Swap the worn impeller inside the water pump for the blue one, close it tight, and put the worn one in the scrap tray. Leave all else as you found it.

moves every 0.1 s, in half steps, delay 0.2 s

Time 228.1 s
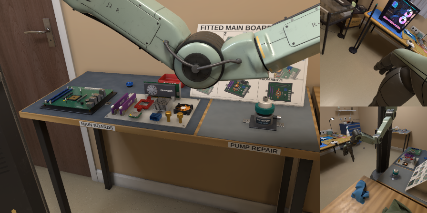C527 R591577332505600498464500407115t519487648i527625649m505626650r484626645e518550388

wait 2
Ri501500500m501500500r500488501
Ri502500500m502500500r500451492
Ri503500500m502500500r502430465
Rm502500500r503440438
Rr504472445
hold
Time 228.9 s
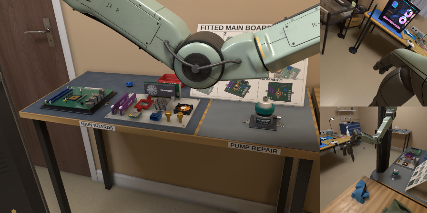C527 R591577332505600498464500407115t519487648i529625649m507626650r483576636e518550388

Rr500500491
Ri500499500r500500497
R498500506500498500500t500504501i500494501m500496500
R498502514502494499500t500507501i500491501m500493500
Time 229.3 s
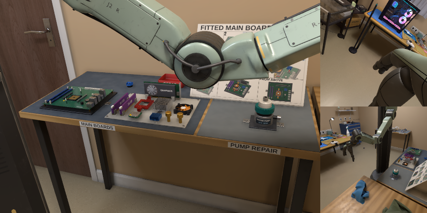C527 R591577332505600498464500407115t519487647i530625649m508626650r487548581e518550388

R496506528505486497500t500510501i500489500m500490500
R495508540508480494500t500510500i500489500m500489500
R491510552510474493500t500510500i500490500m500489500
R490512562512470493500t500510500i500495500m500489500
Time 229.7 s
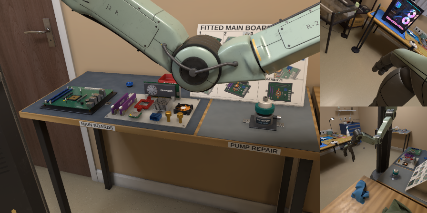C527 R591577335506600500469502405104t520494649i530615650m508619650r487548580e517552389

R489514566513468491500t500505500i500496500m500495500
R487514565514466489500t500505500i500497500m500495500
R485516564514466489500t500504500i500498500m500498500
R485516564514468489500t500515500i500493500m500493499r500500497
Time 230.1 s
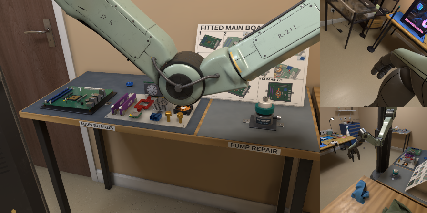C527 R589580349511599511492512401081t520506649i530606650m508606650r487548580e509562394

R485516564512468489500t500501500i501499500m500499500r499500500
R485516564512466487500r500500501
R485516564512468487500
R484516562513468485500i500501500
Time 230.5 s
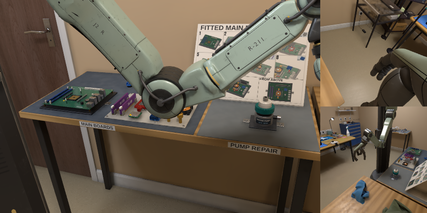C527 R586583364515596523518520404067t520515649i530600650m508601649r487548578e499571398

R482518561513468485500
R483518559513468485500
R482518561513468483500
R480518561513470483500
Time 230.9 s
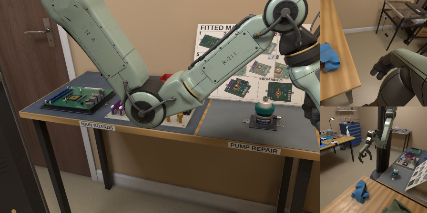C527 R583587379518592535544524414075t520509649i531603650m508603650r487548580e487579401

R479518558513470483500
R479520558514470481500
R479522558512472481500
R477520558512472481500
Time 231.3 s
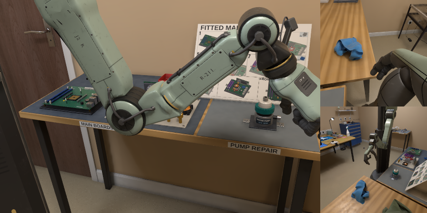C527 R578591393519585548567524430075t520509649i531603650m508603650r487548580e475585404

R474520559513472479500
R475522557513472477500
R475522555515472477500
R475522555514474479500
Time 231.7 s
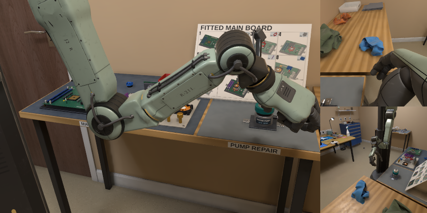C527 R573595407520578560584518448075t520509649i531603650m508603650r487548580e462589407

R477522551513476479500
R478518546510480480500
R482514532508486486500
R487510521507490492500
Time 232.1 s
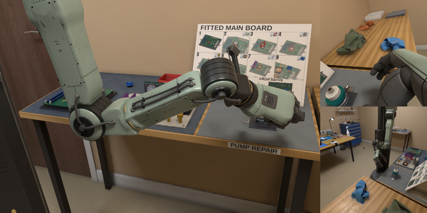C527 R568599420519568571595507468075t520509649i531603650m508603650r487548580e450591410

R495506511504494495500
hold
hold
R500500500
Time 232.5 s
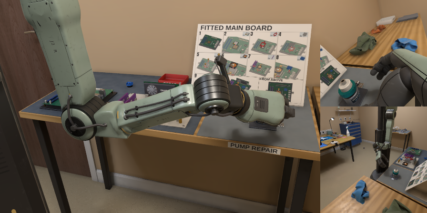C527 R565601425518563575597500476075t520509649i531603650m508603650r487548580e445591412

hold
R500502500e498492501
Re496482501
Re493476502
Re493470502
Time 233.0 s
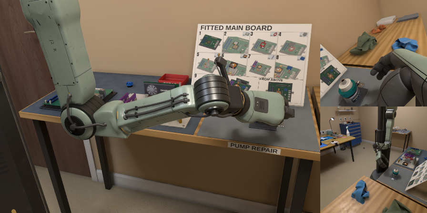C527 R565601425518563575597500477075t520509649i531603650m508603650r487548580e445591412

Re493466502
Re493462502
Re493462502
Re493462502
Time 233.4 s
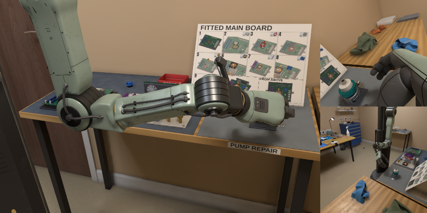C527 R565601425518563575597500477075t520509649i531603650m508603650r487548580e444584412

Re496464501
Re496468501
R500500500e498474501
Re498482499
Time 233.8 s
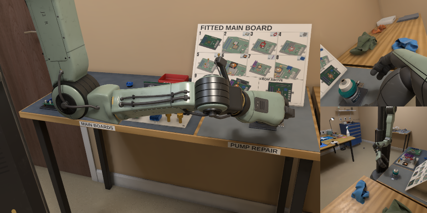C527 R565601425518563575597500477075t520509649i531603650m508603650r487548580e443576413

hold
hold
hold
hold
R502496507496504505500t500501500m500499500
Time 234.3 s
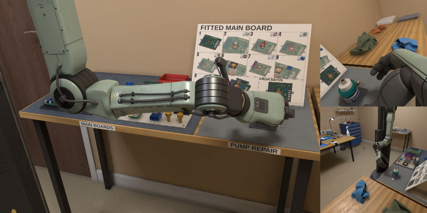C527 R565601425518563575597500477075t520509649i531603650m508603650r487548580e442572413

R505496512493508510500t500503500i500499500
R506494521487512517500t500511500i499495500m500495500r500500498
R511492526483516522500t500501500i499500500m500499500r499500500
R512490529481518523500t500509500i500495500m500495500r500500498
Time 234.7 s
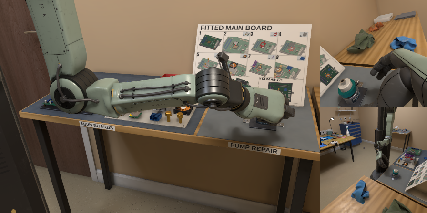C527 R565601427517567572596505472073t520511649i531602650m508602650r487548580e442572413

R512490529481520523500t500496500i501501500m500501500r500500501
R514488529479522521500
R514490529479522521500i500502500
R514492529479522521500
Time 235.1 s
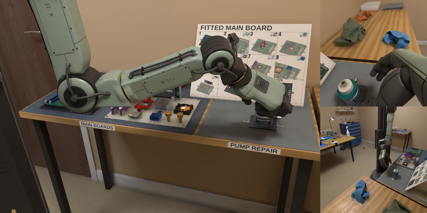C527 R568600433514580559589516457065t520516649i531599650m508599650r487548579e446572413

R514492529480524519500
R514492529478524519500
R512492529478524519500
R512492531478526517500
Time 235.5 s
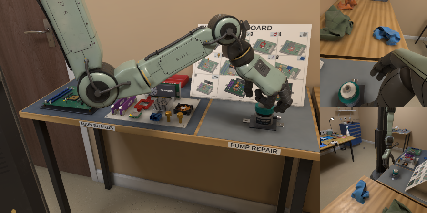C527 R571598439511590543576520438070t520512649i531601650m508601650r487548580e457571416

R514494531477526514500
R514492531477524514500
R514492531477526514500
R514494531476528512500
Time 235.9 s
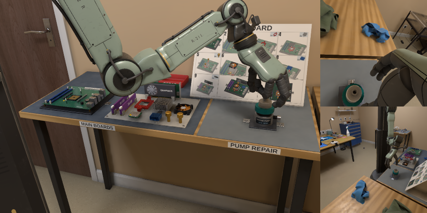C527 R574597445507597525559516421070t520512649i531601650m508601650r487548580e470567424

R512496529476526510500
R509502526481528507500
R508512521486532506500
R507526512490534505500
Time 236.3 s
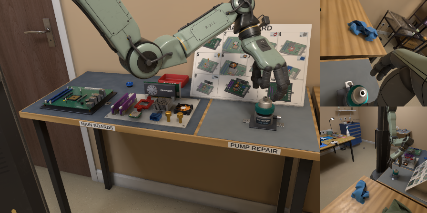C527 R576596450502600507540505409070t520512649i531601650m508601650r487548580e483560434

R503538505495536503500
R499542502498534499500
R500536500500528500500
R500528500502520501500
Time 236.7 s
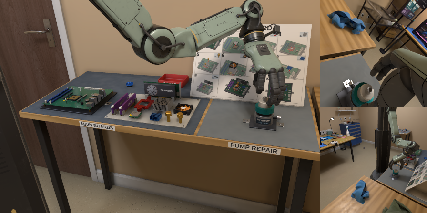C527 R577603453500600500514500401070t520512649i531601650m508601650r487548580e492553442

R500520500502512501500
R500520500500506500500
R500518500
R500510500
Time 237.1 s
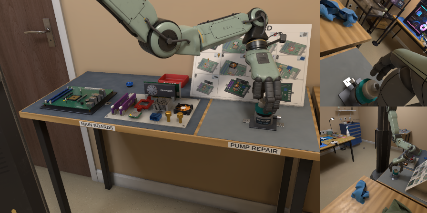C527 R577609453500600500500500400070t520512649i531601650m508601650r487548580e497549443

hold
R500500500
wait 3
R500502500t500502500i500499500m500498500
Rt500505500i500495500m500495500
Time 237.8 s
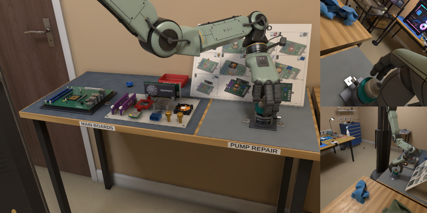C527 R577611453500600500500500400070t520512649i531601650m508601650r487548580e497549444

Rt500505500
Rt500505500i500495500m500495500
Rt500504500i500495500m500495500
Rt500504500i500495500m500495500
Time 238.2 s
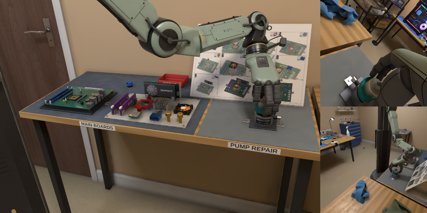C527 R577611453500600500500500400061t520516649i531596650m508596650r487548580e497549444

Rt500499500i500495500m500495500
Ri500495500m500495500
Rt500500499i500499500m501500500
Rt500513499i499495499m500495499r500500498
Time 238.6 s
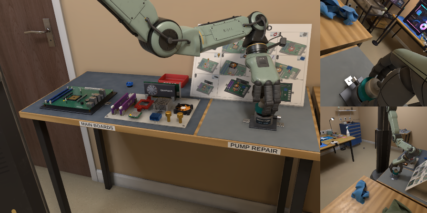C527 R577611453500600500500500400055t520517649i531591650m508591650r487548580e497549444

Rt501525496i499489498m500490497r500500496
Rt502533493i499484496m499485495
R500500500500496500500r500500496
R500498500500482500500t502532492i498482496m500483495r500500497
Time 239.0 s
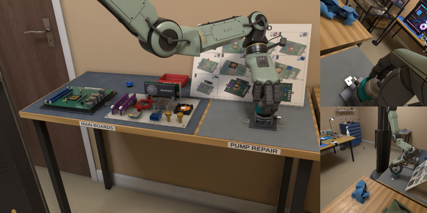C527 R577611453500600500500500400051t520520649i531589650m508590650r487548577e497549444

R500498500500464500500r500500497
R500498500501442498500r500501497
R500498500501426498500
R500498500500420500500t503532493m499483495r500501497
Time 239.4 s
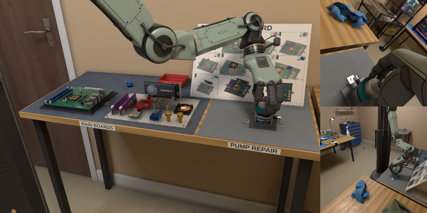C527 R577611453500600500520500402050t519520648i531589650m508590650r487549573e493552442

R500500500500420500500
R498500499501422498500r500501497
R498498499501426498500
R498498499501432498500
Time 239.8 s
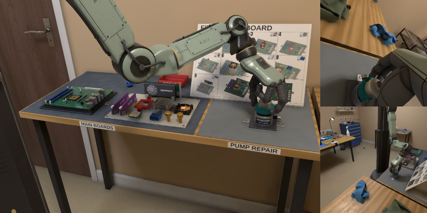C527 R577611453499600500572501431050t520520649i531589650m508589650r487550570e478562433

R498500499501434498500r500501499
R498500499502436499500
R498498499502440501500
R498498499500442500500
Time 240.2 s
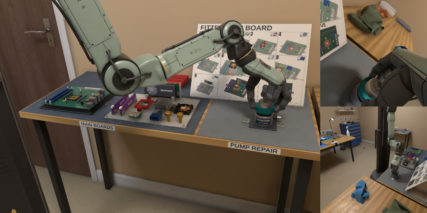C527 R577611453500600500597500477050t520520649i531589650m507589650r487551568e468567425

R498500499500442500500
R498500499502442501500
R498498499502442501500
R499500498502442501500
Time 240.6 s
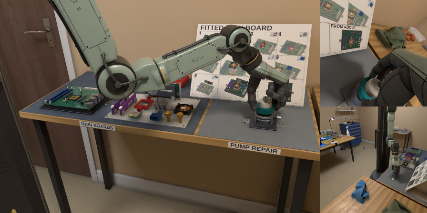C527 R577611453500600499597500522050t520520649i531589650m507589650r487551567e467568421

R499500498502440501500
R499500498502438501500t501532492
R499500498501436502500
R499500498501434502500
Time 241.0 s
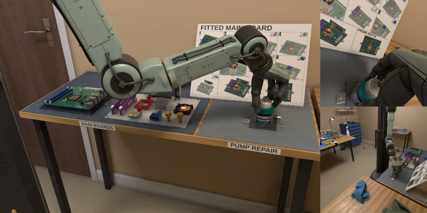C527 R577611453501600499577500563050t520520649i531589650m507589650r487551567e471567418

R499500498501428502500
R499500498501424502500
R499500498499422502500
R499500498499420502500
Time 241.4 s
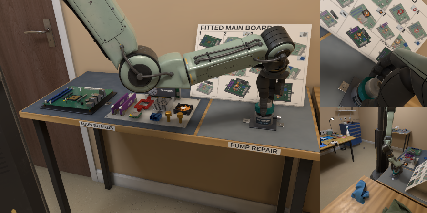C527 R577611453501600500534500594050t520520648i531589650m507589650r487551567e484562417

R501500498501422502500
R501500498501428502500
R499498498499432502500
R501500498498438501500
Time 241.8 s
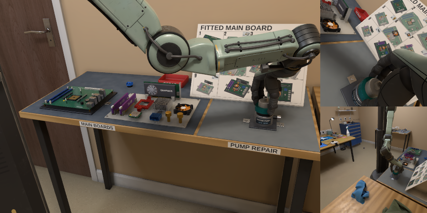C527 R577611453501600501476500597050t520520648i531589650m507589650r487551567e502551418

R501500498497448503500
R501498498499462502500
R501498498499480502500
hold
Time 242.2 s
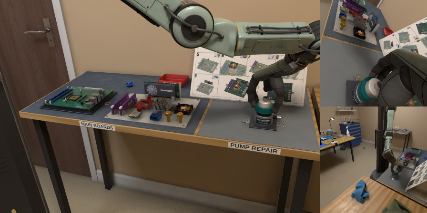C527 R577611453501600500437500578050t520520648i531589650m507589650r487551567e516538422

hold
Rt501527494i499485497m500486496
Rt500512498i499494499m500494498
Rt500499500i500501500m500500501
Rm500501500
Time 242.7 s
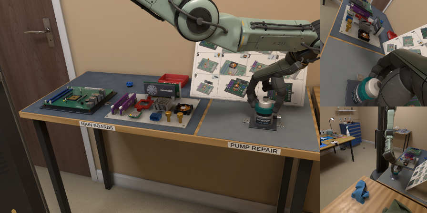C527 R577611453500600500433500574050t520520648i531589650m507590650r487551567e519534423

Rt500499500
Ri500501500m500500499
Rt500498500i500502500m500501500
Rt500497500i500503500m500503500
R498500499500502500500
R498500499500514500500i500501500
R500500500500532500500t501500500r500498504
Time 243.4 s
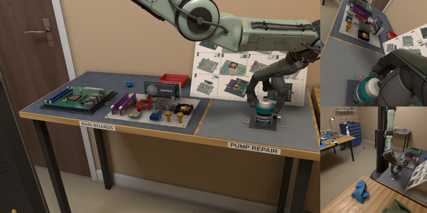C527 R577611453500600500433500574057t519517649i531593650m507593650r487551567e519534423

R500502500500548500500t500501500m500499500r500497507
R498500499500558500500t500502500m501499500r500498509
R498500499500564500500r500499507
R500502500500570500500r500500505
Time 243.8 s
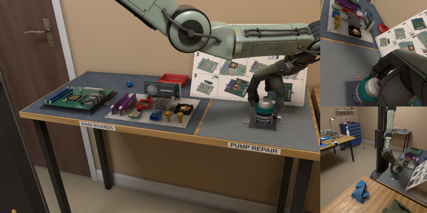C527 R577611453500600500452500588060t520516648i531594650m507595650r487549571e512542420

R499502502502578499500t500501500
R498500499501580498500
R498500499500578500500r500500501
R499500502501576498500
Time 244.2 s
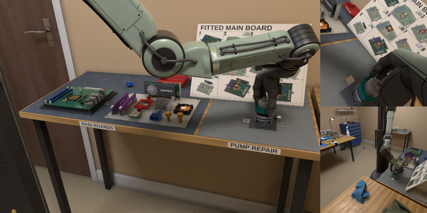C527 R577611453500600500504500600058t520517648i531594650m508594650r487548579e496555417

R500502500501572498500
R500502500500568500500
R500502500500564500500
R499502502498562499500
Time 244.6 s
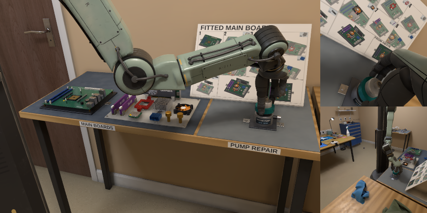C527 R577611453500600500559500581058t520518648i531594650m508594650r487548580e479564417

R499502502498560499500
R499500502498558499500
R500500500498558499500
R500502500498558499500
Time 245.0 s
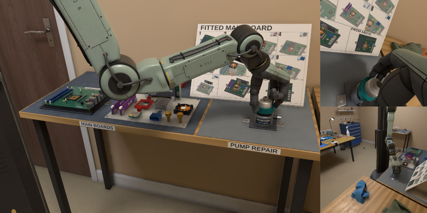C527 R577611453499600501590500544058t520518648i531594650m508594650r487548580e469568419

R499502502500558500500
R501500502500558500500
R501500502498558499500
R499502502498562499500
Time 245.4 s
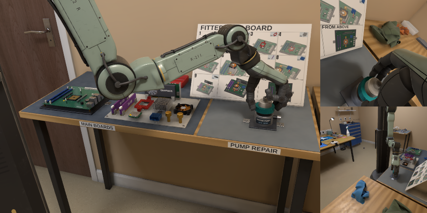C527 R577611453500600501600500500058t520518648i531594650m508594650r487548580e466568422

R500502500499564502500
R502500501499568502500
R501500502499572502500
R499500502499576502500
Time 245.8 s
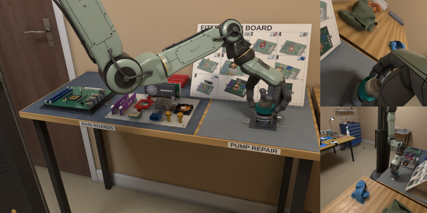C527 R577611453500600501589500454058t520518648i531594650m508594650r487548580e470566427

R499500502499580502500
R500500500499580502500
R502500501499576502500
R500498500499562502500
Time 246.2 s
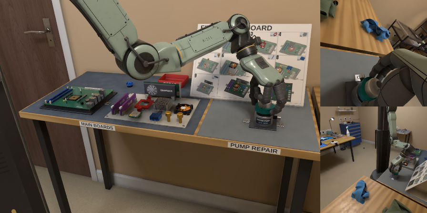C527 R577611453501600501548501412058t520518649i531594650m508594650r487548580e483560436

R500498500499544504500
R500500500499522502500
hold
hold
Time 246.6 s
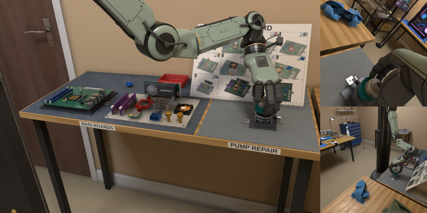C527 R577611453500600500503500400058t520518649i531594650m508594650r487548580e496550443

Ri500498500m500497500
Ri500495500m500495500
Rm500495500
Ri500495500m500499500
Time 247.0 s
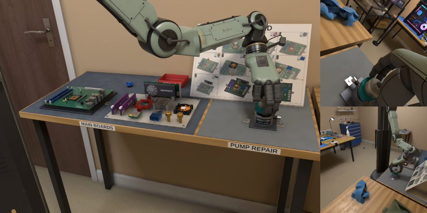C527 R577611453500600500500500400057t520518649i531594650m508594650r487548580e497549444

Rt500507500i499497500m500497499
Rt501520497i499492498m499491497r500500497
Rt502531494i498487497m499485496r500500496
Rt502532493i498485497m499484495
R498498499500498500500t502532492i498483497m500483495r500500497
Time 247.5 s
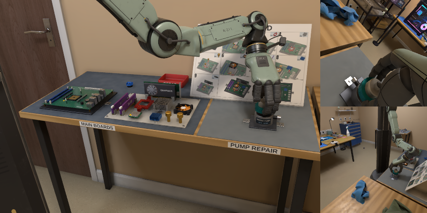C527 R577611453500600500500500400052t520519649i531590650m508590650r487548579e497549443

R498498499500482500500r500500497
R498498499500462500500r500500497
R498500499500440500500r500501497
R500500500500426500500r500501497
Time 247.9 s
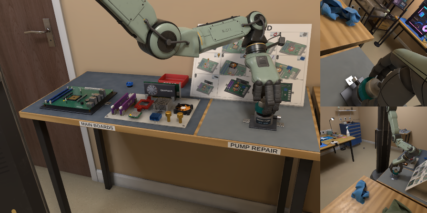C527 R577611453500600500506500400050t520521648i530590650m508590650r487548574e495551443

R498498499500420500500
R498500499501420498500r500501497
R498500499501422498500
R498498499501426498500
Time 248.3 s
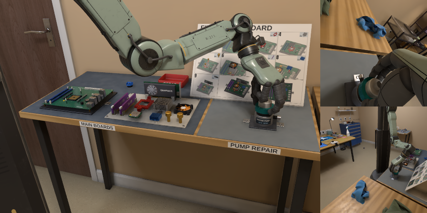C527 R577611453499600500556501417050t520521648i531590650m508590650r487549571e481561436

R498500499500430500500r500501498
R498500499500434500500
R498498499502436499500
R498498499502438499500
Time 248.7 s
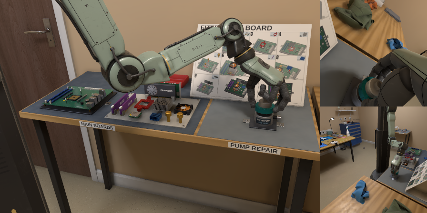C527 R577611453500600500592500460050t520521648i531590650m508590650r487551568e470567427

R501500498500440500500
R501500498500440500500t500531492r500501500
R500498500502440501500
R501498498502442501500
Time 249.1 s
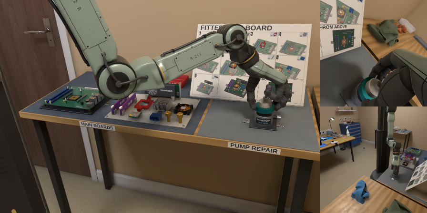C527 R577611453500600499600500507050t520521648i531590650m508590650r487551567e466568422

R501500498502442501500
R501500498500438500500
R501498498500436500500
R501500498502436501500
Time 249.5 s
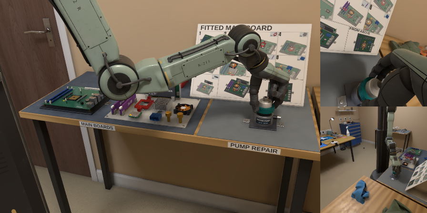C527 R577611453500600500587500550050t519521648i531589650m508590650r487552567e470567419

R501500498501432502500
R501500498499428502500
R501500498499424502500
R502500499501420502500
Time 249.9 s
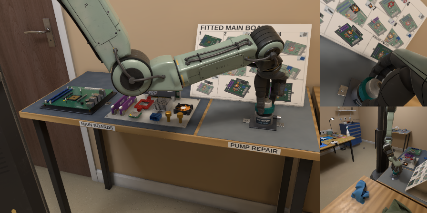C527 R577611453501600500551500586050t519521648i531589650m508590650r487552567e481563417

R502500499501418502500
R502500499500422500500
R502500499500428500500
R502498501499434502500
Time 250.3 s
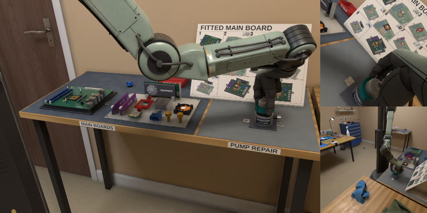C527 R577611453500600500494500600050t519521648i531589650m508590650r487552567e498553417

R502498501499440502500
R502500501499450502500
R500498500498466499500t501516498i499492499m500491498
R500498500498484499500t500499500i500499500m500499500
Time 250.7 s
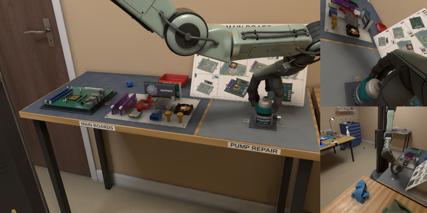C527 R577611453500600501445499584050t519520648i531589650m508590650r487552567e514540421

Ri500501500m500501500
hold
Rt499500500i500501500m500501500
Ri500501500m500501500
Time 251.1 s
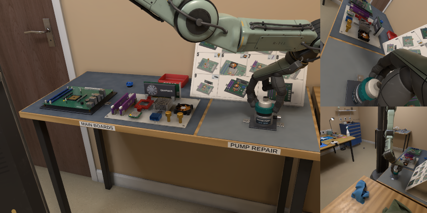C527 R577610453500600500433500574054t519518648i531591650m508591650r487552567e518535423

Rt500497500i500503500m500503500
hold
R500500500500510500500
R500500500500526500500t500501500r500498505
R500502500500542500500m500499500r500496508
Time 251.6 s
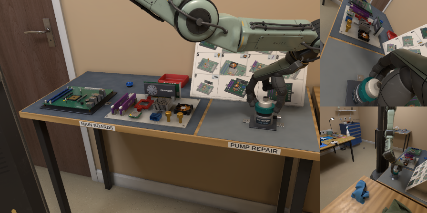C527 R577610453500600500434500575060t519516648i531594650m508595650r487552567e518535423

R500500500500556500500t500502500r500497509
R498500499502564501500r500499507
R498500499502570499500r500500505
R500502500501576498500
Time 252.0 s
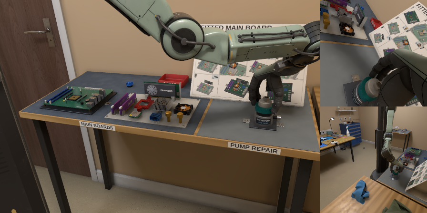C527 R577610453500600500465500594058t519517648i531594650m508594650r487548576e510544420

R500502500500578500500
R498500499500578500500t500501500
R498500499500578500500
R500502500501574498500
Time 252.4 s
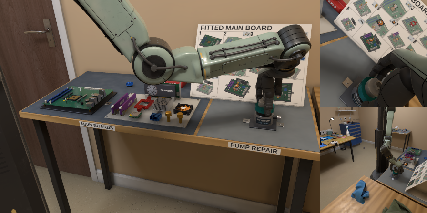C527 R577610453499600500522500597058t519517648i531594650m508594650r487548579e493557417

R499502502501568498500
R499500502498564499500
R502500501498564499500
R500502500498562499500
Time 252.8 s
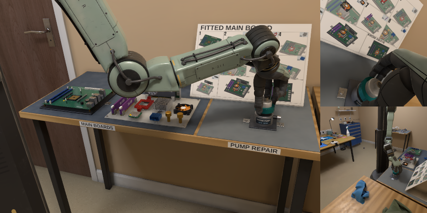C527 R577610453500600501571500571057t519518648i531594650m508594650r487548579e476565417

R499502502498558499500
R499500502498556499500
R500500500500558500500
R500502500500560500500
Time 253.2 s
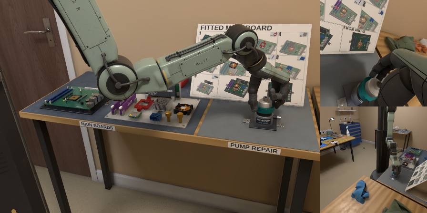C527 R577610453500600500595500531057t519518648i531594650m508594650r487548579e468568419

R499502502498560499500
R501500502498560499500
R502500501498562499500
R500500500500564500500
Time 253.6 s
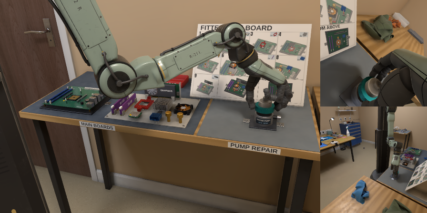C527 R577610453500600501599500485057t519518648i531594650m508594650r487548579e466568423

R499500502499566502500
R501502502499570502500
R502500501499576502500
R500500500499580502500
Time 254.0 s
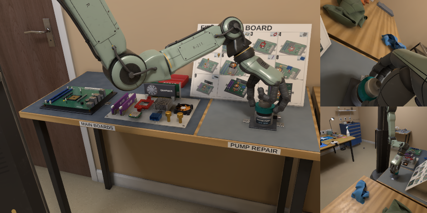C527 R577610453501600501579500439057t519518648i531594650m508594650r487548579e472566429

R499500502499580502500
R499500502499580504500
R500500500499566504500
R501498498499548502500
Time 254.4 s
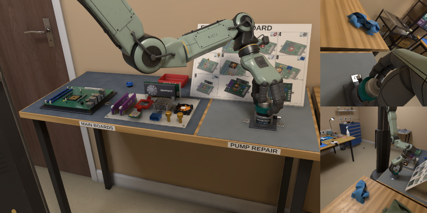C527 R577611453501600501530500405057t519518648i531594650m508594650r487548579e485558438

R500498500499526502500
R500498500
hold
hold
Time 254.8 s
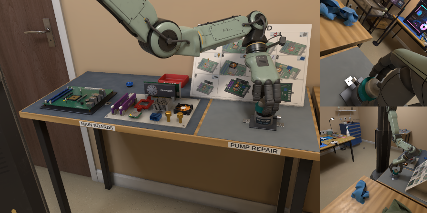C527 R577610453500600500500500400057t519518648i531594650m508594650r487548579e496549444

Ri500498500m500498500
Ri500495500m500495500
Ri500495500m500495500
Ri500495500m500494500
Rt501510499i499496499m500496498r500500499
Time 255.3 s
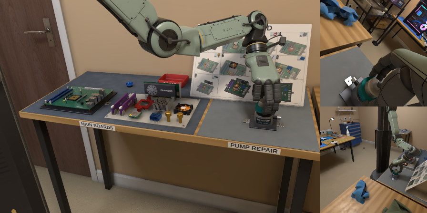C527 R577610453500600500500500400055t519518648i531592650m508592650r487548579e497549444

Rt502523497i499490498m500491497r500500497
Rt503534493i498485497m499486495r500500496
R500500500500486500500
R500500500500466500500t503533492i498483496m499484495r500500497
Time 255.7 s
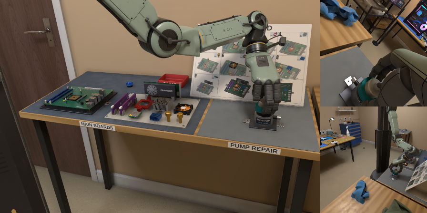C527 R577611453500600500500500400051t519520648i531590650m508590650r487548577e497549444

R500498500500444500500r500500497
R500500500500426500500r500500497
R500500500501420498500i499483497r500501497
R500500500501420498500r500501497
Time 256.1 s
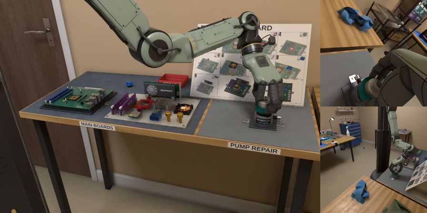C527 R577611453499600500532500405050t520521648i530590650m507590650r487548573e490555441

R500500500501422498500
R500500500500426500500t502532492r500501497
R500500500500432500500
R500500500501434498500
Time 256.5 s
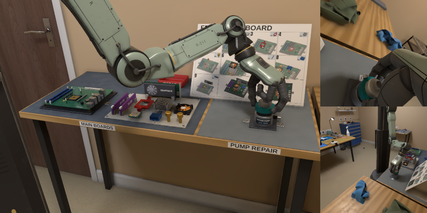C527 R577611453500600500581500441050t520521649i531590650m507590650r487549570e475564431

R500500500501436498500r500502499
R500500500500440500500
R500500500500440500500
R500500500501440498500
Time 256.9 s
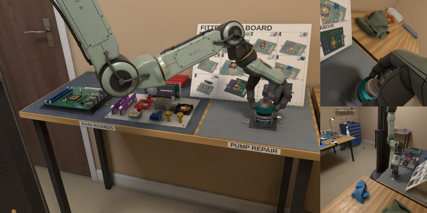C527 R577610453500600500599500488050t519521648i531590650m507590650r487551568e467568424

R500500500500442500500
R500500500500442500500
R500500500502440501500
R500500500502440501500
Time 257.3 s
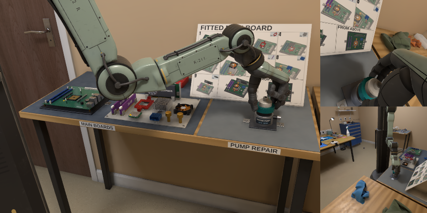C527 R577610453500600500595500533050t519521649i531590650m507590650r487552568e467568420

R500500500500438500500
R500500500500436500500
R500500500500434500500
R500500500500428500500
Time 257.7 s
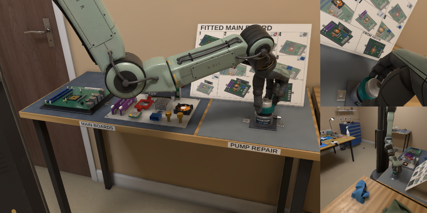C527 R577610453500600500569500572050t519521648i531590650m507590650r487552568e474566418

R500500500500424500500
R500500500500422500500
R500500500499420502500
R500500500499422502500
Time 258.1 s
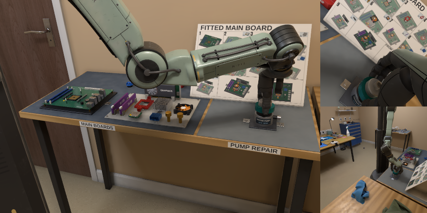C527 R577610453501600500520500598050t519521648i531590650m507590650r487552568e488560417

R500500500500428500500
R498500499500434500500
R498500499500438500500
R500500500500448500500
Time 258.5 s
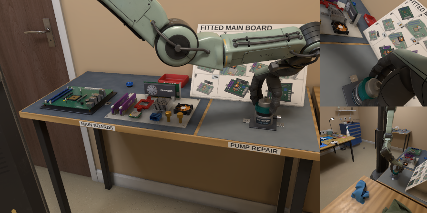C527 R577610453500600500462500593050t519521648i531590650m507590650r487552568e506547419

R500500500500464500500t501520497i499489499m500490498
R498500499500482500500t500503500i500498500m500498500
Rt500499500i500501500m500501500
R500500500
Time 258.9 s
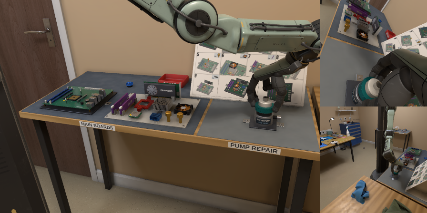C527 R577610453500600501434500575051t519521649i531591650m507590650r487552568e518535423

Rt500500499i500501500m500501500
R500500500i500501500m500501500
Rt500498500i500503500m500503500
Rt500497501
R500500500500508500500
R500500500500524500500t501500500i499500500r500498504
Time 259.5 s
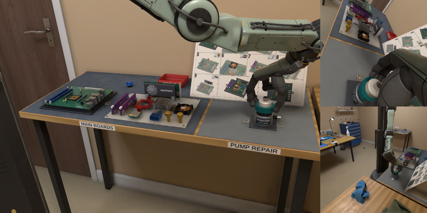C527 R577610453500600501433500574056t519518648i531593650m507593650r487552568e518534423

R500500500500540500500t501502500i500499500r500499506
R500500500500554500500m501500500r500499506
R498500499500562500500r500499506
R498500499500566500500t500501500r500498505
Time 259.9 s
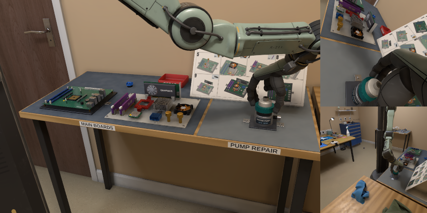C527 R577610453500600500447500585059t519516649i531594650m507594650r487551571e514540421

R500500500500574500500r500498505
R500502500500580500500
R500502500501580498500
R500500500501576498500
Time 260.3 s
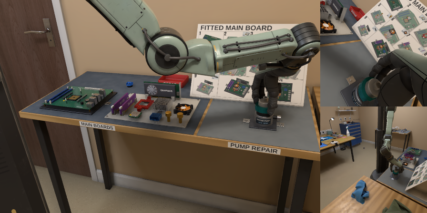C527 R577610453499600500496500600058t519518649i531594650m508594650r487549578e498554417

R500500500501574498500
R500502500500570500500
R499502502500566500500
R500500500498564499500
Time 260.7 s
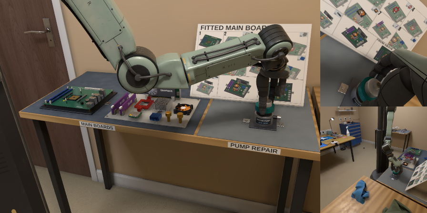C527 R577610453500600501553500584058t519518649i531594650m508594650r487548579e481563417

R500500500498562499500
R499500502499560498500
R499502502498560499500
R500502500498560499500
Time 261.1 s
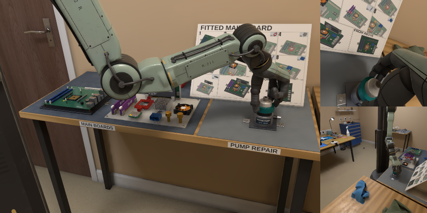C527 R577610453499600501588500548058t520518649i531594650m508594650r487548579e470567419

R500502500498560499500
R499502502500558500500
R501500502500560500500
R502500501498562501500
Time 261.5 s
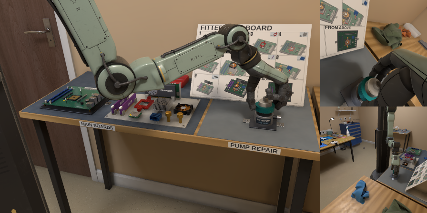C527 R577610453500600500600500504058t519518649i531594650m508594650r487548579e466568422

R500500500498564501500
R500500500500566500500
R499502502500570500500
R501500502499576502500
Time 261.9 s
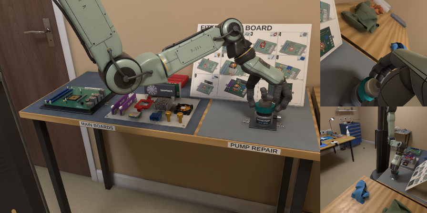C527 R577610453500600500590500457058t519518649i531594650m508594650r487548579e470566427

R501500502499578502500
R502500501499580502500
R500500500499580504500
R500498500499568504500
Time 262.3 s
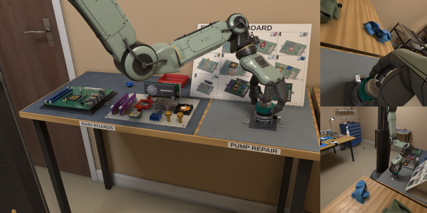C527 R577610453501600501553500415058t519518649i531594650m508594650r487548579e481561436

R500498500499550502500
R498500499501528502500
R498500499501510502500
hold
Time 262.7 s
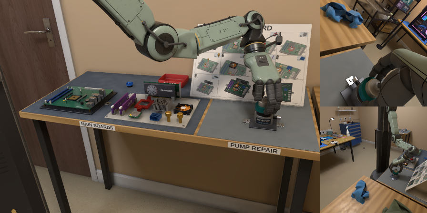C527 R577610453501600500504500400058t519518649i531594650m508594650r487548579e495550443

Rt500501500i500498500m500499500
Rt500505500i500495500m500495500
Ri500494500
Rt500500499i500499500m500495500
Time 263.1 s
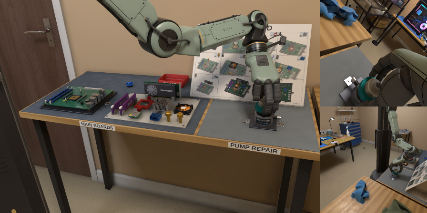C527 R577610453500600500500500400057t519518649i531593650m508594650r487548579e497549444

Rt500504499i499497499m500498499
Rt501517498i499492499m500493498r500500498
Rt502529494i498486497m499488496r500500496
Rt503533493i498484497m499486496
Rt503533492i498482496m499484495r500500496
R500498500500486500500r500500497
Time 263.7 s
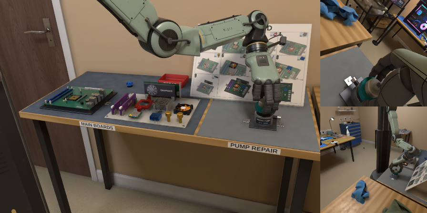C527 R577610453500600500500500400051t519521648i531591650m508590650r487548578e497549444

R500498500500468500500r500500497
R500498500500446500500m500485496r500501497
R500498500501428498500
R500498500501422498500r500501497
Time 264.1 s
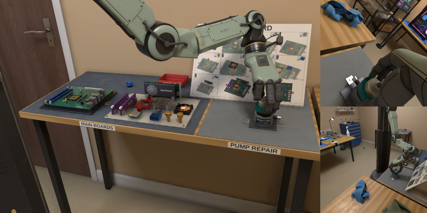C527 R577610453500600500512500401050t519521648i531590650m507590649r487548573e494552442

R500500500499420498500
R500500500499420498500t502532492r500501497
R500498500500426500500
R500498500500432500500
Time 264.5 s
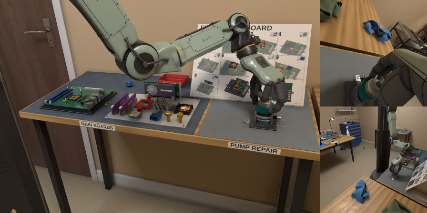C527 R577610453500600500565500424050t520521649i531590650m507590650r487550570e479562434

R500500500501434498500r500502499
R500498500501436498500
R500498500501438498500
R500500500500440500500
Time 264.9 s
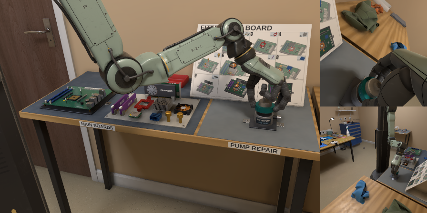C527 R577610453500600500595500469050t519521648i531590650m507590650r487551568e469567426

R500498500500440500500
R500498500502440501500
R500500500502440501500
R500500500501440498500
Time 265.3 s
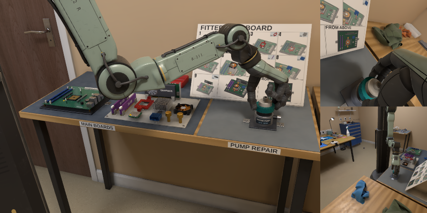C527 R577610453500600499599500516050t519521648i531590650m507590650r487552567e467568421

R500498500501440498500
R500500500500438500500
R500500500500436500500
R500500500500432500500
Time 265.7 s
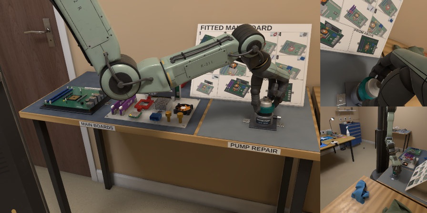C527 R577610453500600500581500558050t519521648i531590650m507590650r487552567e472567418

R500500500499428502500
R500500500501426502500
R500500500501422502500
R500500500500418500500
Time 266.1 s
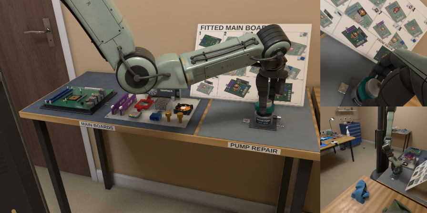C527 R577610453501600500541500591049t519521648i531590650m507590650r487552567e484562417

R500500500500420500500
R500500500499426502500
R500500500499430502500
R498500499498438501500
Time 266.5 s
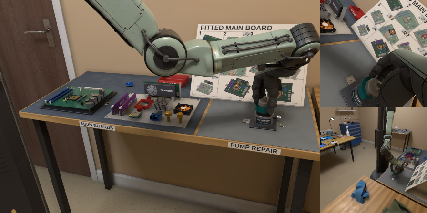C527 R577610453501600501482500598049t520521649i531590650m507590650r487552567e502551418

R498500499498448501500
R498498499499464502500
R498498499499484502500
hold
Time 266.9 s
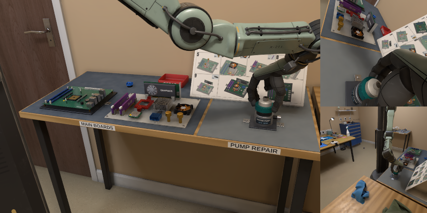C527 R577610453500600501439500579049t520521648i531590650m507590650r487552567e516537422

hold
R498500499500500500500
Rt501526495i498486498m501488497
Rt500510499i499495500m500495499
Rt500499500i500501500m499500500
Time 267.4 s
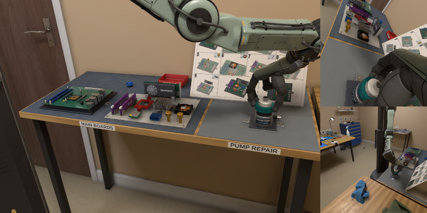C527 R577610453500600500433500574049t519521648i531590650m507590650r487552567e518534423

Rm500501500
R500500500m500501500
Rt501500500i500501500m500501500
Rt500498500i500503500m500502500
Rt500497500i500504500m500503500
R500500500500502500500i500502500
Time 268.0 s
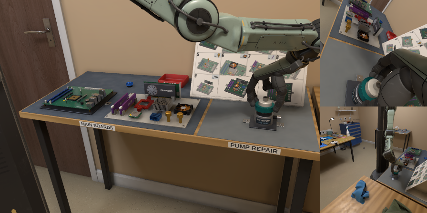C527 R577610453500600500433500574055t519519649i531592650m507592650r487552567e518534423

R500500500500516500500i500499500r500499503
R500500500500532500500t500501500i500499500m501500500r500498506
R500500500500548500500r500499506
R500500500500560500500r500499507
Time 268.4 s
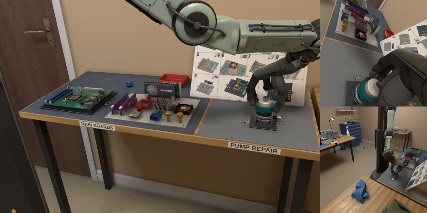C527 R577610453500600500440500580059t519516649i531594650m507595650r487551569e517536422

R498500499500566500500r500499506
R498500499501572498500t500501500r500498505
R500500500501578498500
R500500500500580500500
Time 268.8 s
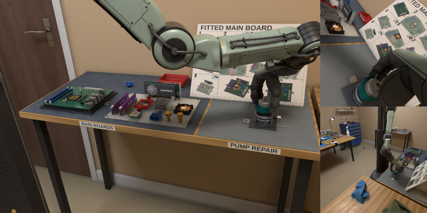C527 R577610453500600500483500599058t519517649i531594650m508594650r487550577e505549418

R498502499500578500500r500500501
R498502499501576498500
R500500500501572498500
R499500502501566498500
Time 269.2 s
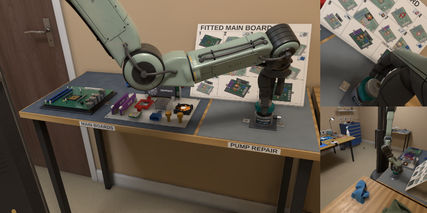C527 R577610453499600500542500591057t519518649i531594650m508594650r487549579e486561417

R499502502498564499500
R500502500498562499500
R502502501498560499500
R502502501498560499500
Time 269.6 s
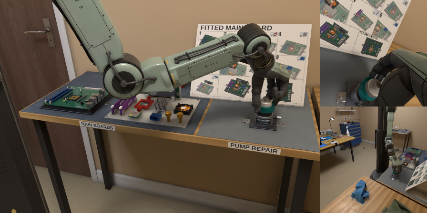C527 R577610453499600500582500557057t519518649i531594650m508594650r487549580e473566418

R500500500498560499500
R499500502500560500500
R499502502500560500500
R500502500498560499500
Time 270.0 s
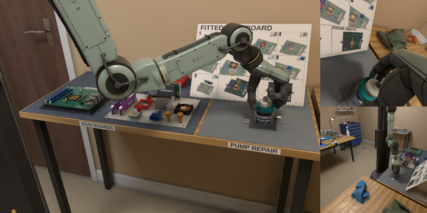C527 R577610453500600501599500514057t519518649i531594650m508594650r487549580e467568420

R500500500498560499500
R501500502499564502500
R501500502499566502500
R500500500498568501500
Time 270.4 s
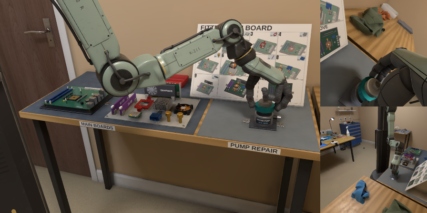C527 R577610453500600501595500468057t519518649i531594650m508594650r487549580e468568424

R500500500498574501500
R501500502499578502500
R501500502499580502500
R500500500499580502500
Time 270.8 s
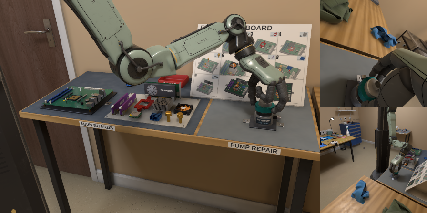C527 R577610453501600501564500423057t519518649i531594650m508594650r487549580e477563432

R500500500499574502500
R500500500499558502500
R500498500499536502500
R500498500499516502500
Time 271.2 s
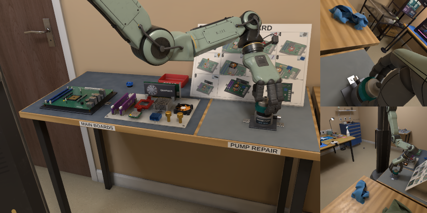C527 R577610453501600500511500401057t519518649i531594650m508594650r487549580e491554441

hold
hold
Rt500503500i500497500m500496500
Rt500505500i500495500m500494500
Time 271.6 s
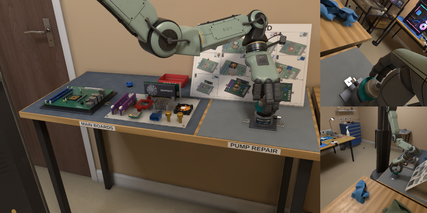C527 R577610453501600500500500400057t519518649i531594650m508594650r487549580e497549444

Ri500495500
Rt500499500i500499500m500499500
Rt501511499i499495499m500495498r500500499
Rt502523496i499490498m500489496r500500496
Rt503534492i498485497m500484495
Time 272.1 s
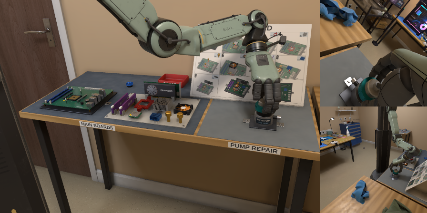C527 R577610453500600500500500400054t519518649i531591650m508591650r487549580e497549444

Rr500500496
R500500500500492500500t503533492i498484497m500483495r500500497
R500500500500476500500r500500497
R500498500500456500500r500500497
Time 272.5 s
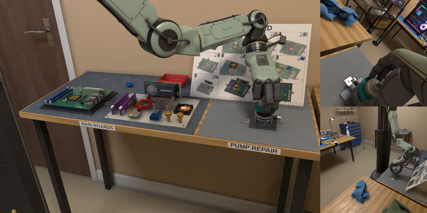C527 R577610453500600500501500400050t519521649i531590650m508590650r487549575e497549444

R500498500500434500500r500501497
R500500500500422500500
R500498500500420500500t502532492r500501497
R500498500501420498500
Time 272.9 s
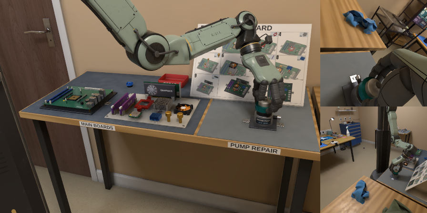C527 R577610453500600500540500408050t520521649i531590650m508590650r487549571e488556439

R500498500501424498500
R500498500501428498500r500501498
R500498500500430500500
R500498500500434500500
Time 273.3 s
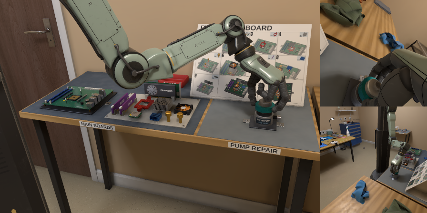C527 R577610453500600500585500447050t519521649i531590650m508590650r487550569e474565430

R500498500501438498500
R498498499502440499500
R500496500502440501500
R500496500500440500500
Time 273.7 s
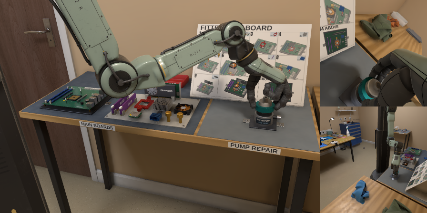C527 R577610453500600500600500495049t519521649i531590650m508590650r487551567e467568423

R500496500500442500500
R500496500500442500500
R500496500500440500500
R500496500500438500500
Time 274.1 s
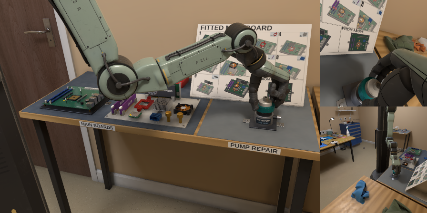C527 R577610453500600500592500539050t519521649i531590650m508590650r487551567e468568420

R500496500500436500500
R500496500502432501500
R500496500502430501500
R500496500500428500500
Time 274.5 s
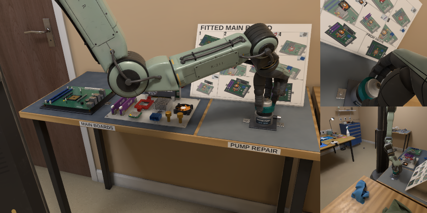C527 R577610453500600500563500578050t519521649i531590650m508590650r487551567e476565418

R500496500500424500500
R500496500499420502500
R500496500499420502500
R500496500500424500500
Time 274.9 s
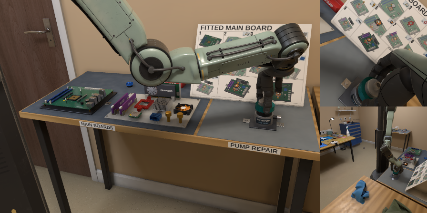C527 R577610453501600500510500599049t520521649i531590650m508590650r487551567e491558417

R498494499500440500500
R498496499498458501500
R498500499498478501500
R498500501499492502500
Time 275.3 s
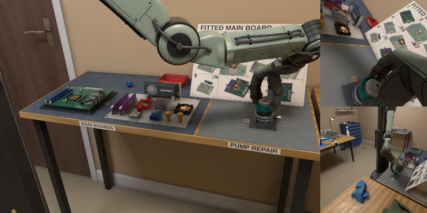C527 R578609453501600501461499592049t520521649i531590650m508590650r487551567e507546419

hold
hold
R501490498500502500500
R500476500500504500500
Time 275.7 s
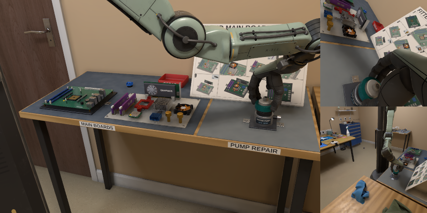C527 R577609453500600501454499589049t520521649i531590650m508590650r487551567e511543420

R500458500500506500500
R500446500500508500500
R495448503500512500500t501533492m499484496r500501500
R489458509499516502500
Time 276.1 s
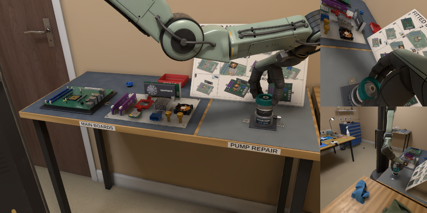C527 R577602453500600501457500590049t519521649i531590650m508589650r487551567e510544419

R484476518499524502500
R479492523500532500500
R476500524500536500500
R476500526500538500500
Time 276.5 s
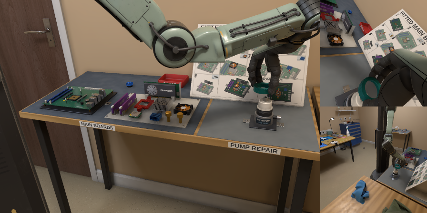C527 R575594456500600500472500596049t518522649i531590650m507590650r487552567e505548419

R476500526500538500500
R474500526502536501500t504532492m501484495
R474500526502536501500
R476502526500536500500
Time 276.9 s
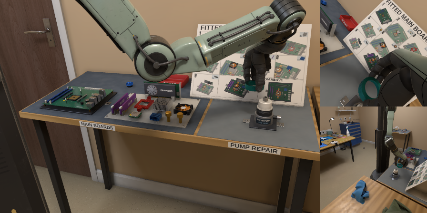C527 R569594461500600500501500600049t518522649i531590650m507590650r487552567e493557420

R476500526500536500500
R476500526500536500500
R476502526500536500500
R476506524500538500500
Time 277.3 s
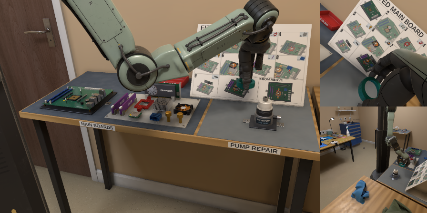C527 R564594467500600500529500596049t518521649i532590650m508590650r487552567e481563421

R477512522501538498500
R479516523501536498500
R479522521500536500500
R482530518500536500500
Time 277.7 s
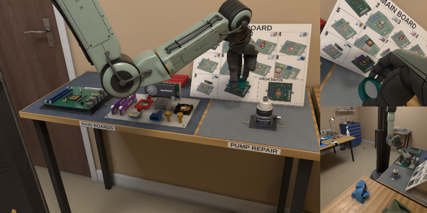C527 R559596472500600500556500583049t518521649i532590650m508590650r487552567e470567422

R485540516500536500500
R485548514500536500500
R488560511501534498500
R494566507501532498500
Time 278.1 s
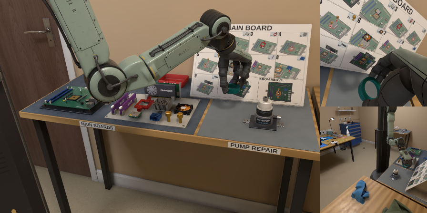C527 R555604476499600500577500564049t518521649i532590650m508590650r487552567e460570421

R495564503500526500500t505532492
R498552501500518500500
R500536500500512500500
R500522500501506498500
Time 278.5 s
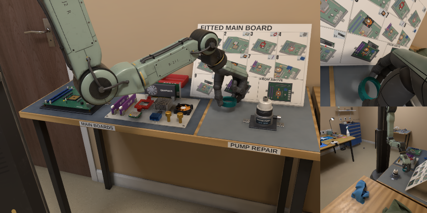C527 R553617478500600500589500545049t519521649i532590650m508589650r487552567e453571420

R500516500
R500512500500500500500
R500506500
hold
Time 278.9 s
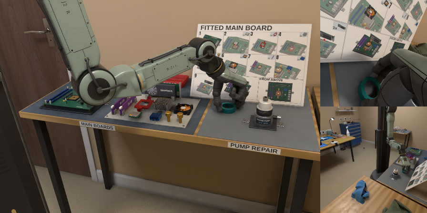C527 R553623478500600500591500542049t520521649i532590650m508589650r487552567e452571420

hold
Rt501517497i499492499m500492498
Rt500499500i500499500m500499500
Ri500501500m500501500
hold
Rt500501500i500501500m500501500
Rt500500499i500501500m500501500
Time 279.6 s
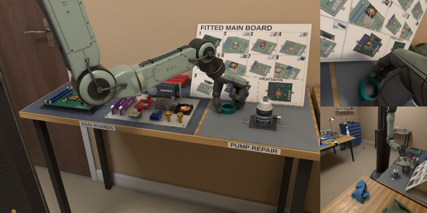C527 R553623478500600500591500542053t520518649i532591650m507590650r487552567e452571420

Rt500496500i500505500m500505500r500500501
Ri499506500m501506500r500498505
Rt500498500i499503500m501504500r500497508
Rt500501500i499500500m501501500r500497508
Rm500499500r500499506
Ri500499500r500500504
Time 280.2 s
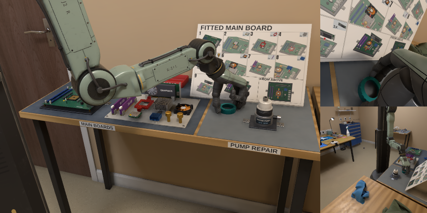C527 R553623478500600500591500542062t520515649i531597650m508596650r487550572e452571420

Rr500500503
hold
Rt499500500
R500494500t499498500i500501500m500502500
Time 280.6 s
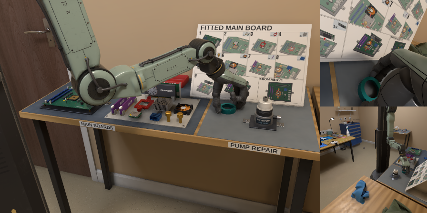C527 R553623478500600500591500542060t520517649i531596650m508595650r487548579e452571420

R500484500
R500468500
R501450498500502500500i500501500
R504442495503508497500
R510446488509516492500
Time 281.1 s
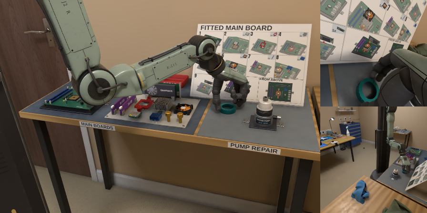C527 R553619478500600500591500542063t519515649i531596650m508597650r487548579e452571420

R514456481514522489500
R516464475516526488500
R516470473518528489500
R517472476518530489500
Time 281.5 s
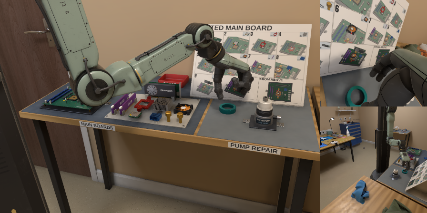C527 R556607476506600506595492531063t519515649i531597650m508597650r487548579e451571419

R517474476520530489500
R517474476520528489500
R516476475521528492500
R516480475523528492500
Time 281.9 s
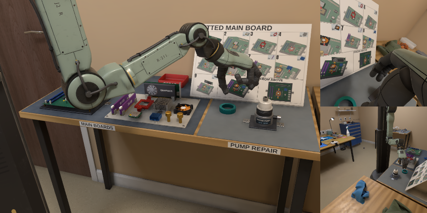C527 R560601470517597518598481507063t519515649i531597650m508597650r487548579e446572416

R518484474523528492500t500504500i500496500m500496500
R517488476523526494500t500503500i500499500m500498500
R517494476523526494500t501507500i499497500m500497500r500500498
R517498476524526495500t500502500i500498500m500498500r500500501
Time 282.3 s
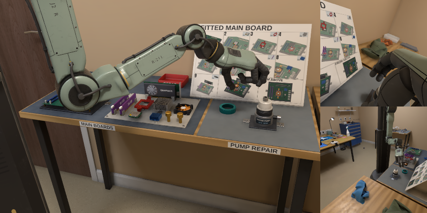C527 R564596465528591530595476482062t519515649i531596650m508597650r487548579e442572415

R517502476526526495500t500502500i500498500r500500501
R517506476526526497500t500505499i500496499m500496499r500500499
R517508476528524498500t500499500i500499500m500499500r499500500
R517510476528522498500t500499500r500500501
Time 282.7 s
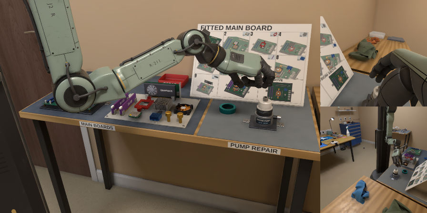C527 R569595460539583540589479459054t520520649i531593650m508593650r487548580e440572414

R517512476527522500500r500500501
R517512476529522500500m500501500
R514522479527518500500
R511536484521514500500
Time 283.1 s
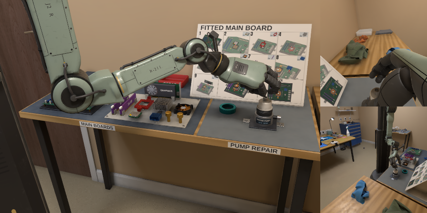C527 R573596455547573550580489440053t520520649i531592650m508592650r486548580e440572413

R507542490513510500500
R504538495
R501532498
R500524500
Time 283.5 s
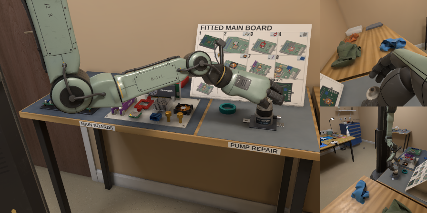C527 R576603452553564556572500431053t520520649i531592650m508593650r486548580e440572413

R500514500
hold
hold
Rt500502500i500498500m500498500
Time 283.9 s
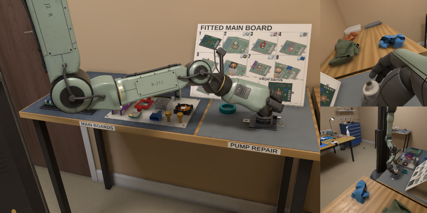C527 R576608452554564556572500431053t520520649i531592650m508593650r486548580e440572413

Rt500505500i500495500m500495500
Ri500495500m500495500
Rt500504500i500495500m500495500
Rt500504500i500495500m500495500
Ri500495500m500495500
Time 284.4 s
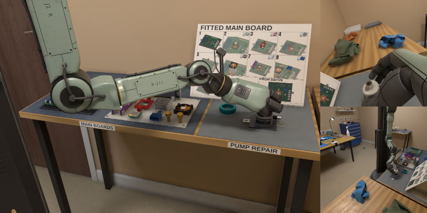C527 R576608452554564555572500431046t520524649i531588650m508589650r486548580e440572413

Rt500504500i500495500m500499500
Rt500499500i500495500
Ri500498500m500501500
Rt500504499m500496499
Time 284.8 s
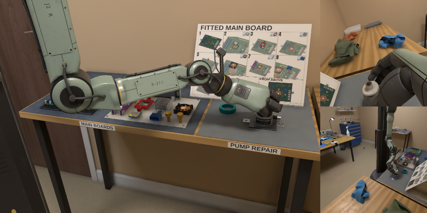C527 R576608452554564555572500431038t520527649i531583650m508585650r486548580e440572413

Rt500508499i499497499m500495499r500500497
Rt501511498i499495498m500494498r500500496
hold
Ri500494499m500494499r500500497
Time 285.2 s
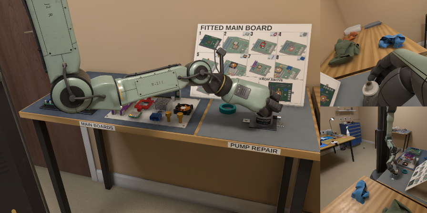C527 R576608452554564555572500431036t520527648i531581650m508584650r486548578e440572413

Rr500500497
Rr500500497
Rr500501497
Rt500510498r500501497
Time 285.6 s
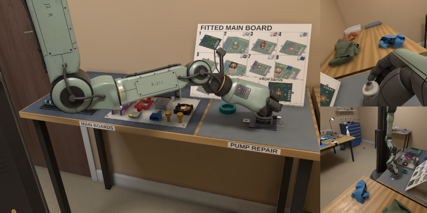C527 R576608452554564555572500431035t520528648i531581650m509584650r487548574e440572413

R499498502
R499492502r500501497
R499488502
R500484500
R500474500500498500500t503508499r500501498
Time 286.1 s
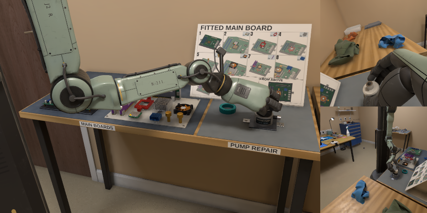C527 R576608452554564555572500431034t519529648i531581650m509583650r486550570e440572413

R498462499499496502500
R492460498498490501500
R484466497497486503500
R468482495494480505500
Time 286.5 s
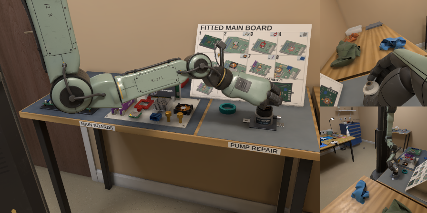C527 R576602452552564556573500432033t520529648i531580650m509582650r486551567e440572413

R456494495495472503500
R447498495495468503500
R443498494495466503500
R442500493497464503500
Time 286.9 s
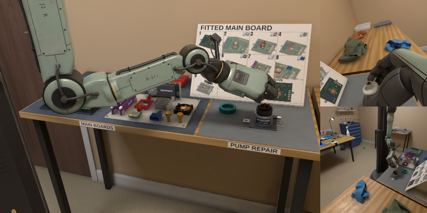C527 R569598451541568561583500444033t520529648i531580650m508582650r486551567e435572412

R443500494499462502500
R443506494502462501500
R445512494504462501500
R452530494506462502500
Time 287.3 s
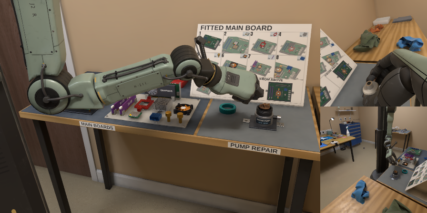C527 R555598450523570568595500468033t520529648i531580650m508582650r486551567e427571413

R460548495508466500500
R474564497508472500500t500509498r500501500
R486572498506478500500
R494564498504484499500
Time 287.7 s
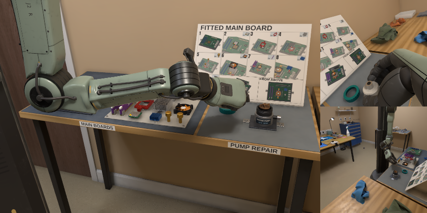C527 R543604449503567574600501495033t520529648i531580650m508582650r486551567e426571415

R501550498502490501500
R500532500
R500520500
R500514500500500500500
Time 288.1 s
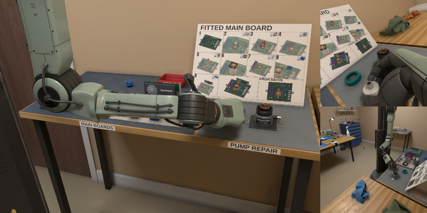C527 R541617449493563577600500509033t520529648i531580650m508582650r486552567e431572415

R500512500
hold
hold
R500504500
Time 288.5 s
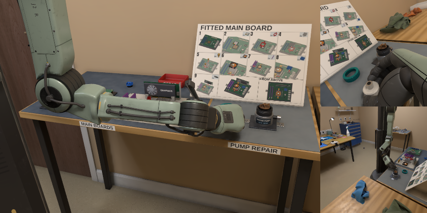C527 R541621449493563577600500509033t520529648i531580650m508582650r486552567e432572415

hold
Rt500507499i499496499m500498499
Rt500502500i500499500m500499500
Rt500499500i500501500m500501500
hold
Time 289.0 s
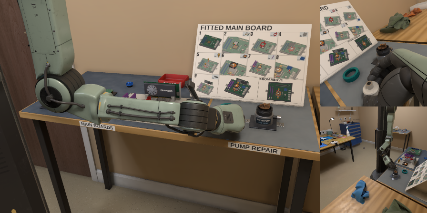C527 R541621449493563577600500509034t520529648i531580650m509582650r486552567e432572415

Ri500501500m500501500
Rt500500499i500501500m500502500
Rt500498500i500503500m500504500
Rt500495500i499508500m500507500r500498503
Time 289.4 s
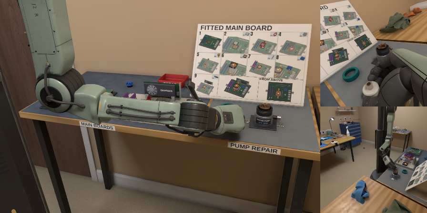C527 R541621449493563577600500509037t520526649i532582650m509583650r486552567e432572415

Ri499506500r500497507
Rt500498500m500502500r500497508
R500498500i500501500r500498508
R500488500t500497500i500504500m499503500r500500506
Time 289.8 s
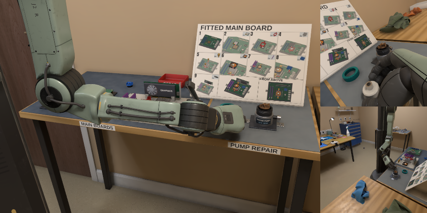C527 R541621449493564577600500509048t520522648i531589650m509590650r486549572e432572415

R500476500t500494500i500507500m499506500r500500504
R500458500496500499500
R499446502492500500500m500503500
R499446504482500499500
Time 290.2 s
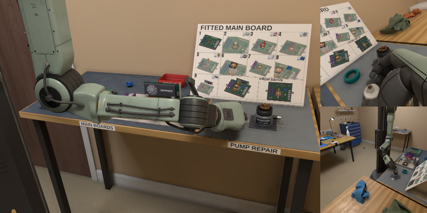C527 R541617449493564577600500509056t520519648i531594650m508594650r486548579e432572415

R498454506471498498500
R498462506466498496500
R501466504468500497500
R501474502476500497500
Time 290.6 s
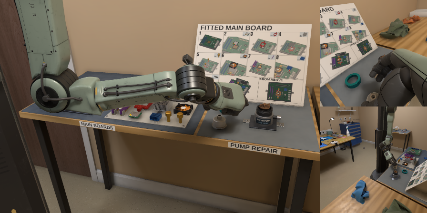C527 R541607449494576564600500509060t520517648i531596650m508596650r487548580e429571415

R501482502484500497500
R499492502492500500500
hold
hold
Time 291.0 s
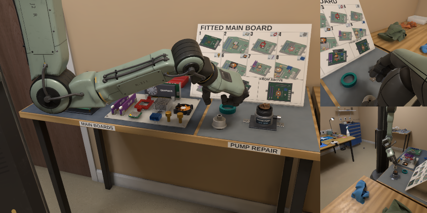C527 R541602449496586550600500509060t520517648i531596650m508596650r487548580e429571413

hold
Rt500497501i499505501m500495498
Rt500488502i496514502m499475485
Rt500478500i494521500m499461463
Rt500476498i493522497m500465453
Rt500482497i493515496m501482461
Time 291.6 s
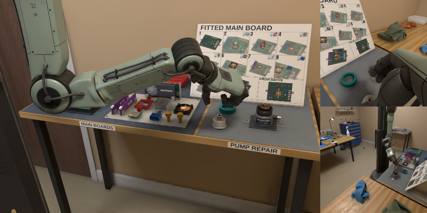C527 R541602449496586550600500509063t520512649i530602652m508586646r487548580e429571413

Ri495508498m501495476
hold
Rt500499500m500501495
hold
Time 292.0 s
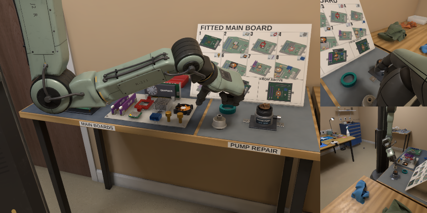C527 R541602449496586550600500509081t520488647i521625648m508552595r487548580e429571413

hold
R506494500497496497500t500509502i500497501
R514490502493492496500t500513501i499494501
R529492502490488493500t500515501i499491501
R545498503484482489500t500511500i500490501
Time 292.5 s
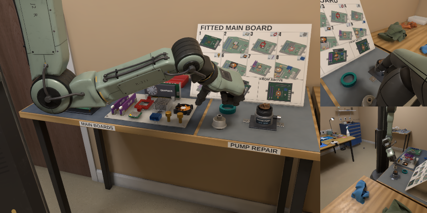C527 R542602449496587549599499510081t520489648i520624649m508553590r487548580e430572413

R555498504481478488500t500510500i500490500
R561498505479476487500t500509499i500490500
R565498505478474489500t500510493i500489499
R565498505476474489500t501511485i500490493
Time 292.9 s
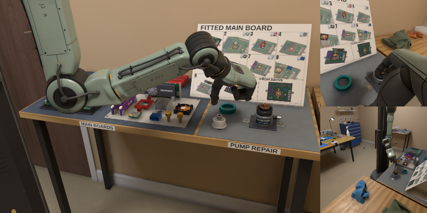C527 R551601450496592539597494523058t520505649i520612650m508553590r487548580e441572413

R565496505476474489500t502510483i501489488
R561498505478472491500i502491484
R561500505477474493500t501506493i502491487
R555504504479476494500t501506497i502492493
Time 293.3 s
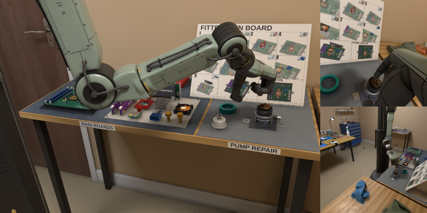C527 R565601450498598521590492544036t521520635i520596643m508553590r487548580e459570415

R541516504483478495500t501507498i500498502m500500499r500500499
R526528503486482498500t500497500i500502500m500499500r500500501
R512528501490490497500t500499500i500499498r500500501
R502522501494496498500t500501500i501499497r500500501
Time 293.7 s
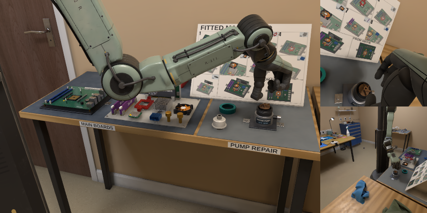C527 R577603450499600505579497561024t522527629i522587632m508553590r487548579e473566417

R498514499498498499500t500503500i500497499
Rt500503499i501496499m500500499r500500499
R500500500t500509498i501489497m500500497r500500496
Rt500499500i500499500m500501500r500500499
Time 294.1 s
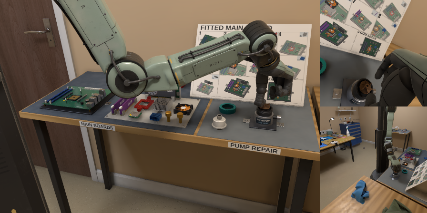C527 R579608450500600500575500566023t522527629i522586630m508552590r486548580e475566417

Rt500498501r500500501
R499500504500494500500i499505502
R498500506500488500500
R498502508500482500500
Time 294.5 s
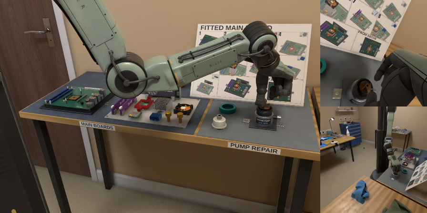C527 R579608450500600500575500566019t522529628i523582630m508553589r487548579e475566417

R497506510500478500500
R498514508500482500500
R499522504500490500500
R499522502
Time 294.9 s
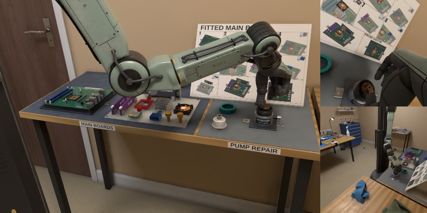C527 R578608452500600500566500575021t522528629i522584631m508553589r486548580e477565417

R500518500
R498512499
R498510499
R500506500
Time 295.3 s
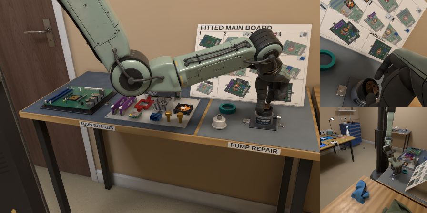C527 R578613452500600500563500578021t522528629i522584631m508553590r486548580e478565417

hold
Rt500502500i500499500
Rt500505500i501495501
hold
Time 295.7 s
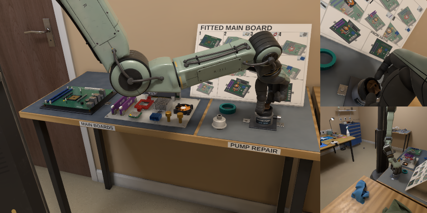C527 R578614453500600500563500578021t522528629i523584630m508553590r486548580e478565417

Rt500504500i501495501
Ri500495500
Ri500495500
Ri500498500
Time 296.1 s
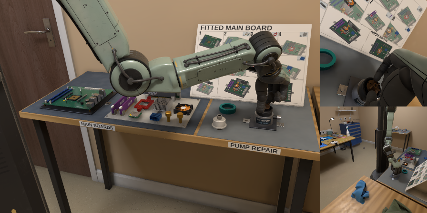C527 R578614453500600500563500578014t523533629i524579631m508553589r486548580e478565417

Rt500500499i500499499m500500499r500500499
Rt500502498i500497498m500500496r500500497
Rr500500496
Rt500503499i500496499m500500496
Rm500500496r500500497
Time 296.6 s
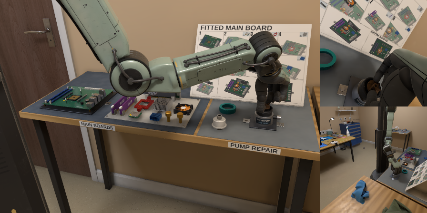C527 R578614452500600500563500578012t522534628i524576630m508553587r486548578e478565417

Rm500500496r500500497
Ri501496499m500500496r500500497
R500498500m500500497r500501497
R500494500
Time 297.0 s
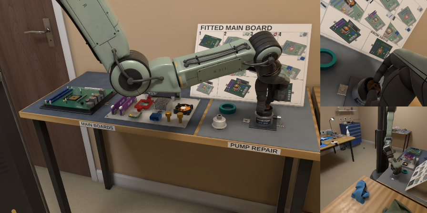C527 R578614452500600500563500578011t522535628i523577630m508553582r487549574e478565417

R500490500
R500486500r500501499
R500476500
R500464500
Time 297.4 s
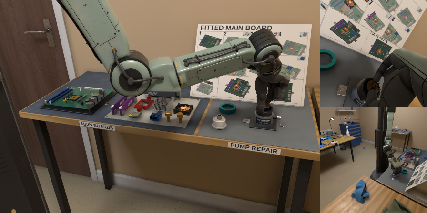C527 R578613452500600500563500578011t522535628i524577631m508553580r486550571e478565417

R498448499
R496432501
R484418504500502500500
R469416506500504500500
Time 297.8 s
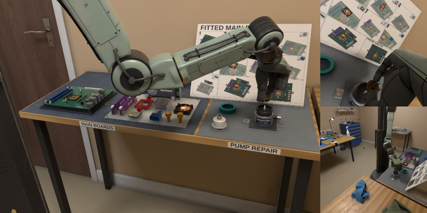C527 R578603452500600500563500578011t522535628i524577631m508553580r486550571e478564417

R452436507499506502500
R436458511501508502500
R419480514501510502500
R406494516499510502500
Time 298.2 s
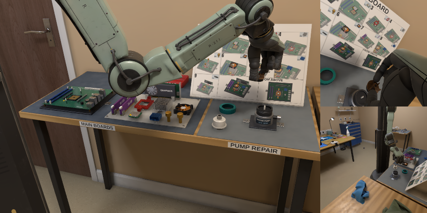C527 R570587454501600500566499575011t522535628i524577631m508553580r486550571e476565418

R400502523499512502500
R398502528499514502500
R399502533499514502500
R401502538499514502500
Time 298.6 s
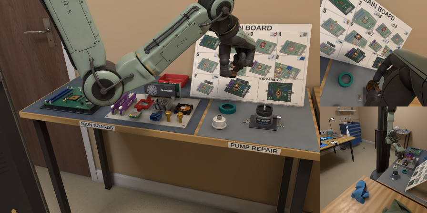C527 R549586458501600500573499569011t522535628i524577631m508553580r486550571e459570417

R408500544502516501500
R414500550502516501500
R424500553499514502500
R437500552499512502500
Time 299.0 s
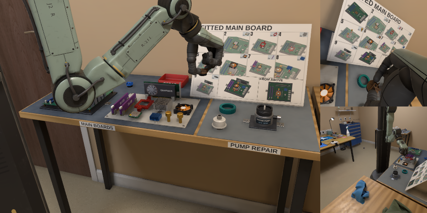C527 R527586467501600500580499559011t522535628i524577631m508553580r486550571e440572414

R444502556501512502500
R449502560502514501500
R452500565502514501500
R458500573501514502500
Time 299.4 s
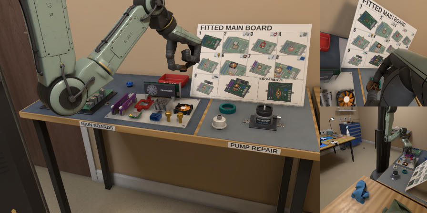C527 R513586479500600500586500550011t522535628i524577631m508553580r486550571e435572409

R463500583499514502500
R469500593500516500500
R475500599502516501500
R483500601501516502500
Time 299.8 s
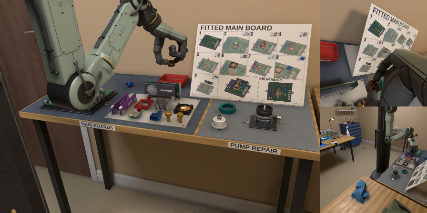C527 R504586496501600500592500540011t522535628i524577631m508553580r486550571e440572414

R491498604501514502500
R499498604500514500500
R507500604500514500500
R510502601502512501500
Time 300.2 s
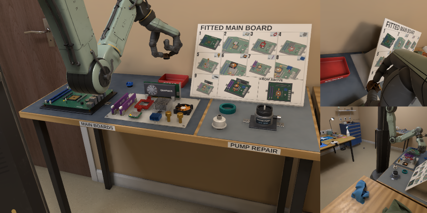C527 R501586519500600500596500528011t522535628i524577631m508553580r486550571e447570432

R514506596502510501500
R515522584502510501500
R515546569502508499500
R510570553502506499500
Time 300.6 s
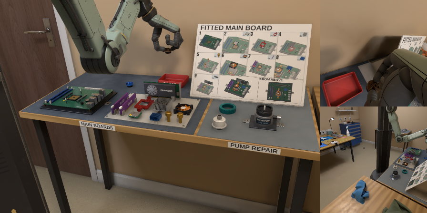C527 R503587541500600499598500519011t522535628i524577631m508553580r486550571e452563453

R506586535502504501500
R505586520502502501500
R504574507
R502556501502500499500
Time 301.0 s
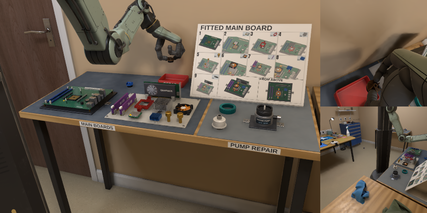C527 R505603552500600499599501514011t522535628i524577631m508553580r486550571e453559462

R501540498
R500522500
hold
Rt501501500i500495498
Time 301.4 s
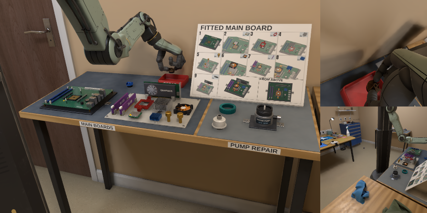C527 R505614553500600500599500514011t522535628i524577631m508553580r486550571e453559462

R501500498
hold
R504502495t500503498i501495498
R510506488t500504498i501494498m500500498r500501499
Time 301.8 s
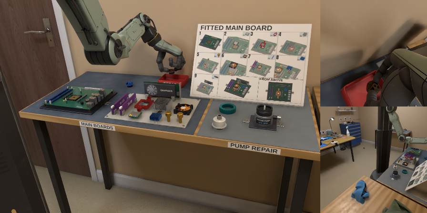C527 R505615553500600500599500514011t523534629i524576630m508553580r486550571e453559461

R512518487500502500500
R510532488m500501497r500501497
R506538493
R502534499
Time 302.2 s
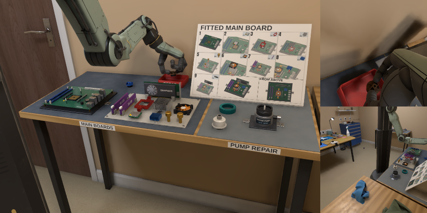C527 R507618551500600500599500513011t523534629i524575631m508553578r486551570e453560460

R500524500
R500518500
R500512500
hold
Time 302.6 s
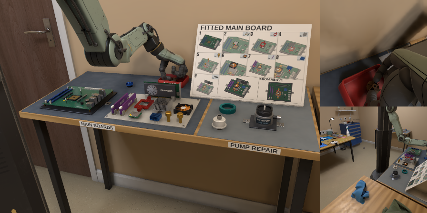C527 R508625550500600500599500513012t523534629i524576631m508554576r486552568e454560460

hold
Rt500502499i501497499
Rt499500500i500499500
Rt500499500i500501500
hold
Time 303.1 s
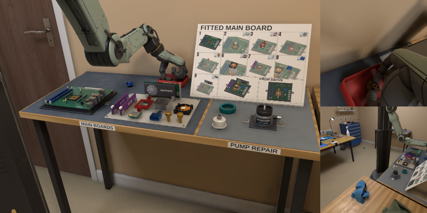C527 R508625551500600500599500513012t523534629i524576631m508554576r486552568e454560460

Rt501498500i500502500
Rt500498500
Rt500495500i499506500m500500501r500500501
Ri499507500m500499506r500498505
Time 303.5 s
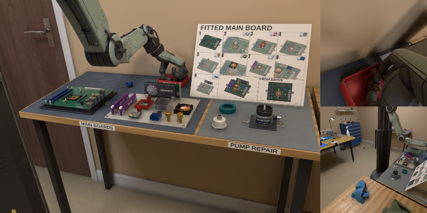C527 R508626550500600500599500513014t523533629i524577631m508554576r486552568e454560460

Rm500500507r500499506
Rt499500499m500500507r500499506
Rm500500507r500499506
Rm500499506r500499505
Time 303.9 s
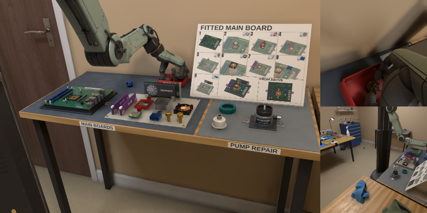C527 R508625550500600500599500513021t523528629i523584631m508553581r486550572e454560460

Rr500499504
hold
hold
R501488498
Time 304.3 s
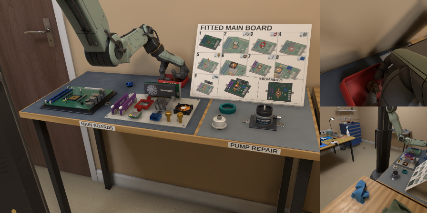C527 R508625550500600500599500513021t522529628i523584631m508553589r487549579e454560460

R501474498500498500500
R498456499
R496442501500496500500
R484440499500494500500
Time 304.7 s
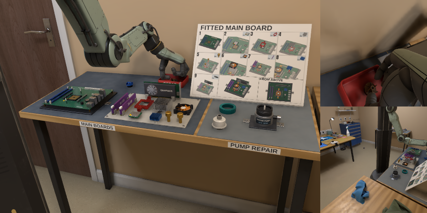C527 R508622550500600500599500514021t522529628i523584631m508553589r487549579e453560459

R468450497500490500500t500498500i500501499
R443468496500486500500
R423484494499484502500i500501500
R406494493498482501500
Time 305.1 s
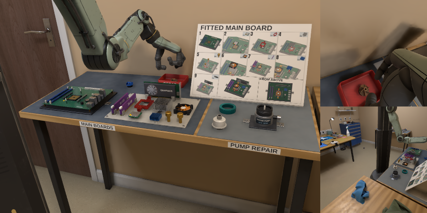C527 R502609550501600501598499520022t522528628i523585630m508553589r487549579e452561457

R398500493498480499500
R394502492500480500500
R396502492499480502500
R406502493499480502500
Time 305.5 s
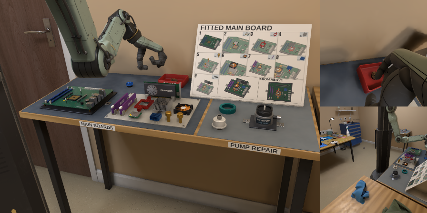C527 R481608548501600500594499534023t522527628i523586631m508553589r487549579e445565450

R416502494499482502500
R435504495499488502500
R455510497499492502500
R475516499499494502500
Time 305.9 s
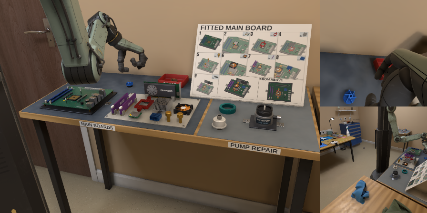C527 R461608547501600500589499546023t522527628i523586631m508553589r487549579e439567445

R492520500499496502500
R498514499
hold
hold
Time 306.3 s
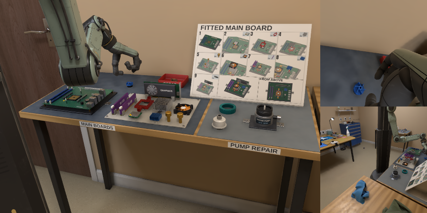C527 R456612547500600500587500550023t522527628i523586631m508553589r487549579e438568443

hold
R502502509500496500500
R503506518500494500500
R503516518500494500500
R502530513
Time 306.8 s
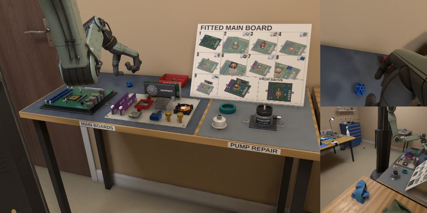C527 R456613548500600500586500551023t522527628i523586631m508553589r487549579e438568443

R500542506502498499500
R499548502502498499500
R500542500500498500500
R500530500
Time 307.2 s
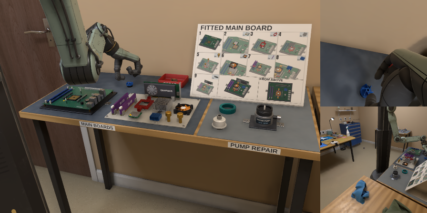C527 R457620550500600500584500554023t522527628i523586631m508553589r487549579e438567444

R500520500
R501514498
hold
hold
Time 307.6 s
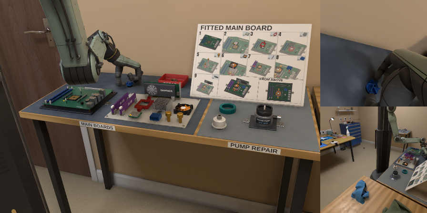C527 R457626550500600500584500554023t522527628i523586631m508553589r487549579e438567444

Rt500502500i500498500
Rt500505500i500495500
hold
Ri501495500
Rt500502500i501495500
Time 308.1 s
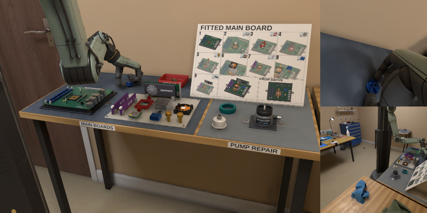C527 R457627550500600500584500554021t522528628i523584631m508553589r487549579e438567444

Ri501495500
Rt500502500i500495500
Rt500499500i500499500
Rt500501499i500498498m500500499r500500499
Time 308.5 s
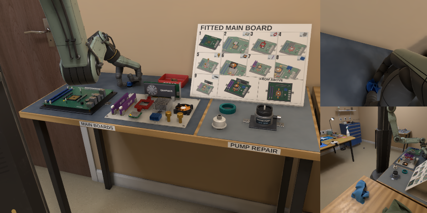C527 R457627550500600500584500554014t522532629i524578631m508553589r487549579e438567444

Rt500503499i500497498m500500496r500500496
Rt500504499i500496499
Rm500500496r500500496
Rm500500496r500500497
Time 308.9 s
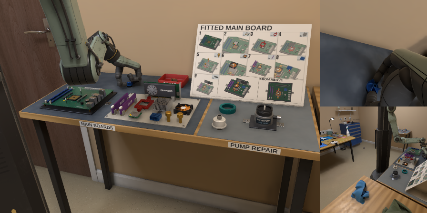C527 R457627550500600500584500554013t522532628i524576630m508553588r487549578e438567444

R500502500m500500496r500500497
Ri501496498m500500496r500501497
hold
R500498500
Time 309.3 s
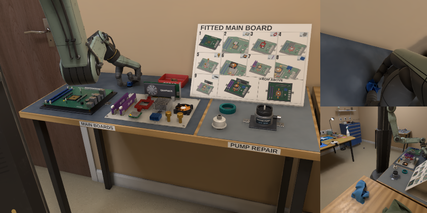C527 R457627550500600500584500554012t522533629i523576631m508553582r487549573e438567444

R500492500
R500482500
R500470500
R502454499
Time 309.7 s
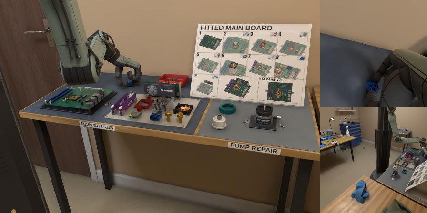C527 R457626550500600500584500554012t522534629i524577631m508553580r487550571e438567444

R506438495
R516424488
R530418477
R547428462
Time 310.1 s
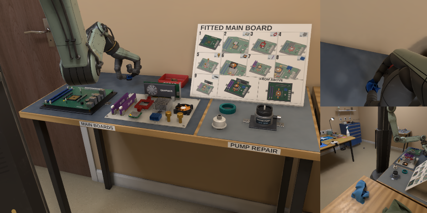C527 R457616550500600500584500554012t522534629i524577631m508553580r487550571e438567444

R563444448
R574468440
R581486436
R582496434500502500500
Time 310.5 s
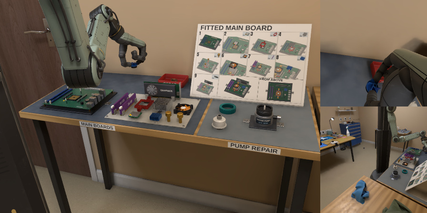C527 R467600542500600501584500554012t522534629i524577631m508553580r487550571e441569439

R582498432
R582500432
R582502434
R582502434
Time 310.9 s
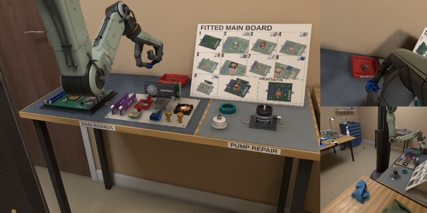C527 R485598527499600501584500554012t522534629i524577631m508553580r487550571e443571428

R582500434499502498500
R582500432
R582500434
R582500434
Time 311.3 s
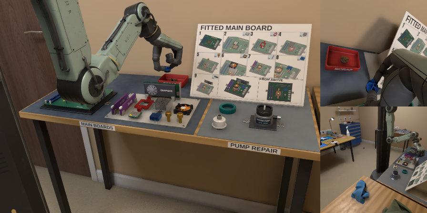C527 R504598512500600501585500553012t522534629i524577631m508553580r487550571e444572421

R582500434
R582500432
R582500434
R582500434
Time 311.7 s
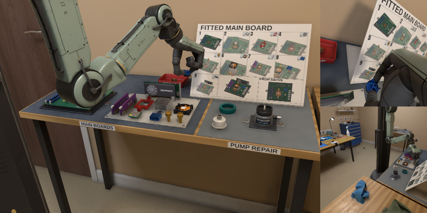C527 R522598498500600501585500553012t522534629i524577631m508553580r487550571e444572418

R582500434498502499500
R580500434
R582498434t500503498m500501499r500501499
R582498434501502498500m500501497r500501498
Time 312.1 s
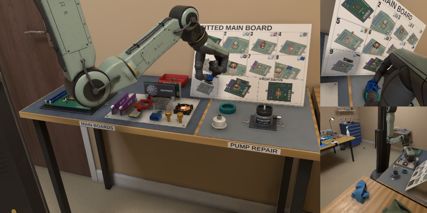C527 R540598483499600500585500553012t522534629i524577631m508553580r487550571e449571419

R582500434
R580500434r500501498
R579500436
R571506444
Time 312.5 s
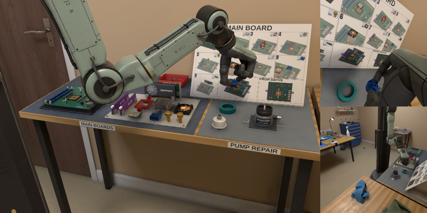C527 R559598468500600501585500552012t522534629i524577631m508554577r486551569e459570420

R560514453498502499500
R541528466
R525540480m500500499r500500499
R509538490
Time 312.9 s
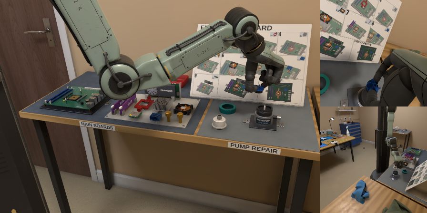C527 R575600455499600501585500552012t522534629i524577631m508554577r486552568e471567419

R502526499
R500512500
R498504499
hold
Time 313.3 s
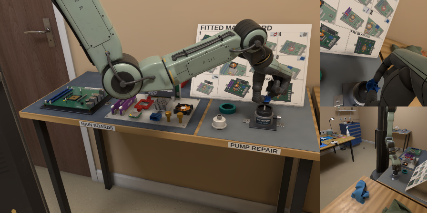C527 R578608452500600500586500552012t522534629i524577631m508554576r486551567e472567419

hold
R500506500
R500514500
R500514500
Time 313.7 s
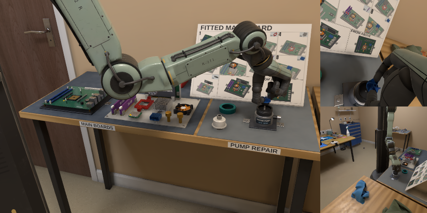C527 R578608452500600500586500552012t522534629i524577631m508554576r486551567e471567419

R500512500
R500512500
R499512502
R499510502
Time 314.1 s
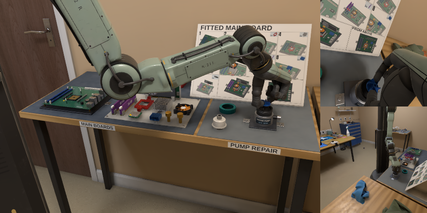C527 R578611452500600500586500552012t522534629i524577631m508554576r486551567e471567418

R500510500
hold
hold
hold
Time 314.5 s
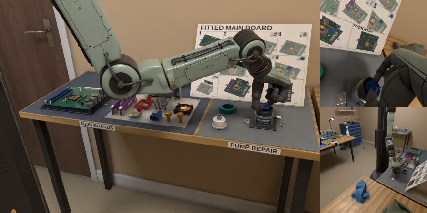C527 R578614452500600500586500552012t522534629i524577631m508554576r486551567e471567418

Rt500501499i500498499
Rt500499500i500499500
Ri500501500
Rt500499500
Rt500499500i500502500
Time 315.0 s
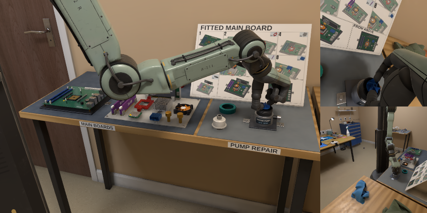C527 R578614452500600500586500552012t522534629i523577631m508554576r486551567e471567418

Rt500498500i500502500
Rt500494500i499505500m500500501r500500501
Rt500496500i499505500m500499506r500498506
Rm500500507r500497508
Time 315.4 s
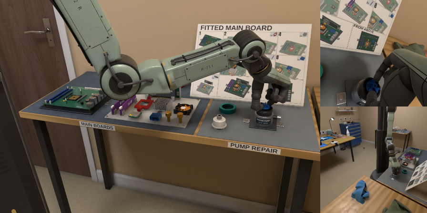C527 R578614452500600500586500552015t522532629i524579631m508554576r486551567e471567418

Rm500500507r500497508
R500498500i500501500m500500507r500499506
R500492500m500499506r500500504
R500484500
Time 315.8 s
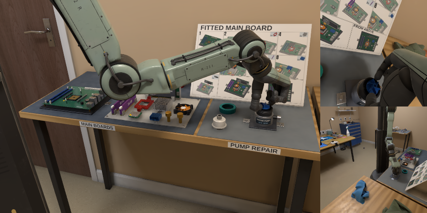C527 R578614452500600500586500552021t522528629i523584631m508553583r487548575e471567418

R500480500m500500502
R501472498r500500501
R499464498
R500468494
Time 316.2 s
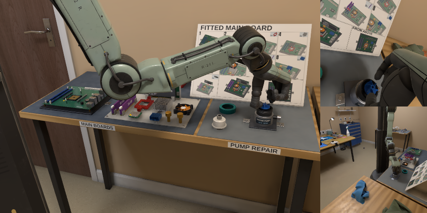C527 R578611452500600500586500552021t522528629i523584631m508552589r487548579e471567418

R501480488
R503490488
hold
R500500500
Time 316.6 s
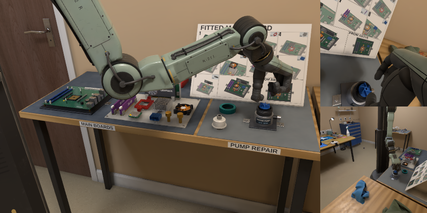C527 R578604451500600500586500552021t522528629i523584631m508553589r487548580e472567418

hold
hold
Rt500499501i500502502m500500501
Rt501494510i500510512m499501514
Rt501479519i501525519m498517541
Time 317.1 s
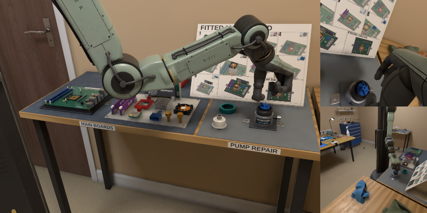C527 R578604450500600500586500552021t522528629i523584631m508553589r487548580e472567418

Rt501468518i504534515m499543555
Rt500468509i508527506m501568543
Rt497481500m502549520
Rt496491498i504504499m502532502
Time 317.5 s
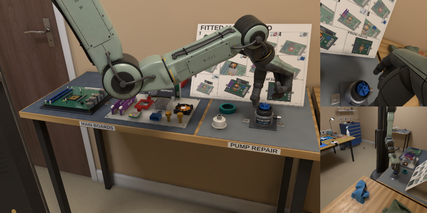C527 R578604450500600500586500552078t523502649i525617651m506579641r487548580e472567418

Rm501513499
Ri501503499m500508499
R498494499t500504501i501496500m500494500
R496486501t500508501i500492501m500488500
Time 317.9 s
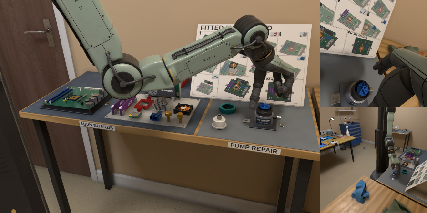C527 R578604450500600500586500552115t519488648i530625649m508625650r487548580e472567418

R484484499500498500500t500510501i500490500m500488500
R467488499500494500500t500511500i500494498m500490500
R449494497500492500500t500510500m500490500
R430496498500492500500t500510500i500497499m500490500
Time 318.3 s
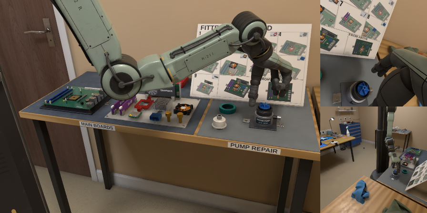C527 R576601450500600500585500553097t519497649i530613652m508613650r487548580e471567418

R416500496500492500500t500510500i500494500m500489500
R407500496500490500500t500510500i500491500m500489500
R409504496499490502500t500509500i500489500m500495500
R423512498499490502500t500507500i500489500m500496500
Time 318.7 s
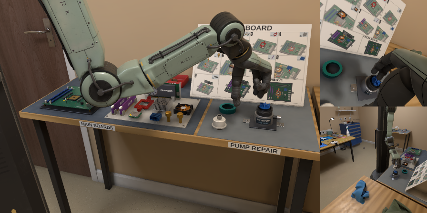C527 R559601449501600500582499558075t519510649i530607650m508600650r487548580e459570416

R444526498499492502500t500502500i500495500m500498500
R465540498501494502500t500502500i500496500
R482540499t500502500m500498500
R494530500500498500500t501512499i500493500m500493499r500500497
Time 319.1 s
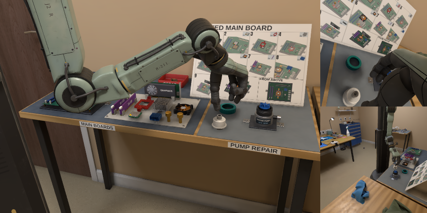C527 R544605449501600500577499563059t519517649i530596650m508595650r487548580e443572414

R498520499t500501500i500499500m500499500r500500501
R500508500m500502500r500500501
hold
hold
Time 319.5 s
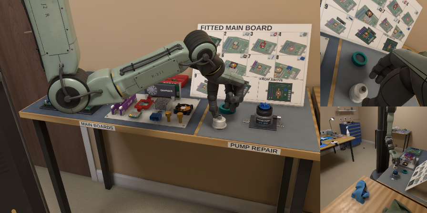C527 R543611448501600500576499564050t520523649i530592650m508591650r487548579e439572413

hold
R494504507m500499500
R488510511i500499500
R491524510
R494534507
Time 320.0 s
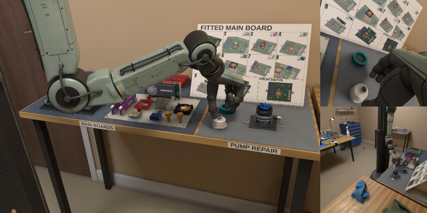C527 R542611449500600500577499564056t519519649i530594650m508594650r487548580e439572413

R497534503
R500528500
R500520500500500500500
R498512499
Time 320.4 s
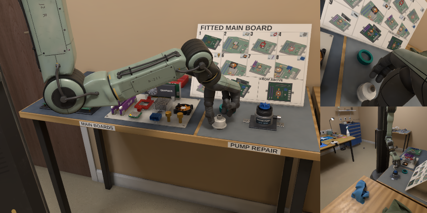C527 R541617451500600500576500564055t519519649i530593650m508593650r487548580e437572413

R500506500
hold
hold
Rt500502500i500498500m500499500
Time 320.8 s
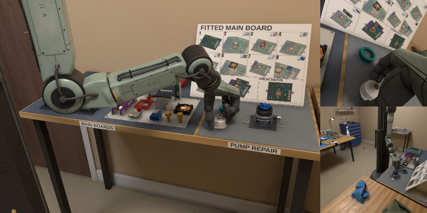C527 R541620451500600500577500564055t519519649i530593650m508593650r487548580e436572413

Rt500506500i500495500m500495500
hold
Rt500505500i500495500m500495500
Rt500505500i500495500m500495500
Ri500495500m500495500
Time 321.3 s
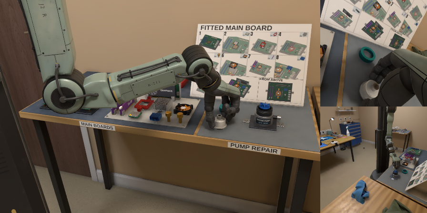C527 R541620451500600500577500564047t519523649i530589650m508589650r487548580e436572413

Rt500505500i500495500m500495500
Rt500505500i500495500m500495500
Rt500502500i500495500m500495500
Rt500504499i500498500m500499500
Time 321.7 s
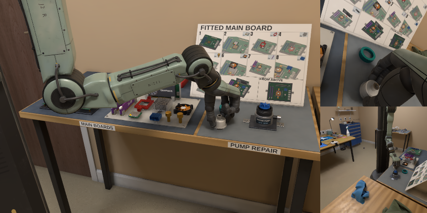C527 R541620451500600500576500564036t520528649i530583650m508583650r487548580e436572413

Rt501512497i500496498m500497498r500500497
Rt502520495i499493498m500494497r500500496
Rt502521495i499491498m500492497
Ri499490498m500491497r500500496
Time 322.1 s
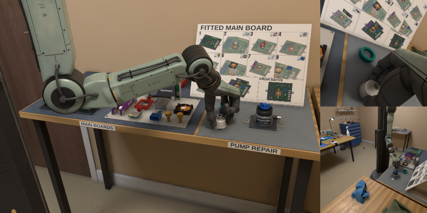C527 R541620451500600500576500564033t520530649i531582650m508582650r487548578e436572413

Ri499489497
Rr500500497
Rr500501497
R500498500
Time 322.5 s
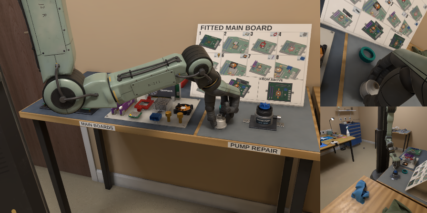C527 R541620451500600500577500564031t520531649i531581650m508582649r487548574e436572413

R500488500r500501497
R500474500
R500456500r500501497
R500440500
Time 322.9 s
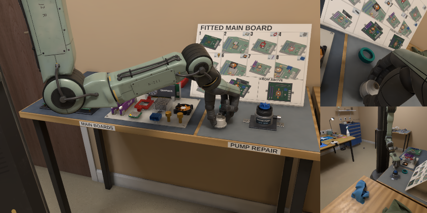C527 R541619451500600500576500564031t520531649i531581650m508581649r487550570e436572413

R508428500
R520424502r500501499
R543438502
R563460504499498502500
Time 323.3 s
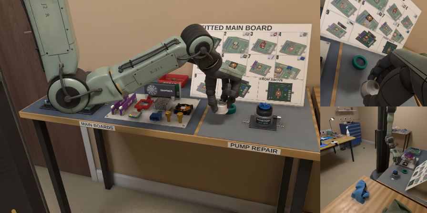C527 R542605451501600500577499564031t520531649i531581650m508581649r486551568e439572413

R584480506
R598494506
R596498505
R588500505
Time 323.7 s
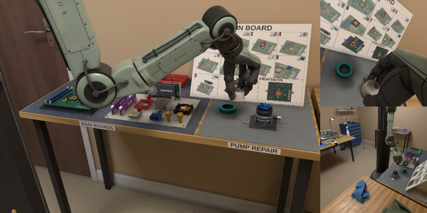C527 R557597452500600500576500565031t520531649i531581650m508581649r486551567e456571416

R568506503
R548512501501498498500
R527516502
R510520501
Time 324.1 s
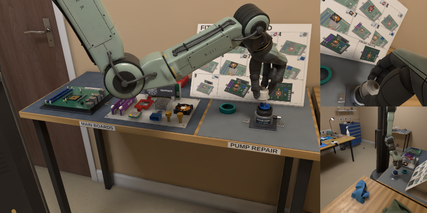C527 R575598453499600500576501565031t520531649i531581650m508581649r486551567e473566418

R502514501
hold
hold
hold
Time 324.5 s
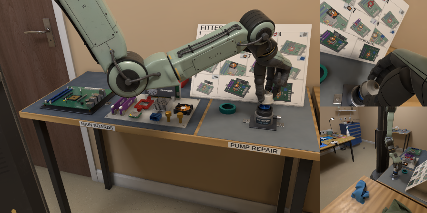C527 R577601453500600500575500566031t520531649i531581650m508581649r486551567e476565418

R500508500
R500516500
R498518499
R498518499
R501516498
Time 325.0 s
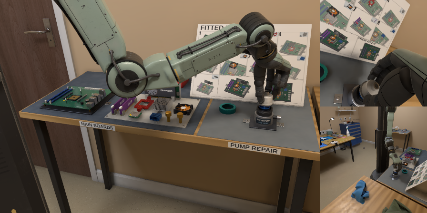C527 R577603453500600500575500566031t520531649i531581650m508581649r486551567e475566418

R500512500
R500510500
R500508500
R500504500
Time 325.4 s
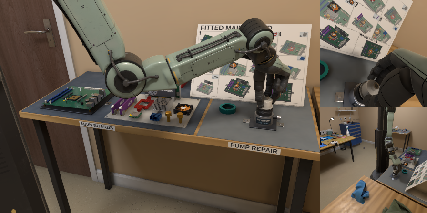C527 R577607453500600500575500566031t520531649i531581650m508581649r486551567e474566418

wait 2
Rt501510498i499495499m500496499
Rt499500500i500499500m500499500
Rt500499500i500501500m500501500
hold
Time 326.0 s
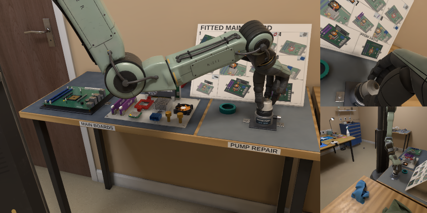C527 R577608453500600500575500566032t520531649i531581650m508581649r486551567e474566418

Rt501500500i500501500m500501500
Ri500501500m500501500
Rt500495500i500505500m500505500r500500501
Rt500493500i500507500m500507500r500498506
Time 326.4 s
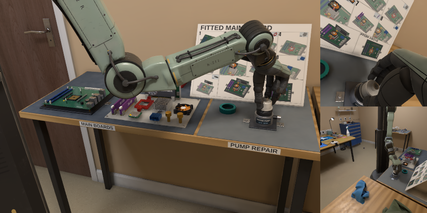C527 R577608453500600500575500566035t520528649i531583650m508583650r486551567e474566418

Rt500495499i499505500m500505500r500499506
Rt500498500r500499506
Rt500501500r500499506
Rr500499505
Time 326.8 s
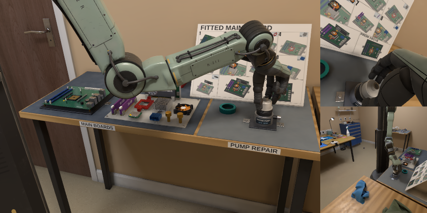C527 R577608453500600500575500566047t520523649i531589650m509589650r487550572e474566418

Rr500499504
hold
hold
R500488500t500496500i500503500m500503500
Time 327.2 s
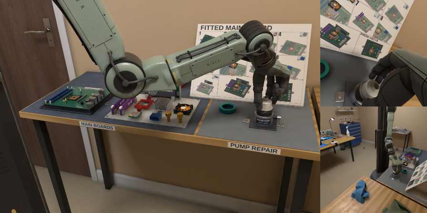C527 R577608453500600500575500566047t520524649i530589650m509589650r487549579e474566418

R500474500t500495500i500505500m500505500
R500458500500498500500i500504500
R498448501500496500500t500499500i500501500m499500500
R491454510500490500500t500497500i500502500m500502500
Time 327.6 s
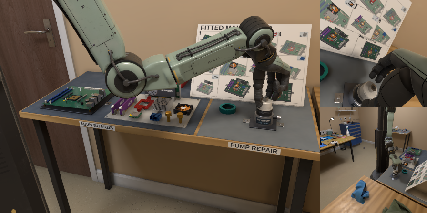C527 R577604453500600500575500566054t520520649i530593650m509593650r487548579e474566418

R484470520500486500500t500494500i500506500m500505500
R471486535499478502500t500494500m500507500
R459496546499470502500
R453500555500466500500t500498500m500502500
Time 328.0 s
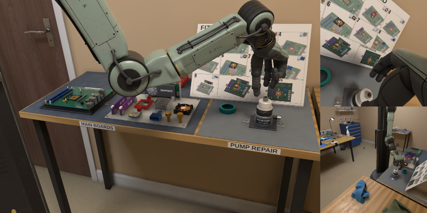C527 R575595456501600500569499572062t520516649i531597650m508597650r487548579e476565418

R449502560500464500500
R450512558500462500500
R453526553501462502500
R462548543501466502500
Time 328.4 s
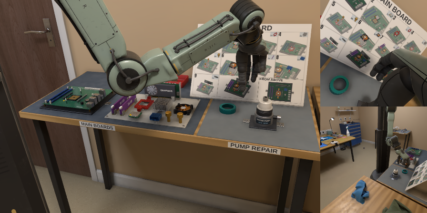C527 R564595468501600499547500588068t519513649i531599650m508600650r487548579e474566421

R472564531502472501500
R482570518502478501500
R493562508500486500500
R499544502500492500500
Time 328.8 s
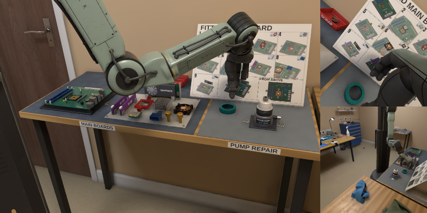C527 R556607477500600500524500597068t519513649i531599650m508600650r487548579e473566423

R500528500
R500514500500498500500
hold
hold
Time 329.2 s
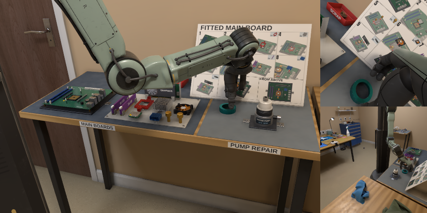C527 R556616478500600500519500598068t519513649i531599650m508600650r487548579e473566423

R494502500t500501500
R489508501m500499500
R489516503
R491522502
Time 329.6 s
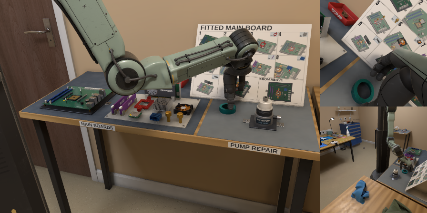C527 R555617478500600500518500598067t519513649i531599650m508600650r487548579e472566423

R496522501
R498518501
R500514500
R500510500
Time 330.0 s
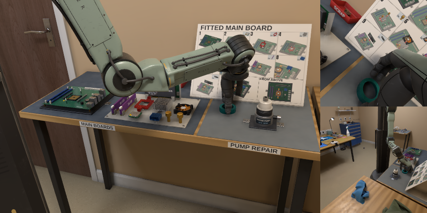C527 R553621478500600500518500598066t519514649i531599650m508599650r487548579e471567423

R500504500
hold
Rt500501500i500498500m500498500
R500500500t500505500i500495500m500495500
hold
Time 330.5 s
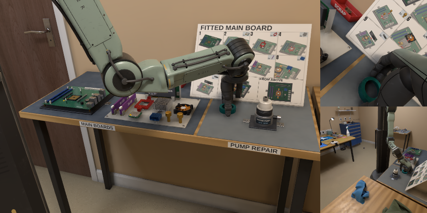C527 R553623478500600500518500598066t519514649i531599650m508599650r487548579e470567423

Rt500504500i500495500m500495500
Rt500504500i500495500m500495500
Rt500504500i500495500m500495500
Rt500499500i500495500m500500501
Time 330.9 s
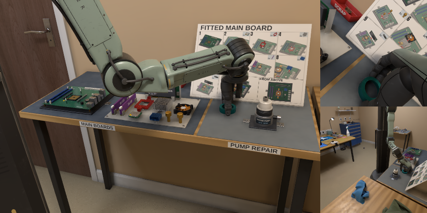C527 R553623478500600500518500598056t520518649i530593650m508593650r487548579e470567423

Rt500506499i500498499m500498499
Rt501519497i499493499m500492498r500500497
Rt502531494i499488498m499486496r500500496
Rt503532493i499485498m499485496
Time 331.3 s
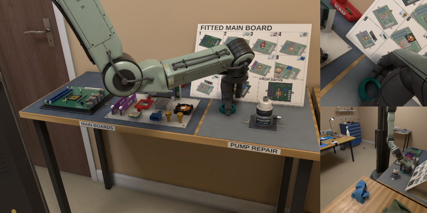C527 R553623478500600500518500598053t519519649i531591650m508591650r487548579e470567423

Rt503532492i499483496m499483495r500500497
Ri498482496r500500497
Rr500500497
Ri498483497r500501497
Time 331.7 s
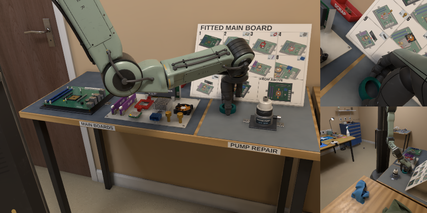C527 R553623478500600500518500598050t520521649i531590650m508591650r487549575e470567423

R500498500r500501497
R500490500
R500478500t502532492r500501497
R500464500500498500500
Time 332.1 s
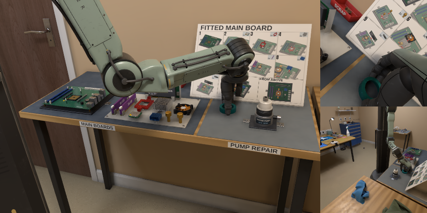C527 R553623478500600500518500598050t520521649i531590650m507590650r487549571e470567423

R500448500500496500500
R500430500502496501500r500502499
R502420499502496501500
R509424490500492500500
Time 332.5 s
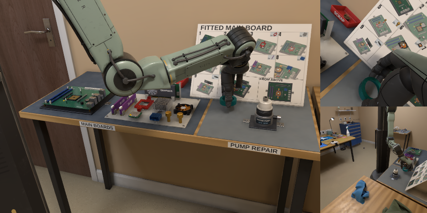C527 R553613478500600500516500599050t519521649i531590650m507590650r487550568e471567423

R518434482498488501500
R529452471499482502500
R541470460499476502500
R552486444499472502500
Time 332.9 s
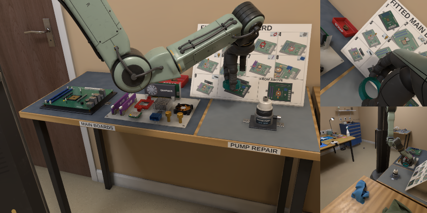C527 R556597475501600500509500600050t519521649i531590650m507591650r487552568e477565423

R560496438500470500500
R558500438500470500500
R552500444500472500500
R543500454498478499500
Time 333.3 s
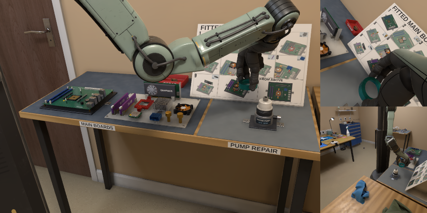C527 R568595463500600501487499599050t519521649i531590650m507591650r487552568e492558421

R533504466498482499500
R521516479498488499500
R512528489498494499500
R504528495500496500500
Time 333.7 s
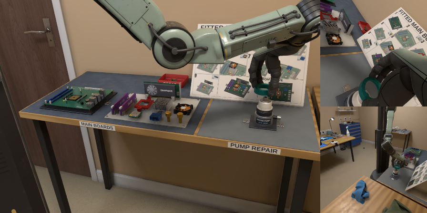C527 R576596454500600501471499596050t519521649i531590650m507590650r487552568e504549419

R502520501
R499512502
hold
hold
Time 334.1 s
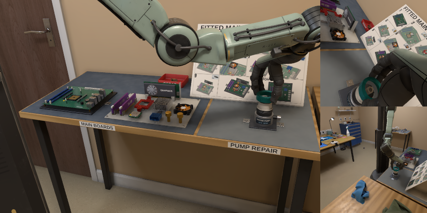C527 R577601453500600501468499595050t519521649i531590650m507591650r487552568e507547418

R500498500
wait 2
R500504500500492500500
R500508500500484500500
R500516500498476499500
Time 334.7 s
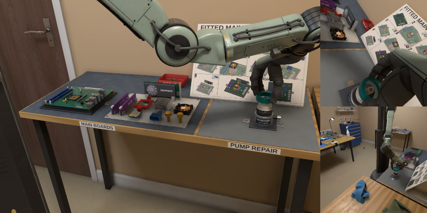C527 R577601453500600500468499595050t519521649i531590650m507590650r487552568e506547418

R500520500498468499500
R502520501500464500500
R502520499500466500500
R500516500500474500500
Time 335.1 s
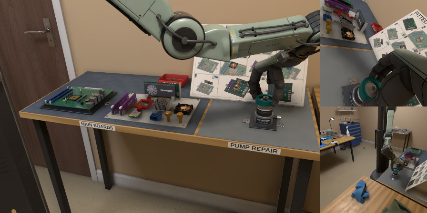C527 R577605453500600500452500587050t519521649i531590650m507590650r487552568e511543420

R500512500501480498500
R500510500501486498500
R500508500498492499500
hold
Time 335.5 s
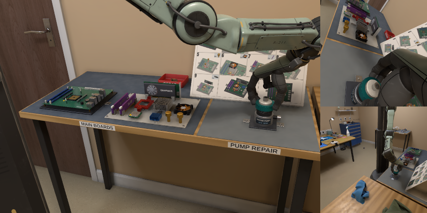C527 R577609453500600500434500575050t519521649i531590650m507591650r487552568e518535423

hold
R500502500500500500500
hold
R500500500500502500500t502535491i498481496m501482496
R500500500500518500500t502537490i498480496m500481495
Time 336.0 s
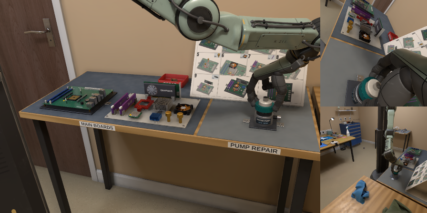C527 R577610453500600500431500573050t520521649i531590650m507591650r487552568e519534423

R500500500500536500500t503538489i498480495
R500500500501550498500
R502502501501560498500
R502500501500566500500
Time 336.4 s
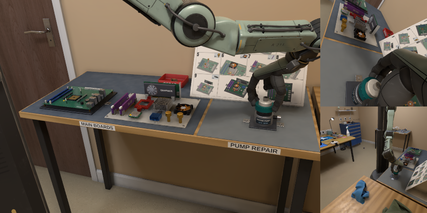C527 R577609453500600500442500581050t519521649i531590650m508591650r487552568e515538421

R502502501500572500500
R500502500501578498500
R500500500501580498500
R502502501500578500500
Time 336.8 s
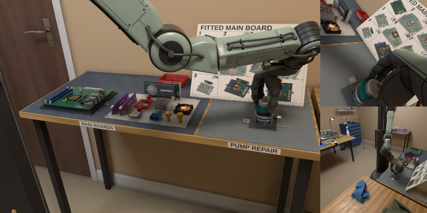C527 R577610453500600500488500599050t520521649i531590650m508590650r487552568e501552417

R502502501500576500500
R500500500501572498500
R500500500501568498500
R501500498500564500500
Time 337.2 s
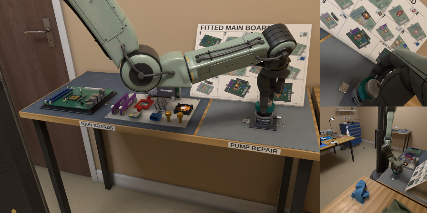C527 R577610453500600500547500588050t520521649i531590650m508590650r487552568e483563417

R500500500498562499500
R500500500499562498500
R501500498501560498500
R501500498500558500500
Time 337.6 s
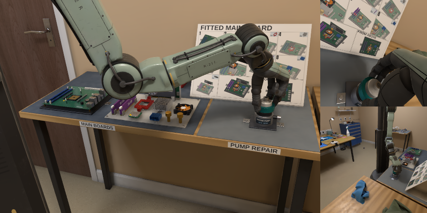C527 R577610453500600500584500554050t520521649i531590650m508590650r487552568e471567419

R501500498500558500500
R501500498500560500500
R501500498500560500500
R501500498500560500500
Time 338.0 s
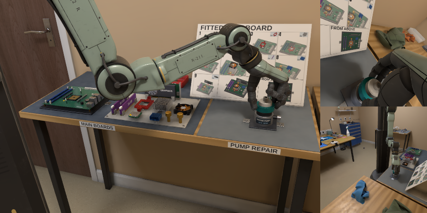C527 R577610453500600500599500511050t520521649i531590650m508590650r487552568e466568421

R501500498500564500500
R501500498500566500500
R501500498500568500500
R500500500500572500500
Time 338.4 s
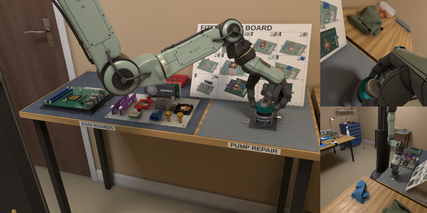C527 R577610453500600500593500464050t520521649i531590650m508590650r487552568e469567426

R500500500500576500500
R501500498499578502500
R501500498499578502500
R500500500500580500500
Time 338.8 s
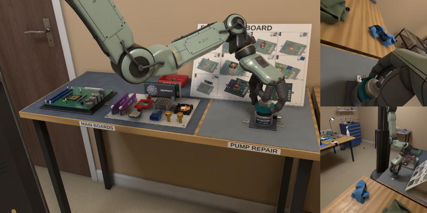C527 R577610453501600500560500420050t520521649i531589650m508590650r487552568e479562434

R500500500500570500500
R501500498500552500500t503537490i497481496m500482495
R499500498501532502500t502518497i499491499m500491498
R498500499501514502500t501500500i501500500m500500501
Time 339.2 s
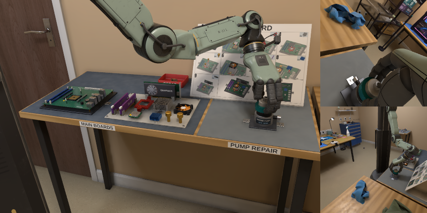C527 R577610453501600500506500400050t519521649i531589650m508590650r487552568e495551443

Ri500501500m500501500
Rt499500500i500501500
Rt500501500i500501500m500501500
Rt499500500i500502500m500502500
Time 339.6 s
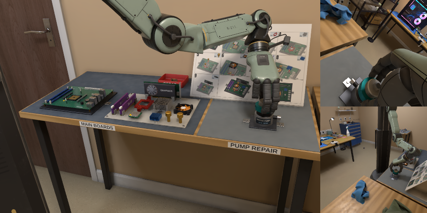C527 R577610453500600500491500400053t520518649i531591650m508591651r487552568e499547444

Rt500497500i500504500m500505500
hold
R500500500500488500500i500502500m500501500
R502500501500472500500i500499500r500498505
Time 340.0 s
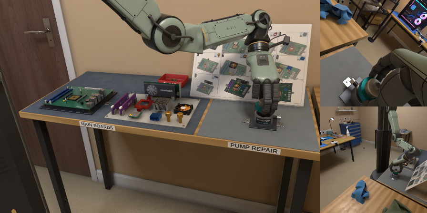C527 R577610453500600500491500400057t520517649i531593650m508594651r487552568e499547444

R500500500500452500500t500501500r500499506
R500500500501432498500t500502500r500499506
R498500499501422498500m500499499r500499506
R498500499501420498500t500502500r500498505
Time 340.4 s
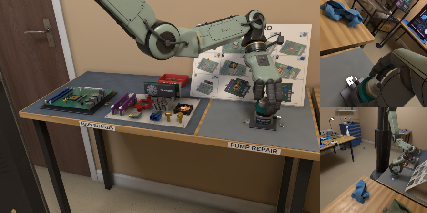C527 R577610453499600500513500401060t520515649i531594650m508595650r487551572e493552442

R500500500501422498500r500498505
R501500498499424498500
R500500500501428498500
R500500500500430500500
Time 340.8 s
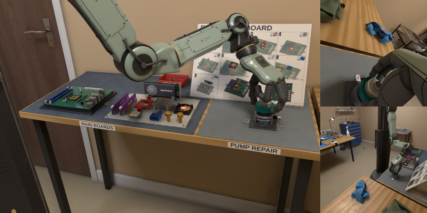C527 R577610453500600500567500426057t520518649i531594650m508594650r487549578e478563433

R500500500500434500500
R500500500502436499500
R501500498502440499500
R502500499502440501500
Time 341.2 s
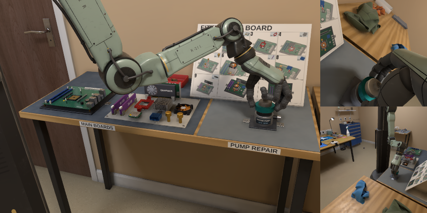C527 R577610453500600499596500471057t520518649i531594650m508594650r487548580e469567425

R502502501502440501500
R500502500501442498500
R501500498500442500500
R501500498502442501500
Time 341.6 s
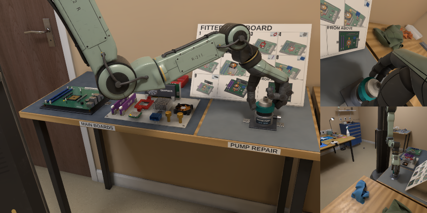C527 R577610453500600500598500518057t520518649i531594650m508594650r487548580e467568421

R500500500502440501500
R500500500499438502500
R502500499499436502500
R502500499502432501500
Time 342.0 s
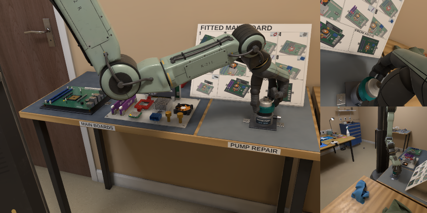C527 R577610453501600500580500560057t520518649i531594650m508594650r487548580e472567418

R500500500502428501500
R500500500499426502500
R500500500499422502500
R500498500499420502500
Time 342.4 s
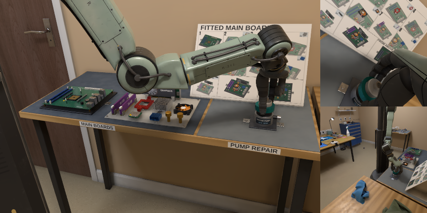C527 R577610453501600500539499592057t520518649i531594650m508594650r487548580e484562417

R500498500499422502500
R500498500499428502500
R500498500498432501500
R500498500498438501500
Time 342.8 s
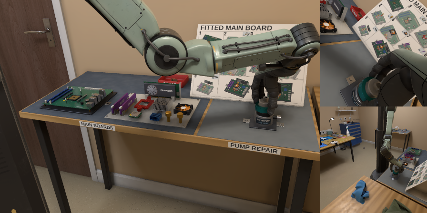C527 R577610453501600501480500598057t520518649i531594650m508594650r487548580e502551418

R500498500499448502500
R500498500500462500500
R500498500500480500500
R498500499
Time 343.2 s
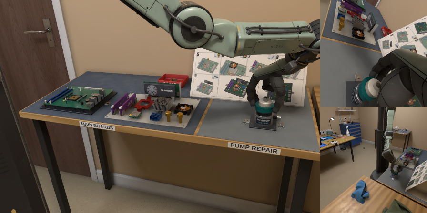C527 R577610453500600500438500578057t520518649i531594650m508594650r487548580e517537422

hold
R500500500t500502500i499497500m500498500
Rt500505500i499495500m500495500
Ri500495500
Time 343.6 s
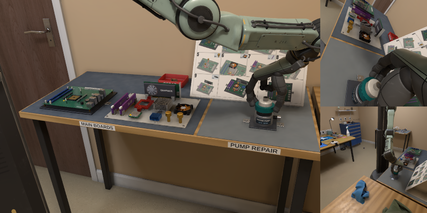C527 R577610453500600501431500572057t520518649i531594650m508594650r487548580e519533423

Rt500502500i500499500m500499500
Rt501516497i499492498m500494498r500500498
Rt502531493i498485497m499487496r500500496
R500500500500506500500t503539489i498481496m499483495
R500500500500520500500r500500496
R499500502500538500500t503538489i498479496m500481495r500500497
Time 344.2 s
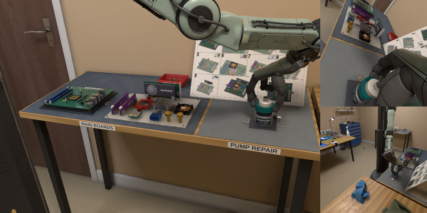C527 R577610453500600500431500572051t520521649i531591650m508591649r487548578e519533423

R499500502500554500500r500500497
R499500502501562498500r500501497
R500500500501566498500
R500500500500572500500r500501497
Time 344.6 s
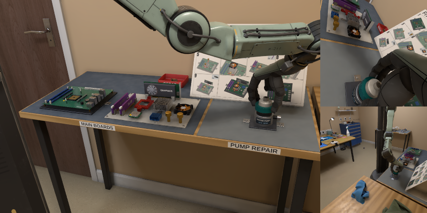C527 R577610453500600500453500588050t520521649i531590650m508591649r487548574e512542420

R502500501500578500500
R502500501500580500500r500501497
R500500500501578498500
R500500500501576498500
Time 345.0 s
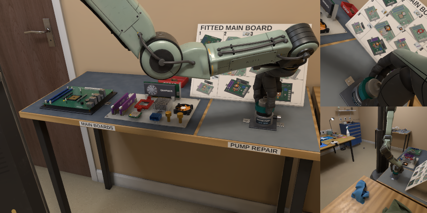C527 R577610453500600500507500600050t520521649i531590650m508590650r487550570e495556417

R502500501500572500500r500502499
R502500501500566500500
R500500500498564499500
R500500500498562499500
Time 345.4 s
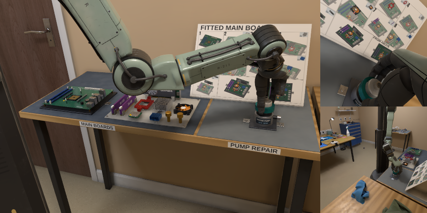C527 R577610453500600500561500579050t520521649i531590650m508590650r487551568e478564417

R500500500500560500500
R501500498500560500500
R501500498500560500500
R500500500500558500500
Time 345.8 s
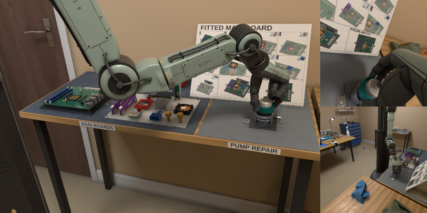C527 R577610453500600500591500542050t520521649i531590650m508590650r487552567e469568419

R501500498500558500500
R501500498498560499500
R501500498498562499500
R501500498500564500500
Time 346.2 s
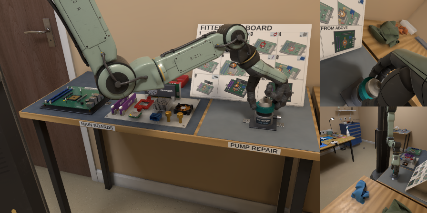C527 R577610453500600501600500498050t520521649i531590650m508590650r487552567e466568422

R501500498499566502500
R501500498499570502500
R501500498500574500500
R501500498500576500500
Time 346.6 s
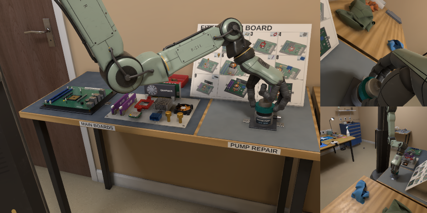C527 R577610453500600500587500451050t520521649i531590650m508590650r487552567e471566428

R501500498499578502500
R500500500499580502500
R500500500499580502500t504539489i498481496
R501500498502566501500
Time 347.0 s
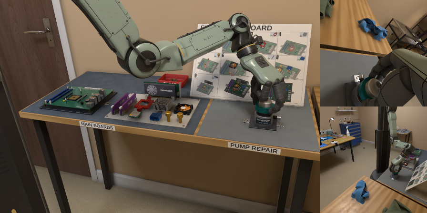C527 R577610453501600500545500411050t520521649i531589650m508590650r487552567e484559437

R499500498502548501500
R498498499500528500500
hold
hold
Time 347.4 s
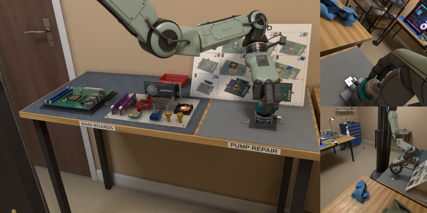C527 R577610453501600500496500400050t520521649i531589650m508590650r487552567e498548444

Rt503534491i498484496m499485495
Rt501514498i499493499m500493499
Rt499500500i500501500m500500501
Rt500499500m500501500
R500500500i500501500
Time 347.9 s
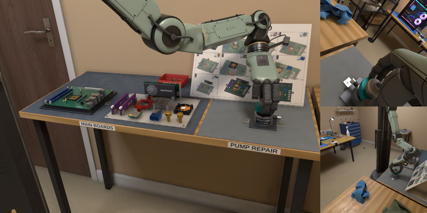C527 R577610453500600500491500400051t520520649i531590650m508590650r487552567e499547444

Rt500501500i500501500m500501499
Rt500499500i500502500m500502500
Rt500497500i500505500m500505500
Rt500496499i500504500m500504500
R500500500500486500500i500501500m500501500r500499501
R500500500500468500500t499500500r500498505
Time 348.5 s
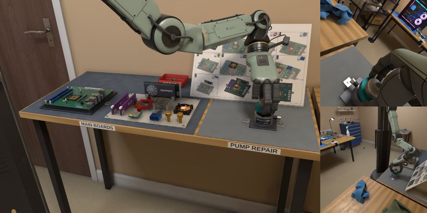C527 R577610453501600500492500400058t520517649i531593650m508594650r487552567e499547444

R500500500500448500500t500502500m500498500r500497508
R500500500500430500500t500503501r500497508
R498500499500420500500t500503500i499499500r500499506
R498500499500420500500r500500504
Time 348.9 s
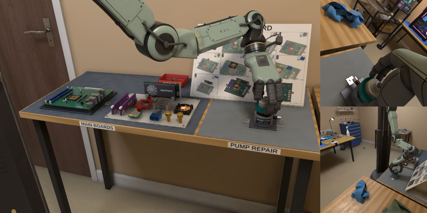C527 R578610453500600500515500401061t520515648i531595650m508595650r487550572e493553442

R500500500501422498500r500500503
R500500500501424498500
R498500499501428498500
R501500498501432498500
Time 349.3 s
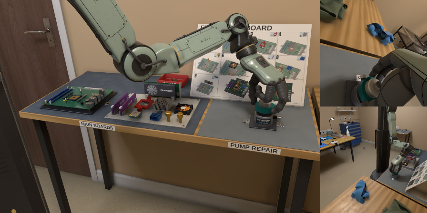C527 R577610453499600500569500428057t520518649i530594650m508594650r487549579e477563433

R501502498502434499500
R500500500502438499500
R500500500500440500500
R502500501500440500500
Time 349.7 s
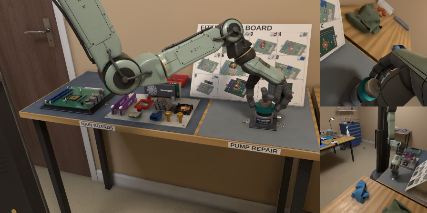C527 R577610453500600500597500474057t520518648i530594650m508594650r487548580e468567425

R500502500502442501500
R500502500502442501500
R501500498502442501500
R501500498502440501500
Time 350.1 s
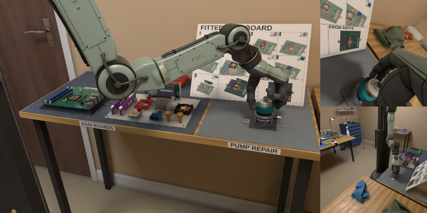C527 R577610453500600499598500520057t520518648i530594650m508594650r487548580e467568421

R500500500502438501500
R502500501500438500500
R501500498500436500500
R501500498499432502500
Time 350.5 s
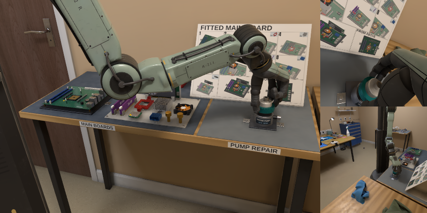C527 R577610453500600500578500562057t520518648i530594650m508594650r487548580e472567418

R500500500499428502500
R500500500499424502500
R500500500499422502500
R502498501499420502500
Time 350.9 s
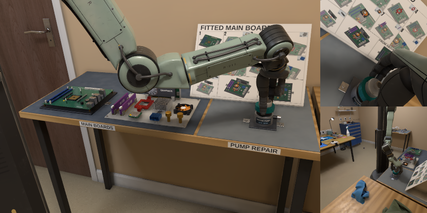C527 R577610453501600500537500593057t520518648i530594650m508594650r487548580e485561417

R500498500499422502500
R500500500499430502500
R500500500499434502500
R500498500499438502500
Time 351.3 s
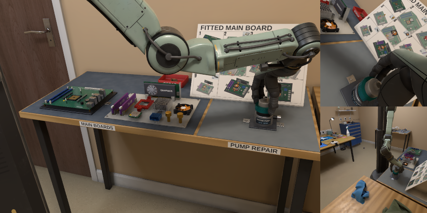C527 R577610453501600500477500597057t520518648i530594650m508594650r487548580e503550418

R500498500500450500500
R498498499498466499500
R498498499498484501500
hold
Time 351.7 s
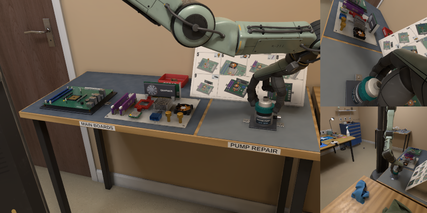C527 R578610453500600501436500577057t520518648i530594650m508594650r487548580e517536422

R500500500500500500500
Rt500503500i500497500m500497500
Rt500505500i500495500m500495500
Rt499500500i500495500m500495500
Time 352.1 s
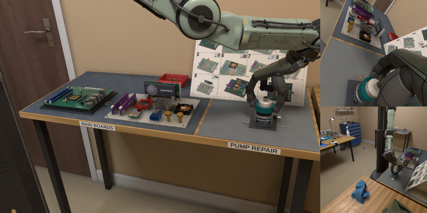C527 R577610453500600500431500572057t520518648i530594650m508594650r487548580e519533423

Rt500504500i500498500m500498500
Rt501520497i499491498m499492498r500500497
Rt503534493i499485497m499486496r500500496
R502500501500508500500t503539490i499482496m499483495
R500500500500524500500t504539489i498480496m500481494r500500497
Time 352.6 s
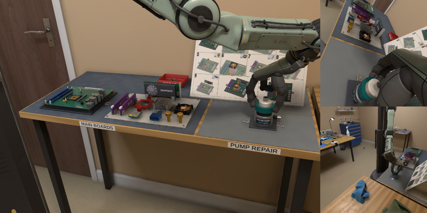C527 R577610453500600500431500572052t519520649i530591650m508591650r487548578e519533423

R500500500500542500500i498479496r500500497
R500500500500556500500r500500497
R500500500501564498500r500501497
R500500500501568498500i497479495r500501497
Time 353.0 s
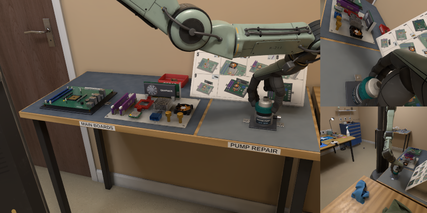C527 R577610453500600500450500587050t520522649i531591650m508591650r487548574e514539421

R500500500500574500500
R500500500500578500500r500501497
R500500500501578498500
R500500500501578498500
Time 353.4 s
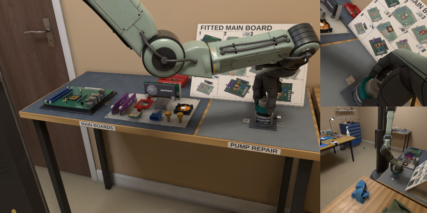C527 R577610453500600499502501600050t520522649i531591650m508591650r487549571e499553417

R500500500501576498500r500501498
R500500500501570498500
R500500500500566500500
R500500500500564500500
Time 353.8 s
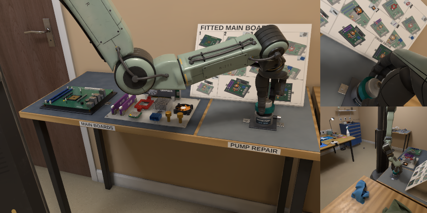C527 R577610453500600500558500582050t520522649i531591650m508590650r487551568e481563417

R500500500501562498500
R500500500501560498500
R500500500500558500500
R502500501500558500500
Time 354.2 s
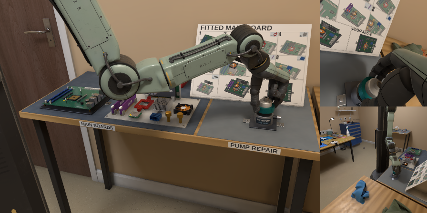C527 R577610453500600500590500545050t520522649i531591650m508590650r487551567e470567419

R502500501500558500500
R500498500500560500500
R500500500500560500500
R500500500498562499500
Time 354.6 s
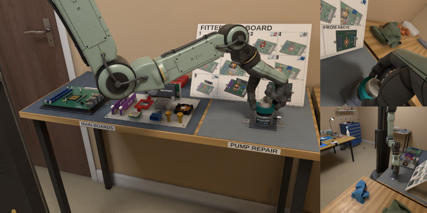C527 R577611453500600500600500501050t520521649i531590650m508590650r487551567e466568421

R500500500498564499500
R500500500500568500500
R501500498500570500500
R501500498500574500500
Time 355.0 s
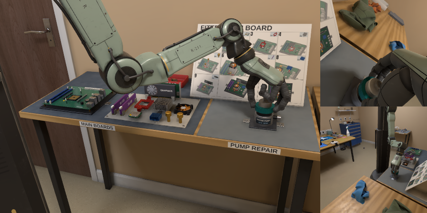C527 R577611453500600500589500454050t520521649i531590650m508590650r487551567e470567427

R500500500500576500500
R502500501499578502500
R502500501499580502500
R501500498499578502500
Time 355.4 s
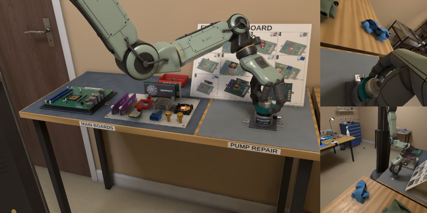C527 R577611453501600501549500413050t520521649i531590650m508590650r487551567e481561435

R501500498499564502500
R501498498500546500500t502530493i498485497m500486496
R501498498500524500500t501510499i499495499m500495499
Rt501500500i500501500m500501500
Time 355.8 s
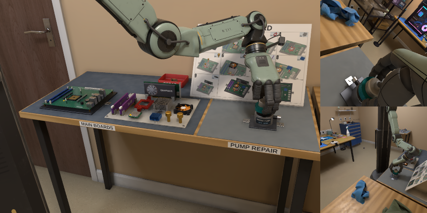C527 R577611453501600500498500400050t520521649i531590650m508590650r487551567e496550443

Rt501500500
R500500500t501500500i500501500m500501500
Rt500501500i500501500m500501500
Rt500499500i500503500m500503500
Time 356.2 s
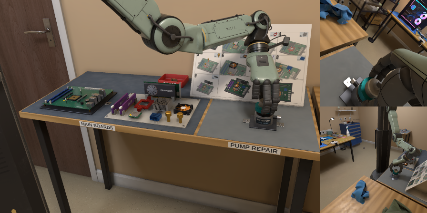C527 R577610453501600500491500400055t520518649i531592650m508592650r487551567e499547444

Rt500497500i500504500m500505500
R500500500500498500500t500497499i500503500m500503500
R500500500500482500500i500501500m500500499
R500500500500464500500t500500499i500499500m500498500r500498505
R498500499500444500500t500502500r500497507
R498500499500426500500r500497508
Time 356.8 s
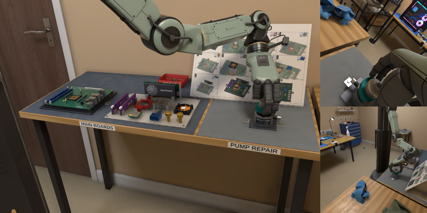C527 R578610453500600500497500400061t520515648i531595650m508596650r487551567e498548444

R498502499500420500500r500499507
R500500500501422498500r500500505
R500500500501422498500r500501504
R500500500501424498500t500501500
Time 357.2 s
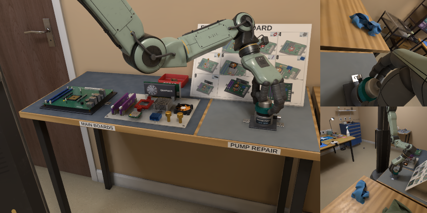C527 R577611453500600500547500412058t520517648i531595650m508594650r487548576e484559437

R500500500501430498500
R500500500500432500500
R500502500500434500500
R500502500502438499500
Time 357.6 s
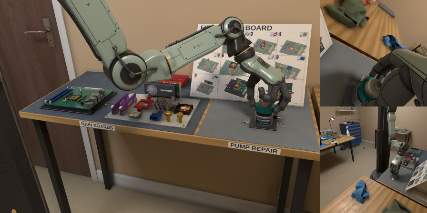C527 R577610453500600500588500452058t520517648i531595650m508594650r487549580e471566428

R501500498502440499500
R501500498502440501500
R500500500502440501500
R500500500502442501500
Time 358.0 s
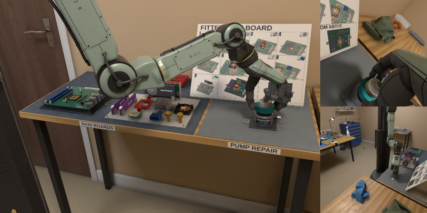C527 R577610453500600499600500499057t520518648i531595650m508594650r487549580e466568422

R500500500502442501500
R500500500502440501500
R502500501500438500500
R502500501500438500500
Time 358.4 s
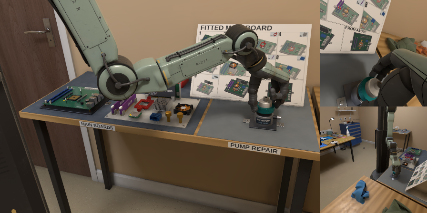C527 R577610453500600500590500544057t520518648i531595650m508594650r487549580e469568419

R500502500501436502500
R501502498499430502500
R501500498500426500500
R500498500499424502500
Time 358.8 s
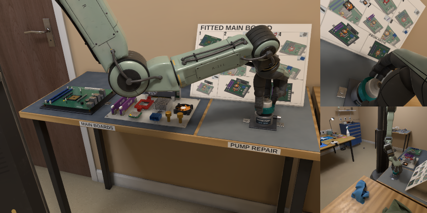C527 R577611453500600500559500581057t520518648i531595650m508594650r487549580e478564417

R500498500499422502500
R500500500499420502500
R500500500499424502500
R500498500499430502500
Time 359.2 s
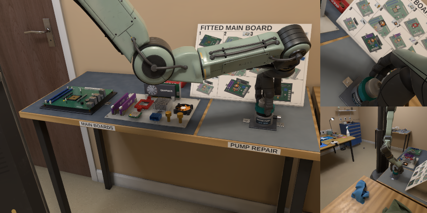C527 R577611453501600500504500600057t520518648i531595650m508594650r487549580e495556417

R500498500499434502500
R500498500498442501500
R500498500498452501500
R498498499499468502500
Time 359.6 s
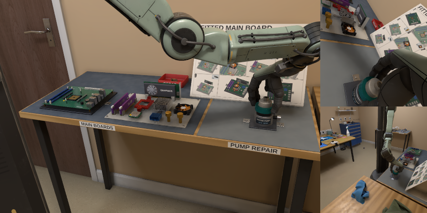C527 R577611453501600501451500587057t520518648i531595650m508594650r487549580e512542420

R500498500500488500500
hold
hold
Rt500502500i500498500m500498500
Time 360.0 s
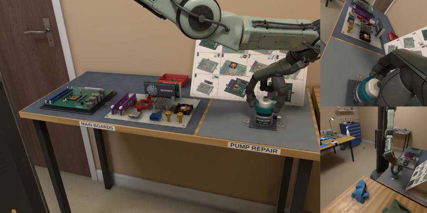C527 R577611453500600500431500572057t520518648i531595650m508594650r487549580e519533423

Rt500505500i500495500m500495500
Ri500495500m500495500
Rt500499500i500495500m500499500
Rt500508499i499496499m500496498r500500499
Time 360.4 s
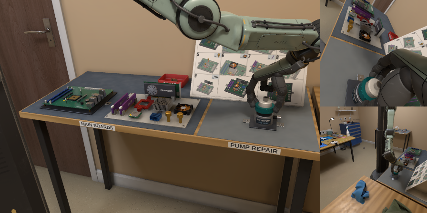C527 R577610453500600500431500572053t520519648i531592650m508592650r487549580e519533423

Rt501523496i498490498m499489497r500500497
Rt503537491i498483497m499483495r500500496
Rt503538490i498482496m499482495
R500500500500504500500t503538490i498481496m500481495r500500497
R500500500500520500500i498480496r500500497
R500500500500536500500r500500497
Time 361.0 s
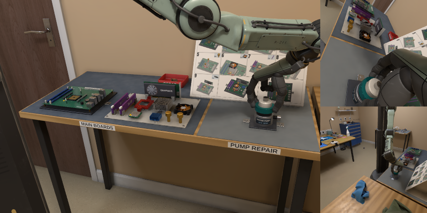C527 R577611453500600500431500572050t520522648i531590650m507590649r487549576e519533423

R500500500500550500500t503538489r500501497
R500500500500560500500r500501497
R500500500501564498500
R500502500501570498500r500501497
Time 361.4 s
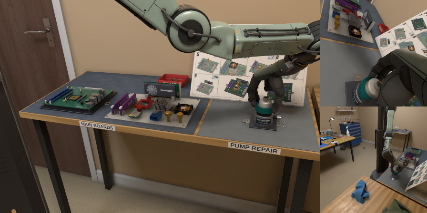C527 R577611453500600500452500587049t519522649i532590650m508590650r487549572e512542420

R500502500500576500500
R500500500500580500500
R500500500501578498500t504538489r500501498
R500500500501576498500
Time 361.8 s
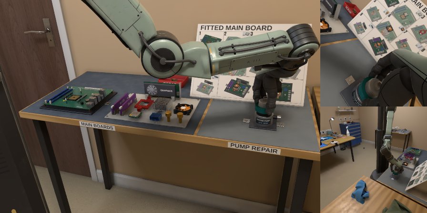C527 R577611453500600500504500600049t519522649i532590650m508590650r487550569e496555417

R500500500500572500500
R500500500500568500500
R500500500501564498500
R500500500501562498500
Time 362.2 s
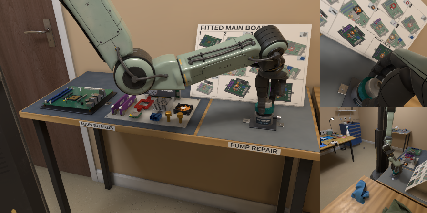C527 R577611453500600500559500581049t520522649i532590650m508590650r487551567e479564417

R500500500500562500500
R502500501500560500500
R502500501500558500500
R500500500500558500500
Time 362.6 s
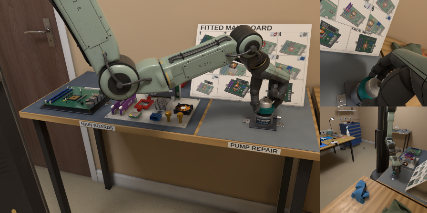C527 R577611453500600500590500544049t520522649i532590650m508590650r487551567e469568419

R500500500500560500500
R500500500500560500500
R500500500500560500500
R502500501500564500500
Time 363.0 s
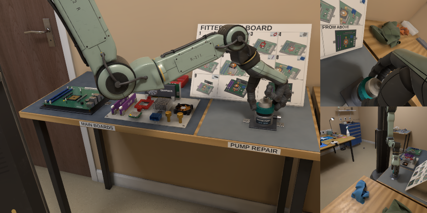C527 R577611453500600500600500500049t520522649i532590650m508590650r487551567e466568422

R502500501500566500500
R500500500498568499500
R502500501499572502500
R502500501499576502500
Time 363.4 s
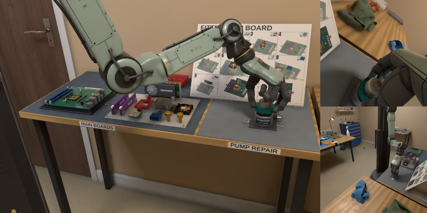C527 R577611453501600501588500453049t520522649i532590650m508590650r487551567e471566427

R501500498500578500500
R501500498499580502500
R502500499499582502500
R501500498499570502500
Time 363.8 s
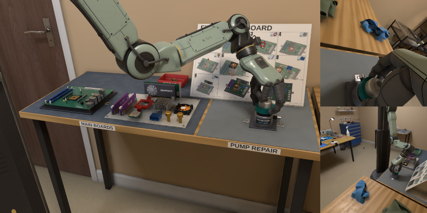C527 R577611453501600500548500412049t520522649i532590650m508590650r487551567e483560437

R501500498501554502500t503536490i497482496m500482495
R501500498501532502500t501518497i499491499m500491498
R501500498499512502500t501500500i501500500m500499500
Rt501500500i500501500m500501500
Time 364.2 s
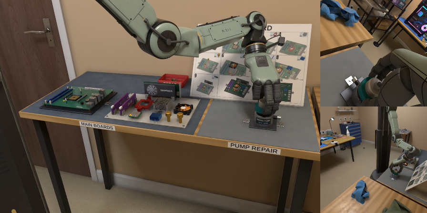C527 R577611453501600500497500400049t519522649i531590650m508590650r487551567e497549444

R500500500502500501500t501500500i500501500
Rt500501500i500501500m500501500
Rt501500500i500502500m500501500
Rt500496500i500505500m500505500r500499501
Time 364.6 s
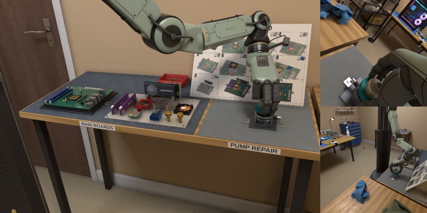C527 R577611453500600500492500400054t519519649i532591650m508592650r487551567e499547444

Rt501497500i499504500r500498506
Rt500499500i499501500m500502500r500499507
Rt500501500m500499500r500500508
R500500500500490500500t500502500r500499506
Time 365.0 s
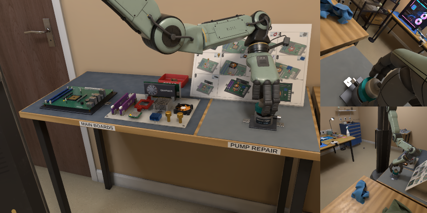C527 R577611453500600500492500400061t520516649i531596650m508596650r487550571e499547444

R500500500500472500500r500499505
R498500499500452500500r500499503
R498500499500432500500
R498500499500422500500
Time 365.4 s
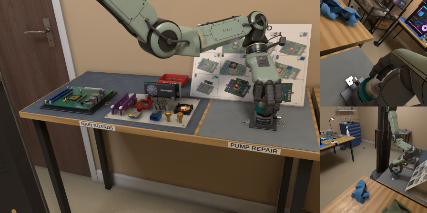C527 R578611453500600500507500400058t520517649i531595650m508595650r487549578e496549443

R498500499499420498500
R500502500501422498500
R500502500501424498500
R500500500501428498500
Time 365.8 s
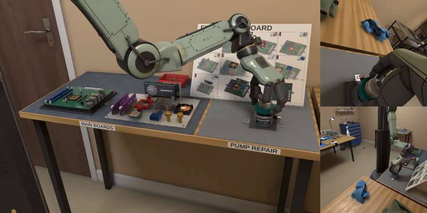C527 R577611453500600500561500421058t520518649i531595650m508595650r487549579e481561436

R499500498501432498500
R501500498501434498500
R500502500502436501500
R500502500502440501500
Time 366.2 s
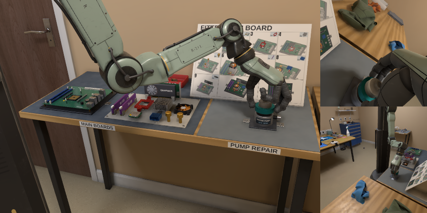C527 R577611453500600499594500465058t520518649i531595650m508595650r487549579e470567427

R502500501502442499500
R500500500502442501500
R501500498500442500500
R501500498500442500500
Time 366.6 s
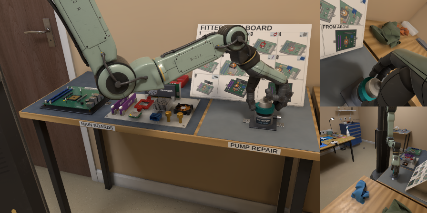C527 R577611453500600500599500511058t520518649i531595650m508595650r487549579e466568422

R500500500502442501500
R500500500502440501500
R502500499500438500500
R501500498500438500500
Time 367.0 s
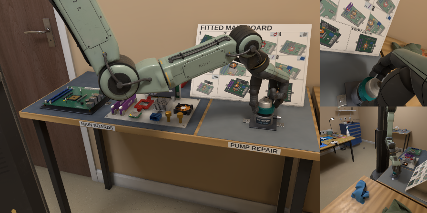C527 R577611453500600500584500554058t520518649i531595650m508595650r487549579e469567419

R500500500499434502500
R500502500499428502500
R502500499499424502500
R500500500499422502500
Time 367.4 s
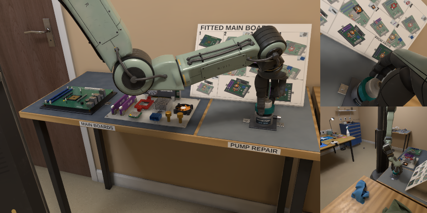C527 R577611453501600499547500588058t520518649i531595650m508595650r487549579e480564417

R500500500499420502500
R500500500499422502500
R500498500499428502500
R500498500499432502500
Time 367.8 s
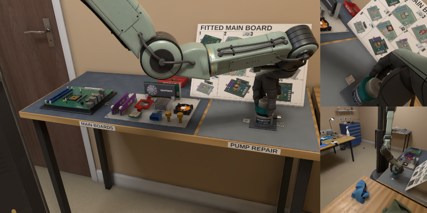C527 R577611453501600500489500599058t520518649i531595650m508595650r487549579e497554417

R500498500499436502500
R500498500499446502500
R500498500498460499500
R500498500498480499500
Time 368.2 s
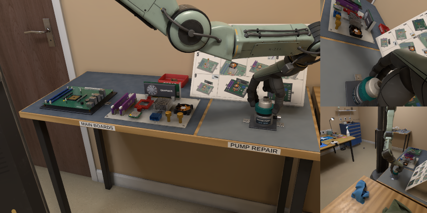C527 R577611453500600501442500581058t520518649i531595650m508595650r487549579e514540421

hold
R500500500500500500500
R500500500t500502500i500497500m500497500
Rt500505500i500495500m500494500
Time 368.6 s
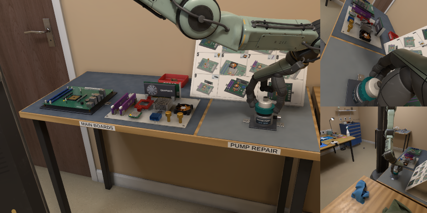C527 R577611453500600500431500572058t520518649i531595650m508595650r487549579e519533423

Ri500494500
Rt499500500i500499500m500499500
Rt501515498i499492499m500493498r500500499
Rt502529493i498486497m500486495r500500496
R500500500500504500500t503539489i498481495m499481493
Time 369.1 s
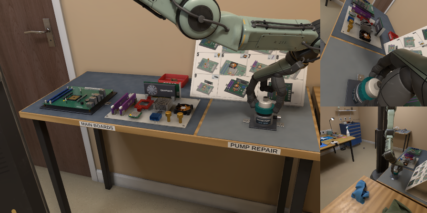C527 R577611453500600500431500572053t520519649i531591650m508592651r487549579e519533423

R500500500500518500500t503537490r500500496
R500498500500536500500t503538489i498479495m500480494r500500497
R500498500500552500500r500500497
R500500500500560500500r500501497
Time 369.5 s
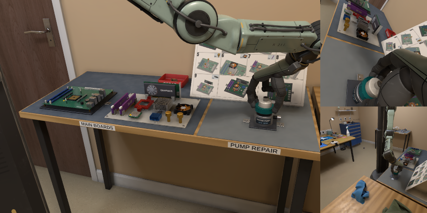C527 R577611453500600500439500579049t520522649i531590650m507590650r487549575e518535423

R500500500502566499500
R500500500502572499500t504538489i497480496m499480494r500501497
R500500500500576500500
R500500500500578500500r500501497
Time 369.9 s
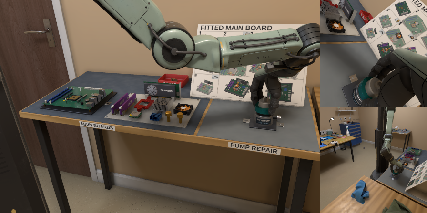C527 R577611453500600500482500598049t519522649i532590650m508590650r487550571e504549418

R500500500501578498500
R500500500501578498500
R500500500502572499500
R500500500502566499500
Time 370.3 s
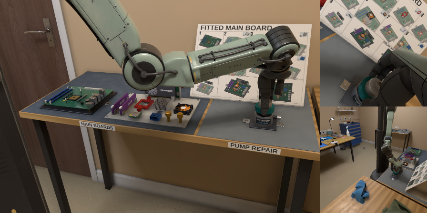C527 R577611453500600499541500591049t520522649i531590650m508590650r487551568e486561417

R500498500500564500500
R500498500500562500500
R500500500501560498500
R500498500501560498500
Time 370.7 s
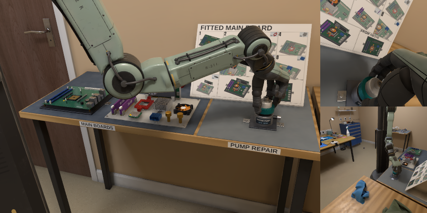C527 R577611453500600500581500559049t520522649i531590650m508590650r487551568e473566418

R500498500500560500500
R502498501500558500500
R500498500500558500500
R500498500501560498500
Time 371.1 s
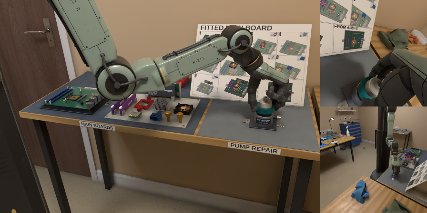C527 R577611453500600500599500516049t520522649i531590650m508590650r487551568e467568420

R500500500498562499500
R500498500498564499500
R502498501500564500500
R502500501500568500500
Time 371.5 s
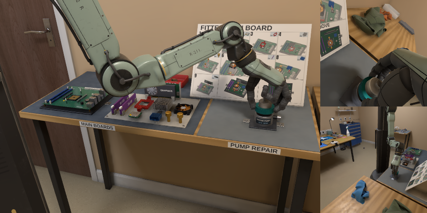C527 R577611453500600500595500470049t520522649i531590650m508590650r487551568e468568424

R500500500500572500500
R501498498500574500500
R501500498499578502500
R499500498499580502500
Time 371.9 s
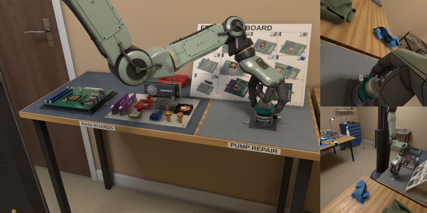C527 R577611453501600501567500426049t517522648i532590650m508590650r487551568e476564432

R497498497499570502500t513539489r500501499
R497498497499554502500
R497498497499534502500
Rt513539489
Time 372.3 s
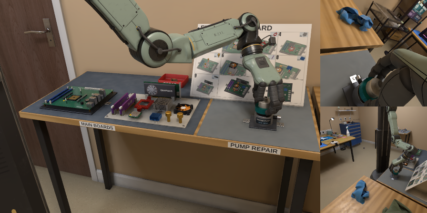C527 R578611453501600500519500402049t514522648i532589650m508591650r487551567e490555441

hold
Rt515539489
R496498499500504500500t514536491i496483496m499481494
Rt506516498i498492499m499491498
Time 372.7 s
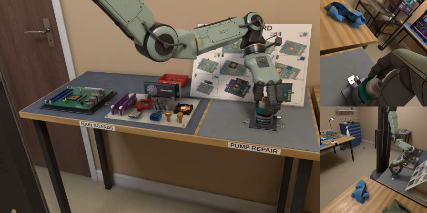C527 R578611453500600500511500401049t513522648i533588650m509591650r487552567e494552442

Rt499500500i499500500m500500501
Rt500499500i500501500m500501500
hold
R500500500t500501500i500501500m500501500
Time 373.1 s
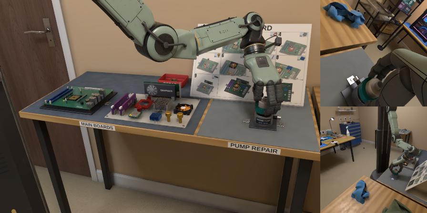C527 R577611453500600500510499401052t513520648i533590650m509591651r487552567e494552443

Rt500499500i500501500m500502500
Rt501495500i500505500m500505500r500499502
Rt504495500i499505500r500498506
Rt505498500i498503500r500497509
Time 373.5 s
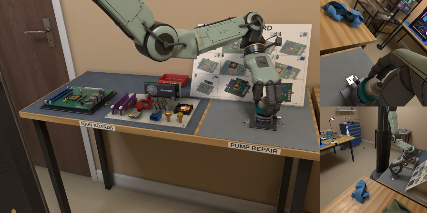C527 R577611453500600500509500400055t513518648i533591650m509593651r487552567e494551443

Rt504501500m500500499r500498508
R500492500t503499500i499503499m499503499r500499506
R500482500t502495500i500507500m499506500r500500504
R498468499502500494500t501491500i500510500m500509500
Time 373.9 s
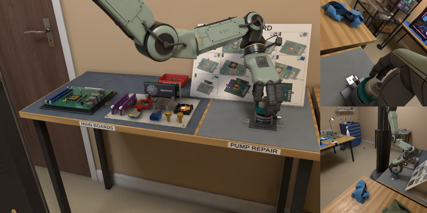C527 R577611453500600500509500400062t518515648i531595650m509597650r487548576e494551443

R496456501501500488500t500489500i500511500m500510500
R491450502500502479500t500491500i500509500m500508500
R487450500498504470500i500505500m500505500
R474462503500504465500
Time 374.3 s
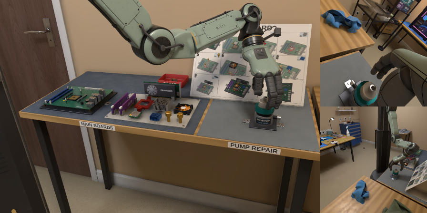C527 R577603453507600501509500400083t519505649i531607650m508607650r487549579e492553442

R458476509502502465500
R445490511502502465500
R436498511500504465500
R432504511500504465500
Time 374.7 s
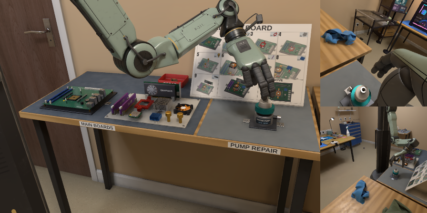C527 R571595454532595501506499400090t519502649i531610650m508610650r487549579e479561438

R433506514502502465500
R433506514502502465500
R434506512502502465500
R442506512503502468500
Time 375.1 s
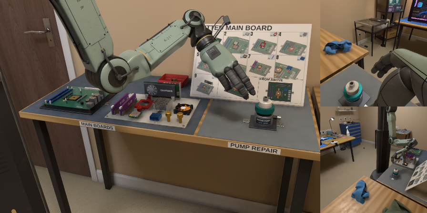C527 R557595457557582501504498400090t519502649i531610650m508610650r487549579e460568431

R451506511503502474500
R464504508502502480500
R476502503501500488500
R489502503502500494500
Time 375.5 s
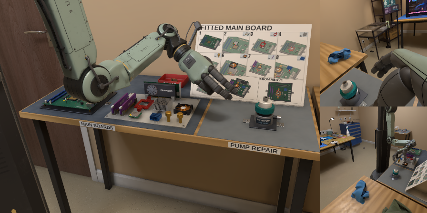C527 R546595459574567501502500400090t519502649i531610650m508610650r487549579e448571423

R496502501
hold
hold
hold
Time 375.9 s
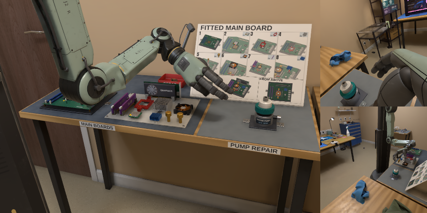C527 R544595460577563501501500400090t519502649i531610650m508610650r487549579e445572421

hold
hold
hold
hold
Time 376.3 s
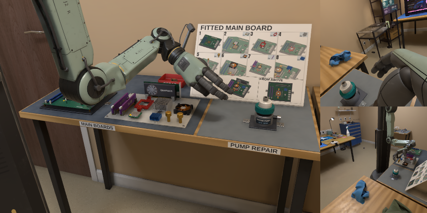C527 R544595460577564501501500400090t519502649i531610650m508610650r487549579e445572421

hold
hold
hold
hold
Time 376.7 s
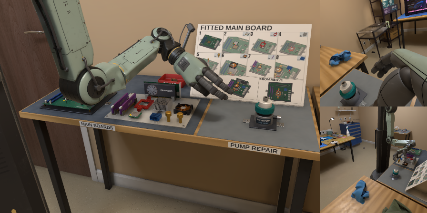C527 R544595460577564501501500400090t519502649i531610650m508610650r487549579e445572421

done
